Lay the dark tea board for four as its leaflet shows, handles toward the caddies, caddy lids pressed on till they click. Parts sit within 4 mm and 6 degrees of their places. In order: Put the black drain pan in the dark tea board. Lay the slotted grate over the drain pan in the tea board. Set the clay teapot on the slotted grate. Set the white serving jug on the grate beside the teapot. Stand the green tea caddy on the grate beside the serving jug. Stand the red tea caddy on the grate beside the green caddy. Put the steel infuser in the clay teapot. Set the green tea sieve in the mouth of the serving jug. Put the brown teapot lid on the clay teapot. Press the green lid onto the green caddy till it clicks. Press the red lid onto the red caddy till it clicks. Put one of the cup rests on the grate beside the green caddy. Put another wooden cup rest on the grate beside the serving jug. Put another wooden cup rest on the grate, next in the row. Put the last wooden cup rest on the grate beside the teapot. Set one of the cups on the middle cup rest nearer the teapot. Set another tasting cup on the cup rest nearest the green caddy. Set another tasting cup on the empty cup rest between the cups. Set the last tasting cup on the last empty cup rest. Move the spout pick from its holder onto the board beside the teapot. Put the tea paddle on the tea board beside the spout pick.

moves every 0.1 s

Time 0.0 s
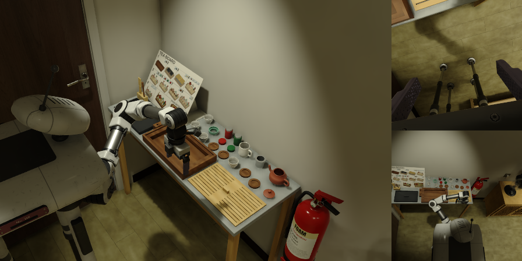C539 R485757510500600500558500418110e428736568

hold
R500501500
Re499498501
Re499496502
Re499494503
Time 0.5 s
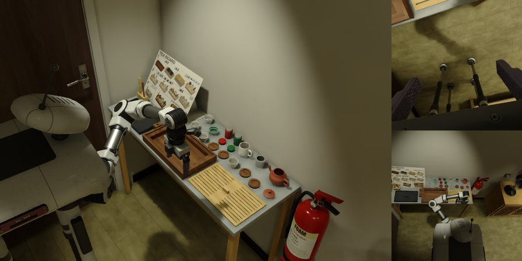C539 R485757510500600500558500418110e427735569

Re499493503
Re498492504
Re498491504
Re498491503
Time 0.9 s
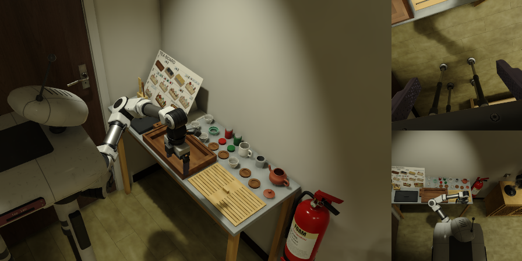C539 R485757510500600500558500418110e427732570

R501500500e499492502
Re499494502
R500499500
hold
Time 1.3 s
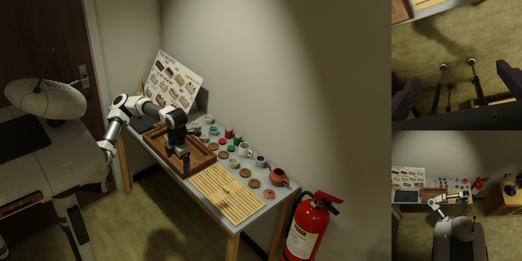C539 R485757510500600500558500418110e426729571

hold
hold
hold
B502500501
B511500507
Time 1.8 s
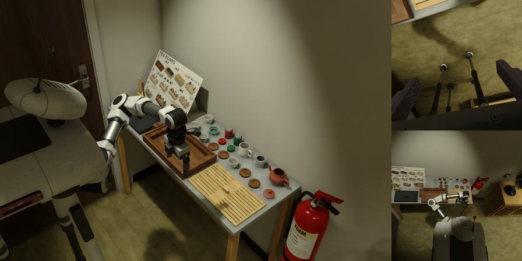C539 R485757510500600500558500418110e426730571

B525499516
B541499525
B553500532
B560500536
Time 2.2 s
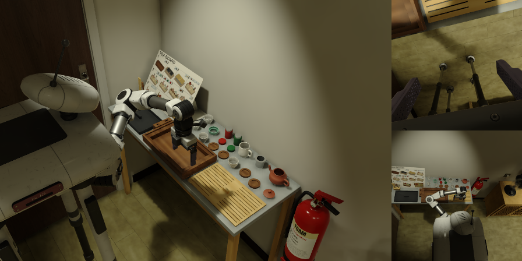C539 R491757523500600500562500421110e430730583

B560500537
B555500534
B544500527
B529500518
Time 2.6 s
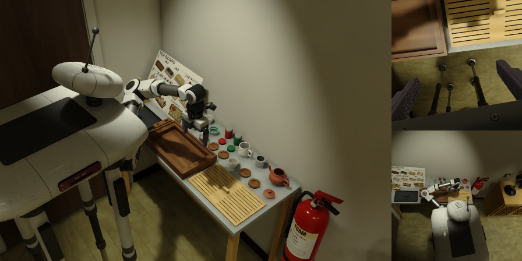C539 R503757552499600500570500428110e435730602

B513500508
hold
hold
hold
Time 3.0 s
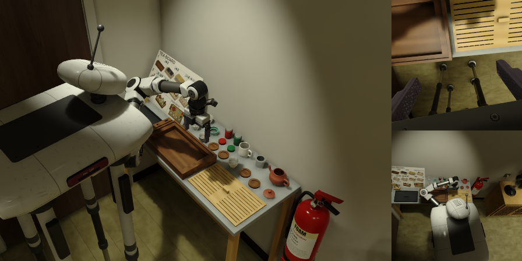C539 R504757555500600500571500429110e436730605

hold
hold
hold
R496501505500499500460e488494499
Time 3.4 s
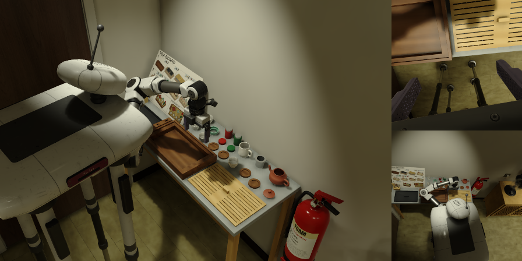C539 R504757555500600500571500429110e436730605

R492503512500497500460e474487497
R485506522500495500460e458482493
R479509529500493500500e447481489
R473511538500490500500e441488487
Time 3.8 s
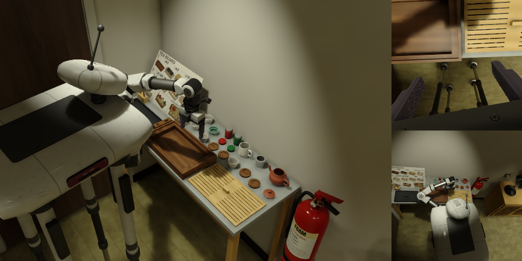C539 R497760565500600500576500435090e421723603

R470512543500487500460e444497486
R469513545500485500460e445497482
R468513545500485500461e450498480
R468512545500484500500
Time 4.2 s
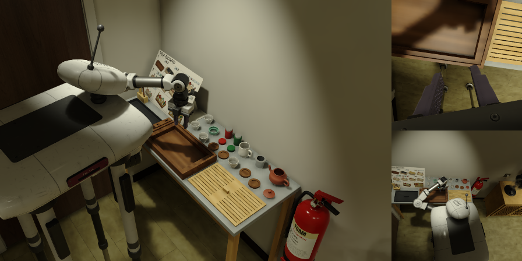C539 R484765583500600499588500452032e399722596

R468513546500483500500
R469514546501482500500
R469513546501482500500
R468513545500481501500
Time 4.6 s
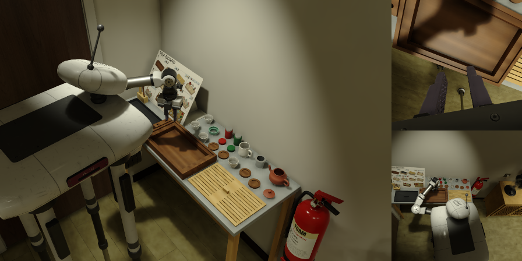C539 R472771602500600499597500475029e385728590

R468513545500481501500
R468514545501481500500
R469514545501481500500
R469514545500481500500
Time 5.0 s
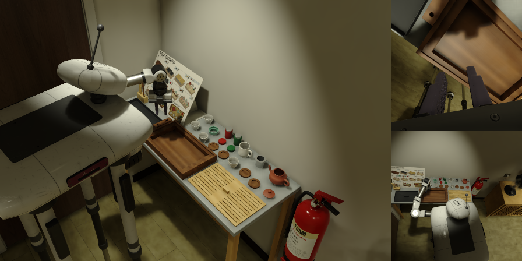C539 R459776620500600499600500502029e377732586

R469514545500481500500
R469514545500481500500
R469513545501482500500
R469514546501483501500
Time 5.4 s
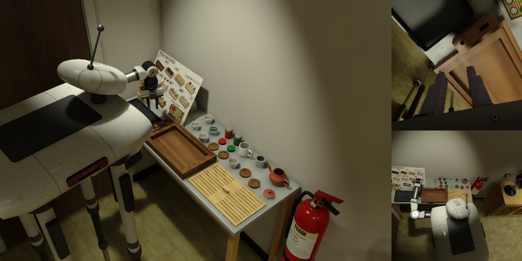C539 R446782638500600499596500527029e375735584

R469514545501483501500
R470514545500484500500
R470515545500484500500
R470516545500486500500
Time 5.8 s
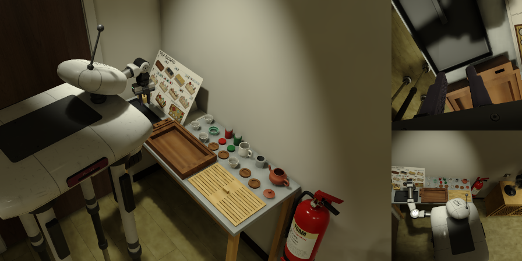C539 R433788656500600498587501549029e377738587

R471516543501487500500
R474514539501489500500
R479513532501491500500
R486510523501495500500
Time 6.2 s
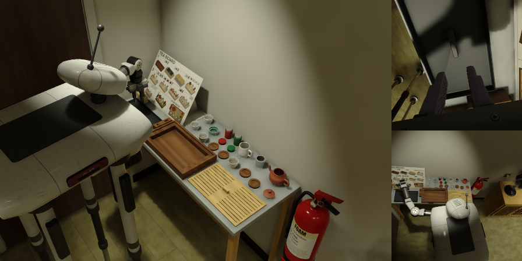C539 R422794671500600498579501561029e382741591

R492508514501497500500
R497504507
hold
hold
hold
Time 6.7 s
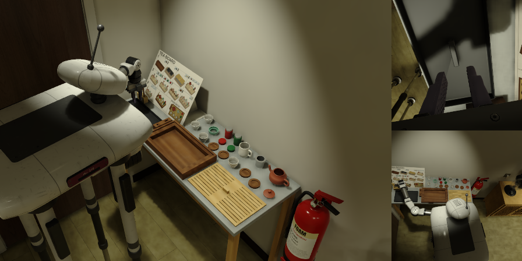C539 R421796673500600499578500562029e383742592

R500507500
R499516499
R497529499500500501500
R497537499
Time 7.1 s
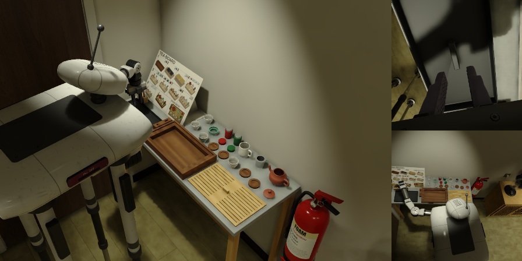C539 R421800673500600499578500562029e383745592

R498540499
R499537500
R499531500
R500525500
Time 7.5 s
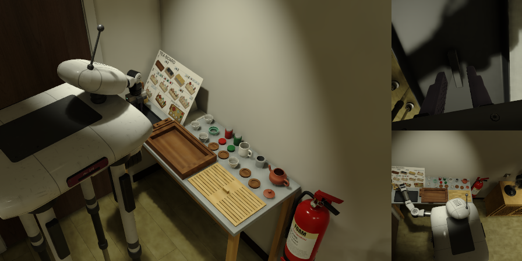C539 R420815673500600499578501562029e382752592

R500517500
R500511500
R500505500
hold
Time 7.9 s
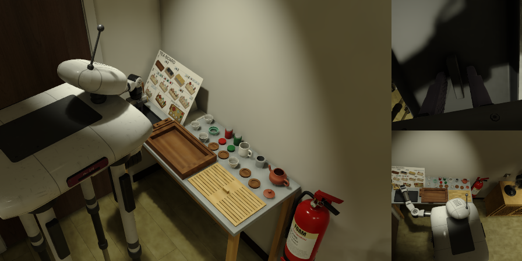C539 R420822673499600499579501562029e383755592

hold
R500500500501501500470
hold
R500500500500500500500
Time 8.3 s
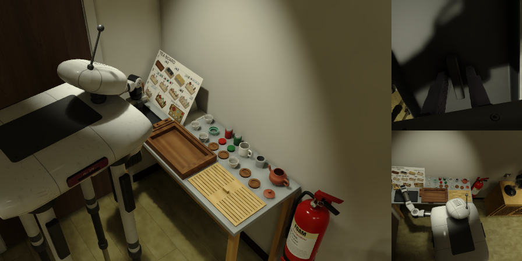C539 R420822673499600500579500561027e382755591

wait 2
R500500500
R500499500
R500495500
R500489500
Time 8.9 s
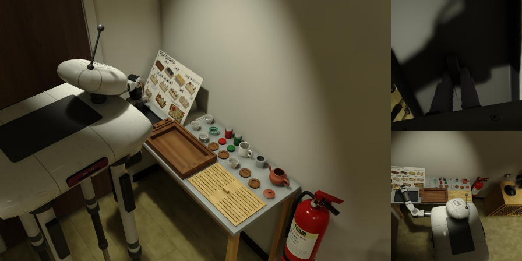C539 R420822673499600500579501562011e382754591

R500479500
R501472499
R506465494
R512463487
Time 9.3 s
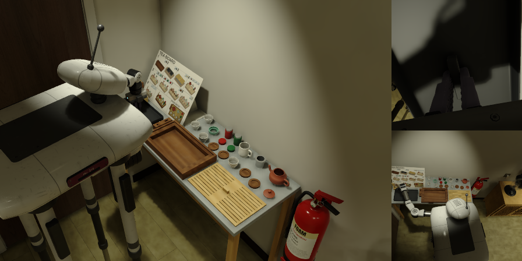C539 R421811672499600500579501562011e382749591

R522468475
R530478465
R535487459
R537491457
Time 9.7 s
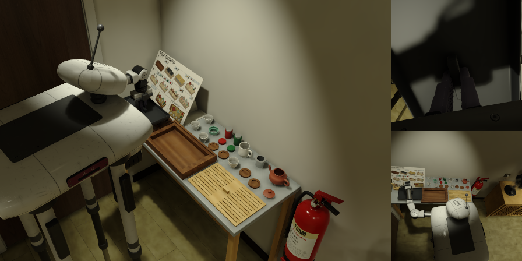C539 R431801659499600500579500562011e377743588

R537495457
R537497457500501500500
R537499457
R538500456
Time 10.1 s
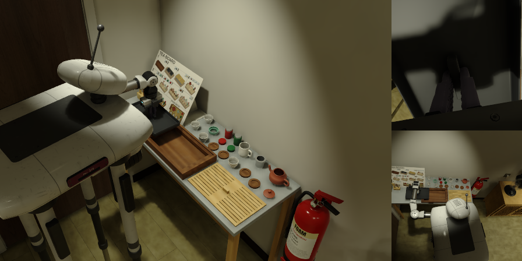C539 R446800642499600501579500561011e376742586

R538502457e507504506
R538503457e510503508
R538505457e513503510
R538506457
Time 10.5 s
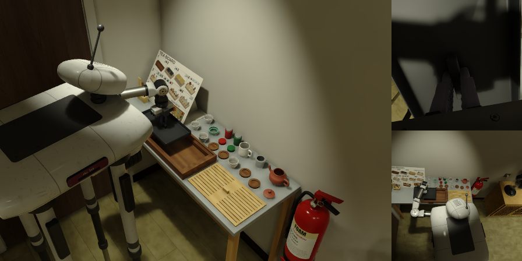C539 R462801625499600501579500561011e379742589

R537506457
R536507459
R532508464
R526509470
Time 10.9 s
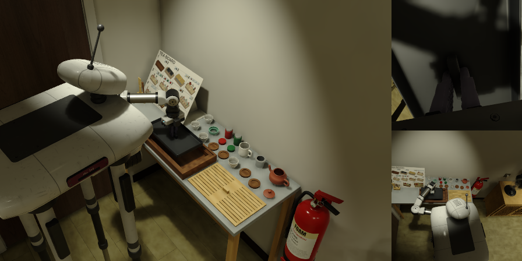C539 R475804610499600500579500561011e387743595

R518508479
R511507487
R505504494
hold
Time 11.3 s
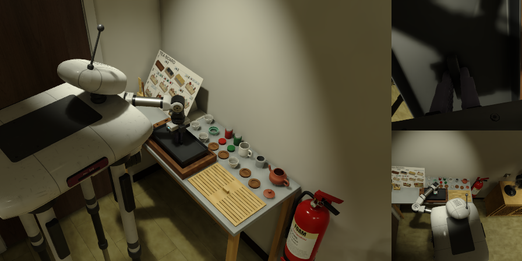C539 R481807602500600500579500561011e392744597

hold
hold
R499503501500499505500
R497506500499499508500
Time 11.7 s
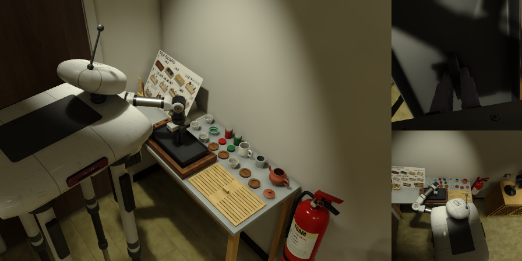C539 R481808602498600500579502561011e393743598

R498508500499499507500
R500507499
R502506500
R503505499
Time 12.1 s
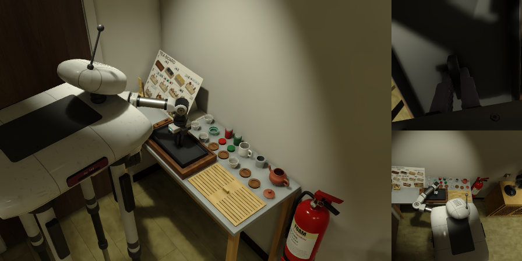C539 R481811602491600499578507562011e396743599

R502509500500500498500
R501513500501500496500
R500516500500500495500
R499515500500499495500
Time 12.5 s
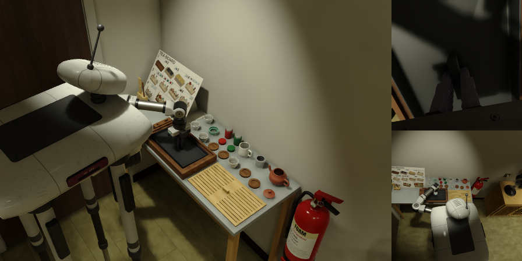C539 R481816602497600499579503561011e395747599

R499513500
R499509500501500498500
R500504500
hold
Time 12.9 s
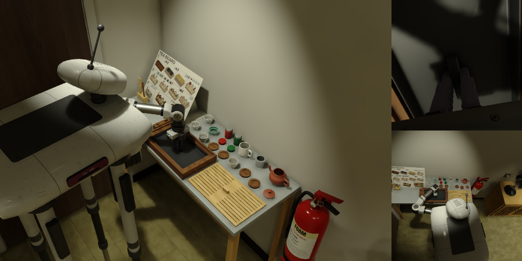C539 R481820602500600500579500562011e392750597

hold
R500501500500500500519
hold
hold
hold
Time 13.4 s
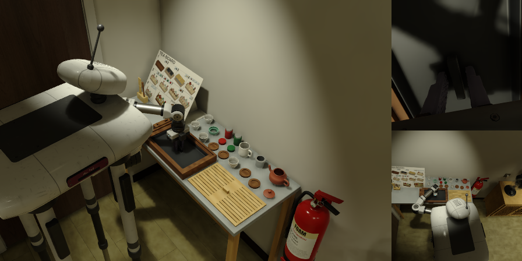C539 R481820602500600500579500562030e392750597

hold
hold
R500496500e501501500
R500489500e500498500
R505483494
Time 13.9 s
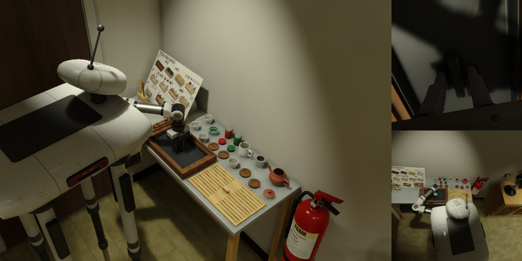C539 R481818602500600500579501562030e392750597

R513480483
R524481471
R532485462
R536488456
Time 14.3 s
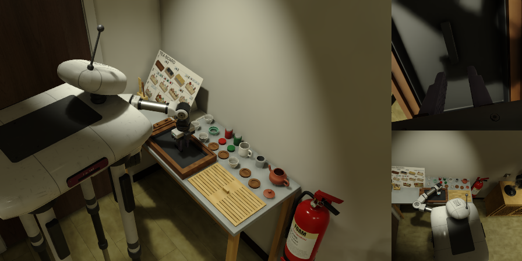C539 R490811592500600500579500562030e400746601

R537490454
R537490454e552499513
R538491454
R537492454
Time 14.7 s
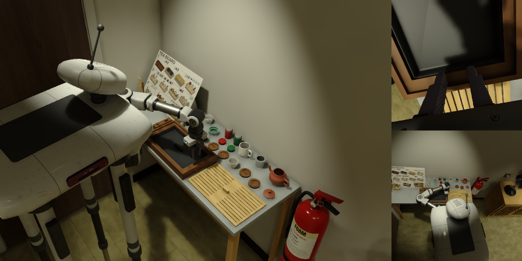C539 R505807573499600500579500562030e421744606

R537493455
R537493454
R538494454
R538495454
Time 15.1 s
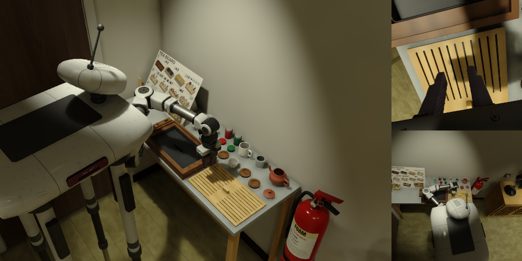C539 R518804557499600500579501562030e446742606

R537495454500500500500
R535497457e555500484
R531499462e547503483
R524501471
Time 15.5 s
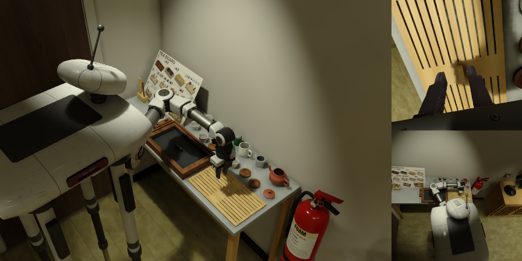C539 R534803538499600500579501562030e469742600

R516503481
R508503490
R503503496
hold
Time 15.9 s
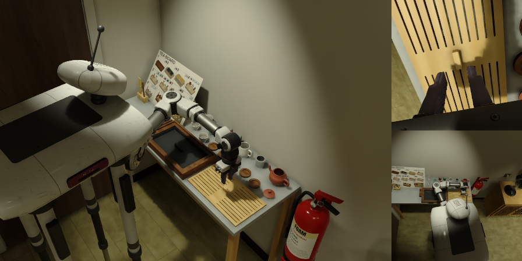C539 R538804532499600501579500562030e476742596

R500500500
hold
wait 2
R500507500
R500515500
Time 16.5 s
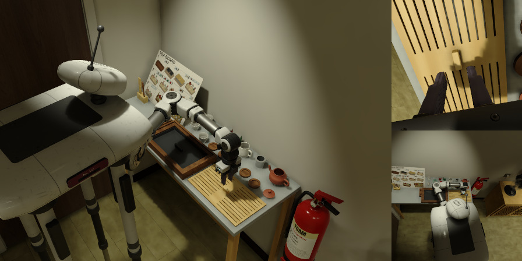C539 R538806532499600500579500562030e476742596

R500525500
R501530501
R501530500
R500525500
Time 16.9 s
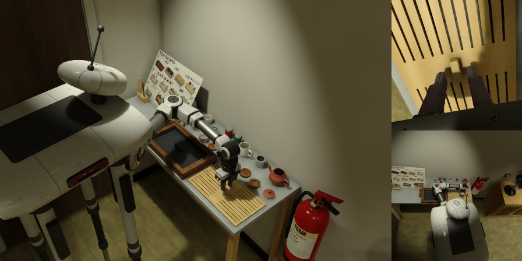C539 R538815533499600500579500562030e476748596

R500518500
R500511501
R500505500
hold
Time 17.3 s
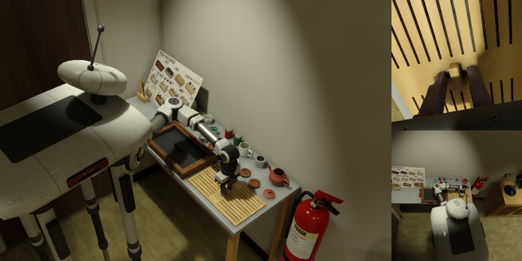C539 R538821532499600500579500562030e477750596

hold
hold
R500500500500500500469
hold
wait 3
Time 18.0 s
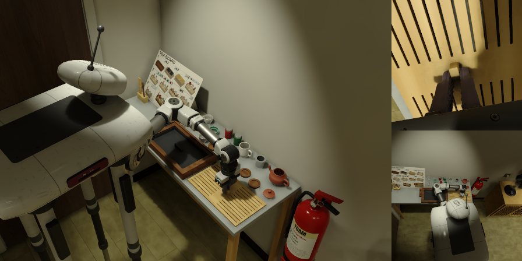C539 R538821532499600500579500562012e477750596

hold
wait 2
R500497500
R500493500
R500485500
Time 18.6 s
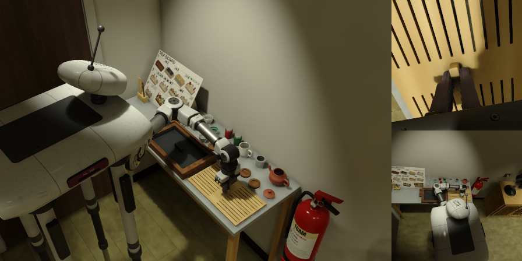C539 R538819532499600500579500562011e477750596

R500476500
R497468503
R493463507
R485465517
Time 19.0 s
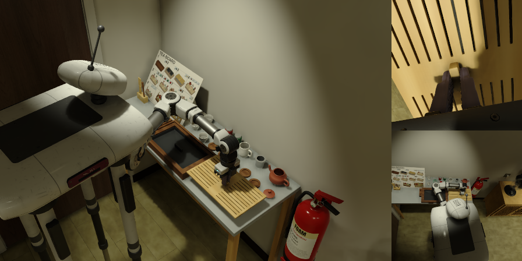C539 R536807534499600500579500562011e474744597

R476472529
R469481539e452496518
R466488542e445500518
R466493543
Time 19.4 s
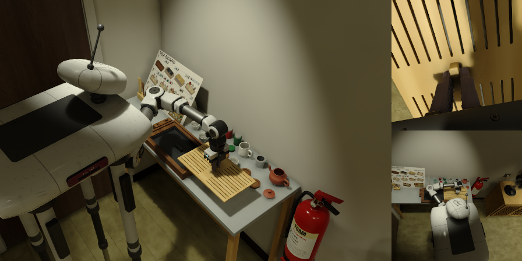C539 R524800549500600500579500562011e456741604

R465496543
R465497543
R464499543
R465500543
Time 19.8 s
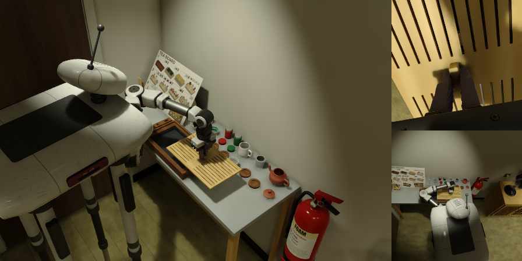C539 R510799567500600500579500562011e433741607

R465501543
R465502543
R465504543
R465505543
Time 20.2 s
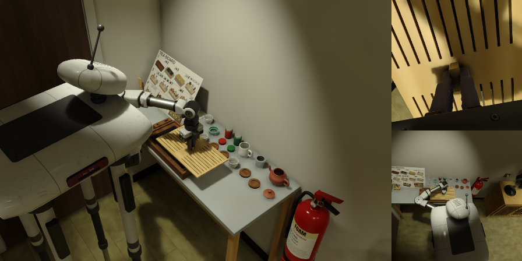C539 R496801584499600500579501561011e411743604

R466506542
R468507538
R473508533
R480507525
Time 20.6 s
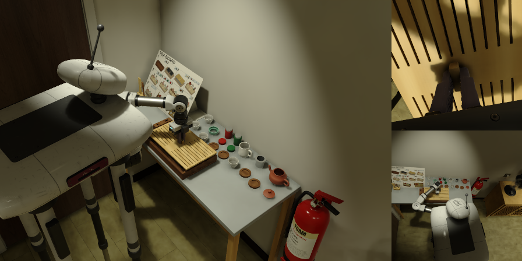C539 R484804599499600500579501562011e395745599

R487506516
R493505508
hold
Re499505500
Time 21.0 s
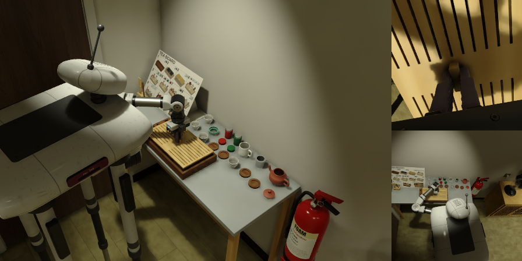C539 R481806602499600500579501562011e392746597

hold
hold
R500500498497500501500
R501503497494500502500
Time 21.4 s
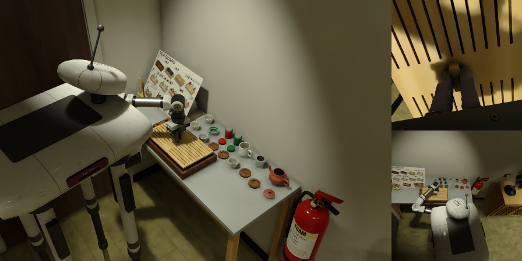C539 R481806602499600499579502562011e392747597

R501505498495500502500
R500505500
R499504502
R500504503
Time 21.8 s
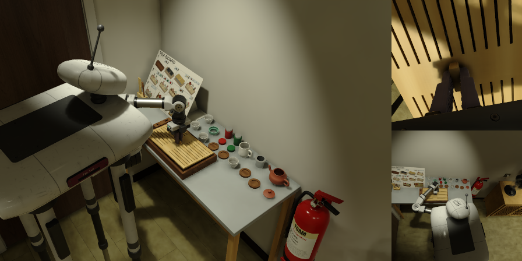C539 R481809602497600494579506561011e393749598

R500505502502500499500
R500506501503500498500
R500506499504500498500
R500506499503500499500
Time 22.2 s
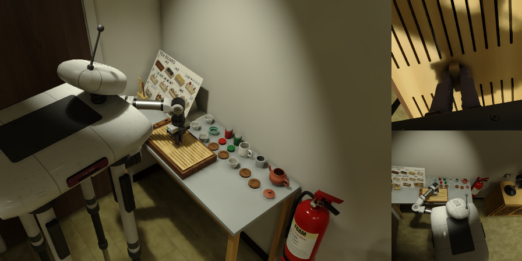C539 R481811602499600498579502561011e392750597

R500504499
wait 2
R500501500500500500540
R500501500500500500540
R500501500500500500540
R500501500499500500540
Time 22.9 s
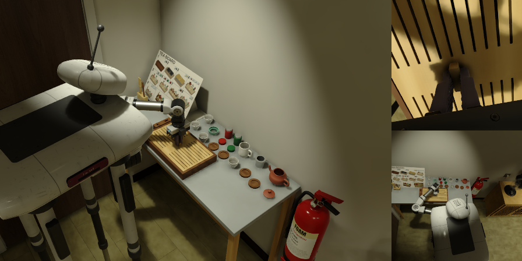C539 R481812602499600500579500561017e392750597

R500501500499500500540
R500501500500500500540
R500500500500500500540
R500500500500500500540
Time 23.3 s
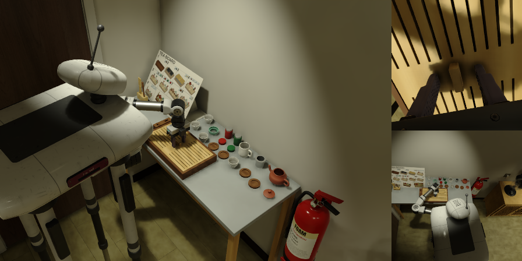C539 R481812602499600499579501561055e392750597

hold
hold
hold
hold
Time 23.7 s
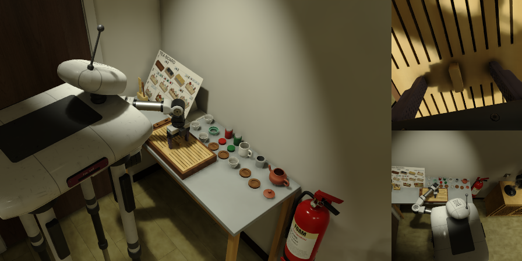C539 R481812602499600499579501561091e392750597

R500496500
R500489500
R508484497500501500500
R522483491500503500500
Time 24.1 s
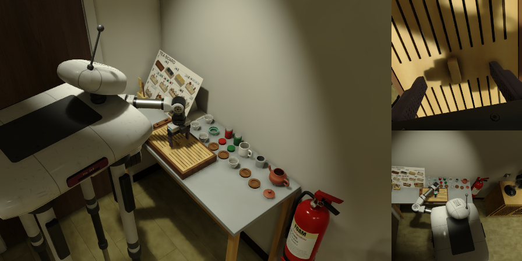C539 R483808601500600499580501561091e393748598

R538486484500505500500
R549490479500508500500
R554494477500509500500
R556496476500510500500
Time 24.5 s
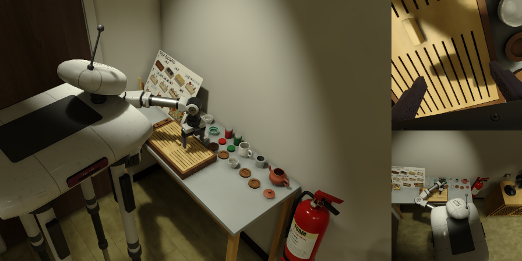C539 R500804594499600500585501553091e411745604

R556496476500511499500
R556497476500512499500e560501506
R556497477500512499500e560503502
R556498476500513500500
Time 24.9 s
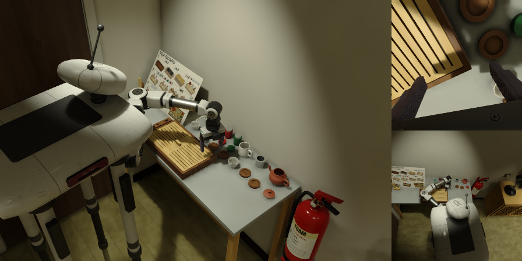C539 R523803585499600500592501539091e436745607

R556498476500513500500
R555498476500513499500
R555498477500513499500
R556499477501513499500
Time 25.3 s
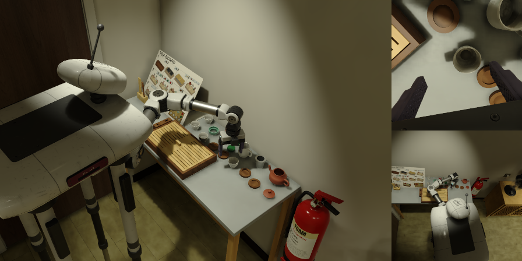C539 R548802574499600500598501519091e460745603

R556499477501513500500
R556500477500513500500
R555500477500512499500
R555501477500512499500
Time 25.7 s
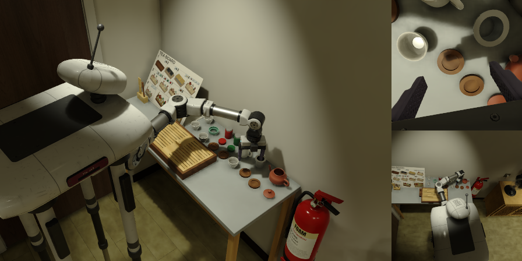C539 R571802565499600500600501502091e483744593

R555501477500511499500
R556502477500511499500
R552503479500509499500
R546504481501507499500
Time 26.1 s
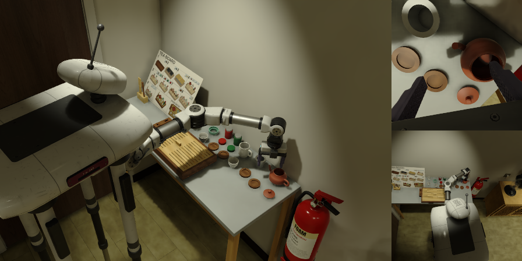C539 R592803556499600500599501488091e502745575

R536505486501505499500
R524506491501504499500
R513505497
hold
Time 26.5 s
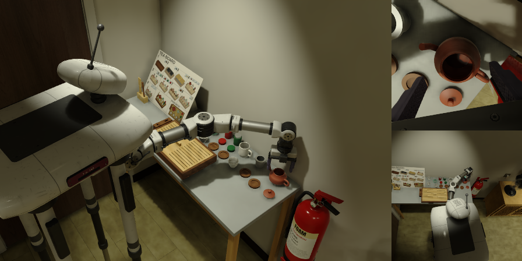C539 R601804552499600501599501483091e512746562

R502501501500500500500
hold
R500500500
hold
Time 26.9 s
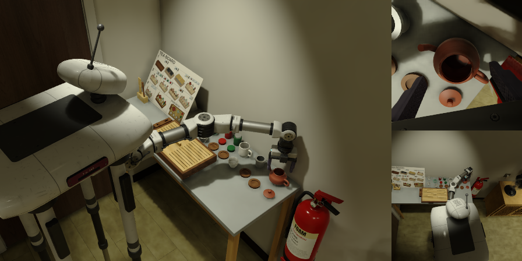C539 R601805552499600501599501483091e512746561

hold
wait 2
R499499500
hold
R500500500
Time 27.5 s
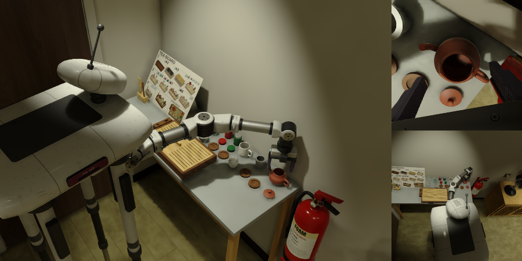C539 R601804552500600501599501483091e512746562

hold
R500502500
R500506501
R501513502500499500500
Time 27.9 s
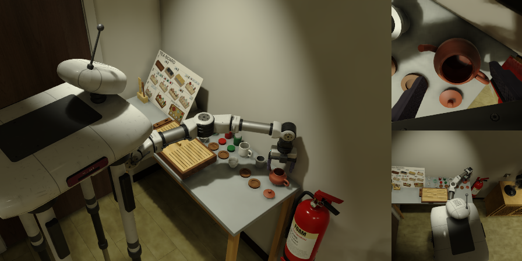C539 R601806552499600501599501483091e512746562

R501523501
R501528500
R500527500
R500523500
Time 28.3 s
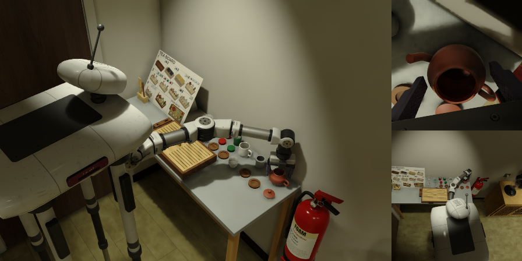C539 R601816553499600501599501484091e512751561

R500517500
R500512500
hold
hold
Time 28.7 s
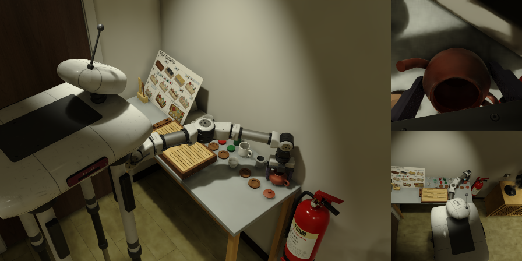C539 R601820553499600501599501484091e512754561

hold
R500500500500500500460
R500500500500500500460
R500500500500500500460
hold
R500500500500500500460
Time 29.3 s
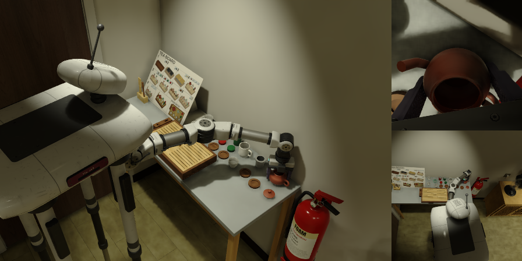C539 R601820553499600501599501484082e512754561

R500500500500500500490
R500499500500500500490
R500495500500500500490
R499489500
R496481502
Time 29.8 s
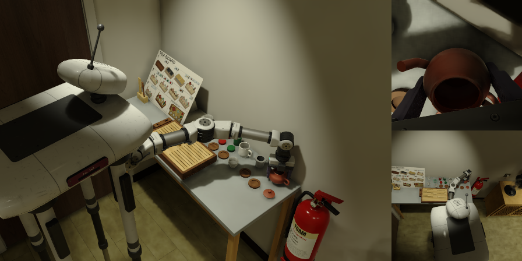C539 R601818553499600501599501484081e512753561

R491475505
R481472512
R470473518
R461476524e465492544
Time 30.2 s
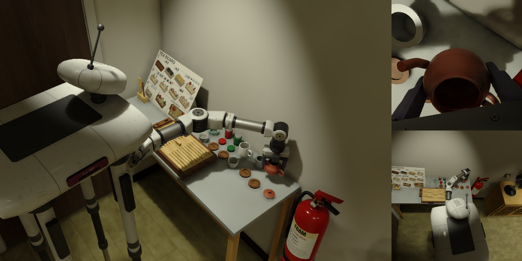C539 R592807558500600501599500484081e506748571

R455480527499499500500e460494545
R452485529
R451487529
R451490529
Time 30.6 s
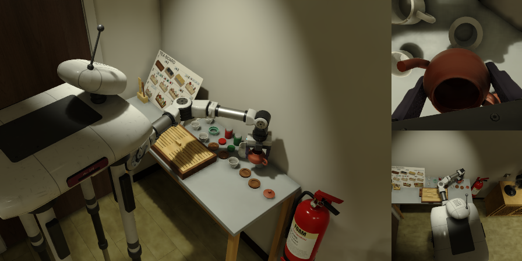C539 R576802568500600500599500485081e488745589

R450492530
R450494530500499501500
R450494530
R450495530
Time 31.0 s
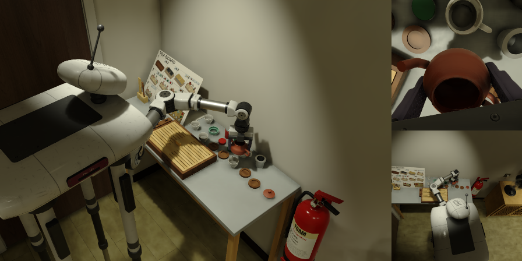C539 R553799581500600501599500486081e468743600

R450496531
R450498531
R450498530
R450499530500499500500
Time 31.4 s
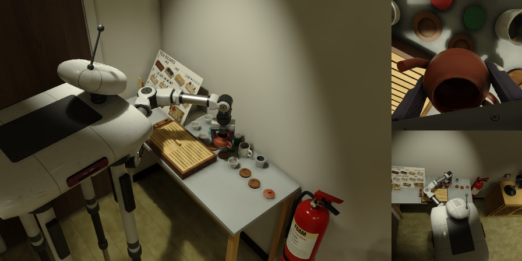C539 R533798593500600500599500486081e447743606

R450499530
R451500530e450504501
R451500529e451504498
R451501529e450504495
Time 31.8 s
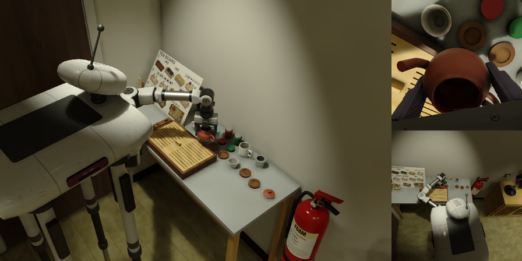C539 R516798603500600500599500486081e426744607

R450501530500499501500e453504493
R450502530e453502490
R450503530e455501488
R450505529e457503486
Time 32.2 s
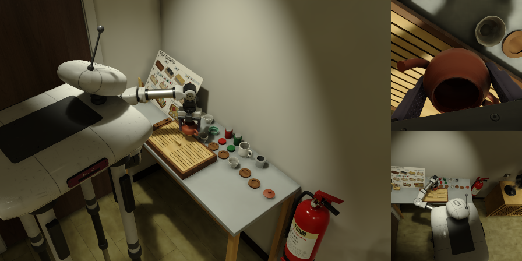C539 R493799617500600500599500487081e406745603

R452503529e463503486
R457506526
R465505522500499500500
R475506514
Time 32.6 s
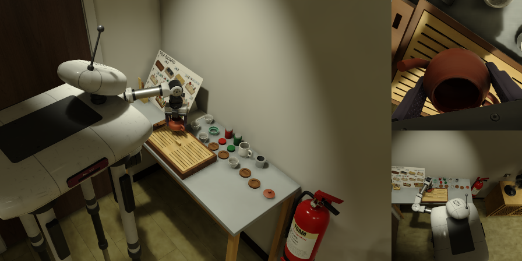C539 R477801627500600500599500488081e393747598

R484505509
R493503504
hold
R500500500
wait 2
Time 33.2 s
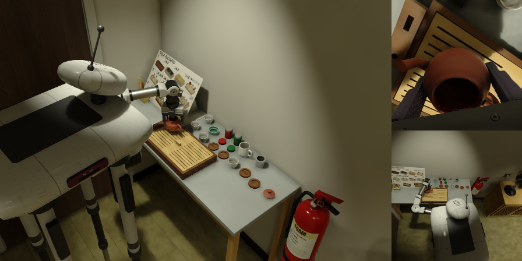C539 R474803628500600500599500488081e390748596

hold
hold
hold
R501500500
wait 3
R499503500
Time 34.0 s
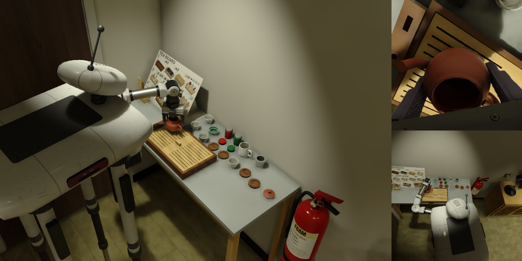C539 R474803628500600500599500488081e390748596

R499507500
R499511501
R500512501500501501500
R500511500
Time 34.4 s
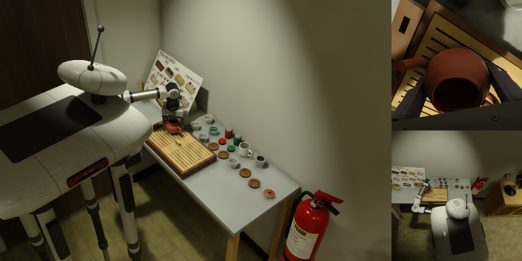C539 R474807628499600500599501487081e390749596

R500509500
R500507500
R500505500
hold
hold
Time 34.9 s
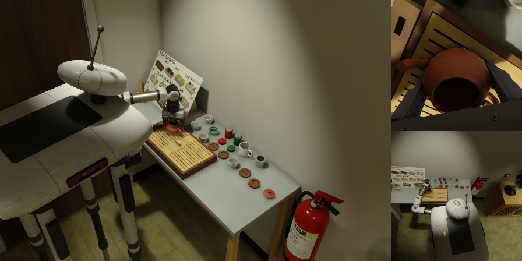C539 R474810628499600500599501487081e390751596

R500500500
hold
hold
hold
R500500500500500500514
R500500500500500500512
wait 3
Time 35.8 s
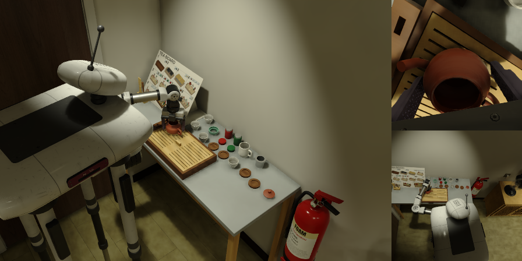C539 R474810628499600500599501487093e390751596

hold
R500498500
R500491500
R500481499
R501467499500499500500
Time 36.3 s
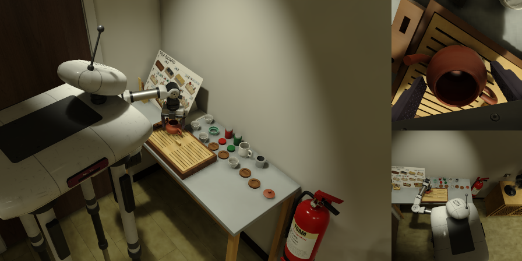C539 R474805628499600500599501487093e390749596

R509462496500496500500
R528469491500490500500
R544482484500485500500
R551492482499481500500
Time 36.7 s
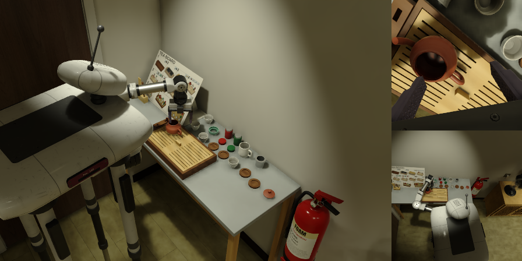C539 R486794624499600500600501503093e398742600

R550497482500480500500
R547500483500480500500
R544501484500480499500
R542502485500480499500
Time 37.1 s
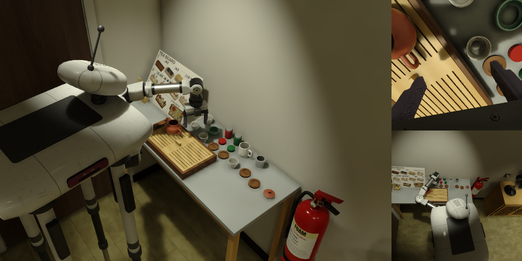C539 R504793617499600499595501531093e414740605

R541503485500480499500
R540503486500480500500
R540503486500479500500e536502503
R540504486500479499500e538504502
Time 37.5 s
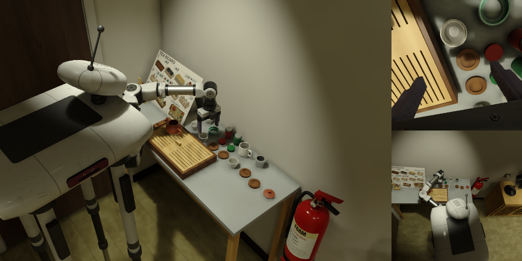C539 R521795612499600499582501557093e430739607

R540505486500480499500
R540505486500480499500
R541506485500480500500
R542506485500480500500
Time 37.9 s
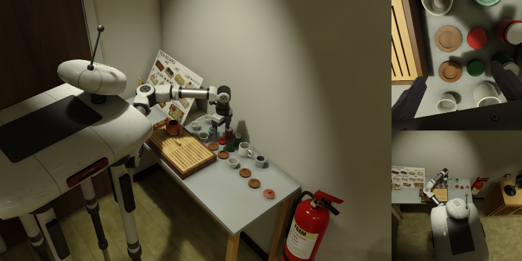C539 R535797607500600499566501575093e445740606

R544507484501480500500
R546508483501480499500
R547509483500481499500
R544510484500484499500
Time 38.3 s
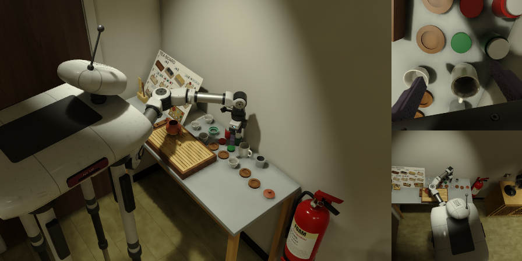C539 R556800599500600500540500592093e463741602

R536510487500487500500
R524509491500492500500
R514507496500495499500
R506504499501498499500
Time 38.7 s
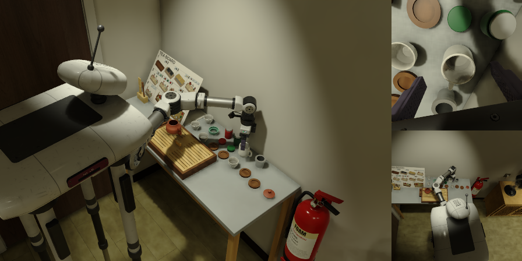C539 R564803596500600500530500595093e474743597

hold
R500500500
hold
R500500500500500500476
R500505501
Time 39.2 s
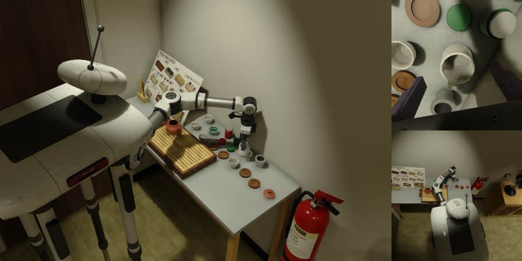C539 R565804596501600501529499596093e475743597

R500512501500501501500
R500522501
R500528500
R500528500
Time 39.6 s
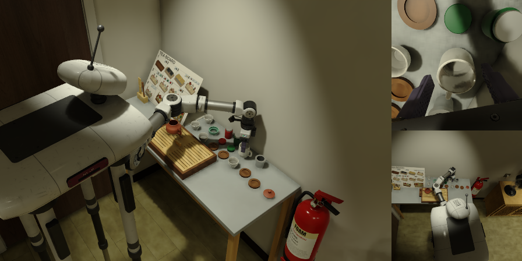C539 R565810597499600500530500595069e475747597

R500524500
R500518500
R500512500
R500507500
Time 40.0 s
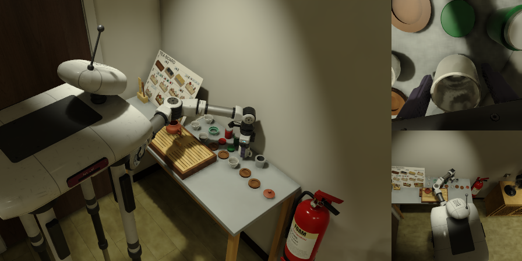C539 R565819597500600500530500595069e476750597

hold
hold
hold
R500499500500500500460
R500499500500500500460
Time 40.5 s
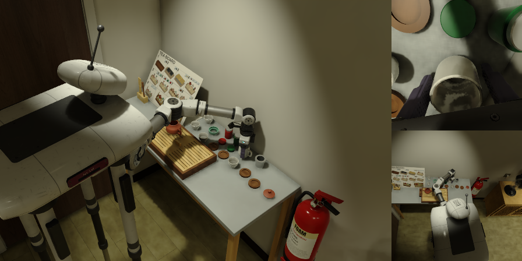C539 R565820597500600501530500595069e476751597

R500500500500500500460
hold
R500500500500500500460
R500500500500500500490
R500498500500500500490
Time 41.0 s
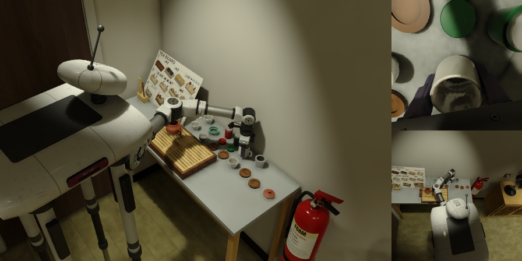C539 R565820597500600501530500595056e476751597

R500493500500500500490
R497487500
R489482501
R479479503500501500500
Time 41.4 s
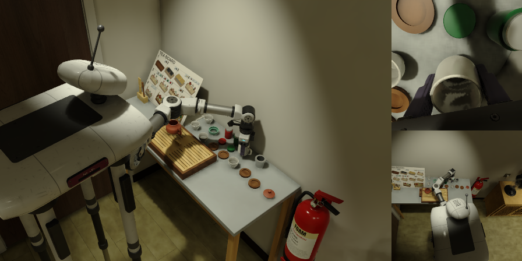C539 R564816596500600501530500595056e474748598

R467478505
R457479506499502501500
R449482508e451492515
R445484508500502501500
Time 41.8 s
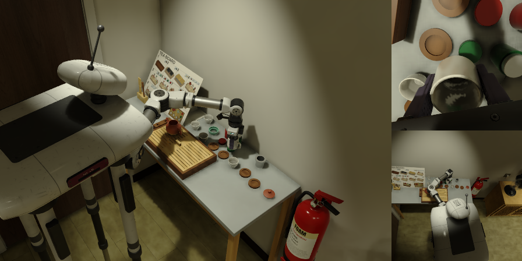C539 R547807599499600500532500595056e458744604

R442487508500502500500
R442487508500502500500
R442490509499502501500
R442492509499502501500
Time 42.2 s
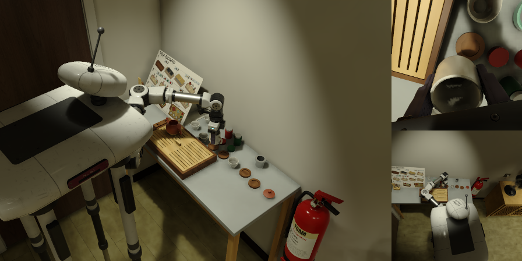C539 R524802602500600500535500594056e435741607

R441494509499502501500
R444495508500502500500
R451498507
R461501505500501501500
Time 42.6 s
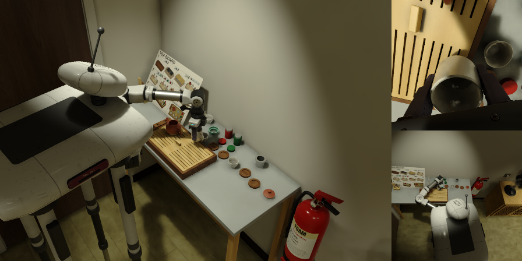C539 R502800605500600500537500593056e412739604

R473504504
R484504502
hold
hold
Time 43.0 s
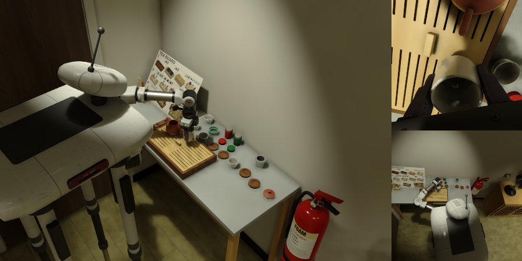C539 R494802606499600500538500593056e405740602

hold
R500504500e500499501
R500508500e499501501
R500511500e499504501
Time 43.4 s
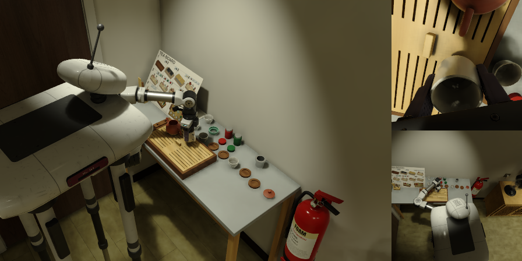C539 R494804606499600500538500593056e405739602

R501513500500500499500e498506500
R501512500e498505500
R500510500e499505500
R500506500
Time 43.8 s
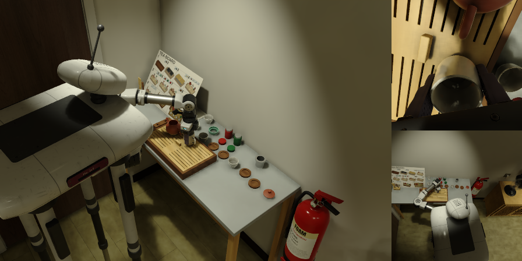C539 R495808606500600500538500593056e405742603

R500504500
R500502500
hold
hold
R500500500
hold
hold
hold
R500500500500500500514
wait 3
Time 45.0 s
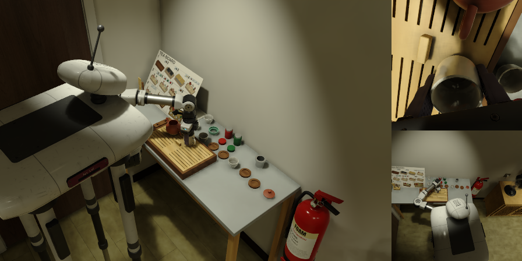C539 R495809606500600500538500593056e405742603

hold
hold
R500498500
R500492500
R500482500
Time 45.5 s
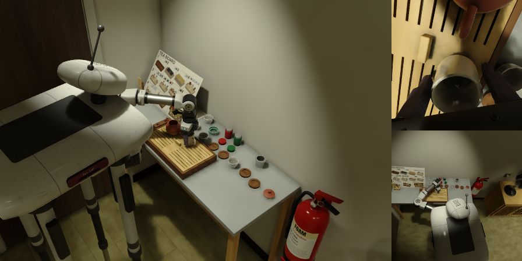C539 R495807606500600500538500593070e405742602

R501468501500501500500
R507461501500504501500
R520465503501511502500
R531474504501517504500
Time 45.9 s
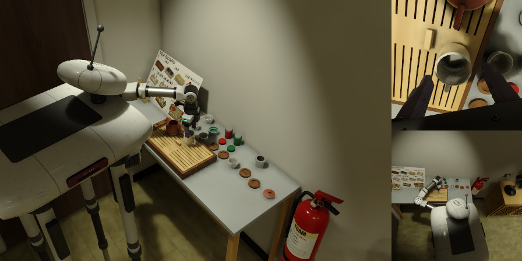C539 R498794607499600500544500590070e409735603

R535482506502520504500
R534486506502520504500
R532489505503520503500
R531490505503520503500
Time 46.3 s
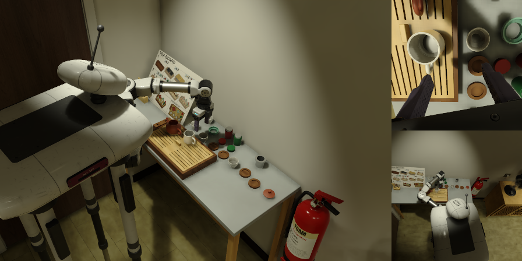C539 R512788609494600504567501574070e425731605

R530492505504520503500
R529493506504520503500
R528495506504520502500
R528496505504520502500
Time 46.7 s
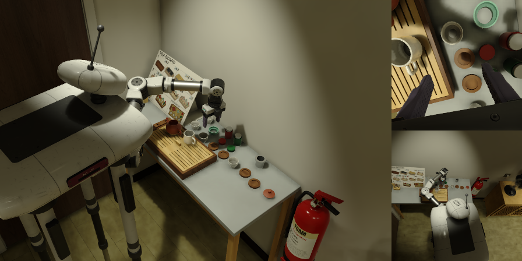C539 R523785611492599511585501553070e438729605

R529497505504520501500
R530497505504520501500
R529499506504520501500
R529501506505520501500
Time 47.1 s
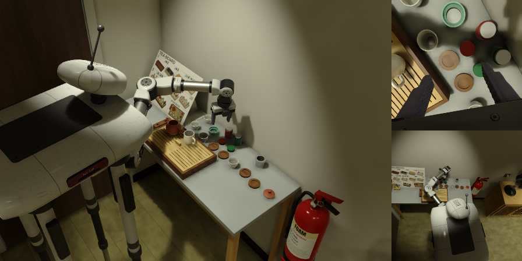C539 R535784613494598518596501527070e449728603

R530504506505520501500
R530507505505520500500
R530511505504520500500
R529516505505519500500
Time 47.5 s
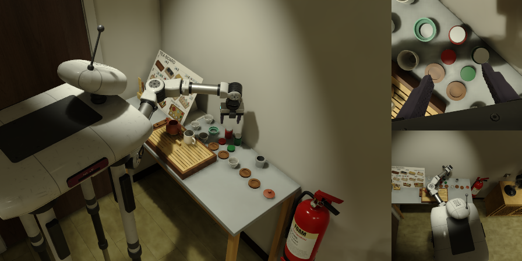C539 R547786616499597526600501499070e458730602

R527522505505520499500
R523527504504519499500
R516529504504517499500
R511528502503514499500
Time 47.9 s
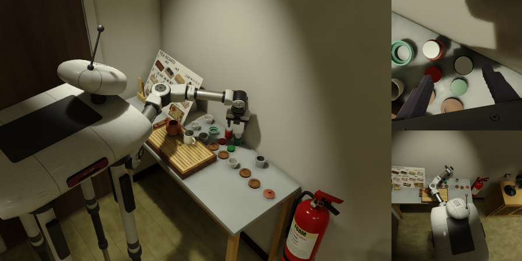C539 R557796618506595530596502473070e463735601

R506524501502511499500
R503517500501507499500
R501508500501503499500
hold
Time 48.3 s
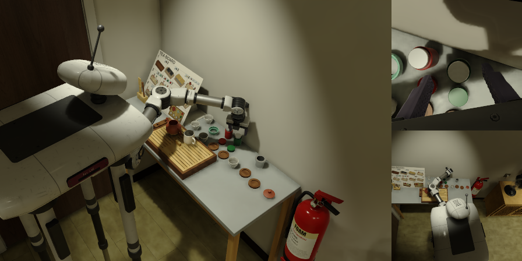C539 R558804618511594531593502463070e462739602

hold
R501505501499500500483
R502512501
R502520501
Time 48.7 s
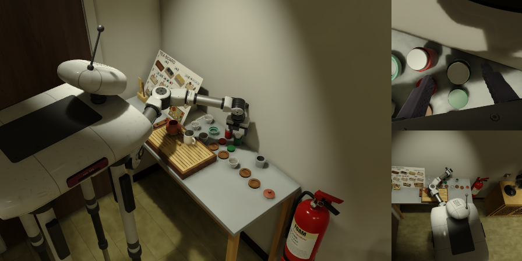C539 R559806618511594531593501462062e463740602

R501523500500500499500
R500522500
R500518500
R500513500
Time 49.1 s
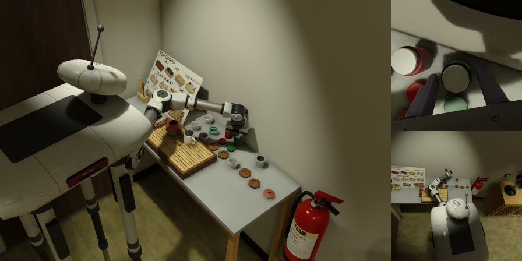C539 R559814618512594531593501462053e463744602

R500509500
R500505500
hold
hold
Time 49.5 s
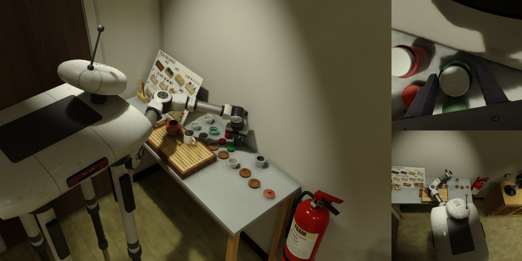C539 R559817618512594531593501462053e463745602

hold
R500500500500500500460
R500500500500500500460
R500500500500500500460
R500500500500500500460
R500500500500500500490
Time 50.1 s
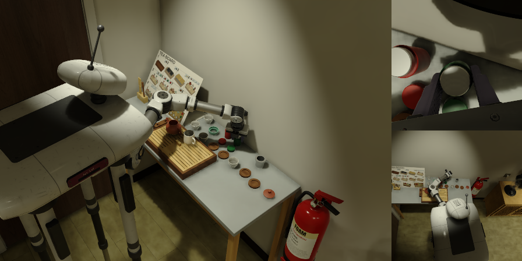C539 R559817618512594531593501462040e463745602

R500500500500500500490
R500497500500500500490
R500493500e500499500
R496488497e494498502
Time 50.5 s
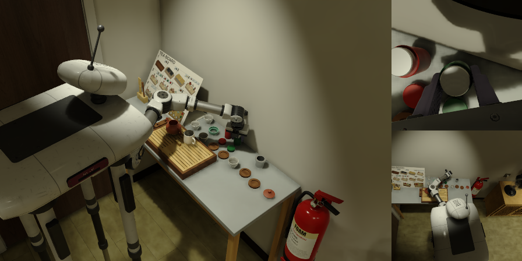C539 R559816618512594531593501462040e463745602

R488485492e487494504
R479483485e481487505
R471485479e474487506
R464484474
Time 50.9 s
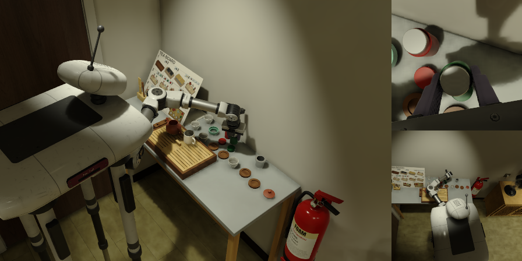C539 R552810613512594531593500462040e456741604

R458484471
R456485468
R455487468
R455488467
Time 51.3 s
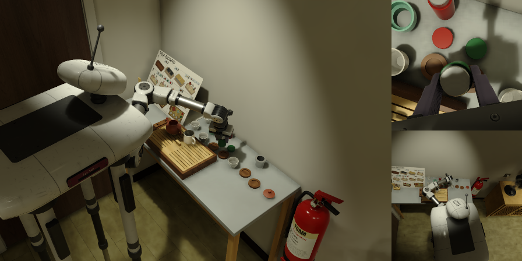C539 R535804600512594531593500462040e441735606

R455488467
R455489467e468490498
R454490468e467493497
R457493470
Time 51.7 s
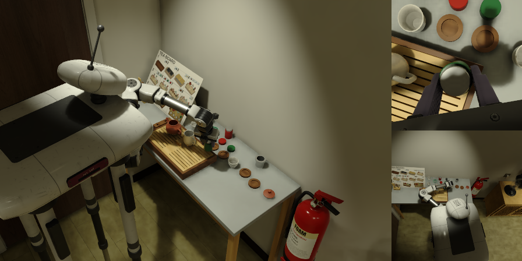C539 R519800588513594531593500462040e428731605

R463495474500500501500
R472499479
R482502486
R490503493
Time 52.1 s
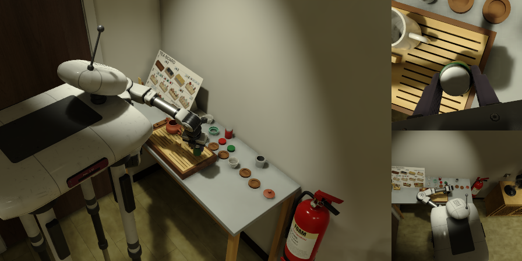C539 R505798578512594531593500462040e420729604

R496502497
hold
R500500500
hold
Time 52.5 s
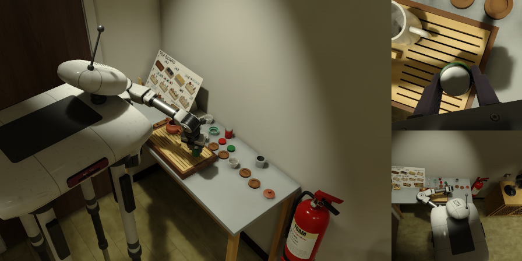C539 R503799577512595530593501462040e420729604

hold
R500503500
R500507500
R500511499
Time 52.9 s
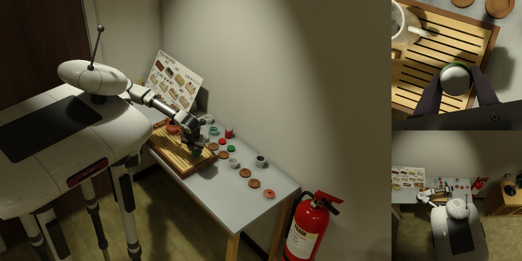C539 R503801577512595530593501462040e420730604

R500512499
R500512500
R500510500
R500507500
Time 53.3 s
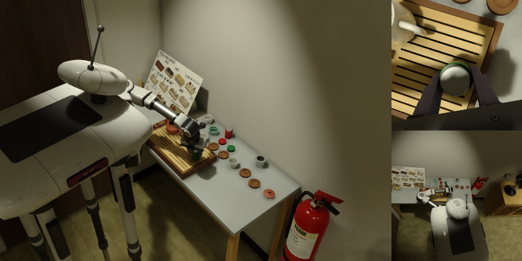C539 R503805577512595530593501462040e421732605

R500504500
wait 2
R500501500500500500515
R500501500500500500514
hold
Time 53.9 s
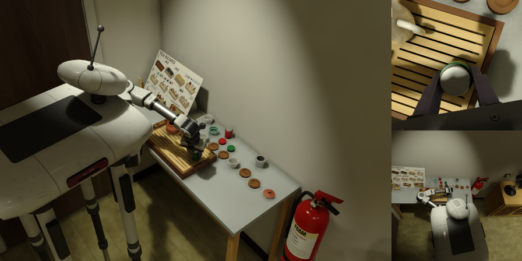C539 R503806577512595530593500462040e421732605

hold
hold
hold
R500496500
R500489501
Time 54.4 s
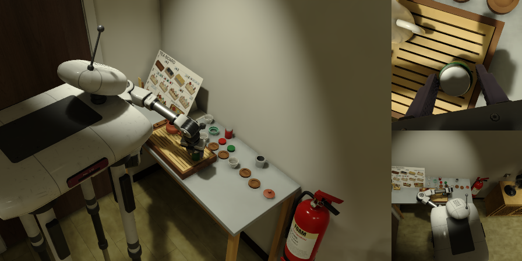C539 R503805577512595530593500462054e421732605

R501478502500501500500
R504468505e494488497
R512468515499504500500
R524478529498507500500
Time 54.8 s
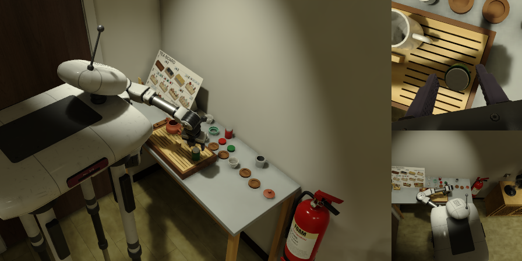C539 R504796579512595530592500461054e419728604

R534490540498510501500
R538499544498512501500
R538504545498513501500
R538506545498514501500
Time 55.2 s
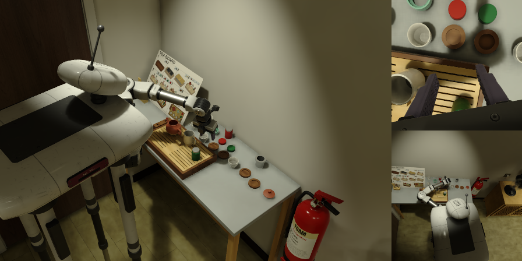C539 R518792595515596525586500448054e424731605

R537508545498514502500
R538510544498514501500
R537512544499514501500
R537512544499513501500
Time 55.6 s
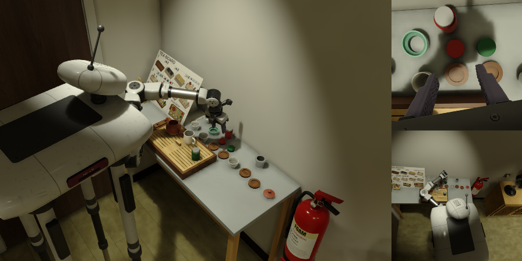C539 R533796613517597518574500433054e435736606

R534514540499511501500
R530515535499509501500
R522514527500507501500
R515511518501504500500
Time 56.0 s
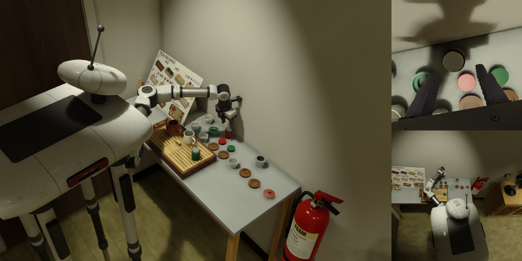C539 R546801628517598514563500423054e448741606

R508509509501502500500
hold
hold
hold
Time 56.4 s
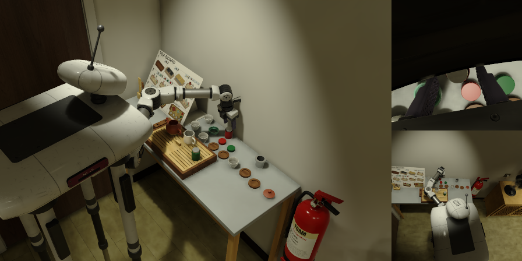C539 R548804632517598514561501421054e450743606

hold
R499505501
R499512501
R499520500
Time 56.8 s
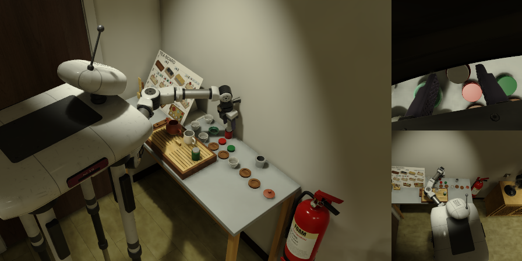C539 R548806632517597514561501421054e450744606

R500524500
R500523500
R500519500
R500513499
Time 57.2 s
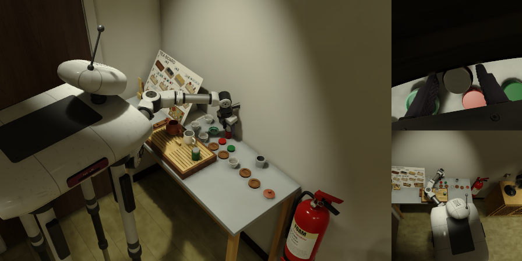C539 R548815632517597514561501421054e450748606

R500510499
hold
hold
hold
R500500501501500500460
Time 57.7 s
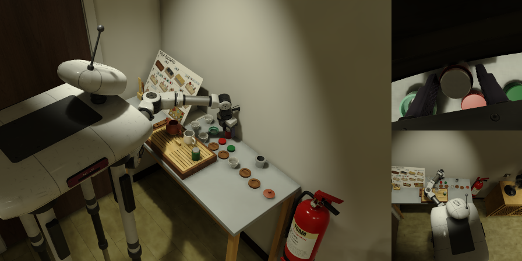C539 R548817632517597514561501421054e450749606

R500500501501500500460
R500500500500500500460
hold
R500500500500500500460
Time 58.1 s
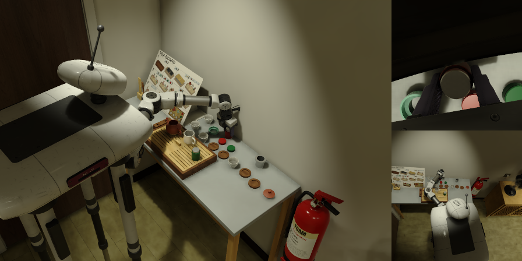C539 R548817632517597515561501421041e450749606

R500500500500500500490
R500499500500500500490
R500495500500500500490e500501501
R499490499
R495486493
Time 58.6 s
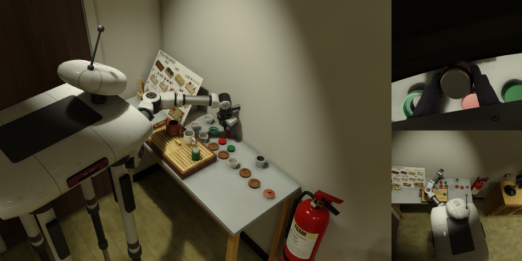C539 R548815632517597515561501421041e450749606

R489483485
R483482476
R477483469
R473483463
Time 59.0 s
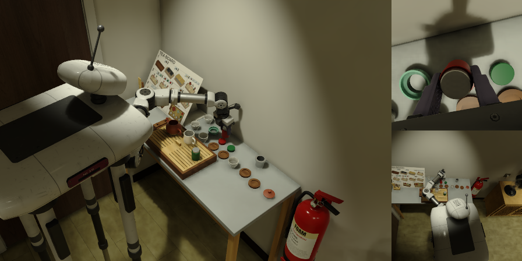C539 R543809625518597515561501421041e442744607

R470483459
R469483457
R468485457
R468487457e473492498
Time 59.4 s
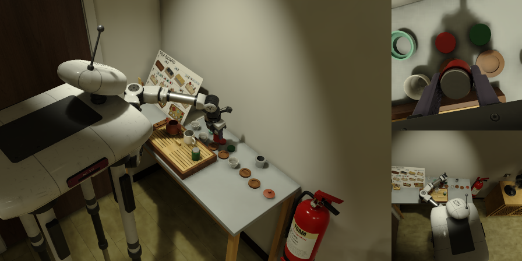C539 R531803608518597515561501421041e430738607

R468489457
R472492461
R477495468
R484499478
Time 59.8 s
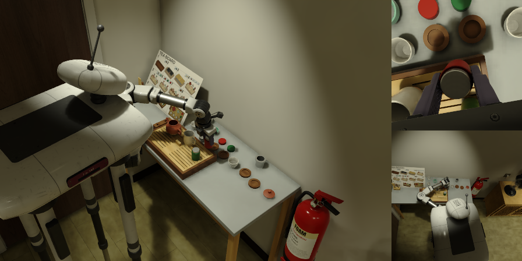C539 R518798591518597515561501421041e421736606

R490503486
R495503493
hold
R500500500
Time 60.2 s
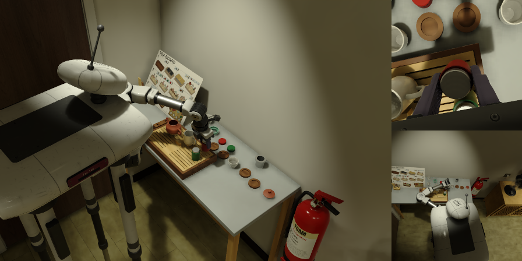C539 R516799587517597514561501421041e420735605

hold
hold
R501503500
R501507500
R501511500
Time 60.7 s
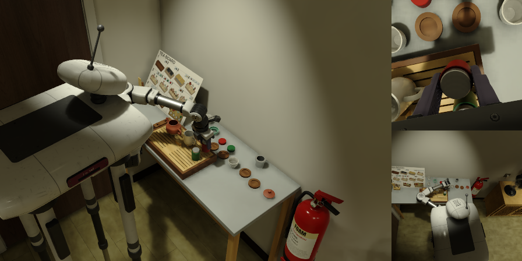C539 R516801587517597514561501421041e420736605

R500513499
R500512499
R500510500
R500506500
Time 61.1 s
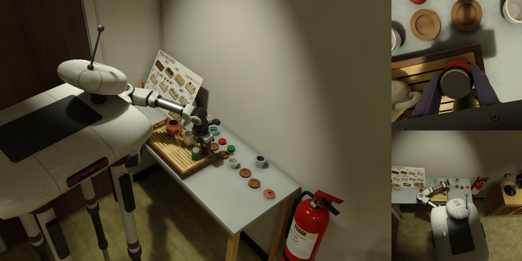C539 R516805587517597514561501421041e421738606

R500504500
hold
R500501500
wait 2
R500501500499500500525
hold
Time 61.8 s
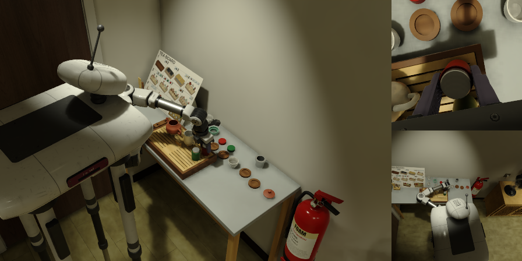C539 R516806587517597514561500421041e421739606

hold
hold
hold
hold
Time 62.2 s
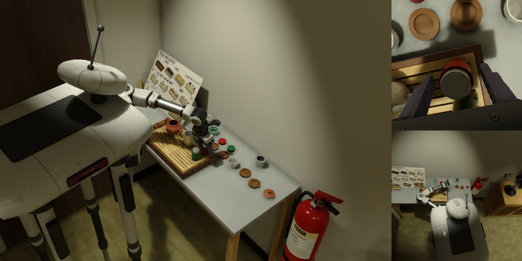C539 R516806587517598513561500421066e420739606

R500496500
R500489500
R502479500
R505468500
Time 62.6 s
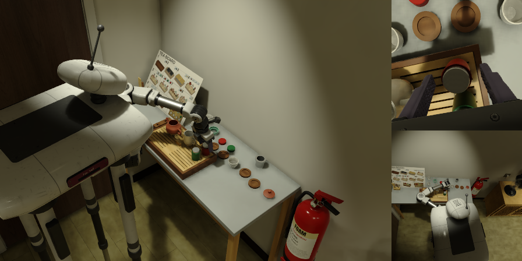C539 R516802587517598513561500421066e420737606

R517467498500500501500
R536477495498500502500
R551490492497500503500
R557498492497500504500
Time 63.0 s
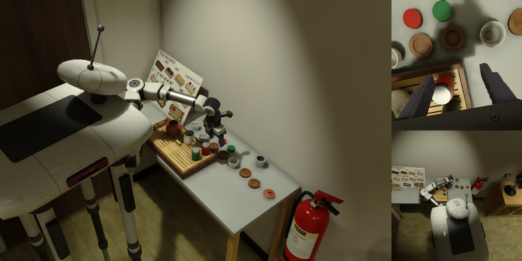C539 R532792585514598511561500421066e434732606

R556502491497500505500
R556505491496500505500
R556508491496500504500
R556510492496500504500
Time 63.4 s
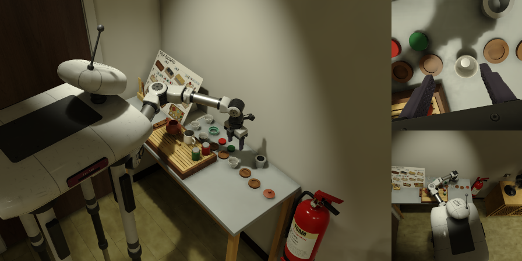C539 R554795582507600506561500421066e460734602

R555510492497500504500
R555512492497500504500
R551513493497500503500
R544514494498500502500
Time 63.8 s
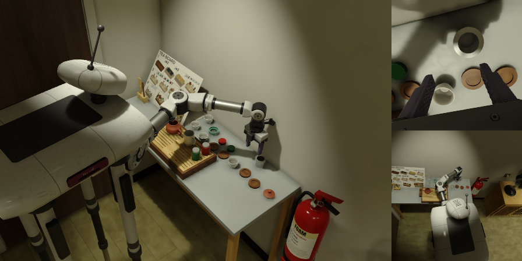C539 R576799579501600501561500421066e483738591

R533513496499500501500
R521511498
R511508500500500500500
hold
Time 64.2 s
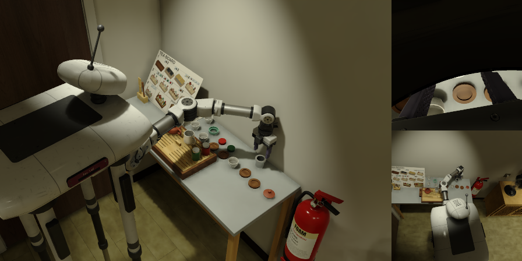C539 R583803577500600500561500421066e493742584

R501502501
R500500501
hold
R500501500
R500504500
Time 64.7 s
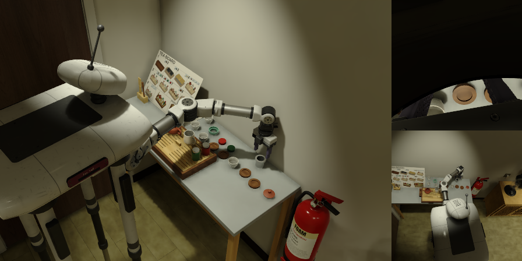C539 R583804578500600500561500421066e494742584

R500509501
R500515501
R500518501501500500500
R500517500
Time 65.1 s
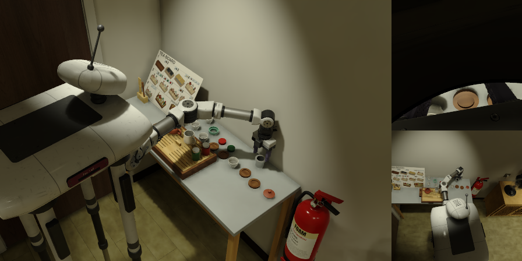C539 R583809578500600501561501421066e494745584

R500514500
R500511500
R501507500
hold
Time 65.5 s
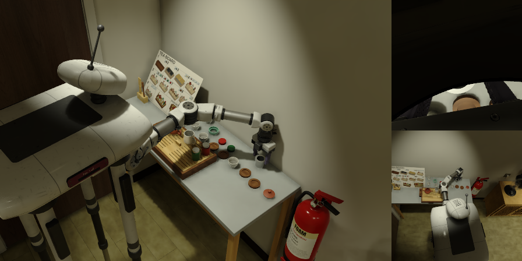C539 R584813578500600501561501421066e494747584

R500501500
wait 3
R500500500500500500460
R500500500500500500460
R500500500500500500460
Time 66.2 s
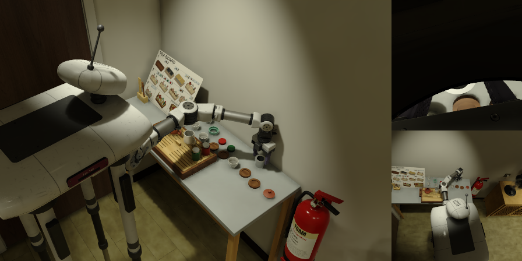C539 R583813578500600501561501421063e494747584

hold
R500500500500500500460
R500500500500500500490
R500497500500500500490
R500492500500500500490
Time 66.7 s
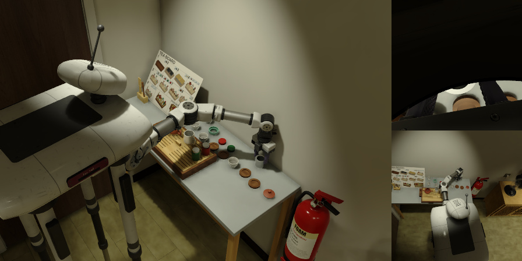C539 R583813578500600501561501421053e494747584

R494487502
R484485507
R473484513
R463483517
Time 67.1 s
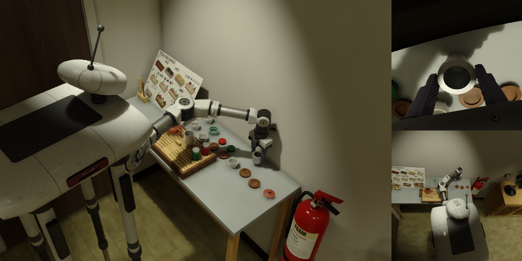C539 R580809580500600501561501421053e488743589

R456482521
R451481523e454490526
R449482524e449493524
R448482524e450490520
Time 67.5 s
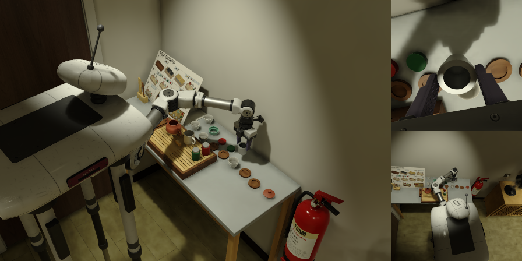C539 R559801589501600501561501421053e469739599

R447483525e447490517
R447483525
R447484525
R447484525
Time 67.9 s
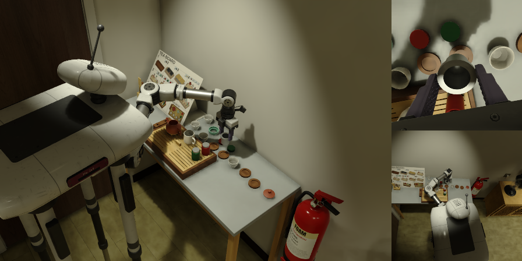C539 R538794599501600501561500421053e448735605

R447485525
R447486525
R447487525
R447487525
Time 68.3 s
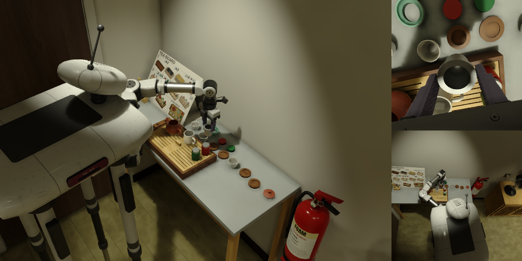C539 R519789608500600501561500421053e426733606

R447487525
R446488525
R446489525
R446491525
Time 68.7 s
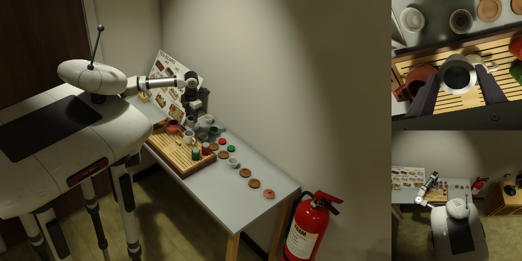C539 R495783619500600500561500421053e406732601

R450494523
R455498521
R465502516
R478506511
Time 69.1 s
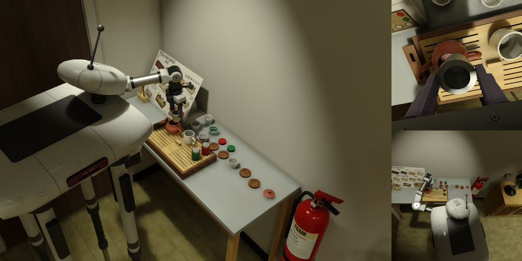C539 R476782627500600500561500421053e392733596

R489506505
R496504502
hold
hold
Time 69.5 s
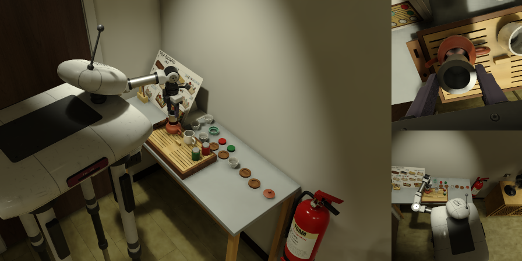C539 R473784628500600500561500421053e390734595

hold
R500504500
R500510500
R500517500
R501520501
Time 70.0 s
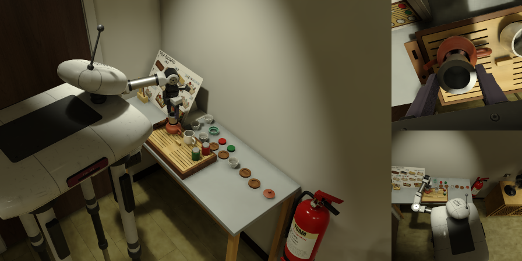C539 R473786628500600500561500421053e390736595

R501520500
R500519500
R500516500
R500513500
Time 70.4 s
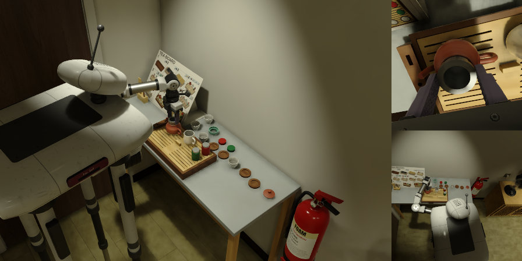C539 R474795629500600500561500421053e390739596

R500509500
R500506500
hold
R500501500
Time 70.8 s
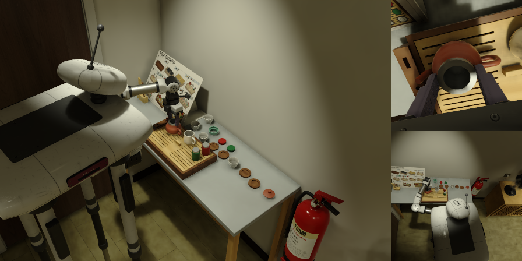C539 R474798629500600500561500421053e390741596

hold
hold
R500501500500500501517
hold
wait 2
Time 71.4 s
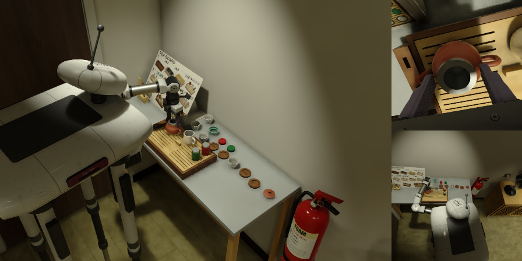C539 R474798629499600500561501421070e390741596

R500500500
hold
R500496500
R500491500
R507487501
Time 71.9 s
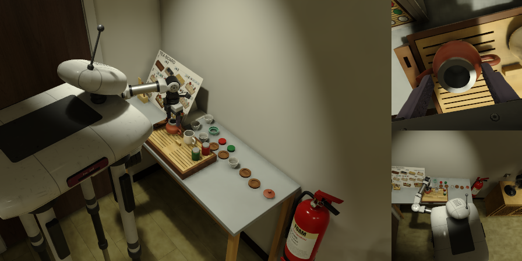C539 R474797629499600500561501421070e390740596

R519486504
R533491506
R544499509
R550507509
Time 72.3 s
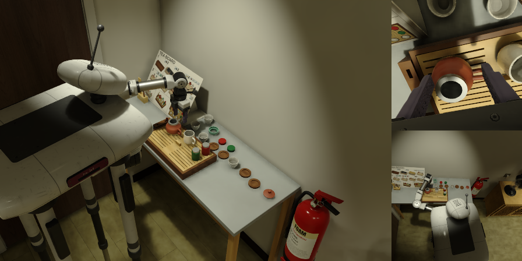C539 R485793631499600500561501421070e401738601

R552512510
R551516510
R550517509
R549519509
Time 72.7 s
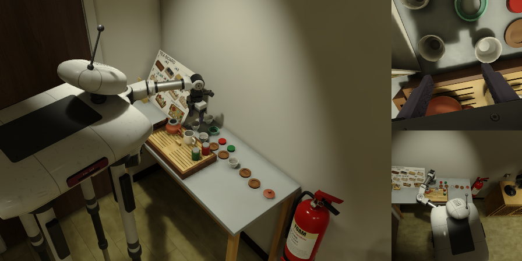C539 R506798635499600500561501421070e421740606

R548520509500500500500
R544521508
R536519507
R526517506
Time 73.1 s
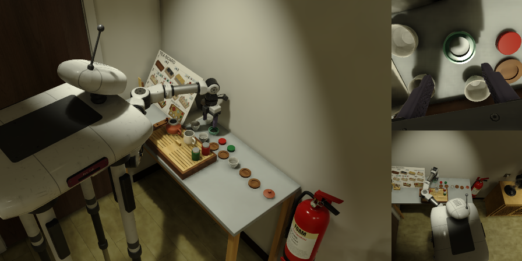C539 R523806638498600500561501421070e440745607

R516513504
R508509502
hold
hold
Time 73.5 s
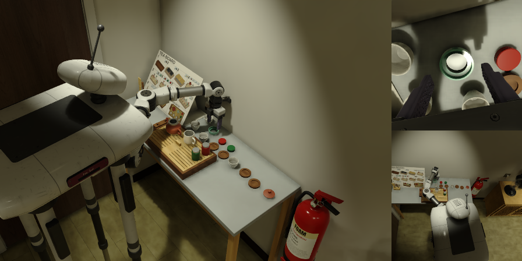C539 R528810639498600500561501421070e445747607

R500500500
hold
R500501500
R500505500
R500510500500500499500
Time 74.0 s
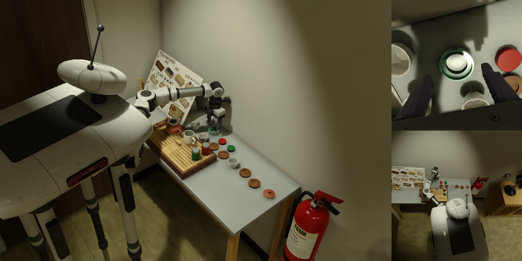C539 R528811639499600500561501421070e445747607

R501516500
R500519501
R501519500
R500516500
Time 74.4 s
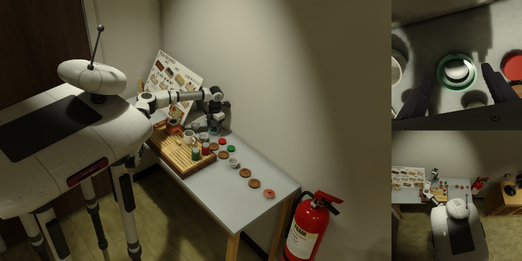C539 R528819639499600500561501421070e445751607

R500511500
R500507500
R500504500
hold
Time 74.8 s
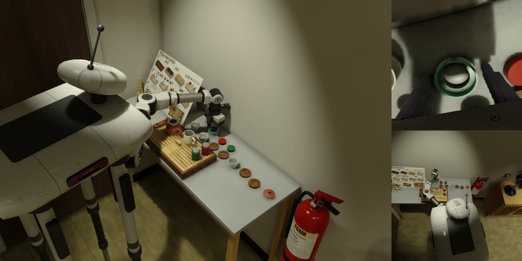C539 R528821639500600500561501421070e445753607

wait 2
R500500500500500500460
R500500500500500500460
R500500500500500500460
hold
R500500500500500500460
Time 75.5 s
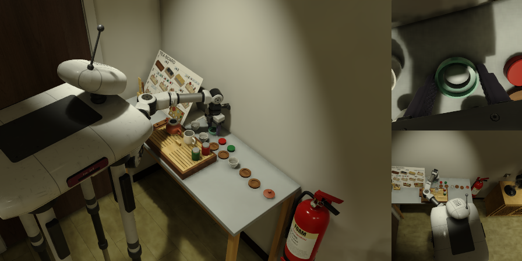C539 R528821639500600500561501421057e445753607

R500500500500500500490
R500497500500500500490
R500493500500500500490
R498486498
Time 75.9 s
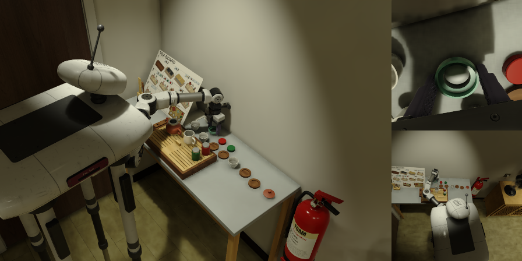C539 R528820639499600500561501421057e445752607

R495479495
R489472489
R483469483
R476466477
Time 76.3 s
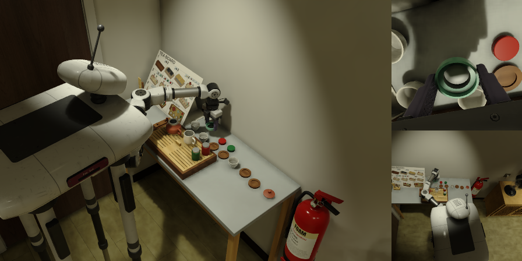C539 R523809634500600501561501421057e438747607

R472465473
R469465469
R467467467
R465470466
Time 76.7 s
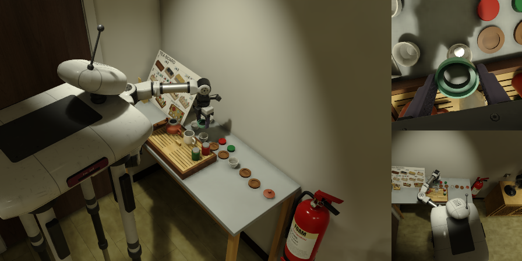C539 R510795622500600501561501421057e424739606

R464473465
R466479467
R470486470
R477496477
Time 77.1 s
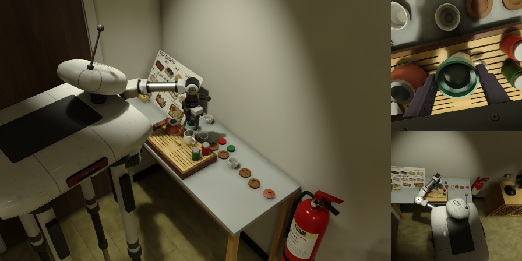C539 R497787609500600500561500421057e409733603

R486504485
R494507493
R498505498
hold
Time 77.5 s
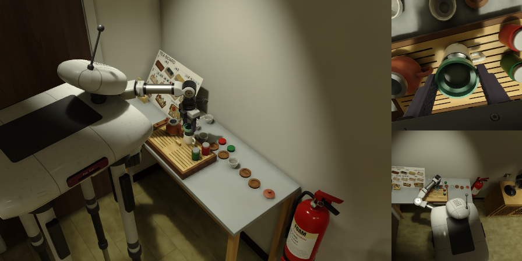C539 R495789606500600500561500421057e405734601

hold
hold
R500504500
R500509500
R500513500
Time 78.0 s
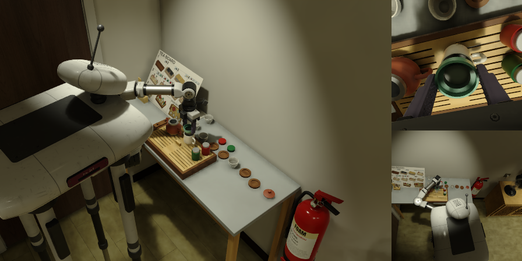C539 R495792606500600500561500421057e405735602

R501514500
R501513500
R500511500
R500508500
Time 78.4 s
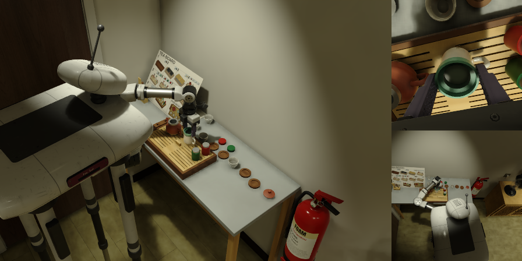C539 R495797606500600500561500421057e405737602

R499505499
hold
R500501500
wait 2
R500501500500500500515
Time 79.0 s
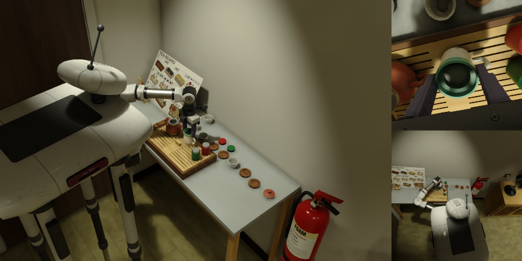C539 R495797606500600500561500421057e405738602

R500501500500500500513
hold
hold
hold
hold
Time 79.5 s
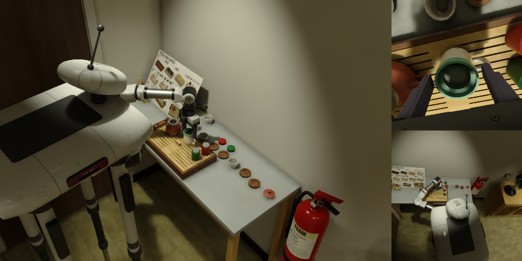C539 R495798606500600500561500421070e405738602

R500496500
R500490501
R506484496
R516482487
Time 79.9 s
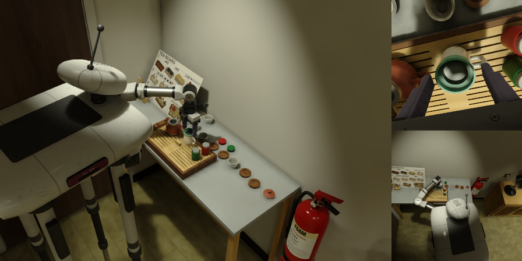C539 R495794606500600500561500421070e406736602

R529486477
R538493469
R543499464
R544502463e549501507
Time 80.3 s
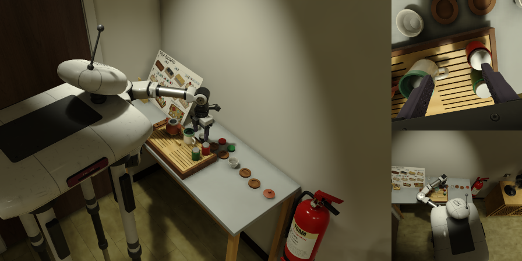C539 R511791592499600500561500421070e420733605

R545504464
R545505464500500499500
R544506463
R544507463
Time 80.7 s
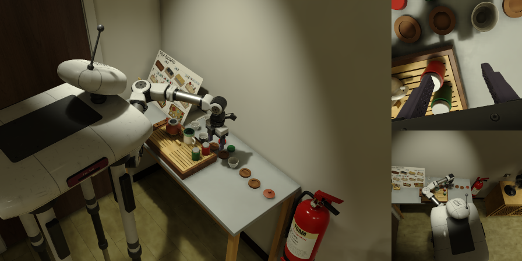C539 R529793578500600500562500421070e441734606

R544507464
R544508464
R544509463
R544509463
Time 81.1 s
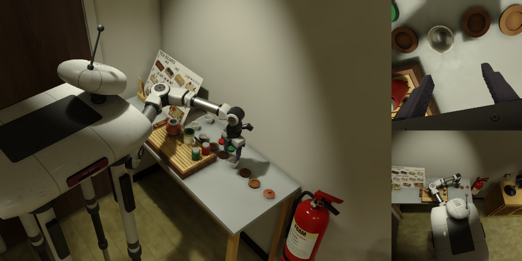C539 R545796565500600500562500421070e463735601

R543510464
R543510464
R543510464
R544510464
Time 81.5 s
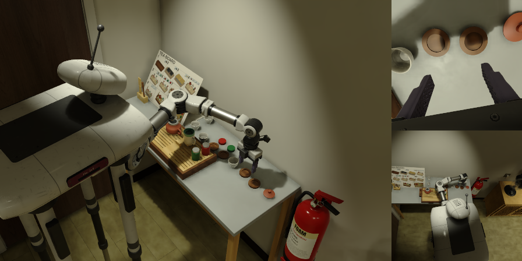C539 R565800549500600500561501421070e483737592

R543511464
R543513465
R540513467
R535512472
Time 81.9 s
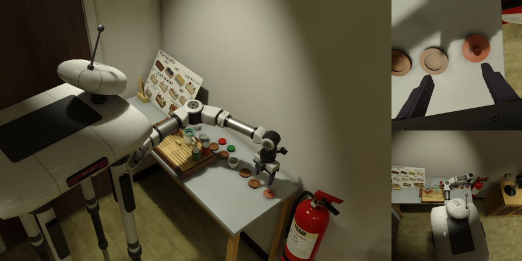C539 R582805535500600501561501421070e500741577

R526511479
R517510487
R509506493
hold
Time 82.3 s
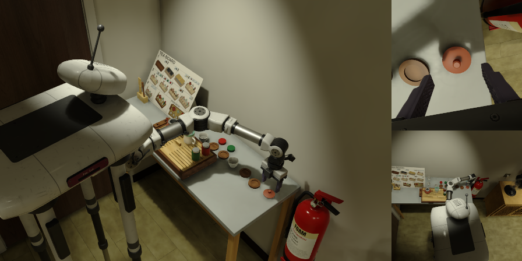C539 R588808530500600501561500421070e507743569

R501500500
hold
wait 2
R500505500500500500460
R500510501
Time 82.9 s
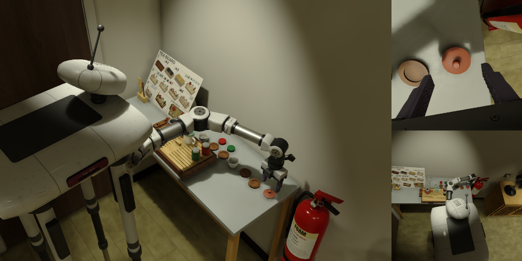C539 R588809530501600501561500421070e507744569

R500516501501500501500
R501518500
R500517499
R500514500
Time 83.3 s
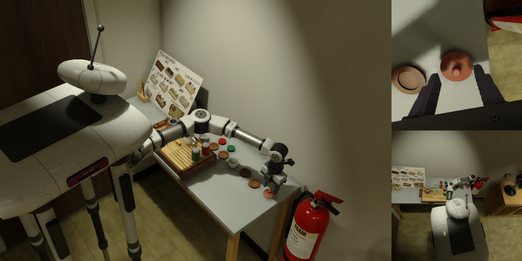C539 R588816530499600502561502421041e508747568

R500510501
R500507500
R500504500
hold
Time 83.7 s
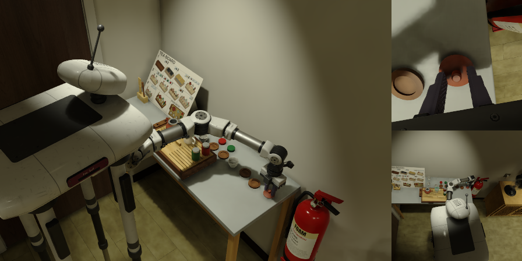C539 R588819530500600502561502421030e508749568

R500500500
hold
hold
R500500500500500500470
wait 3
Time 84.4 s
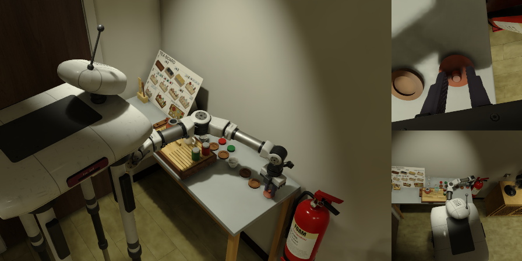C539 R588819530500600502561502421020e508749568

hold
hold
R500497500
R500492500
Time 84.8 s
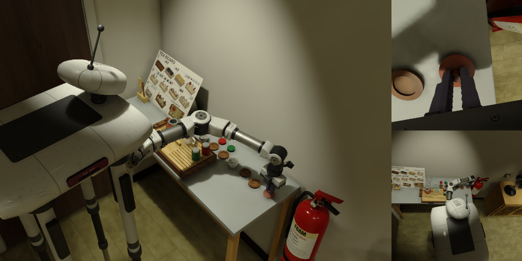C539 R588819530500600502561502421012e508748568

R497486502
R491480507
R483477515
R474475523
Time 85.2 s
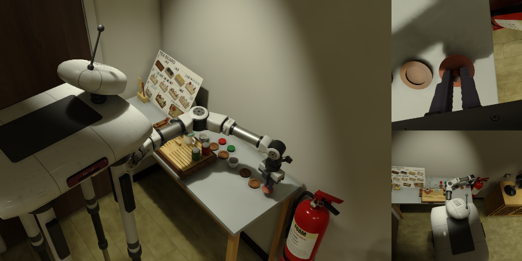C539 R585811533500600502561501421012e505744572

R467476529
R462478533
R459480536
R457482537
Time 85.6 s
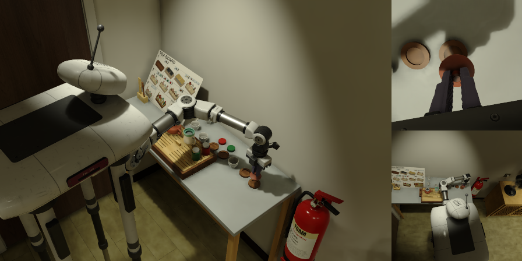C539 R572803544500600502561501421012e491738586

R457483537
R457484537
R457485538
R457486538
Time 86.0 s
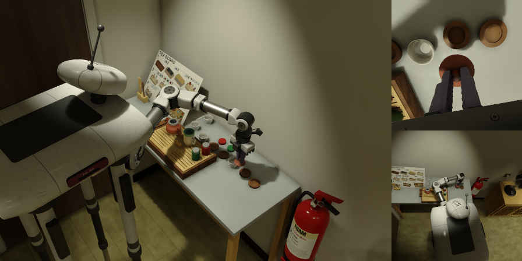C539 R553796560500600501561501421012e471734598

R456488538
R456488538
R456489538e446500513
R457489538
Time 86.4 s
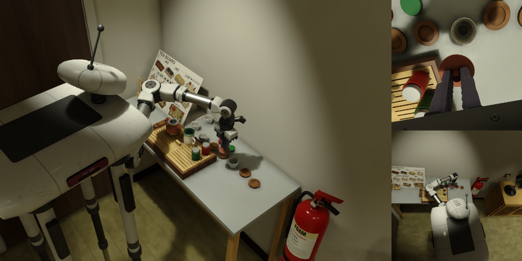C539 R535791576500600501561501421012e450732604

R456490538
R456490538
R456491538
R457491538
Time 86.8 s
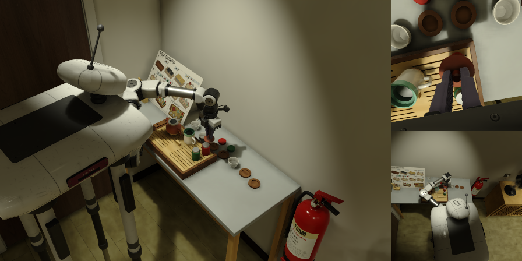C539 R517787591500600501561501421012e429732606

R456492539
R456493538
R456494538
R456495538
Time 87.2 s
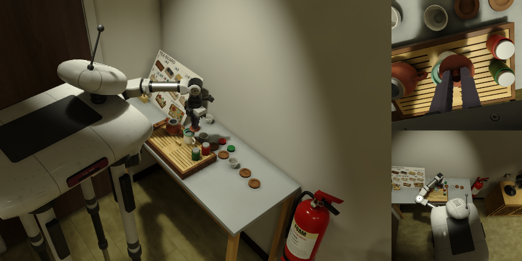C539 R502784604500600501561501421012e410733603

R456496539
R456497539
R458499536
R464502531
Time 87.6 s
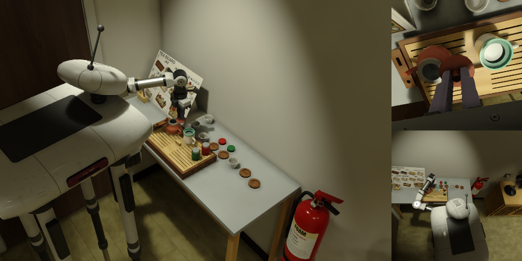C539 R484783620500600501561501421012e396734598

R473505523
R482507515
R491507508
R497504503
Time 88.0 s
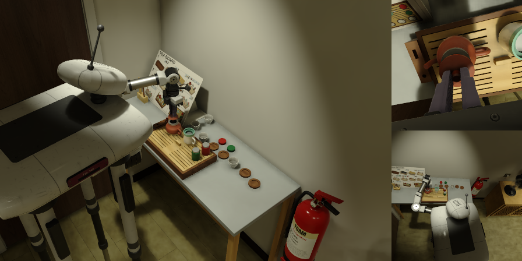C539 R474785628499600501561501421012e391736596

hold
R500500500
hold
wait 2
R500503500
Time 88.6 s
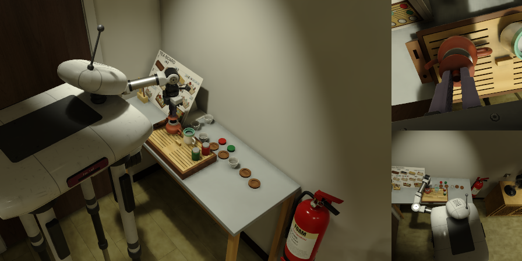C539 R473786629499600501561501421012e391737596

R500507500
R500511500499500500500
R500513500
R500512500
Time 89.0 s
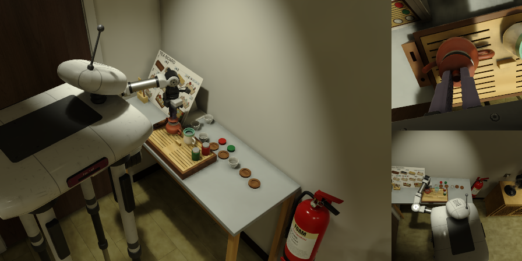C539 R473790629499600500561500421012e391739596

R500510500
R500507500
R500505500
hold
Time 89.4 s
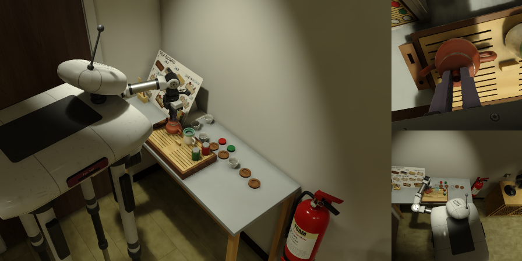C539 R473793629499600500561500421012e390740596

hold
R500501500500500500540
R500501500500500500540
R500501500500501500540
R500501500500501500536
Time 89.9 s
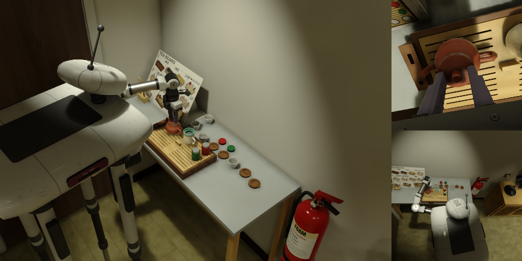C539 R473793629499600500561500421039e390740596

R500500500500500500500
hold
hold
hold
R500496500
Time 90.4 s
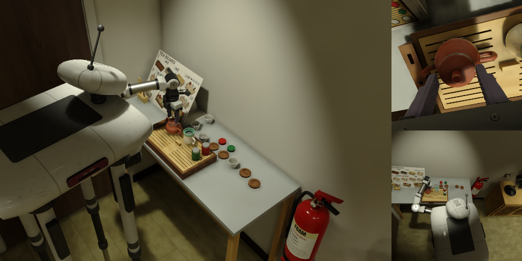C539 R473793629499600500561500421054e390740596

R500490500
R508486498
R520487494
R534492489
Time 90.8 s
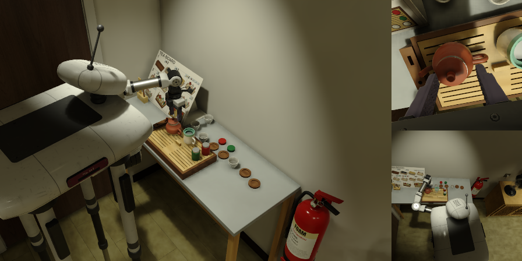C539 R478788627499600500561500421054e393738597

R545500486
R551507484
R552512484
R552514484
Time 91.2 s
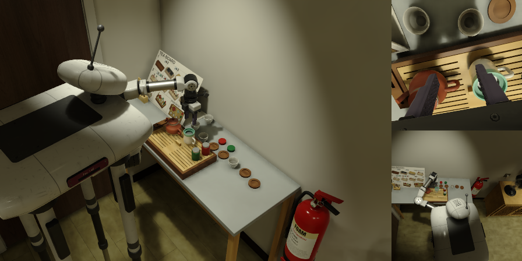C539 R498791621499600500561501421054e409737603

R552515484
R551516484
R550517485
R550518485
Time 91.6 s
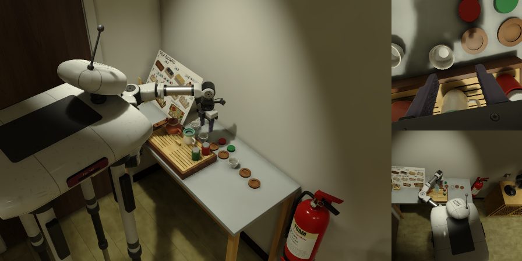C539 R519797615499600500561501421054e428740607

R550518485
R550519484
R549520485
R544520486
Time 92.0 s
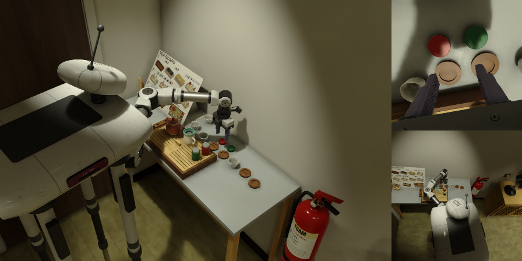C539 R537804609499600500561501421054e447744606

R538519489
R528516492
R518512495
R509508497
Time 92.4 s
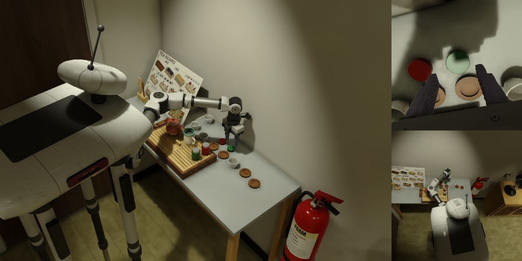C539 R549811606499600500561501421054e460747603

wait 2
R500500500
hold
R500501500
R500505500
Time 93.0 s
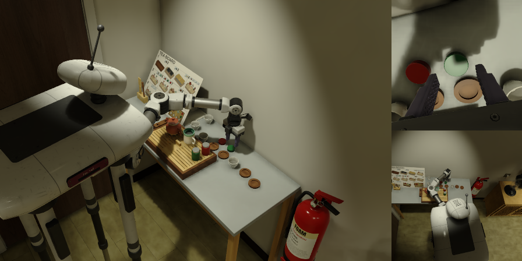C539 R550812606499600501561501421054e460748603

R500510501
R500516501
R500519500
R499519500
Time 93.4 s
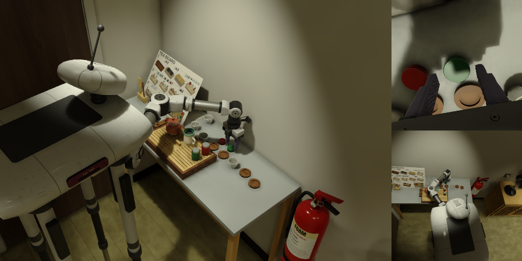C539 R550818606499600500561501421054e461750603

R500515500
R500511500
R500507500
R500504500
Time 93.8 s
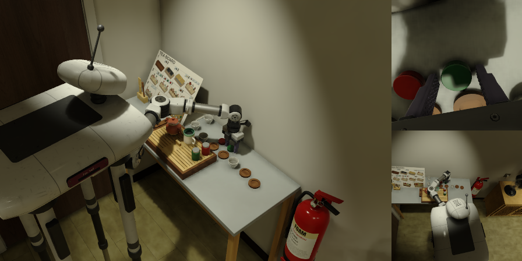C539 R550823606499600501561501421054e461753603

hold
hold
hold
R500500500500500499460
R500500500500500499460
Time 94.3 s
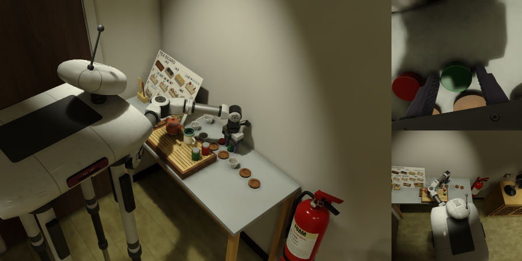C539 R550823606500600501561500421054e461753603

R500500500500500500460
R500500500
R500500500500500500460
R500500500500500500490
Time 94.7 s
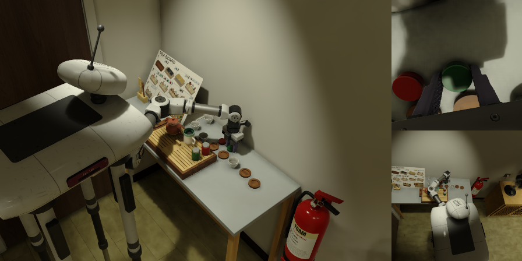C539 R550823606500600501561500421041e460753603

R500497500500500500490
R500493500500500500490
R499486499
R498479498
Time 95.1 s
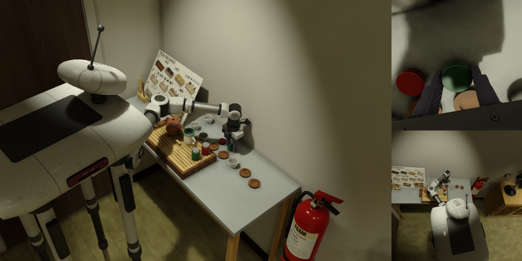C539 R549819605500600501561500421041e460752603

R494471496
R488465493
R479463488
R471463483e471485506
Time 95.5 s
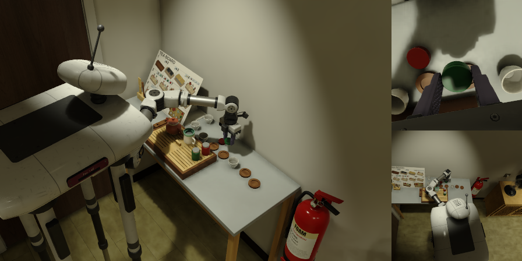C539 R545807603500600501561500421041e455745605

R464467479e468484505
R460471476e464485504
R457477474
R456480473
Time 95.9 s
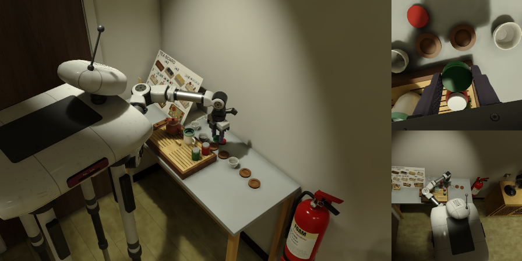C539 R528794592501600501561500421041e440739606

R455484473
R455488473
R458492475
R463496477
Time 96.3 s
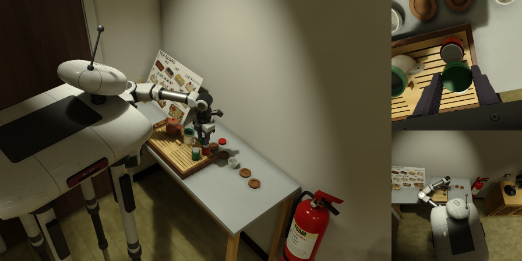C539 R510790582501600501561500421041e425735606

R472500483
R481504489
R490505494
hold
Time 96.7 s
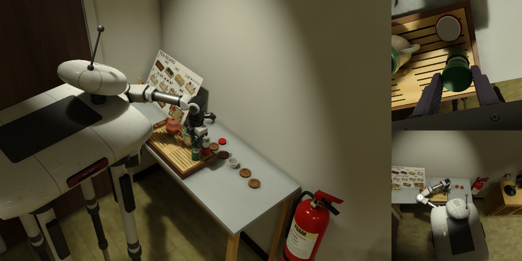C539 R503791577500600500561500421041e418736605

hold
hold
R501505499
R501511499
R500516499
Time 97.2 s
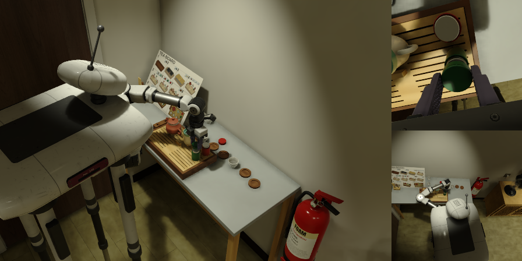C539 R504792577500600500561500421041e418737605

R500517500
R500516500
R501514500
R500510500
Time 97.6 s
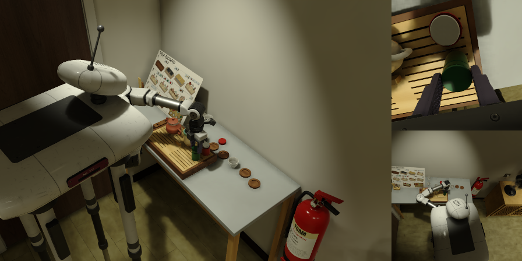C539 R504799577500600500561500421041e418740606

R500507500
hold
R500506500500500501500
hold
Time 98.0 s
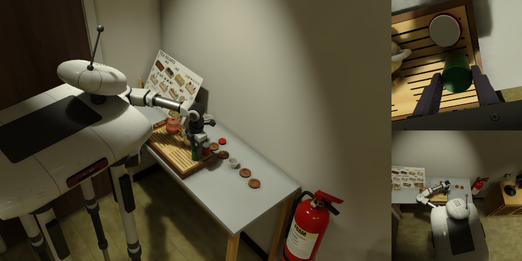C539 R504800577500600500561500421041e418740606

hold
R500503500499500500514
R500502500499500500513
R500501500
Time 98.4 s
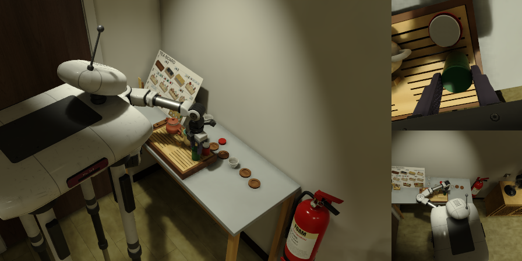C539 R504800577500600500561500421041e418740606

R500500500
R500495500
R501488502
R507482509
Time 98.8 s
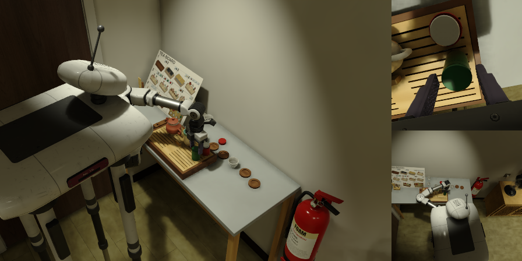C539 R504798577500600500561500421054e418739605

R516482519
R526489530
R532499537
R534507541
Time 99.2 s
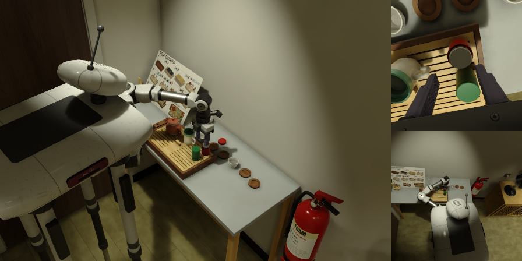C539 R513793588499600499561500421054e425737606

R534511541
R534514541
R534517540
R533521540
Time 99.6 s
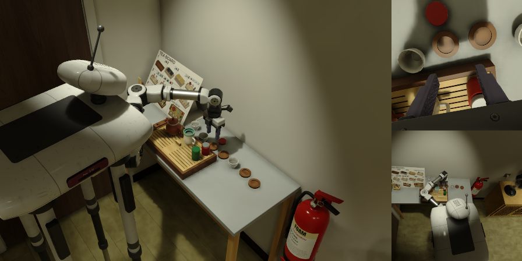C539 R526798605499600499561500421054e437741607

R531523537
R526524531
R520524524
R512521516
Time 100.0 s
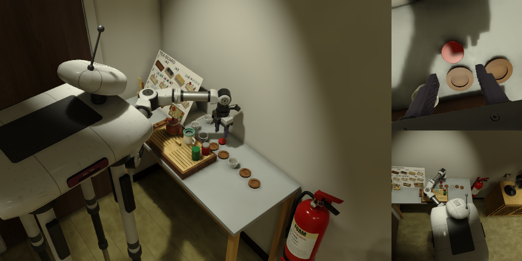C539 R536807616499600499561500421054e448746606

R507516509
hold
hold
R500500500
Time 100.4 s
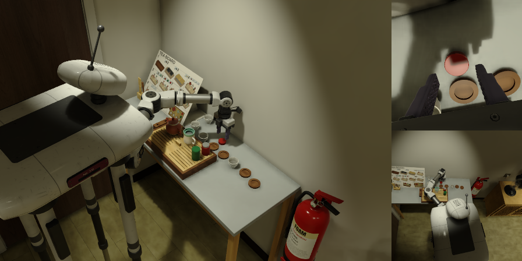C539 R539812619499600500561500421054e450748606

hold
hold
R500505500
R500510500
R500517500
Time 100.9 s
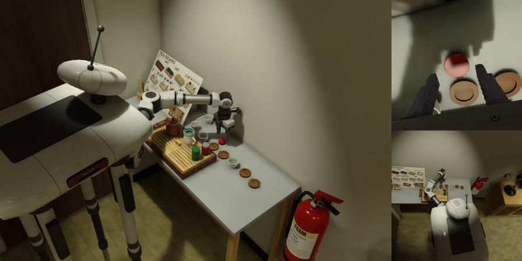C539 R539813619499600500561500421054e450749606

R501520500500499500500
R500519500
R500516500
R500511500
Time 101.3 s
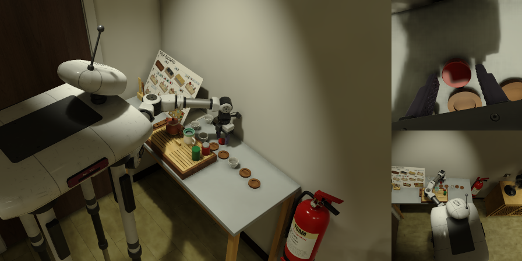C539 R539821620499600500562500421054e451753606

R500508500
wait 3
R500500500500500500460
R500500500500500500460
R500500500500500500460
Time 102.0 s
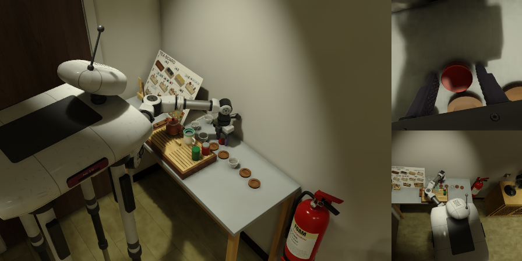C539 R539823620500600500562500421054e451754606

hold
hold
R500500500500500500460
R500499500500500500490
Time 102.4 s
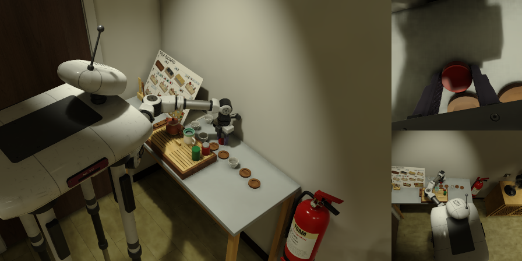C539 R539823620500600500562500421041e451754606

R500495500500500500490
R500489499500500500490
R498480497
R495473493
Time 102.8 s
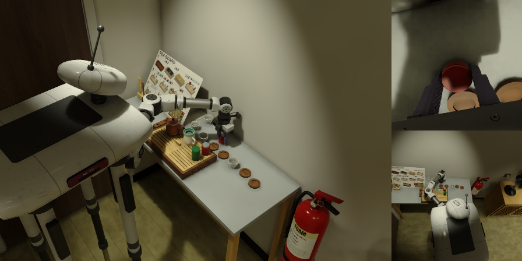C539 R539820619500600500562500421041e450751606

R488469484
R481468473e480487503
R476466466
R473466462
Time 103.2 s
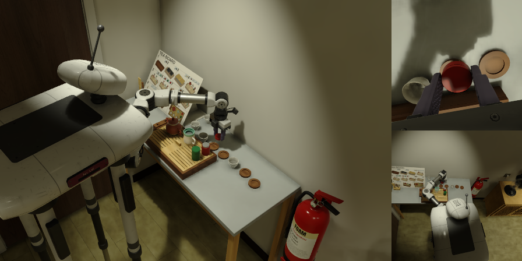C539 R532806610500600501562501421041e442745607

R471467460500501501500
R471469459
R474474462
R477481468
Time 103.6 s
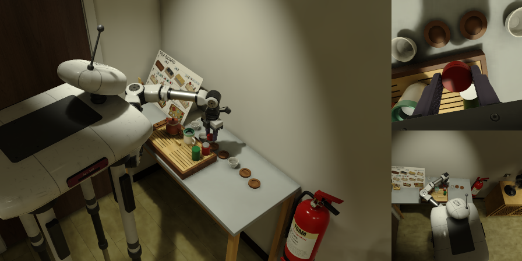C539 R521794594499600501561501421041e432738607

R483489477
R490497485
R496500492499500500500
hold
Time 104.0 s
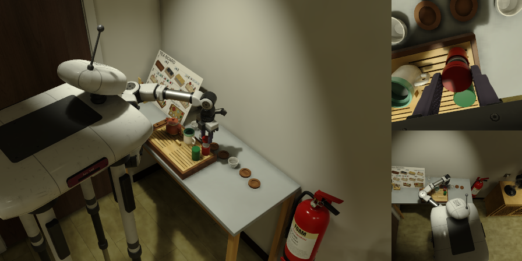C539 R516791587499600500561501421041e429736606

hold
hold
R500505501
R500511501
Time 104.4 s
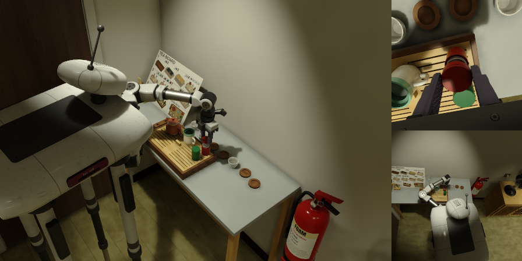C539 R516792587499600500561500421041e429737606

R500516500
R500518500
R499517500
R499513500
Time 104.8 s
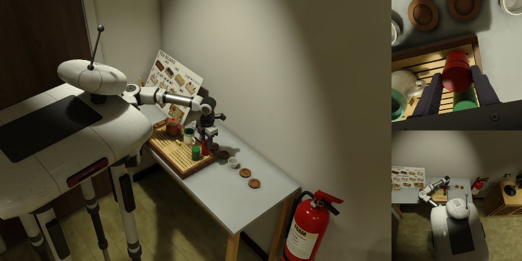C539 R516799587499600500561500421041e428740607

R500509500
R500507500
hold
hold
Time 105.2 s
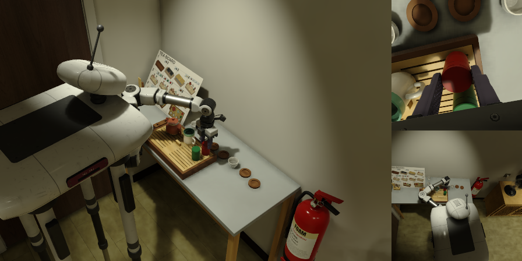C539 R516800587500600500561500421041e428741607

hold
R500504500500500500527
R500503500
R500502500
R500500500
R500493500
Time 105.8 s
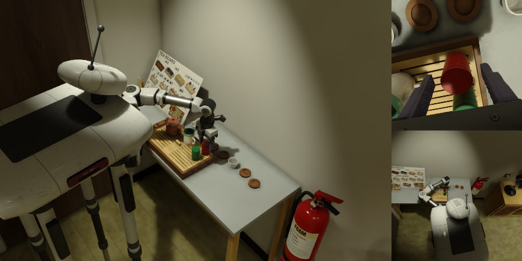C539 R516801587500600500561500421067e428741607

R500486500500499500500
R504476498500496500500
R509470495500493500500
R523473488500488500500
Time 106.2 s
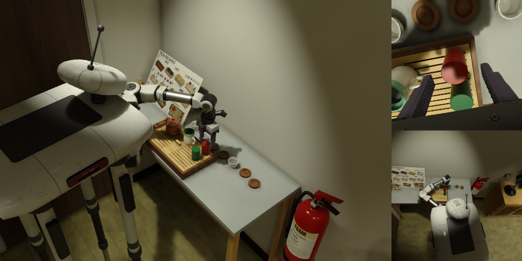C539 R517794586500600500564500423068e430737606

R536484482500485500500
R543498478500483500500
R543509478500482500500
R540516479500481500500
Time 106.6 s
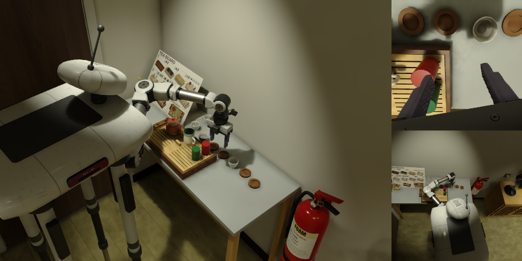C539 R533789578499600500581501441068e447733605

R539519481500481499500
R538522481500482499500
R537524481499482499500
R537527481500482500500
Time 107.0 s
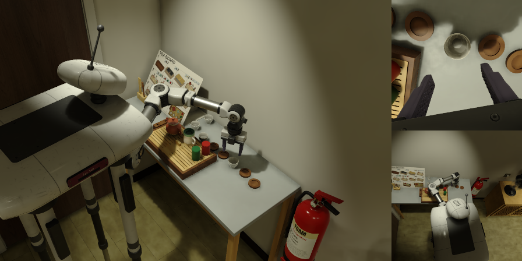C539 R548798570500600500593500464068e464736601

R536528482500483500500
R532527484500486499500
R526525488500489499500
R517519492500493499500
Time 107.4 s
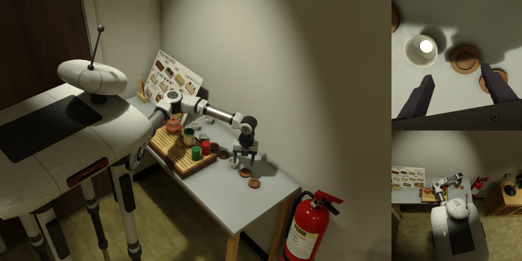C539 R561809564499600500599501484068e478742595

R510513495500496499500
R504507498
hold
R500500500500500500500
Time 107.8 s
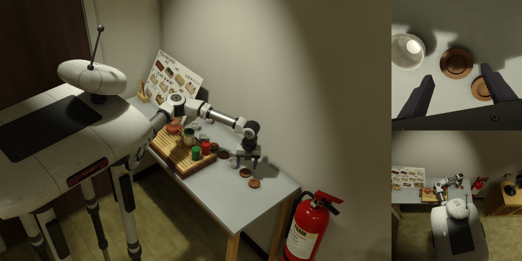C539 R564813563500600500599500487068e480744594

hold
hold
R500505500
R500510501
R500516501
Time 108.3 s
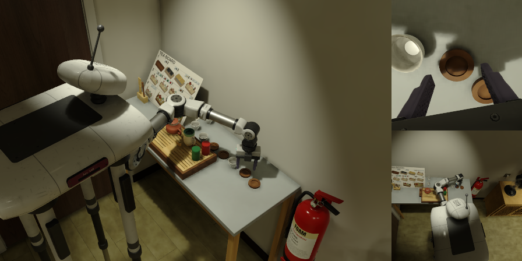C539 R564815563500600500599500487068e480745594

R500518500501500500500
R500518499
R500515499
R500511500
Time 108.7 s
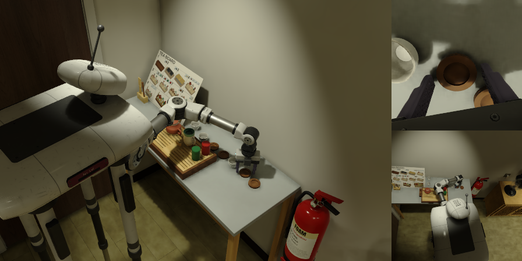C539 R564821563500600501599500487068e481748594

R500507500
hold
R500501500
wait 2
R500500500500500501460
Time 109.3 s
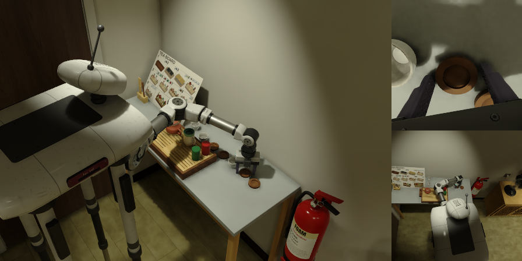C539 R564823563500600501599500487068e481749594

R500500500500500501460
R500500500500500500460
hold
R500500500500500500460
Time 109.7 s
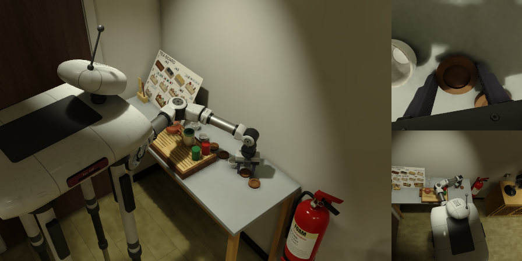C539 R564823563500600501599501487057e481749594

R500500500500500500490
R500497500500500500490
R500492500500500500490
R500484499
R500477499
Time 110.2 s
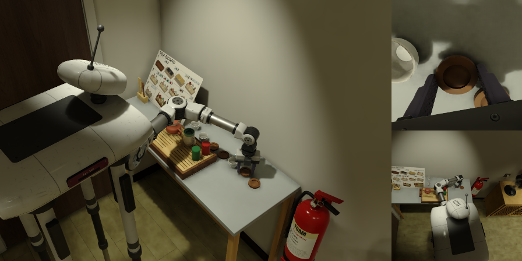C539 R564820563499600501599501487057e481747594

R500468500
R499459500
R496452500499501500500e493480502
R490448500499502500500
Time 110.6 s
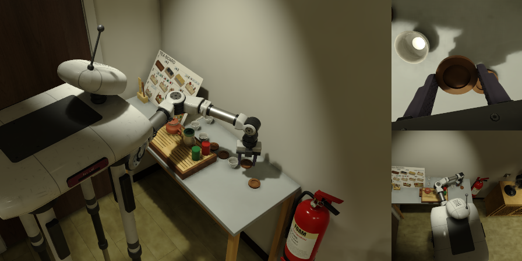C539 R564807563500600501599500487057e479740594

R481450502500503500500
R471454503500504500500
R462461504500504501500
R455468504500504501500
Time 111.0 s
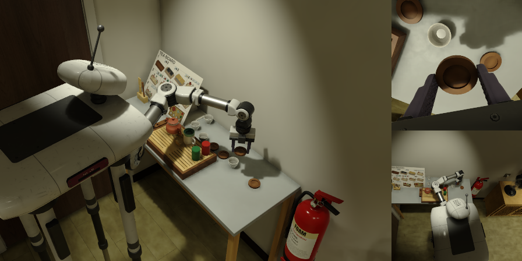C539 R555787563500600500599500483057e469730598

R450476505500504501500
R446483505500505501500
R445490506500505501500
R444496506500505501500
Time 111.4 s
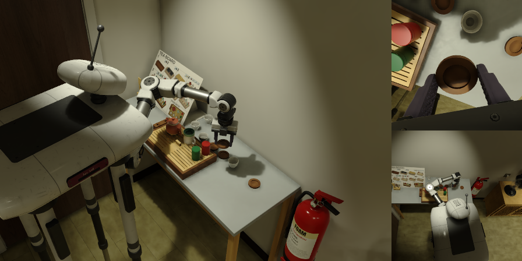C539 R532778565500600501597500476057e451726603

R444502506499504500500
R444507505499504500500
R445514505500505501500
R447521506500505501500
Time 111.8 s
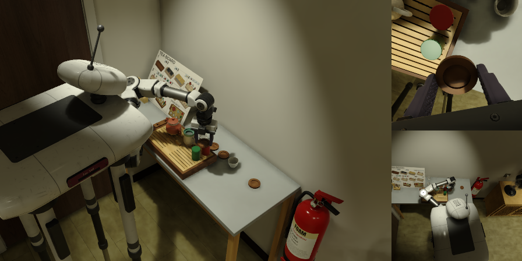C539 R509780568500600501595500470057e428729605

R452529505500504501500
R458536505499504501500
R468540503
R478540502500503500500
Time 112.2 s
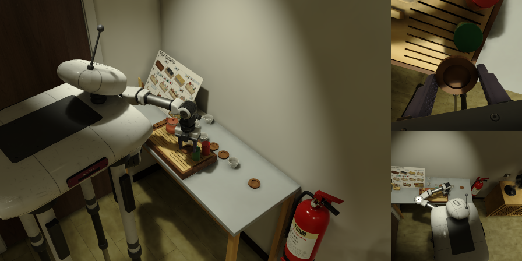C539 R492793569500600500594500465057e409738603

R488535501
R495526500
R499515500500501500500
R500506500
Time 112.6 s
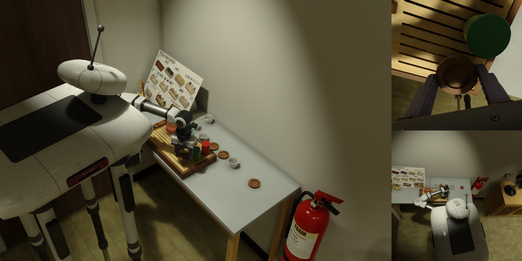C539 R489804569500600500593500462057e406744603

hold
R500500500
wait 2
R500503500
R500507500
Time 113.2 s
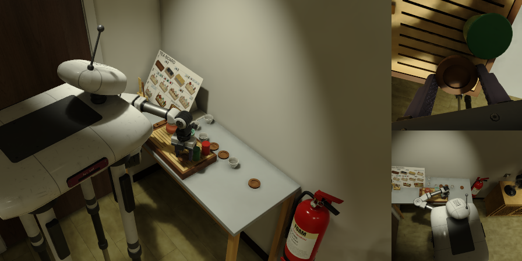C539 R489805569500600500593500462057e406744603

R500511500
R500513499
R500512499
R500509500
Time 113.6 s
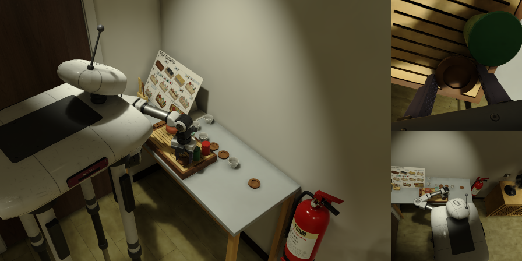C539 R489809569500600500593500462057e406747603

R500506500
R500504500
R500503500
hold
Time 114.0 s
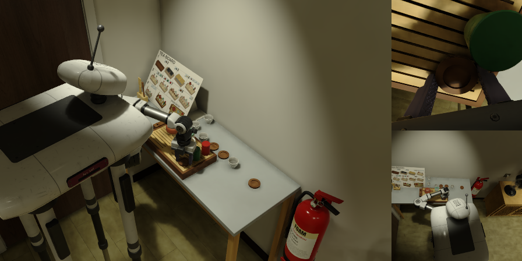C539 R489812569500600500593500462057e406748603

hold
R500501500500500500515
R500501500500500500511
hold
hold
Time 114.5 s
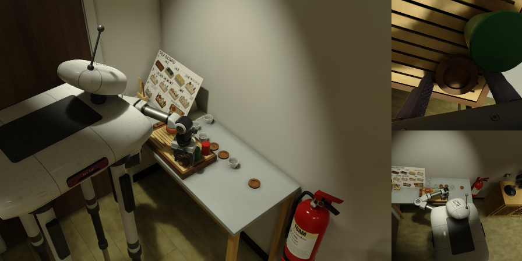C539 R489812569499600500593500462072e406748603

hold
hold
R500496500
R500490500
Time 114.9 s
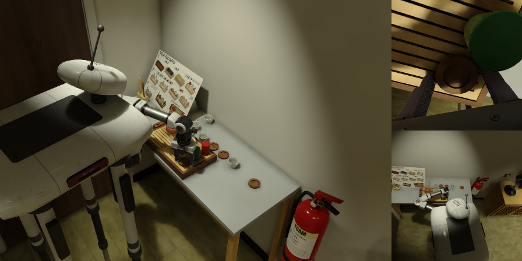C539 R489811569500600500593500462068e406747603

R503480500
R507469498
R517464495
R531465491
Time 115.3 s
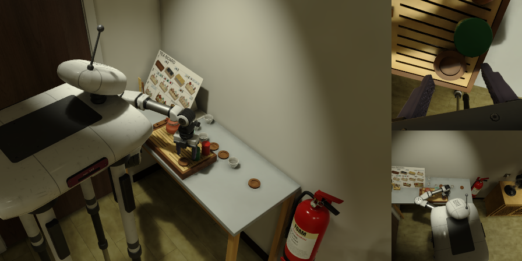C539 R494799568500600500593500462068e410742604

R543473488
R550482485
R553492484e562496504
R555499484
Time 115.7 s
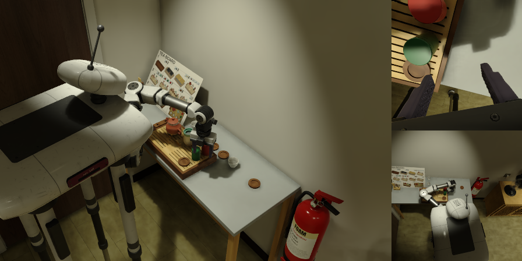C539 R514793562499600500593501462068e433736606

R555505485
R554508485500500499500
R553511485
R554513485
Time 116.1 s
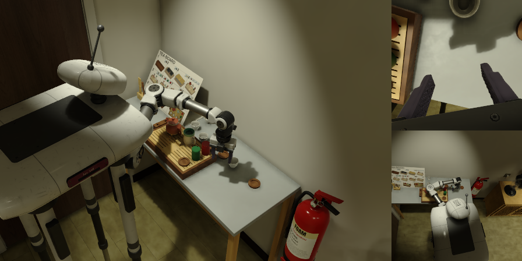C539 R533795557499600500593501462068e456737604

R554515485
R552517485
R551519486
R551521486
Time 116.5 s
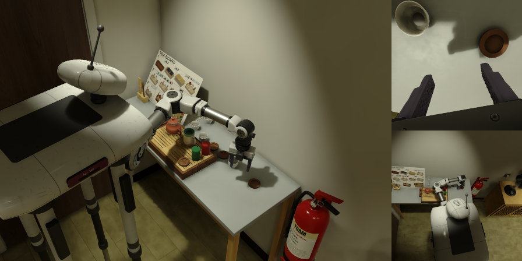C539 R557803550499600500593501462068e477740596

R547521487
R540521489
R529518493
R519515496
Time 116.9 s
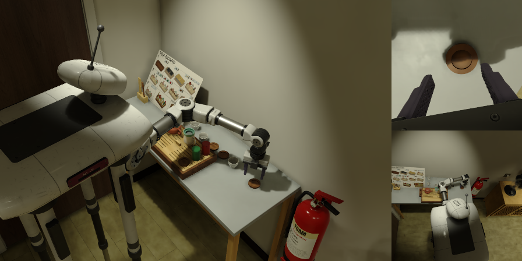C539 R572810546499600501593501462068e491745587

R510509499
R504504500
hold
hold
R499505500
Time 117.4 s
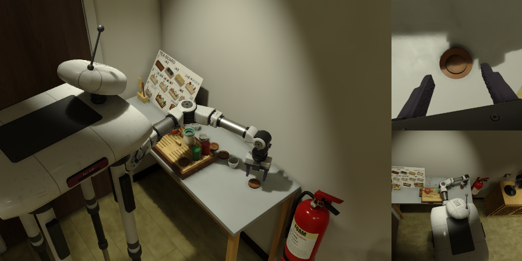C539 R573812546500600501593500462068e493746585

R499511500
R499517500
R500520500
R500519500
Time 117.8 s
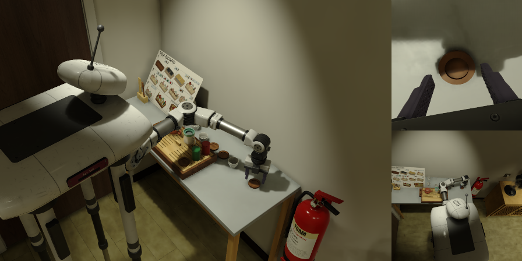C539 R573818546500600501593500462068e493749585

R500516500
R500511500
R500507500
hold
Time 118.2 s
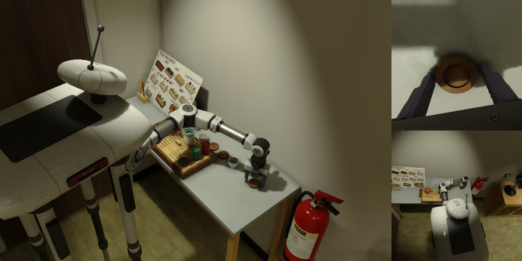C539 R573823546500600501592500462068e493752585

R500501501
hold
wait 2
R500500499500499500460
R500500499500499500460
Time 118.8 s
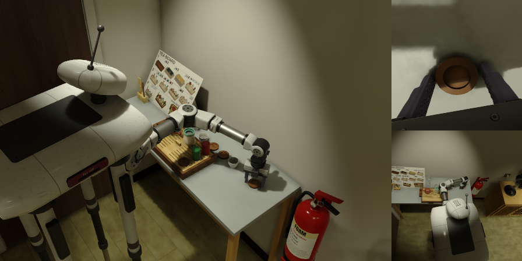C539 R573823546500600501593500463068e493752585

R500500500500500500460
hold
R500500500500500500460
R500500500500500500490
R500497500500500500490
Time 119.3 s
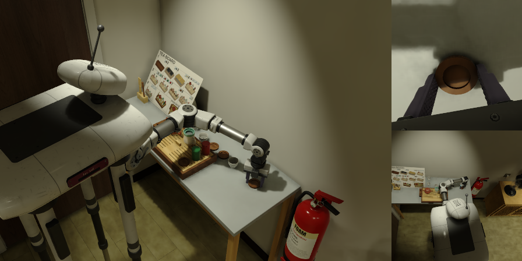C539 R573823546500600501593500463056e493752585

R500493500500500500490
R496487501
R489481504
R480477508
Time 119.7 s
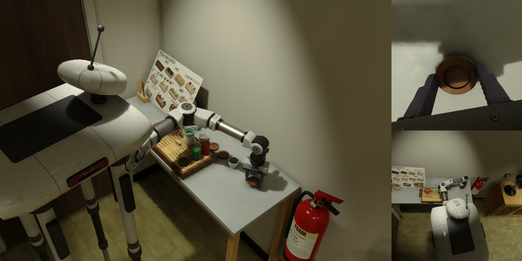C539 R572820546500600501593500463056e491749586

R471475512e473490520
R463475515499500501500e466489523
R457475518e460486524
R454475520e456484523
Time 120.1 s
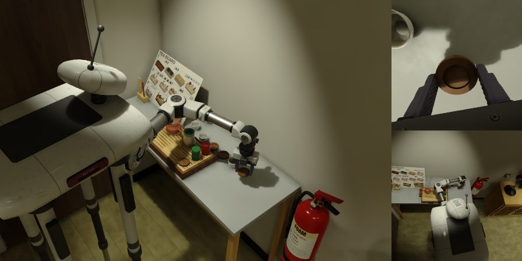C539 R557808552500600500593500463056e478744595

R451476520e454488521
R451478521
R450480521
R450481521
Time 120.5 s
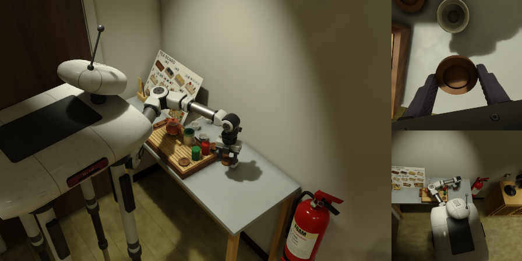C539 R540800559500600500593500463056e458739603

R449483521
R449485522
R448486522
R448488522
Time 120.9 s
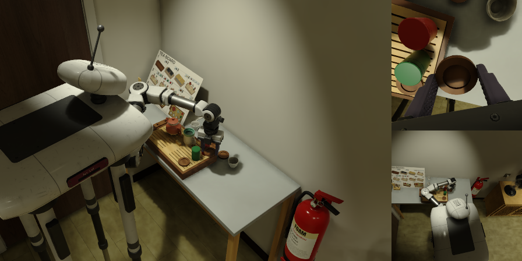C539 R517793569500600500593500463056e435736606

R448491522
R448494522
R447498522
R448505522
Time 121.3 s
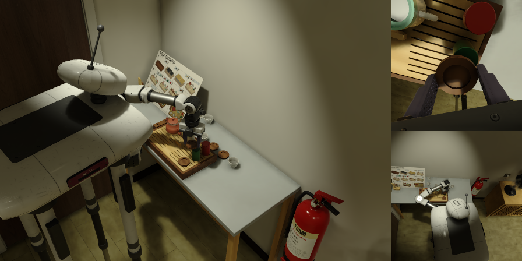C539 R496790577500600499593500463056e410737603

R449514521
R457522518
R469529513
R482529508
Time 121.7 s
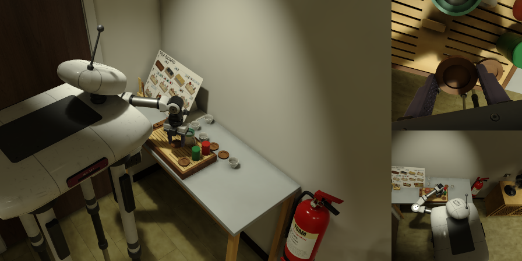C539 R479798584500600499593500463056e390744596

R492524503
R497515501
R499507500
hold
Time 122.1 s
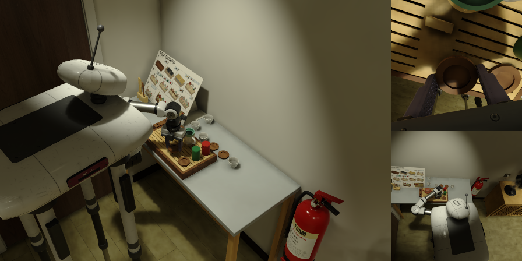C539 R476805585500600499593500463056e387747595

hold
R501503500
R501507500
R501511500
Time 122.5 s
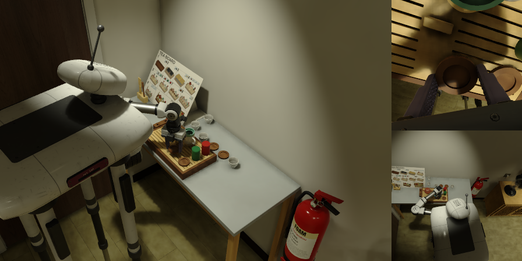C539 R477806585500600499593500463056e387748595

R501512500501500499500
R500511500
R500509500
R500507500
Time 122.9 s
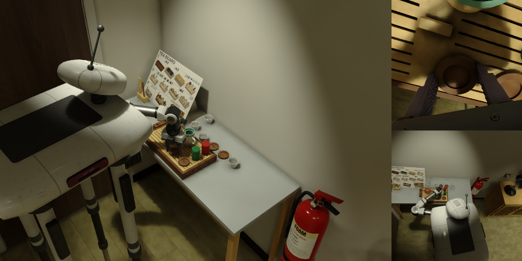C539 R477811585500600500593500463056e387750594

R500505500
hold
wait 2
R500500500500501500514
R500500500500501500512
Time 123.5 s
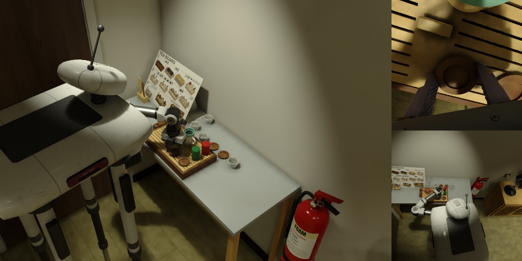C539 R477812585500600500593500462056e387751594

hold
hold
hold
hold
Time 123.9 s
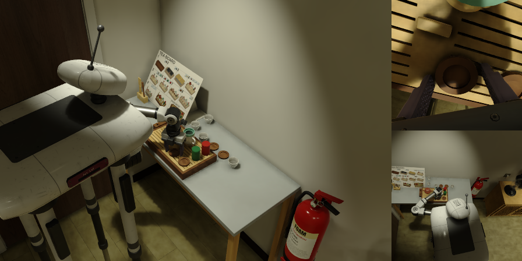C539 R477812585501600500592500462068e387751594

R500497500
R500491500
R502480501
R505470501
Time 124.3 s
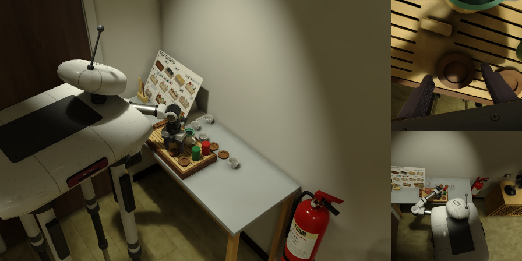C539 R477807585501600500592499462068e387749595

R515464502
R528463503
R540467505
R547474506e551486519
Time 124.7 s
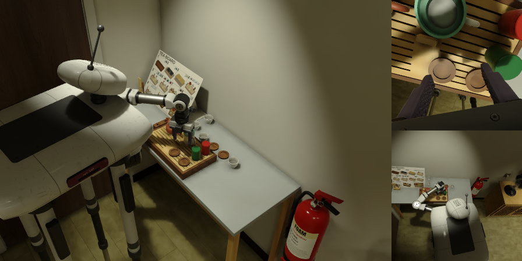C539 R489793587500600500592500462068e398740600

R551481506e555489517
R554487506e556491514
R555493507500500500500e555495511
R555499507
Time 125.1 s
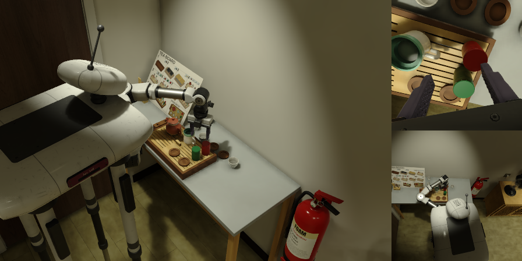C539 R508788590500600500592500462068e420737605

R554507507
R553514507
R549524507
R542534506
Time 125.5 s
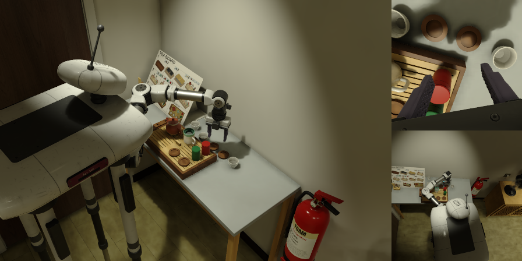C539 R531794593499600500592501462068e441739606

R532540505
R521540504
R511535503
R504526502
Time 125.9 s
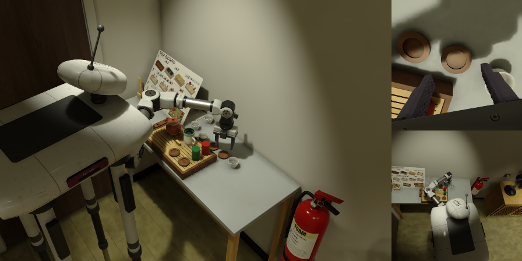C539 R539808594499600500592501462068e450746606

R501516501
R499507501500500500500
R499502500
hold
hold
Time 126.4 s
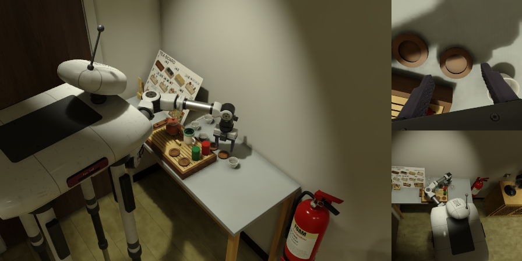C539 R539812594499600500592501462068e450748606

R500505500
R500511500
R499517500
R500519500
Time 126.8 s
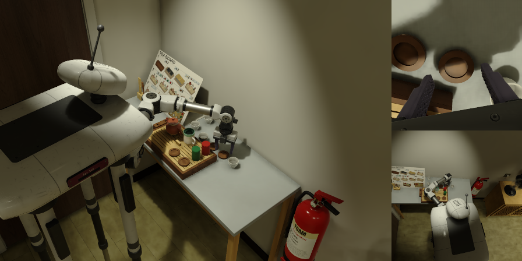C539 R539817594499600500592501462068e451750606

R499519500
R500517500
R500511500501500500500
R500507500
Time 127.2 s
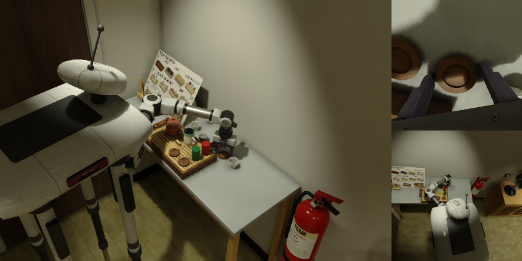C539 R539822594499600501592501462068e451753606

R500504500
R500502500
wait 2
R500500500500500500460
R500500500500500500460
R500500500500500500460
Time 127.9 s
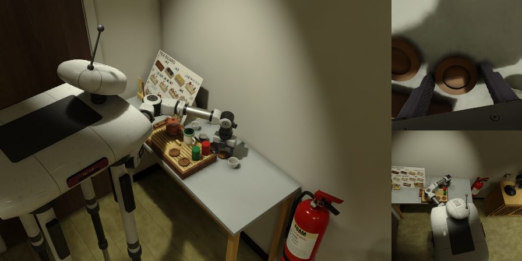C539 R539823594499600501592501462068e451753606

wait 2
R500500500500500500460
R500500500500500500490
R500500500500500500490
R500497500500500500490
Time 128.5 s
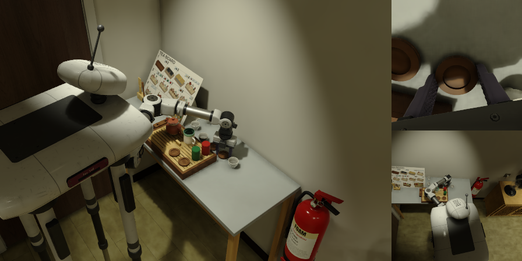C539 R539823594499600501592501462056e451753606

R500492500
R500484500
R500477499
R499468500
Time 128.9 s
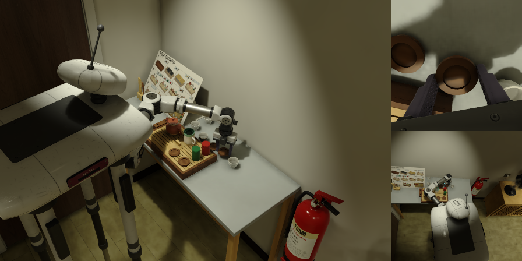C539 R539816594499600501592501462056e451750606

R497459500
R489454501e489479501
R480452501499500500500e479480502
R469456503
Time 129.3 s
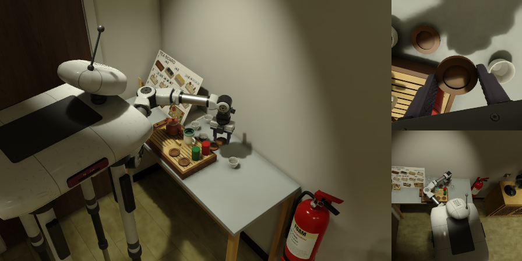C539 R535800594500600501592501462056e446742606

R460462504
R452471505
R448477506
R446484506
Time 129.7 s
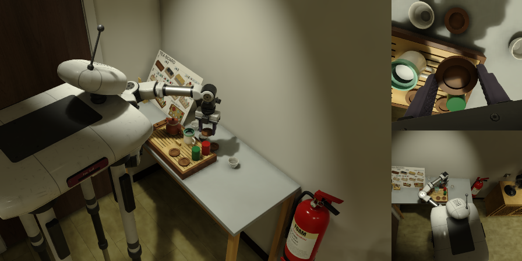C539 R514786596500600500592500462056e428736606

R444491506
R443497506
R443501507
R444506506
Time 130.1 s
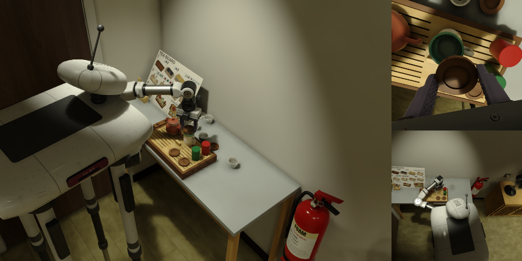C539 R492785599500600500592500462056e405736602

R445512506
R447519506
R450525506
R458530505
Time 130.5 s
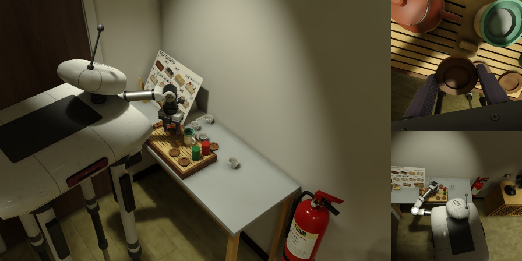C539 R473791601500600500592500462056e384743592

R469533503
R481531502
R491524501
R497514501
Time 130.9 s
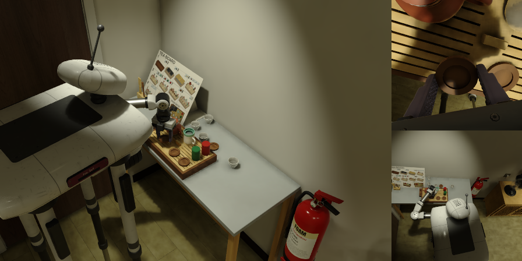C539 R464804601500600499592500462056e375749586

R500506500
hold
hold
hold
R500504500
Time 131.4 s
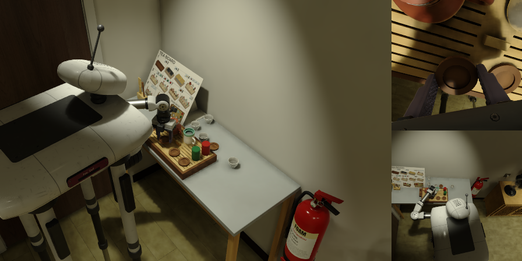C539 R464805601500600500592500462056e375750586

R500508500501499500500
R500511500
R500512500
R500512500
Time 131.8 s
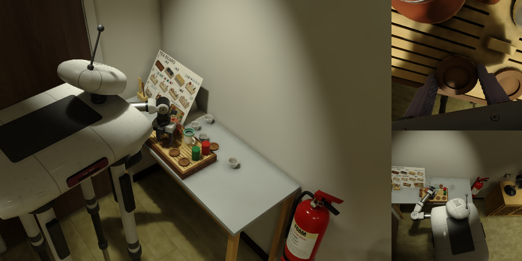C539 R464809601500600500593500463056e375752586

R500510500
R500506500
R500504500
R500502500
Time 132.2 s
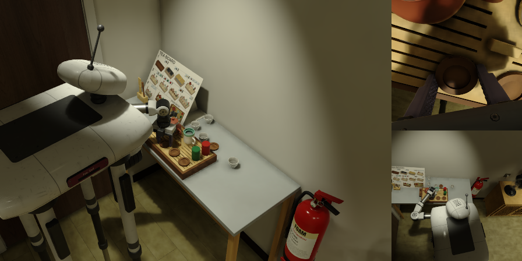C539 R464812601500600500593500463056e375753586

hold
hold
R500501500500500500514
R500501500500500500512
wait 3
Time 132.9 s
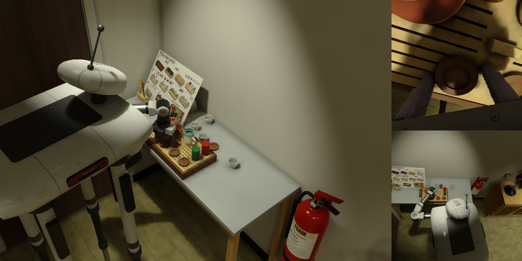C539 R464812601500600500593501463070e375753586

hold
R500496500
R500489500
R502478500
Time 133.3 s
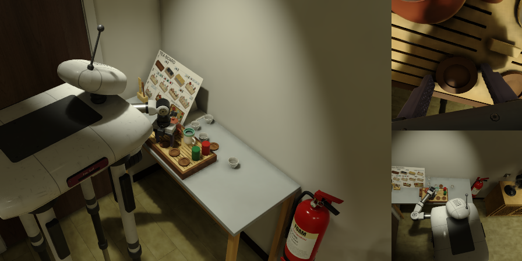C539 R464811601500600501593501463068e375752586

R504467500500499500500e505487505
R512459502500498500500
R524456503500497500500
R537461504500496500500
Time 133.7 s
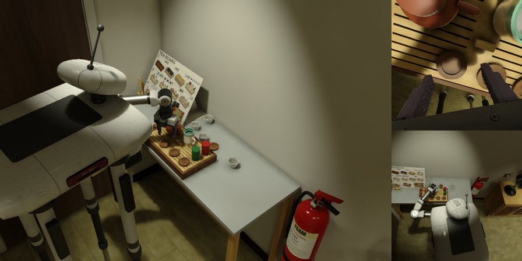C539 R467798602500600501593500464068e380745590

R546469505500495500500
R552478506499495500500
R556486507499495500500
R557494507500495500500
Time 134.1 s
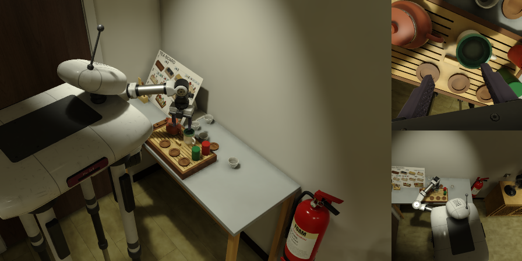C539 R486786604499600500596501471068e400738600

R558502507500494500500
R556510507500494499500
R554519507500495499500
R549528507501495499500
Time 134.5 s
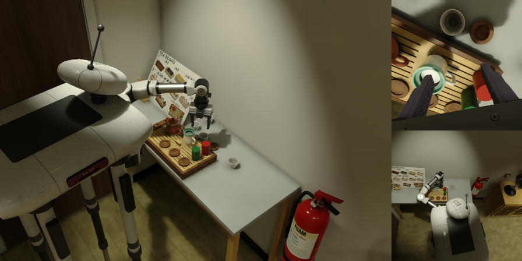C539 R511788607499600500598501479068e422737606

R544537506501495500500
R534542505500495499500
R522544503500496499500
R511538503
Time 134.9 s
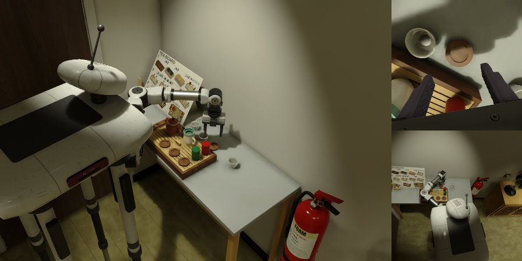C539 R526804609499600500599501486068e436744607

R504529502501499500500
R501517501
R500508500
hold
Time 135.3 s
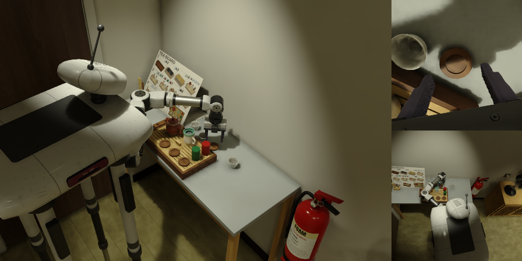C539 R527812610499600500599501487068e438748607

hold
hold
R500505500
R499510500500499499500
R499516500
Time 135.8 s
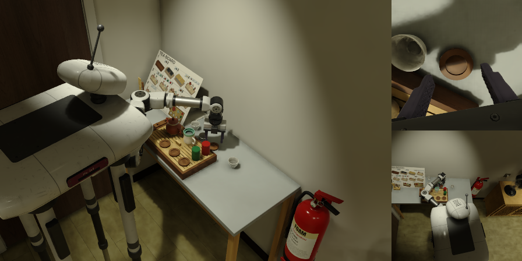C539 R527814610499600500599501487068e437749607

R499519501
R500519500
R500516500
R500511500
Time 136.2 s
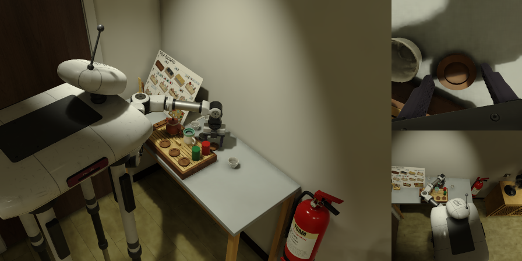C539 R527821610500600500599500487068e437753607

R500508500
hold
hold
hold
R500500500500500500460
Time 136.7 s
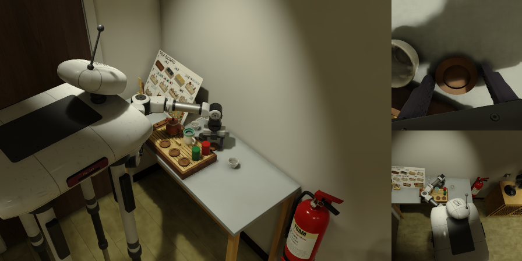C539 R527823610500600500599500487068e437754607

R500500500500500500460
R500500500500500500460
R500500500500500500460
R500500500500500500490
R500500500500500500490
R500499500500500500490
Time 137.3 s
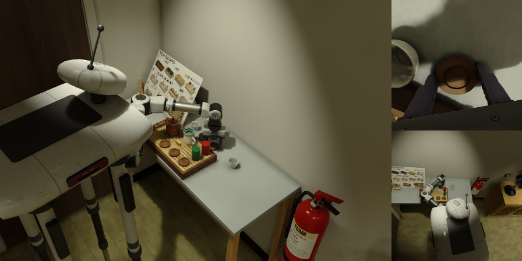C539 R527823610500600500599500487057e437754607

R500494500
R500488500e499499500
R499480500e498495500
R499472499e499487501
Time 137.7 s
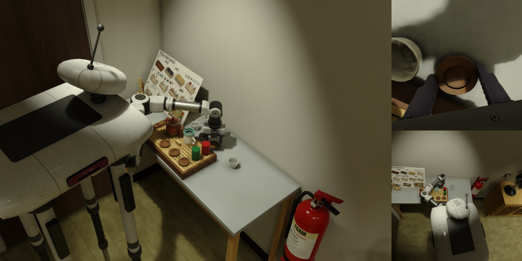C539 R527819610500600500599500487057e437753607

R499462499
R498456499
R489450502
R477453503
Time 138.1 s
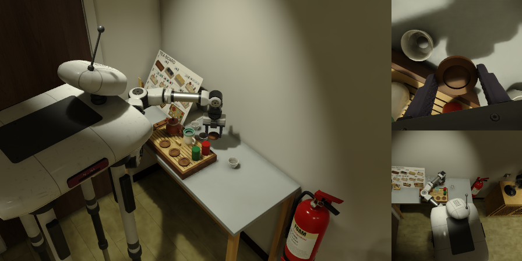C539 R526804609500600501599500487057e435744607

R464460504
R455468505
R449477506
R445484506
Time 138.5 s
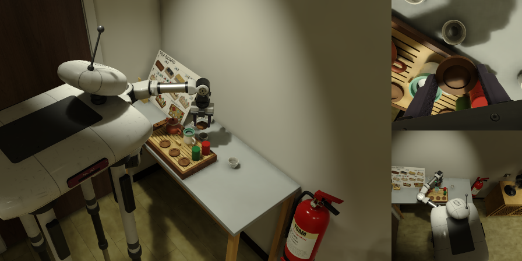C539 R508788612500600501599500488057e418737605

R444490506
R443494506
R443499507
R443504507
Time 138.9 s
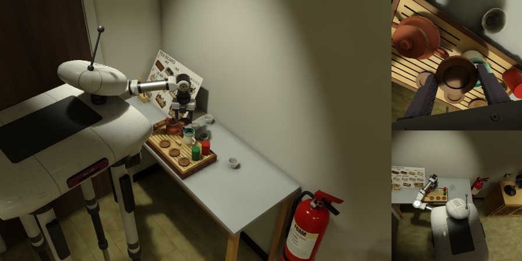C539 R485785614500600500599500488057e397737599

R444509507
R445513506
R447520506
R452527505
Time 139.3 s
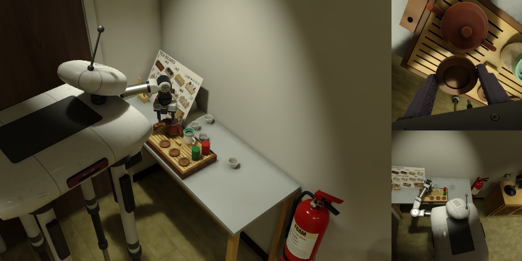C539 R463790616500600500599500488057e378742588

R462532504
R474532503
R486527502
R495520501
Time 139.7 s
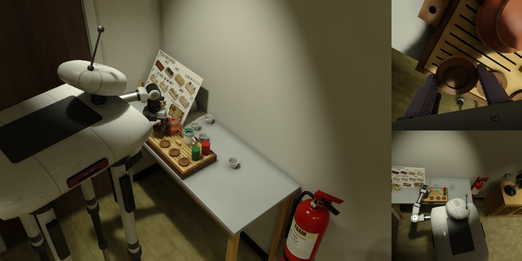C539 R451802617500600500599500487057e369749581

R498510500
R500503500
R500500500
hold
hold
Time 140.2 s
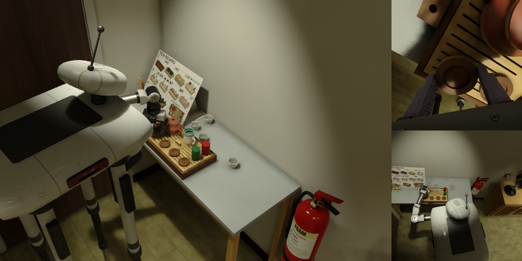C539 R451805618500600500599500487057e369750580

R501504500
R501508500
R501511500
R500512500
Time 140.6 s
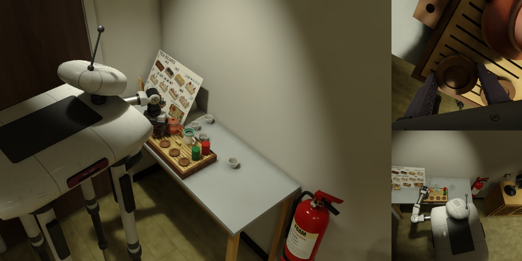C539 R451808617500600500599500487057e369751581

R500511500
R500510500
R500507500
R500505500
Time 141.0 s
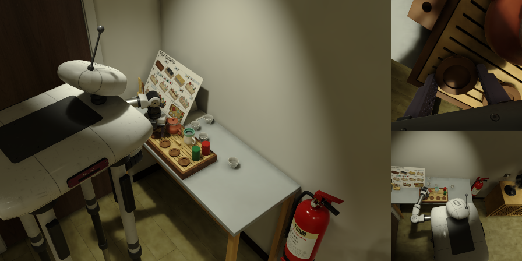C539 R451812617500600500599500487057e369753581

hold
hold
R500501500500500500514
R500501500500500500511
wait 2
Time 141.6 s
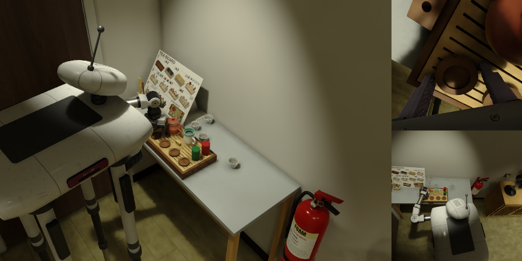C539 R451812617500600500599500487067e369753581

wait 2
R500499500
R500493500
R500485500
R500473500
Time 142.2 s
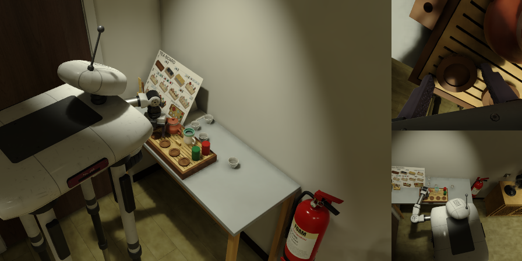C539 R451810617500600500599500487068e369752581

R501463501500499500500
R507455505500497500500
R516453509499494500500
R529459516499491500500
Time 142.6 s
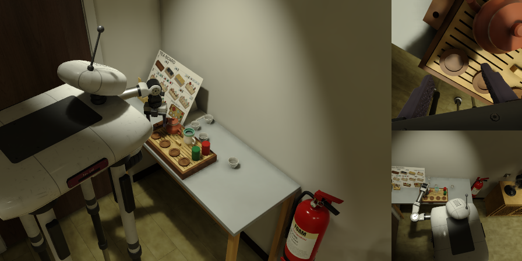C539 R454793619500600500600500492068e372743583

R538469521500490500500
R545482525500489500500
R548491526500488500500
R549500528500488500500
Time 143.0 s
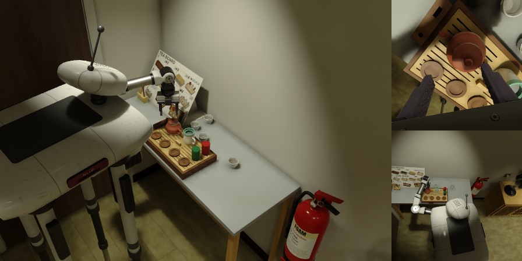C539 R471784629500600499600500507068e389736594

R549506528501488500500
R547514527501487500500
R545520526501488500500
R541529524500489500500
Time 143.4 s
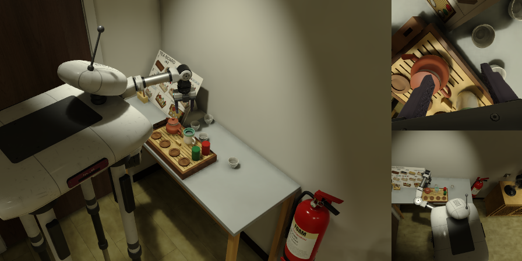C539 R490788640499600499597501524068e409737603

R537535522500489500500
R527538516501491499500
R517537511501493499500
R508530506501496500500
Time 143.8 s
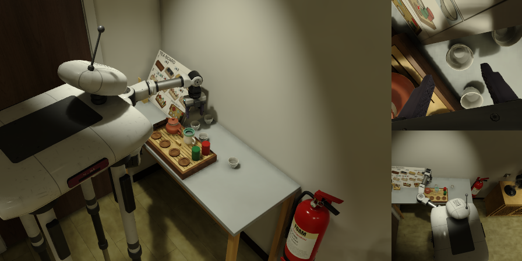C539 R501802647500600499593501536068e421744606

R504521503501497500500
R500511501
hold
R500500500
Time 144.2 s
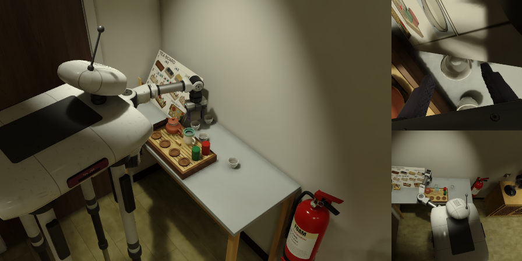C539 R502808647499600500592501539068e423746607

hold
hold
R500505500500500500496
R500510500
R500517500
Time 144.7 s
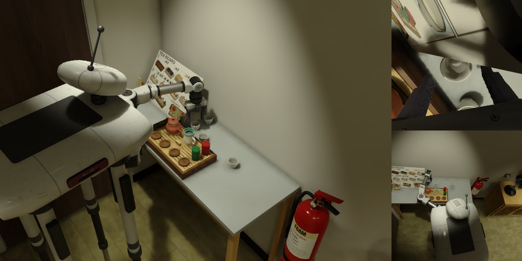C539 R503809647500600500592500539068e423747607

R500520501
R500519500
R500515500
R500511500500501500500
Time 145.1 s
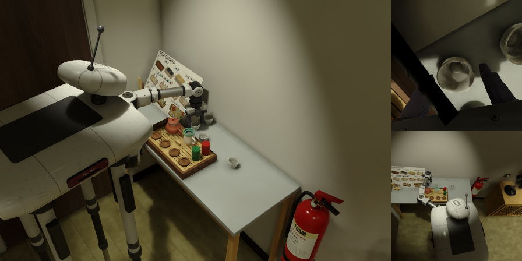C539 R503816647500600500592500539064e423751607

R500508500
R500504500
hold
hold
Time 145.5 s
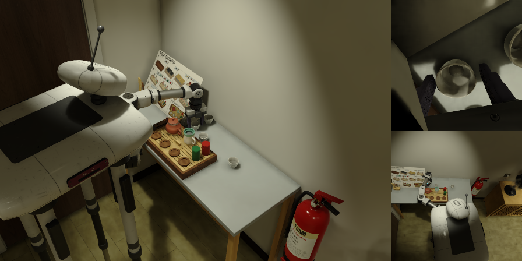C539 R502819647499600500593501538064e423752607

hold
R500500500500500500460
R500500500500500500460
R500500500500500500460
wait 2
R500500500500500500460
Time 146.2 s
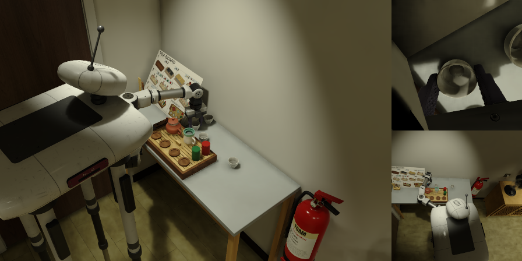C539 R502819647499600500593500538050e423752607

R500500500500500500490
R500500500500500500490
R500497500500500500490
R500492500
R500484500
R500477499
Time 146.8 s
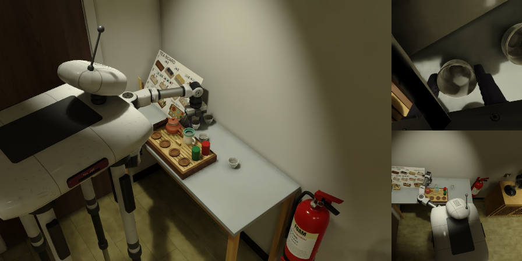C539 R503816647500600500593500538050e423750607

R497469496
R493461492
R486457484
R480457476
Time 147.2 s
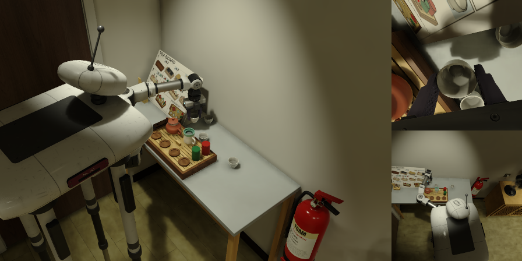C539 R501803645500600500593500538050e419742606

R473462469
R469468464
R467475461
R465481459
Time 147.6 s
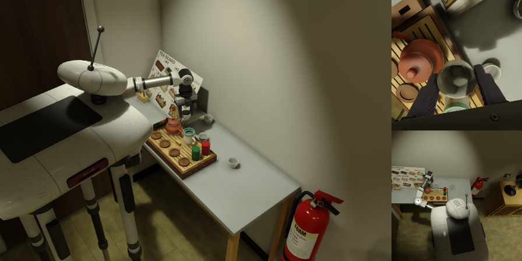C539 R488788630500600501592500538050e403735601

R463488458
R462494457499499500500
R463503457
R464513459
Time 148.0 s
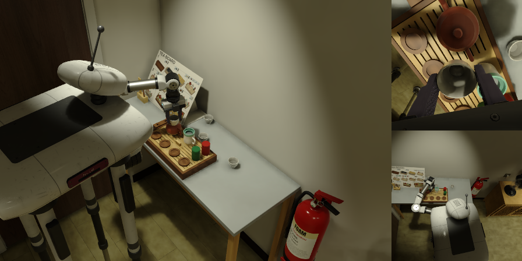C539 R475784615500600500592500539050e386733592

R470523465
R478530474
R488530485
R494525493
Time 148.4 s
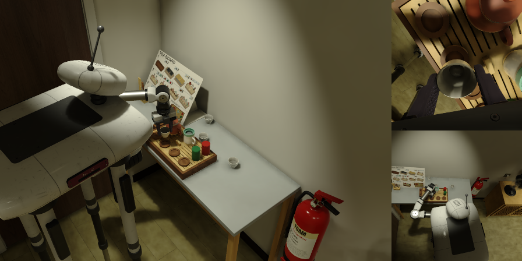C539 R464795602500600500592500539050e376738586

R499516497
R500507499
hold
hold
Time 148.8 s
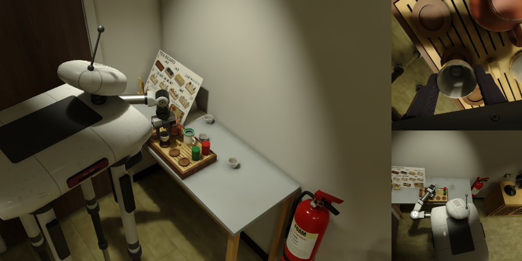C539 R464799601500600499592500539050e375740585

R500503501
R500507501
R500511500
R500512500
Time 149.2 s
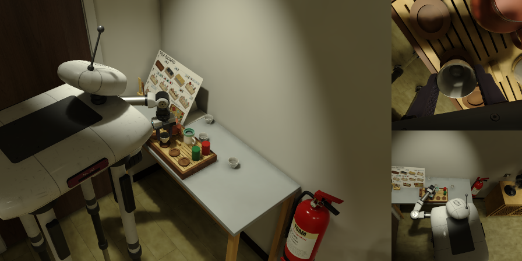C539 R464802601500600499592500539050e375741586

R500511500
R500509500
R500507500
R500505500
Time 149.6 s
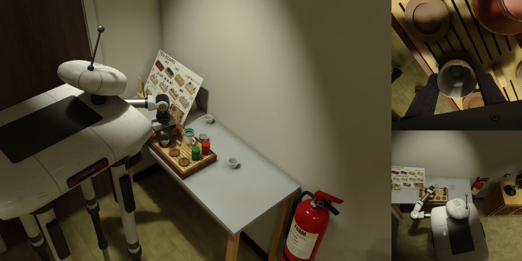C539 R464806601500600499592500539050e375743586

hold
hold
hold
R500500500500500501514
hold
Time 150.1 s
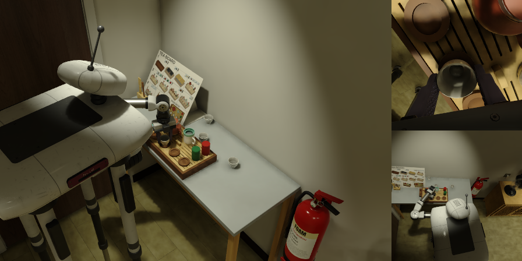C539 R464806601499600499592501539050e375743586

hold
hold
hold
hold
R500497500
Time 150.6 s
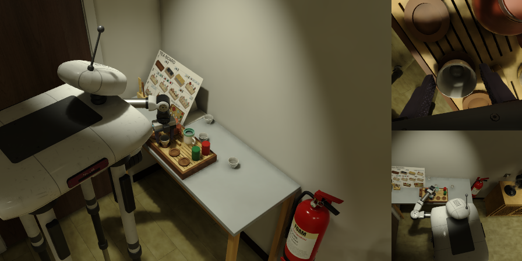C539 R464806601499600499592501539064e376743586

R500491500
R502481501501502500500
R505471502500504500500
R515465506500508500500
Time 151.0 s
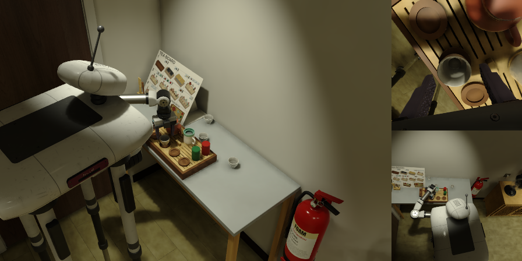C539 R465797602499600500594501535064e376740586

R529466512500512500500
R541473516500516500500
R546482519500518500500
R547491519500519500500
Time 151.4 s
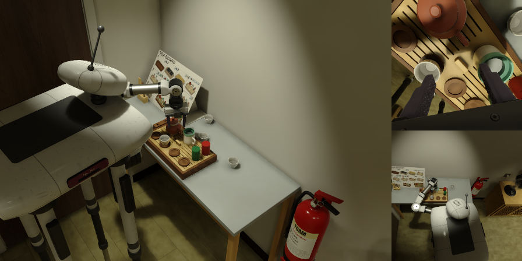C539 R479788608499600500599501517064e390734595

R547498519500519500500
R547504519500519500500
R546510519501519500500
R545518518501519499500
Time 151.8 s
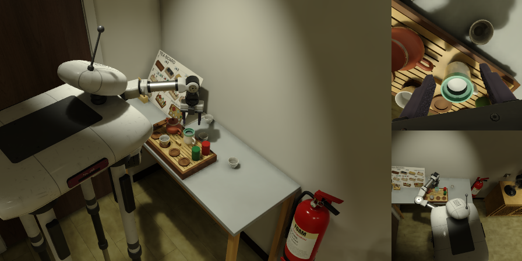C539 R498789616499600500599501490064e410736603

R542527517501518499500
R534533515501516500500
R524535511501513500500
R513531506501510499500
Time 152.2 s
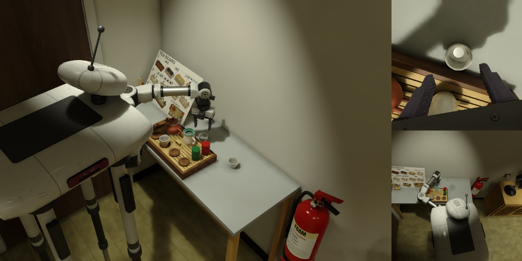C539 R512802622499600501594502466064e424742607

R505525503501506499500
R501515501500503500500
R500507500500501500500
hold
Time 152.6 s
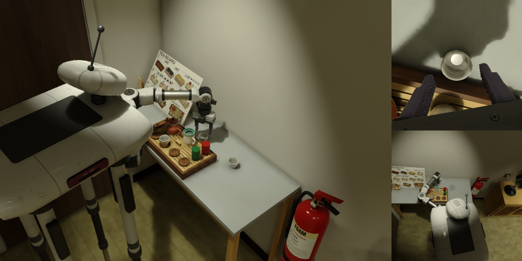C539 R513808622499600501592501462064e425746607

hold
R500504501
R500510501
R500517501
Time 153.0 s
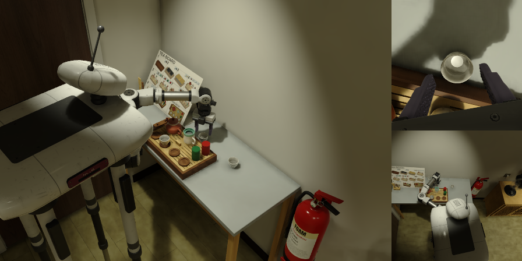C539 R513810623499600501593501462064e425746607

R500520500499500499500
R500519500
R500516500
R500511500
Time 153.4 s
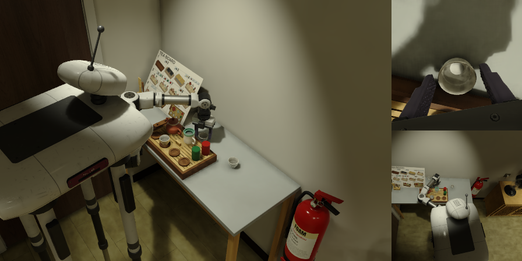C539 R513817623500600500593500462064e425750607

R500508500
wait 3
R500500500500500500460
R500500500500500500460
R500500500500500500460
hold
hold
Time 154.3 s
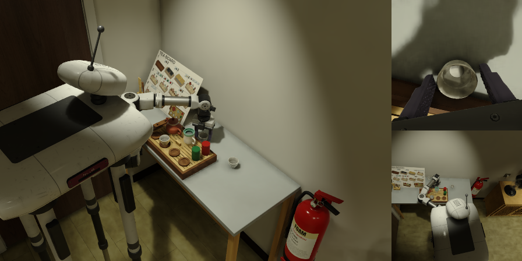C539 R513819623500600500593500462064e425751607

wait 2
R500500500500500500460
R500500500500500500490
R500500500500500500490
R500499500500500500490
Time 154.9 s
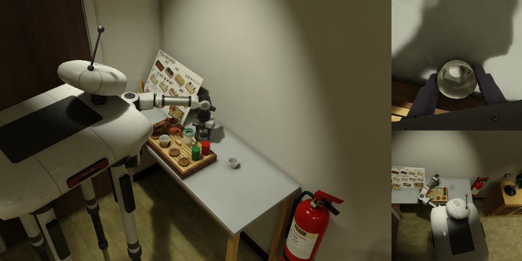C539 R513819623500600500593500462050e425751607

R500495500
R500489499
R500480499
R500473499
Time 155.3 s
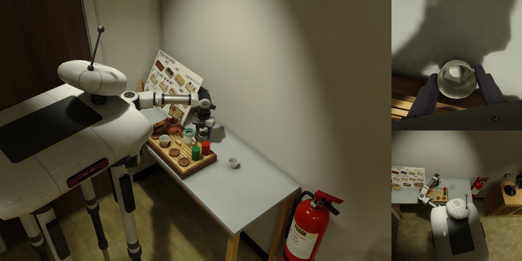C539 R513815622500600500593500462050e425749607

R500464500
R500457499
R499451496
R496451491
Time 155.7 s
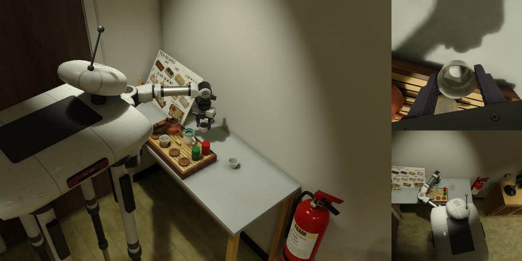C539 R513798622500600500593500462050e424741606

R490459477
R483469464
R479479455
R478485452
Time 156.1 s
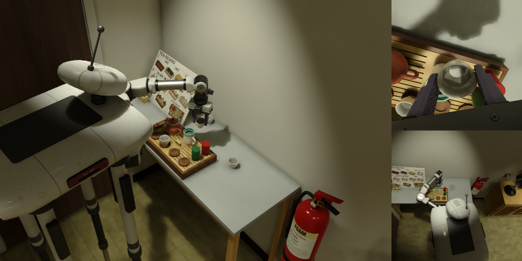C539 R509785612500600501593500462050e418733604

R477492450
R477497449
R477502449
R477507451
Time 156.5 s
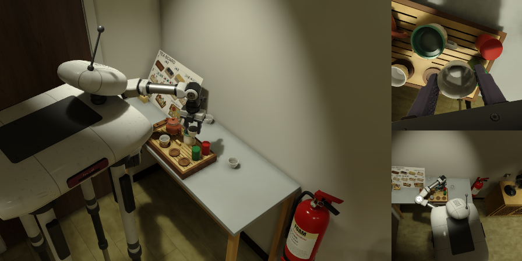C539 R498782589500600501593500462050e409730602

R478516453
R481524457
R486531468
R491533479
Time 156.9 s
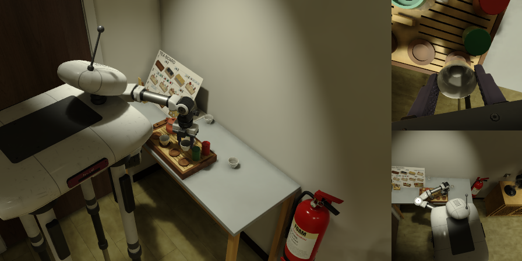C539 R491789573500600500593500462050e405733601

R495527489
R498519495
R500509499
hold
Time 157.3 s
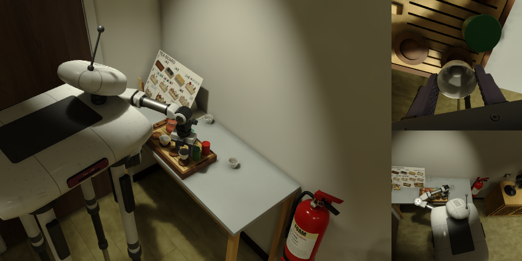C539 R489799569500600500593500462050e405737602

R500500500
hold
hold
R500503500
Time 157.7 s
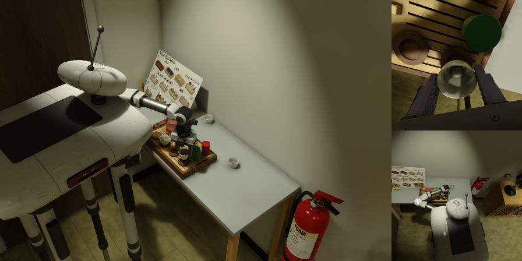C539 R489799569500600500593500462050e405737602

R500507501
R500511501
R500513500
R500512500
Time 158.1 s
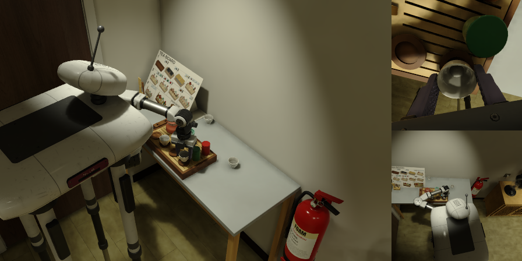C539 R489804569500600500593500462050e405738602

R499510500
R500507500
R500504500
R500502500
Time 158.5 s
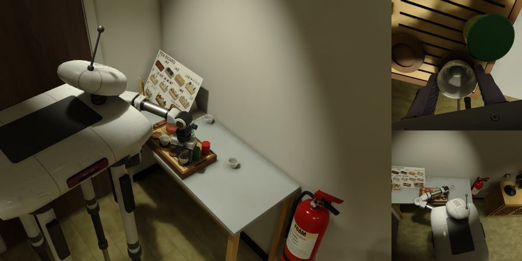C539 R489806569500600500593500462050e406740602

hold
hold
R500501500500500501514
hold
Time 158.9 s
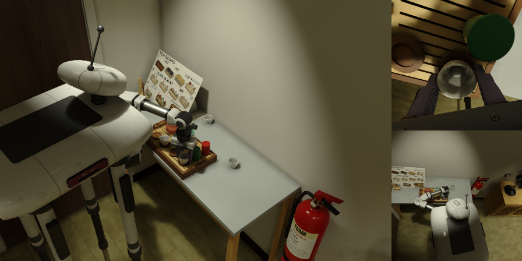C539 R489806569500600500593500462050e406740602

hold
hold
hold
hold
R500496500
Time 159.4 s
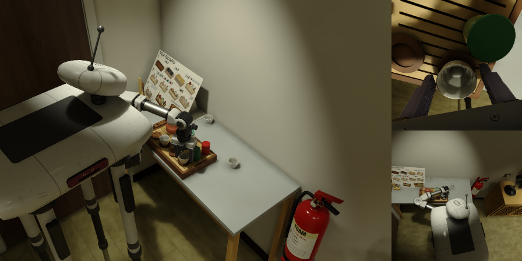C539 R489806569500600500593500462064e406740603

R500490500
R502481501
R507472501
R519468502
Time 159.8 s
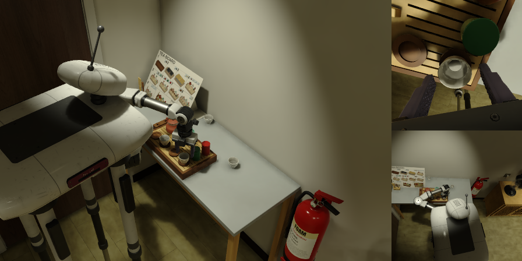C539 R490799570500600500593500462064e407736602

R535472503
R547480504
R553488504
R554496504
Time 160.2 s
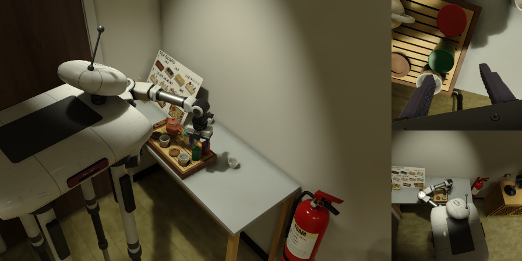C539 R510790572499600500593501462064e424731605

R555502505
R555506506
R555510505
R553516505
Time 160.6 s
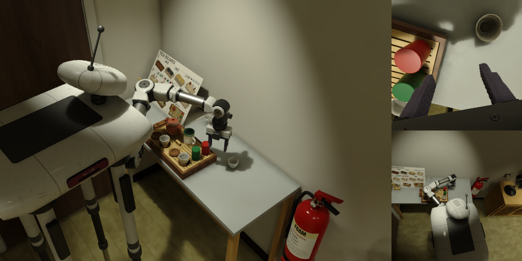C539 R532793574499600500593501462064e445732605

R551521505
R543526505
R533529504
R521527503
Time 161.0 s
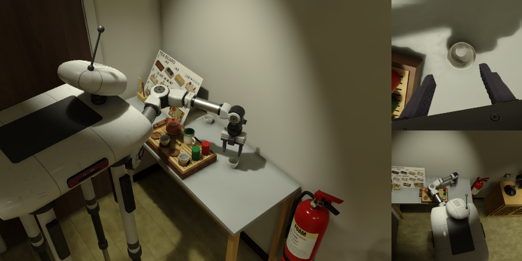C539 R548803575499600500593501462064e462738602

R511522502
R504514501
R501507500
hold
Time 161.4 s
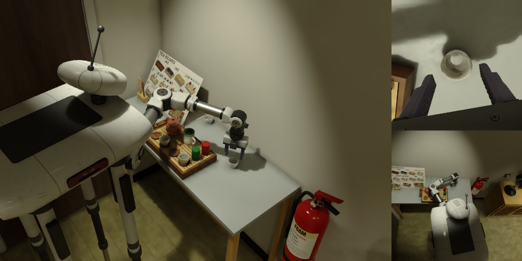C539 R550808576499600500593501462064e464741601

hold
hold
R500504501
R500510501
R500516501
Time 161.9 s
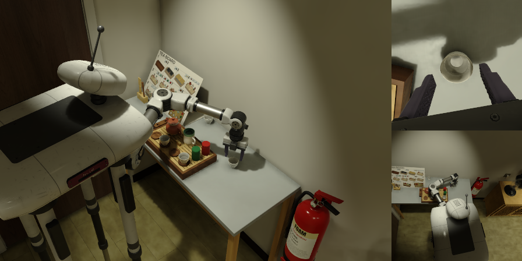C539 R550810576499600500593501462064e464742602

R500519501
R500519500
R500516500501500500500
R500511500
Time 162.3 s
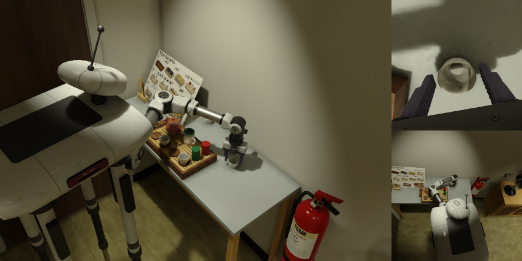C539 R550817576499600501593501462064e465745602

R500507500
hold
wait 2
R500500500500500500460
R500500500500500500460
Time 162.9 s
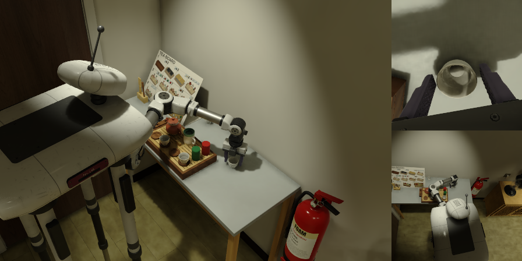C539 R550819576499600501593501462064e465746602

R500500500500500500460
R500500500500500500460
R500500500500500500460
R500500500500500500490
R500499500500500500490
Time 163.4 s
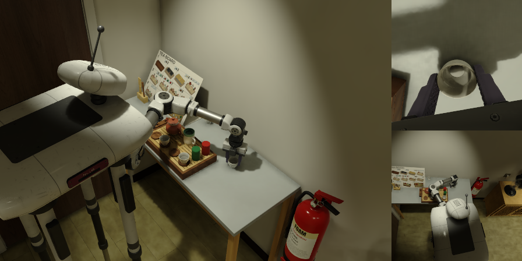C539 R550819576499600501593501462050e465746602

R500495500500500500490
R500490499
R499482499
R497474500
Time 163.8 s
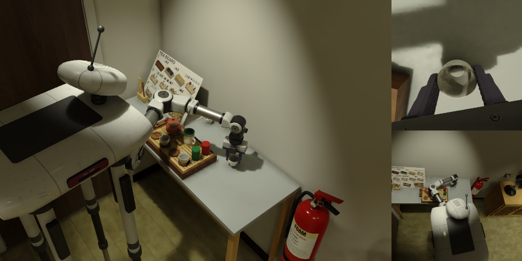C539 R549814576499600501593501462050e465744602

R491465501
R483461502
R472460504
R463462505499500500500
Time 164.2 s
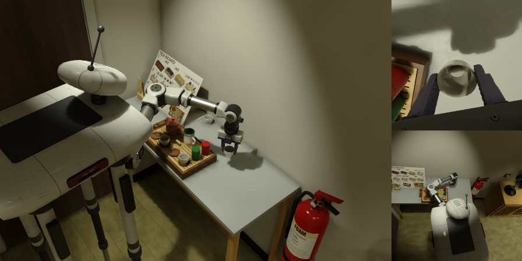C539 R541798577500600501593501462050e458736603

R456467506
R452474507
R448481508
R446486508
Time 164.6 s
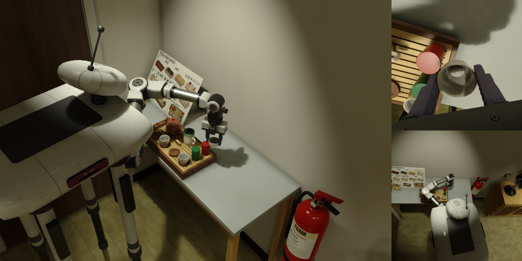C539 R522788580500600501593500462050e438730605

R444491508
R444496508
R444501508
R444505508
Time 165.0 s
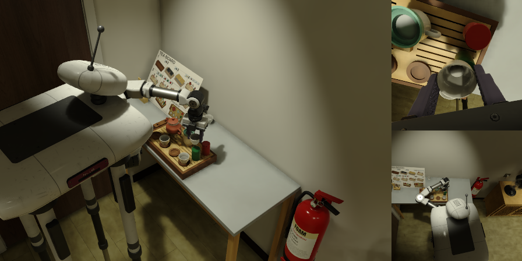C539 R499787583500600500593500462050e415730603

R445510508
R448515508500500501500
R457521506
R468524504
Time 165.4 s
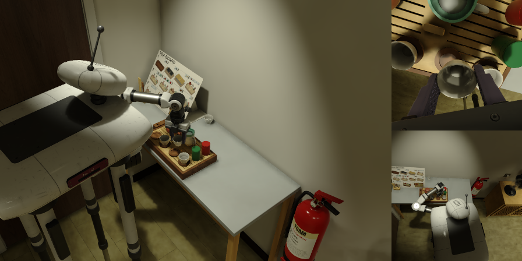C539 R480793585500600500593500462050e393735596

R482522503
R492517501
R497509500
R499503500
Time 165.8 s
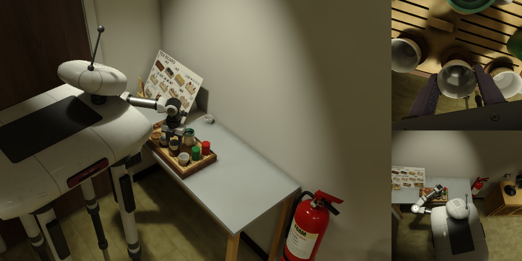C539 R477799586499600500593501462050e387739594

hold
hold
R501505500
R501511500
R501515500
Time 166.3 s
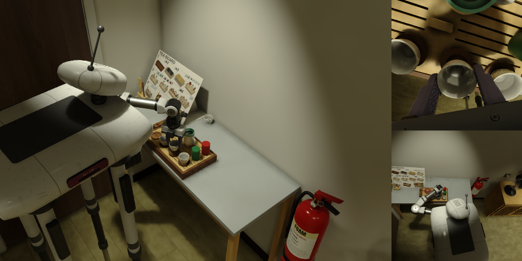C539 R477801585499600500593501462050e388740594

R500514500
R500511500
R500507500
R500504500
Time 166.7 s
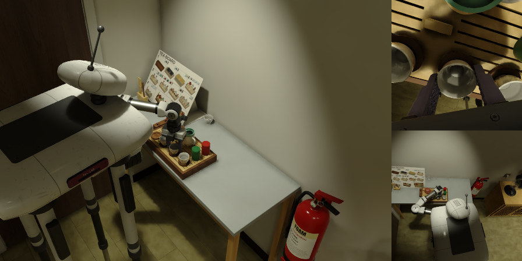C539 R477806585499600500593501462050e388742595

hold
hold
R500500501500500500515
hold
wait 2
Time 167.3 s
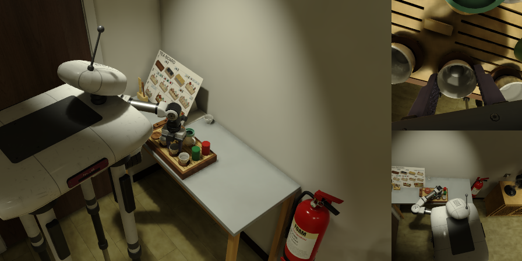C539 R477806586500600500593501462050e388742595

hold
hold
R500497500
R500491500
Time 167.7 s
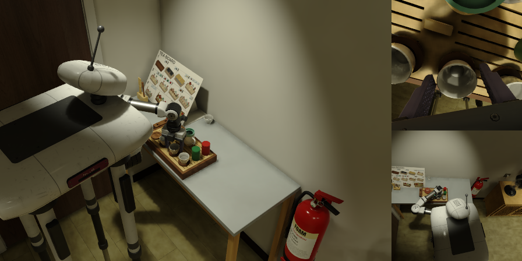C539 R477806586500600500593500462065e388742595

R501481502
R502470505501499500500
R508466515503498499500
R517469529504497498500
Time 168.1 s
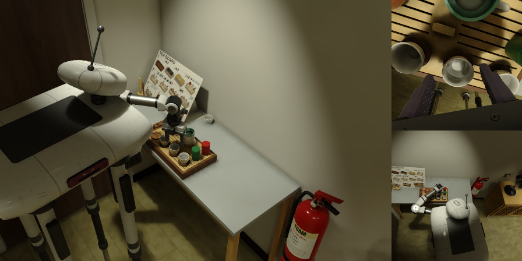C539 R478795588500600502593501463065e388736594

R524478541504496498500
R528488546505496498500
R529497548506495498500
R529502549506495498500
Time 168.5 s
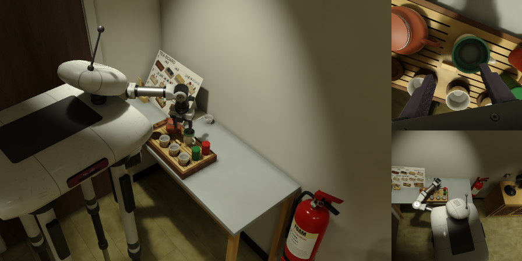C539 R487789604502600508595500468065e397733598

R529506550506495498500
R529508550507495498500
R529510550507495498500
R529512549507495498500
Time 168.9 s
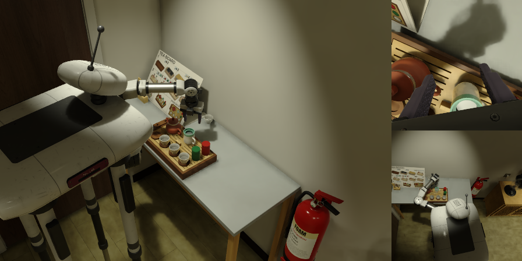C539 R499791624503599516597501475065e409734603

R528514548507495498500
R528516548507495499500
R527517548507495499500
R527518547507496499500
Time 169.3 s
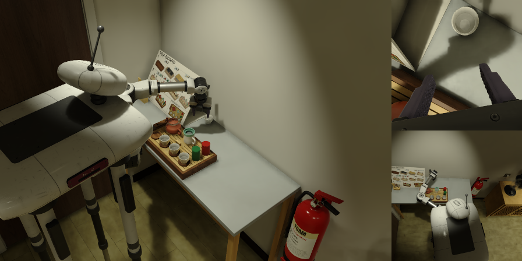C539 R511798646503597526598501483065e423738606

R525518543506496498500
R521518536505497499500
R515516527
R510513517502499500500
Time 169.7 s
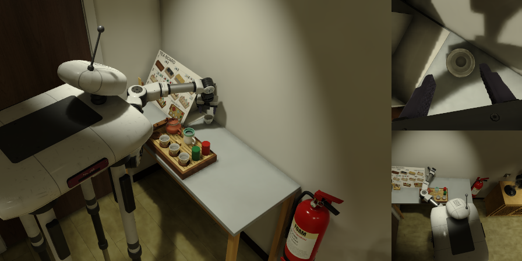C539 R520804660503595531599501487065e435742607

R505509510
R502505504
hold
R500500500501500500500
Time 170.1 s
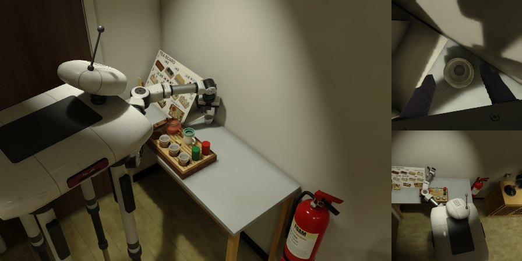C539 R521807663503595532599501487065e438744607

R500500500
hold
R500501500
R500505500
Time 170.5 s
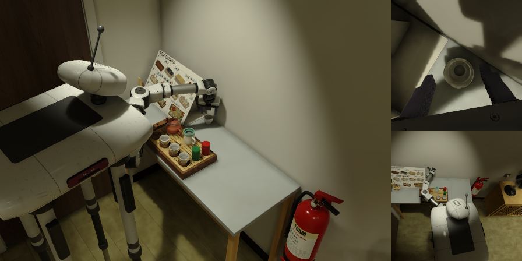C539 R521807663503594533599501487065e437744607

R500510499500500499500
R501516499
R500520499
R501520500
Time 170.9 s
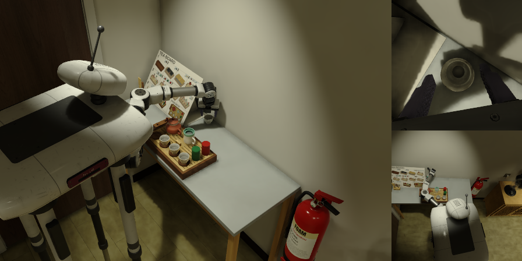C539 R521811663504594533599501487065e437746607

R500516500
R500511500
R500507500
R500504500
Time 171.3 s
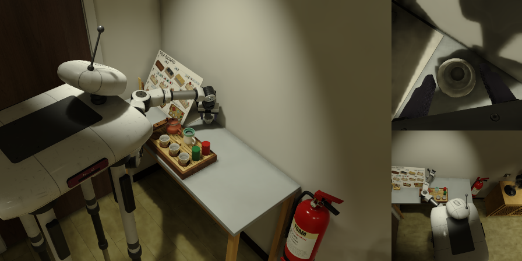C539 R521817663504594533599501487065e438749607

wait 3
R500500500500500500460
R500500500500500500460
R500500500500500500460
hold
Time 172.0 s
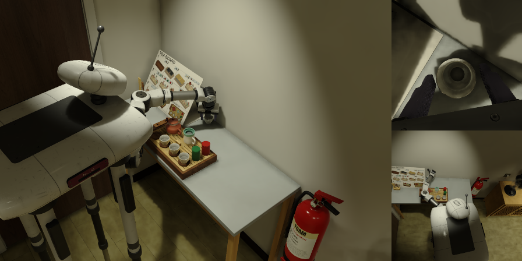C539 R521818663504594533599500487062e438749607

R500500500500500500460
R500500500500500500460
R500500500500500500490
R500500500500500500490
R500497500500500500490
R501491500
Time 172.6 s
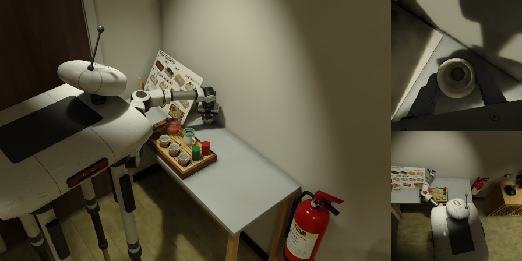C539 R521818663504594533599500487050e438749607

R501482500
R501474499
R500465499
R499456499
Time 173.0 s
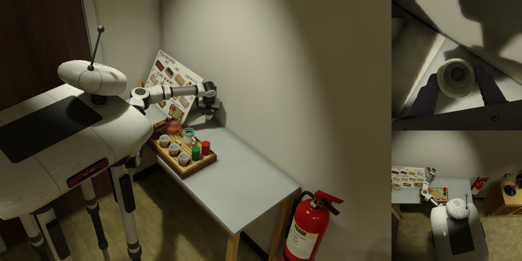C539 R521810662504594533599500487050e437744607

R499448499
R497444498
R490445493
R479450486499501500500
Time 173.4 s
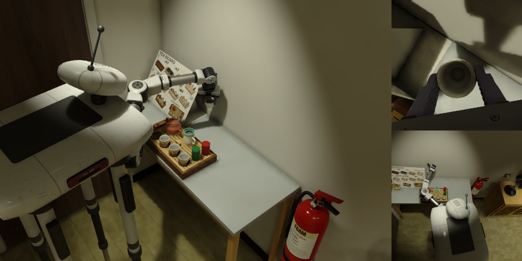C539 R520786661504594533599500487050e435733606

R467460480
R458472475
R453484471
R451493469e445495487
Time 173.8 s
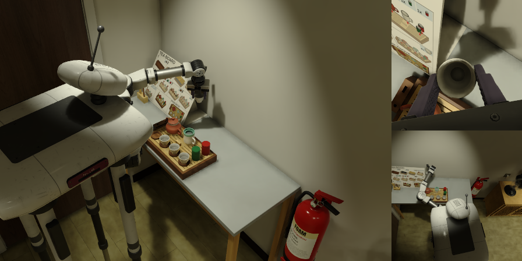C539 R505774652504594533599500487050e417724602

R450500469
R450506469
R450510469
R450514469
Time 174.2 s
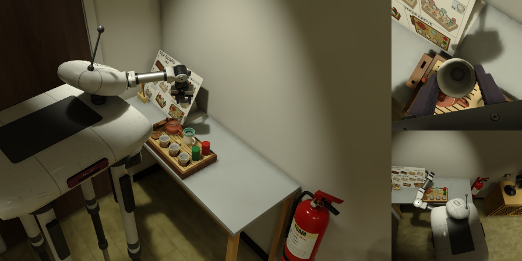C539 R487774641504594533599500487050e396724595

R451517470
R452520471
R454524472500499500500
R456529473
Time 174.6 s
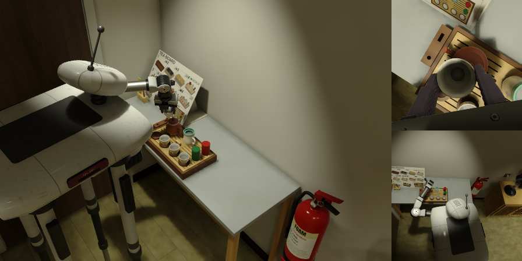C539 R465782627504594532599500487050e376728583

R461531476
R468532480
R479528486
R489523492
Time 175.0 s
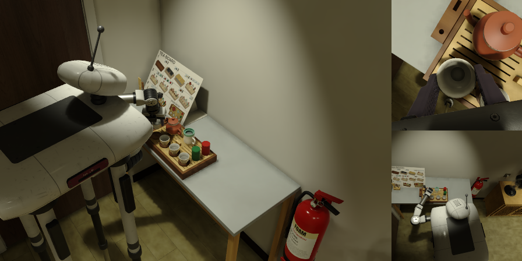C539 R453793619505594532599500487050e364734573

R496515497
hold
hold
hold
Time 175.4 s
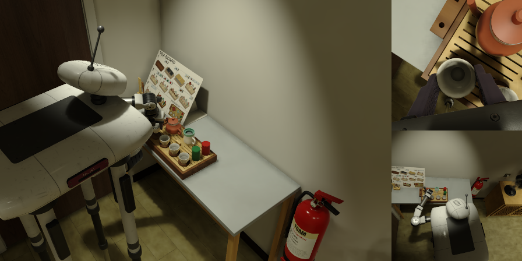C539 R451798618504595532599500487050e363736572

hold
R499504500
R499508500
R499511500
R500512500
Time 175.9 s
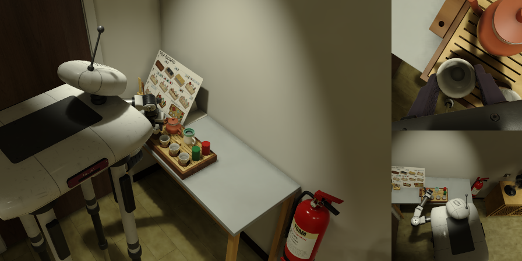C539 R451801618504595532599500487050e363737572

R500511500
R500509500
R500507500
R500505500
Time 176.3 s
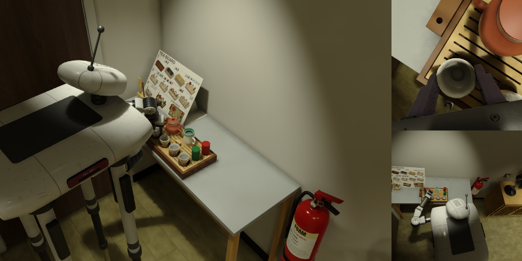C539 R451805618504595532599500487050e363739573

hold
R500501500
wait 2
R500501500500500501514
hold
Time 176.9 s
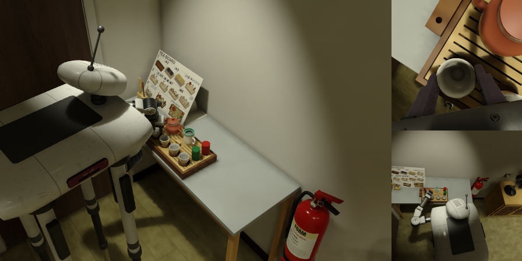C539 R451805618504595532599500487050e363739573

hold
hold
hold
hold
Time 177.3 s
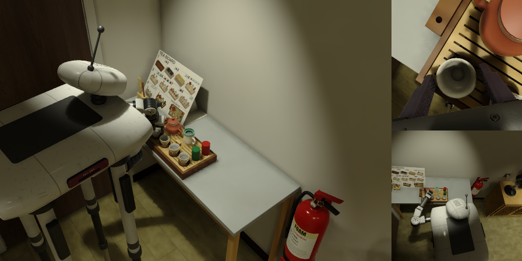C539 R451806618504595532599501487064e363739573

R500496500
R500491500
R500484500
R500477500
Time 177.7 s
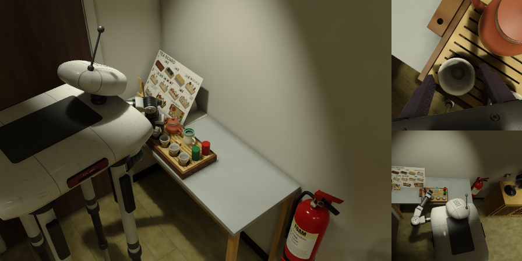C539 R451803618504595532599501487064e363737573

R500476500
R500481500
R500489500
hold
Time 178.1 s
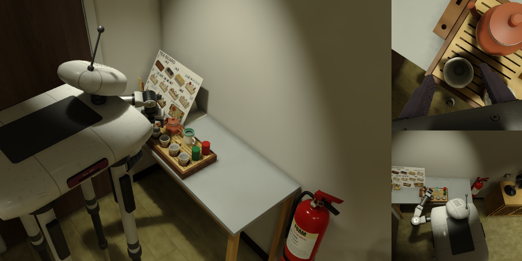C539 R451795618504595532599501487064e363733572

hold
hold
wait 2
B502504500
B504511500
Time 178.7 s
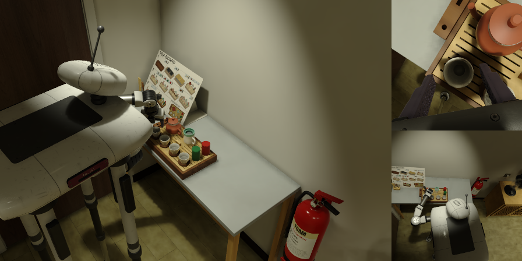C539 R451794618504595532599501487064e363733572

B508520500
B511528500
B514534500
B515538500
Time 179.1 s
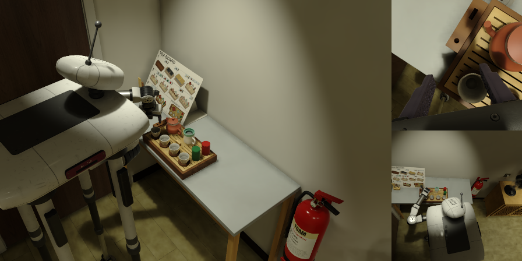C539 R447794628504595532599501487064e359733582

B516541500
B516541500
B515540500
B514536500
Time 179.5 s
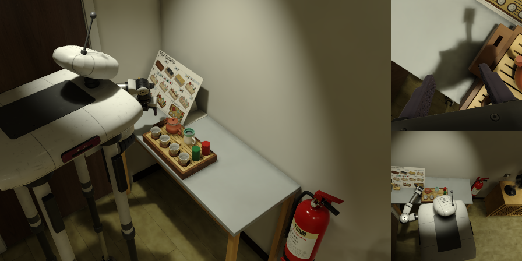C539 R439795644504595532599501487064e352733598

B512532500
B510525500
B507517499
B504508499
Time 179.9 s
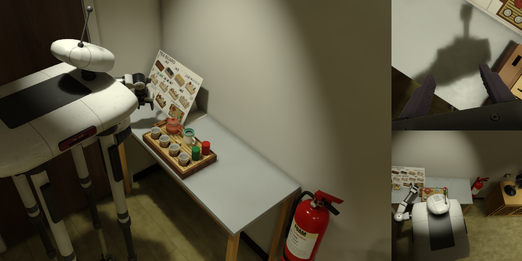C539 R435795655504595532599500487064e347733609

hold
hold
hold
hold
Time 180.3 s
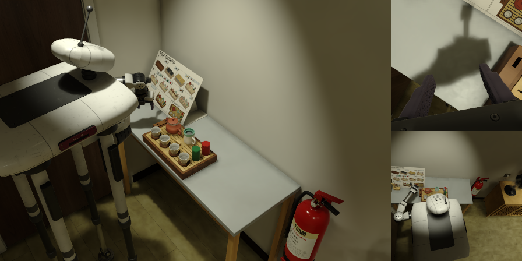C539 R435794655504595532599501487064e347733609

R499498507499500500465
R497496515498500500500
R495492527496500501500
R494490537495500501500
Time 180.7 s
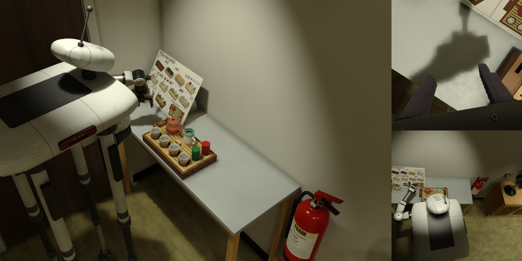C539 R434794659504595530599500487062e348733611

R493487547493500501500
R491487552491500501500
R490486554489500501500
R490487554489500501500
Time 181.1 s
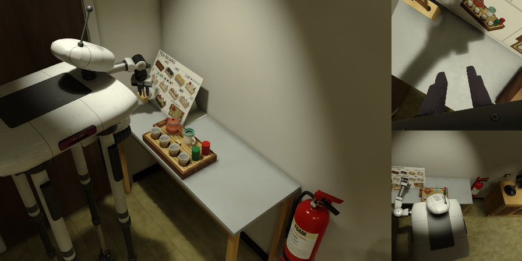C539 R430788681502598517599500487029e356732619

R491487555490500501500
R491488554491500501500
R492491549492500501500
R493494541494500501500
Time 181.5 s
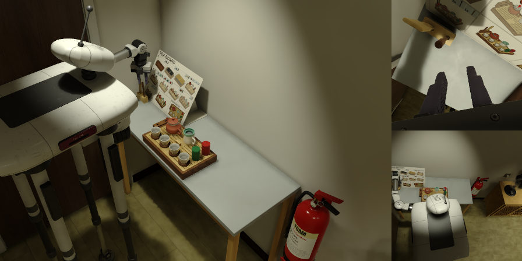C539 R427783703501600503599500487029e371732630

R495499530497500501500
R496502519499500501500
R498502509
R499501503
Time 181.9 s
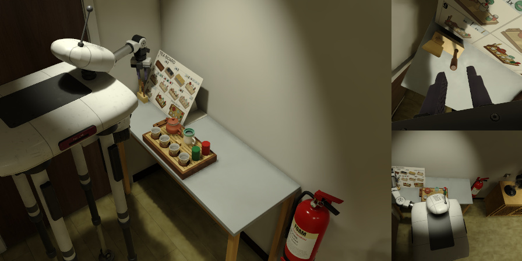C539 R425783712500600500599500487029e379733635

hold
hold
R499505500500499500500
R498511500499499499500
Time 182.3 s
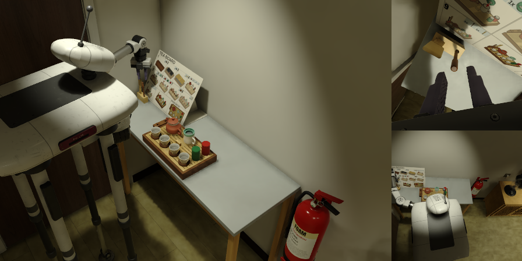C539 R425784712500600500599500488029e379733635

R498518500
R499521501
R500520501
R500517500
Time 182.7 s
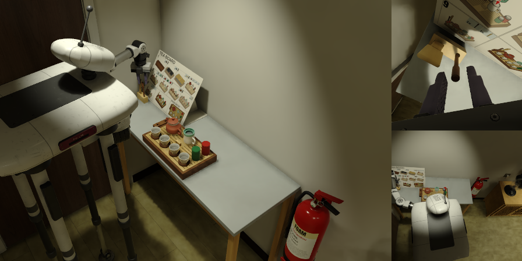C539 R424792712501600499599499488029e378737635

R500512500
R500508500
R500505500
hold
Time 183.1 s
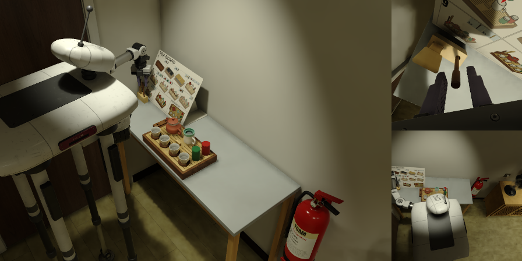C539 R424795712501600499599499488029e377739635

hold
hold
R500499500500500499470
hold
hold
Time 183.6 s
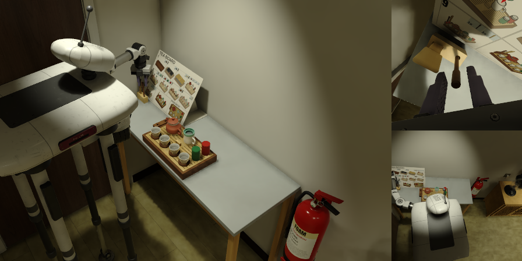C539 R424795712501600499599498488029e377739635

hold
hold
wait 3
R500498500
R500492500
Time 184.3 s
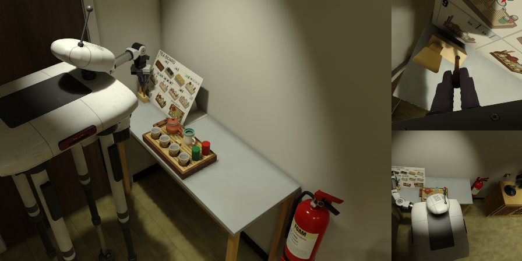C539 R424795712501600499599498488010e377739635

R500483500
R500474500
R502471492
R507472477
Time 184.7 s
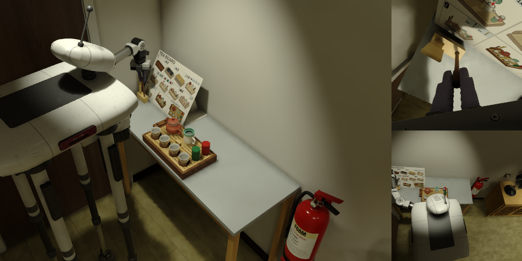C539 R424786711502600499599498488010e377735634

R512478462
R516484451
R518490445499500501500
R518493443
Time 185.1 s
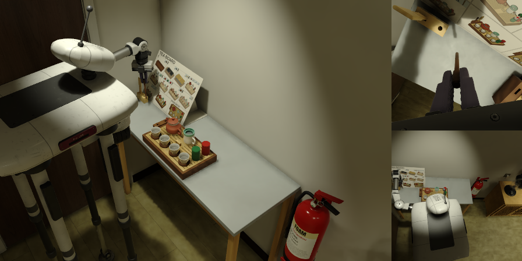C539 R430779693501600500599499488010e368729628

R518494443
R519495443500500500500
R519496443
R519497443
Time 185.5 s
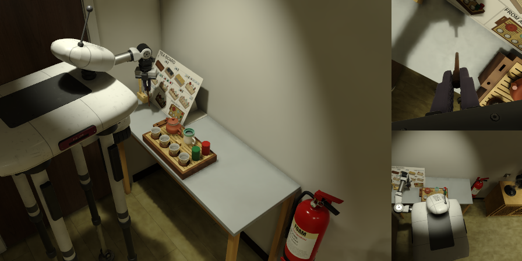C539 R438777670500600501599500488010e362726622

R517499446
R516502452
R512504464
R509505476
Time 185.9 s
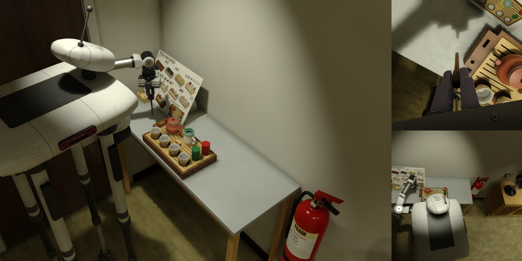C539 R444777653500600500599500488010e360724619

R505505487
hold
hold
R500500500
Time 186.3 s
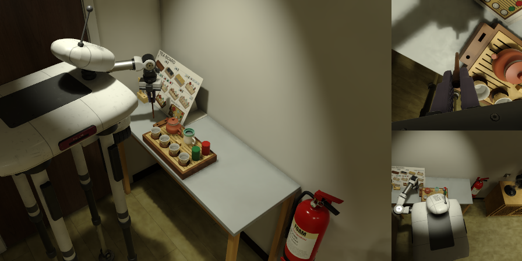C539 R445778648501600500599499488010e360724619

hold
R501500499
R504502495501501501500
R509503489
R511505486e508494506
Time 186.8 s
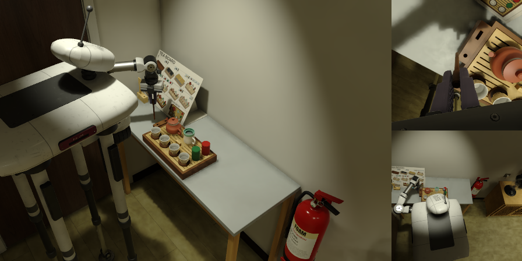C539 R448779645500600501599500487010e361723620

R512505485
R509506488500500500500
R506508492
R503511497
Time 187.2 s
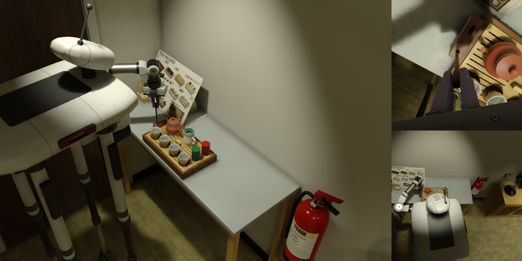C539 R451782641499600501599501487010e363722622

R501514499
R500518500501500500500
R500521500
R500521500
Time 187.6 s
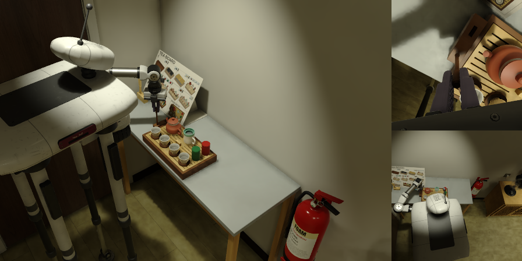C539 R451790641499600501599501487010e363725623

R500518500
R500513500
R500509500
R500504500
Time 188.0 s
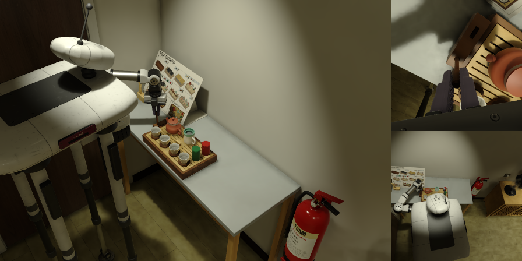C539 R451794640500600502599501487010e363728624

hold
hold
R500500500
hold
hold
hold
R500500500500500500519
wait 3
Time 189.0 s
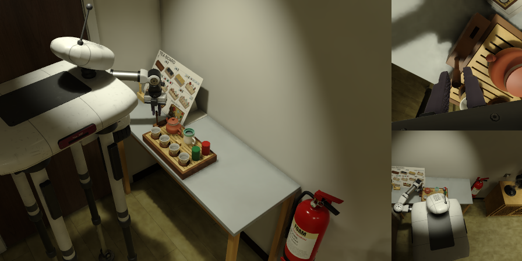C539 R451794640499600502599501487027e363728624

hold
hold
R500498500
R500492500
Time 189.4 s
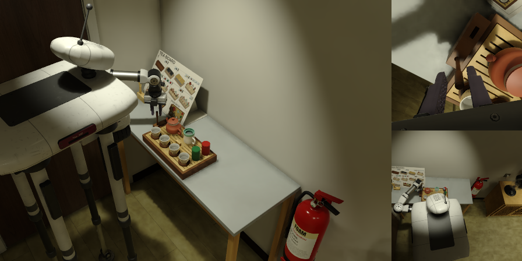C539 R451794640499600501599501487029e363728624

R498484503500499500500
R495474510500497500500
R491471522500495501500
R485476537499491501500
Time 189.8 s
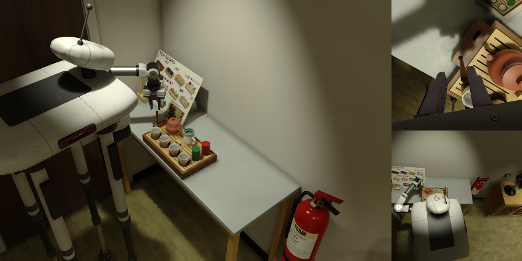C539 R450786643499600502599501490029e362724622

R481484548499488500500
R478490554500485500500
R478492554500484501500
R478494555500483501500
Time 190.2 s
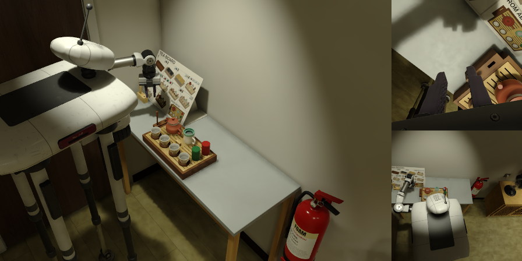C539 R441780665498600500599502510029e363723622

R478496555500482500500
R478498555501482500500
R478499555501482501500
R479500555500483501500
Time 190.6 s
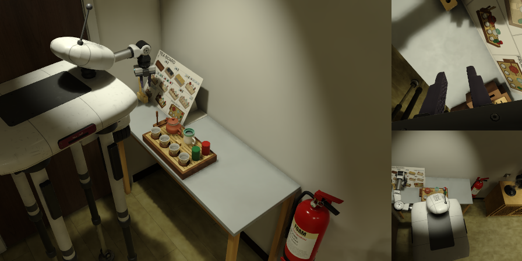C539 R432778687498600500594502534029e367724626

R479502555500483500500
R478503555501484500500
R479504553501486501500
R482505546501489501500
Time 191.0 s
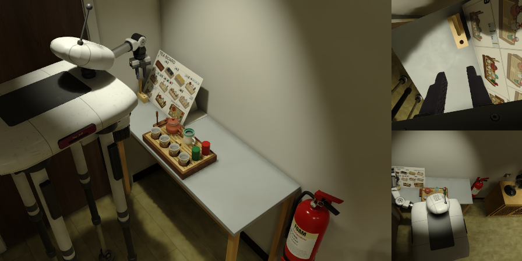C539 R424779706498600499585502552029e378727633

R486507537501492500500
R490508526501495500500
R495507515501497501500
R499504507
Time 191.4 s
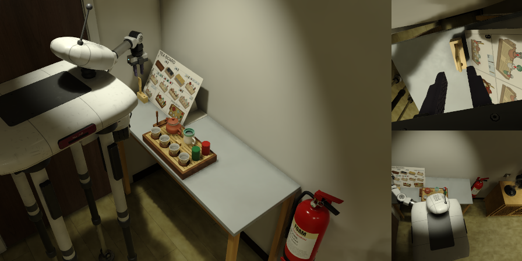C539 R418782720498600499579503561029e386730638

hold
R500500500500500500500
hold
R500501500500500500496
R500504500
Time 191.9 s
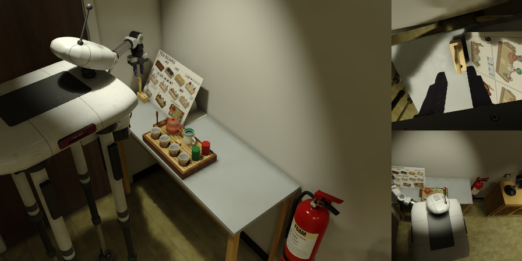C539 R418782721497600499579503561029e387731638

R500509500
R500516501
R500521501499499501500
R500521500
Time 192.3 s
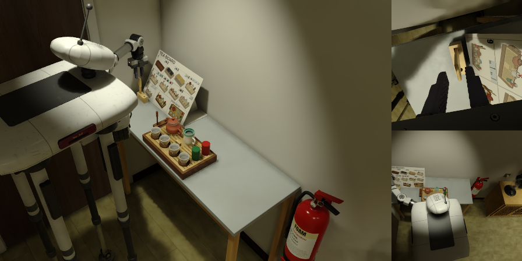C539 R418787721497600498579503561025e386733638

R501517500
R500512500
R500509500
R500505500
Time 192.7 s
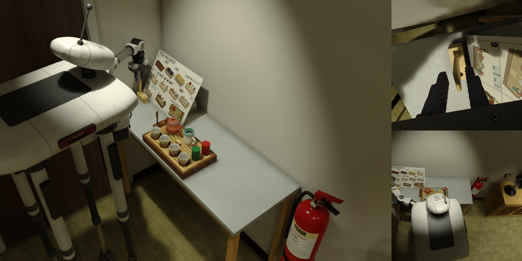C539 R418793721496600498579504562025e386736639

hold
hold
R500500500500500500474
hold
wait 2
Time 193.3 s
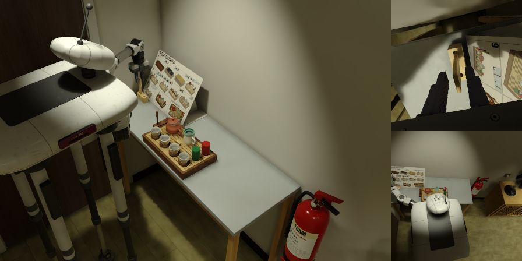C539 R418793721496600498579504562023e386736639

hold
hold
hold
R500495500
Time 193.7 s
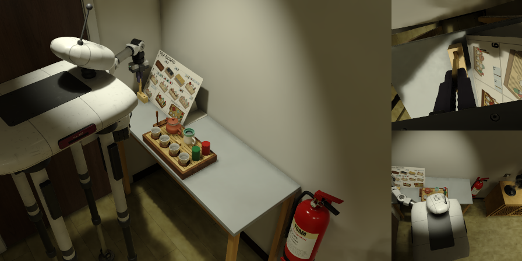C539 R418794721496600498579504562005e386736639

R500489500
R501480500
R502473499500501500500
R506467491500505500500
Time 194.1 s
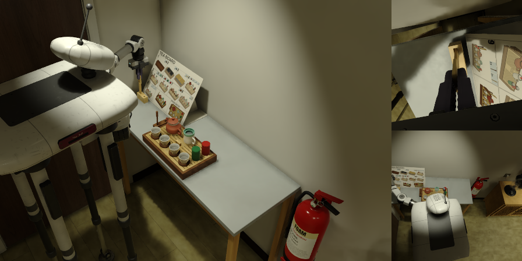C539 R419787721496600498579504561005e387733638

R512466481500511499500
R516469471500516499500
R519474467500519499500
R519479467500521500500
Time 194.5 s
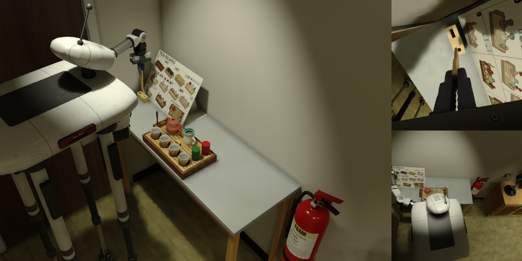C539 R424775713497600499588503548005e381725634

R519483468500521500500
R518484469500521499500
R517486470500521499500
R517487471499521500500
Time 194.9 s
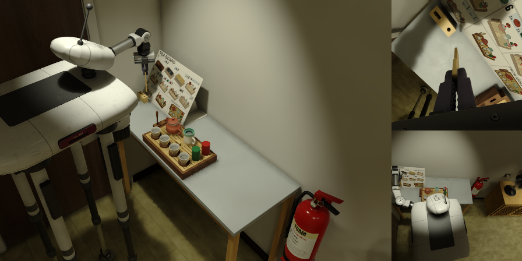C539 R432768698498600501599502517005e375721630

R517488472499521500500
R518490472500521499500
R517491472500520499500
R516492472500520500500
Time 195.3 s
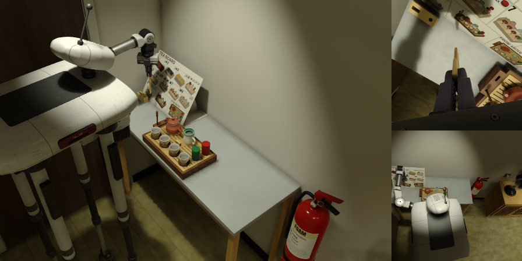C539 R439763687498600501599502488005e373719628

R517493471499521500500e497495496
R518494470499521499500
R518496470499521499500
R518499469500520500500
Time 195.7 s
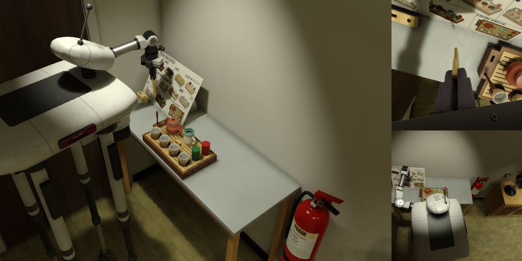C539 R446761675500600501591501460005e372718627

R518503468500520500500
R519510468500521499500
R518517469499521499500
R515525475499519500500
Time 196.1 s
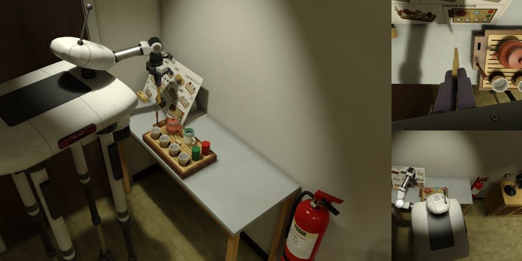C539 R454764662500600501576501435005e372721628

R512531482499517500500
R507530490500513500500
R503524496500509499500
R501513499
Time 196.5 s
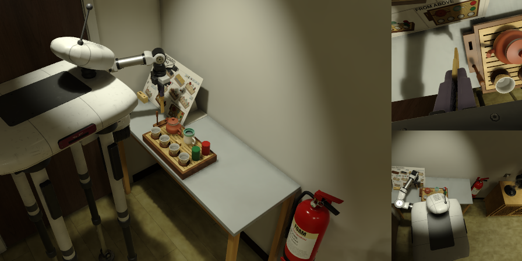C539 R457775657501600501562500422005e371727630

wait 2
R500500500
hold
R501501498500500501500
R505501492
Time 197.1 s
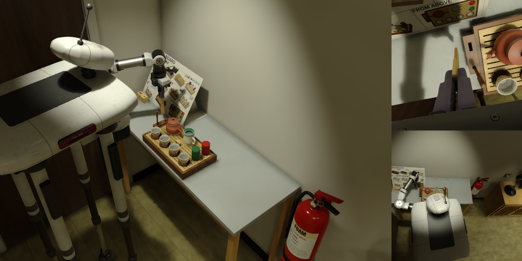C539 R457777657501600500561500421005e371728630

R510503487500500501500
R512504485499500501500
R511506486499500501500
R508506489
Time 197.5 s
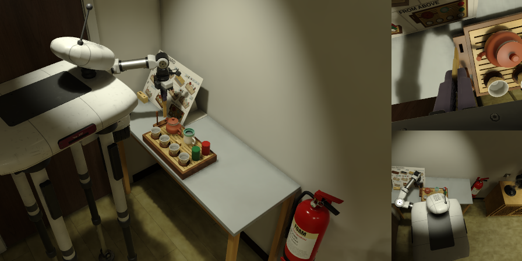C539 R461779651499600500561500421005e374728632

R505508493
R502512498e502501501
R500516500
R500520500
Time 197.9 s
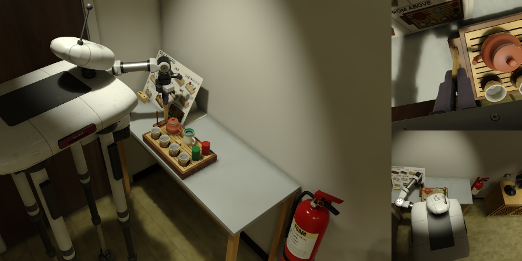C539 R463782650499600500561500421005e375729632

R500521500
R500520500
R499517500
R500512500
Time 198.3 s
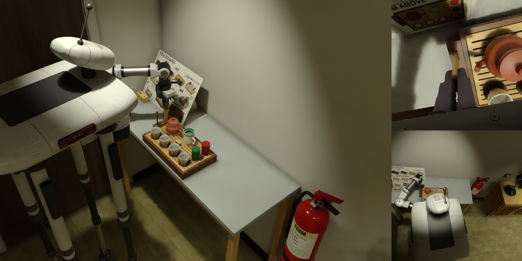C539 R463790650499600500561500421005e375733633

R500507500
R500503500500500501500
hold
hold
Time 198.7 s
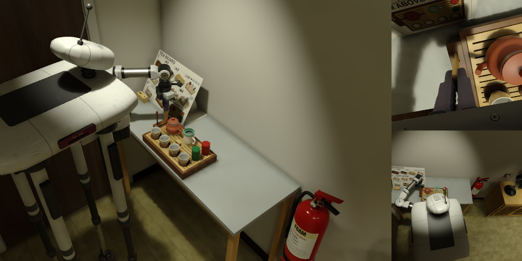C539 R463793650499600500561501421005e375733633

R500501500500500500540
R500501500500500500540
R500501500500500500540
R500500500500500501537
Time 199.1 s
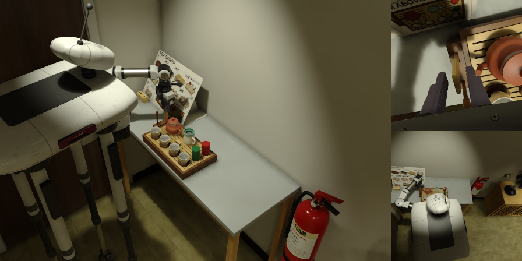C539 R462793650499600500561500421027e375734633

hold
R500500500500500500500
hold
hold
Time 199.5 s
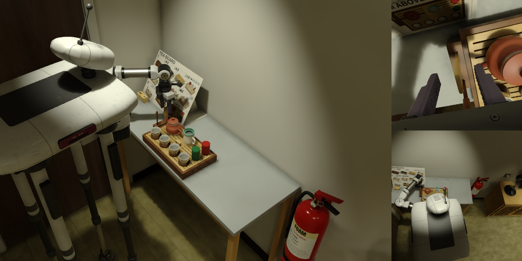C539 R462793650499600500561501421050e375733633

R500499500
R500494500
R500487500
R496476497
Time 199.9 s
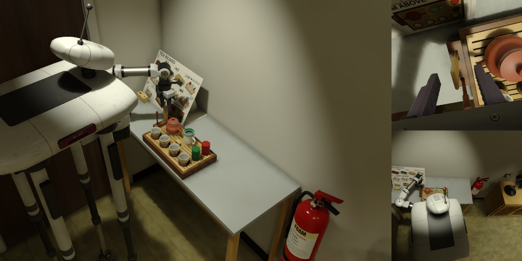C539 R462790649499600500561501421050e375732633

R492468494
R485466489
R480472484
R481481485
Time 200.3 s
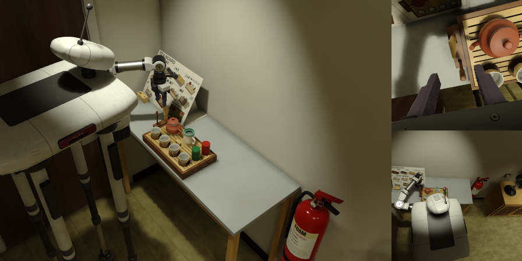C539 R456777645499600500561501421050e370727628

R487488489
R493494495
hold
hold
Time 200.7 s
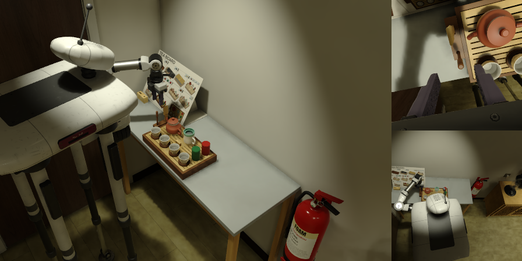C539 R453775643499600500561501421050e366725626

hold
hold
hold
hold
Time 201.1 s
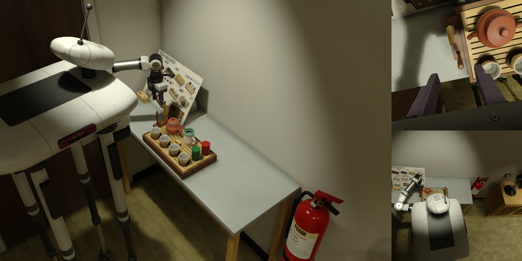C539 R453775643499600500561501421050e366725626

hold
hold
hold
hold
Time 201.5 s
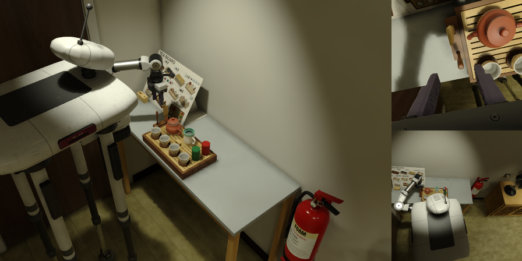C539 R453775643499600500561501421050e366725626

done
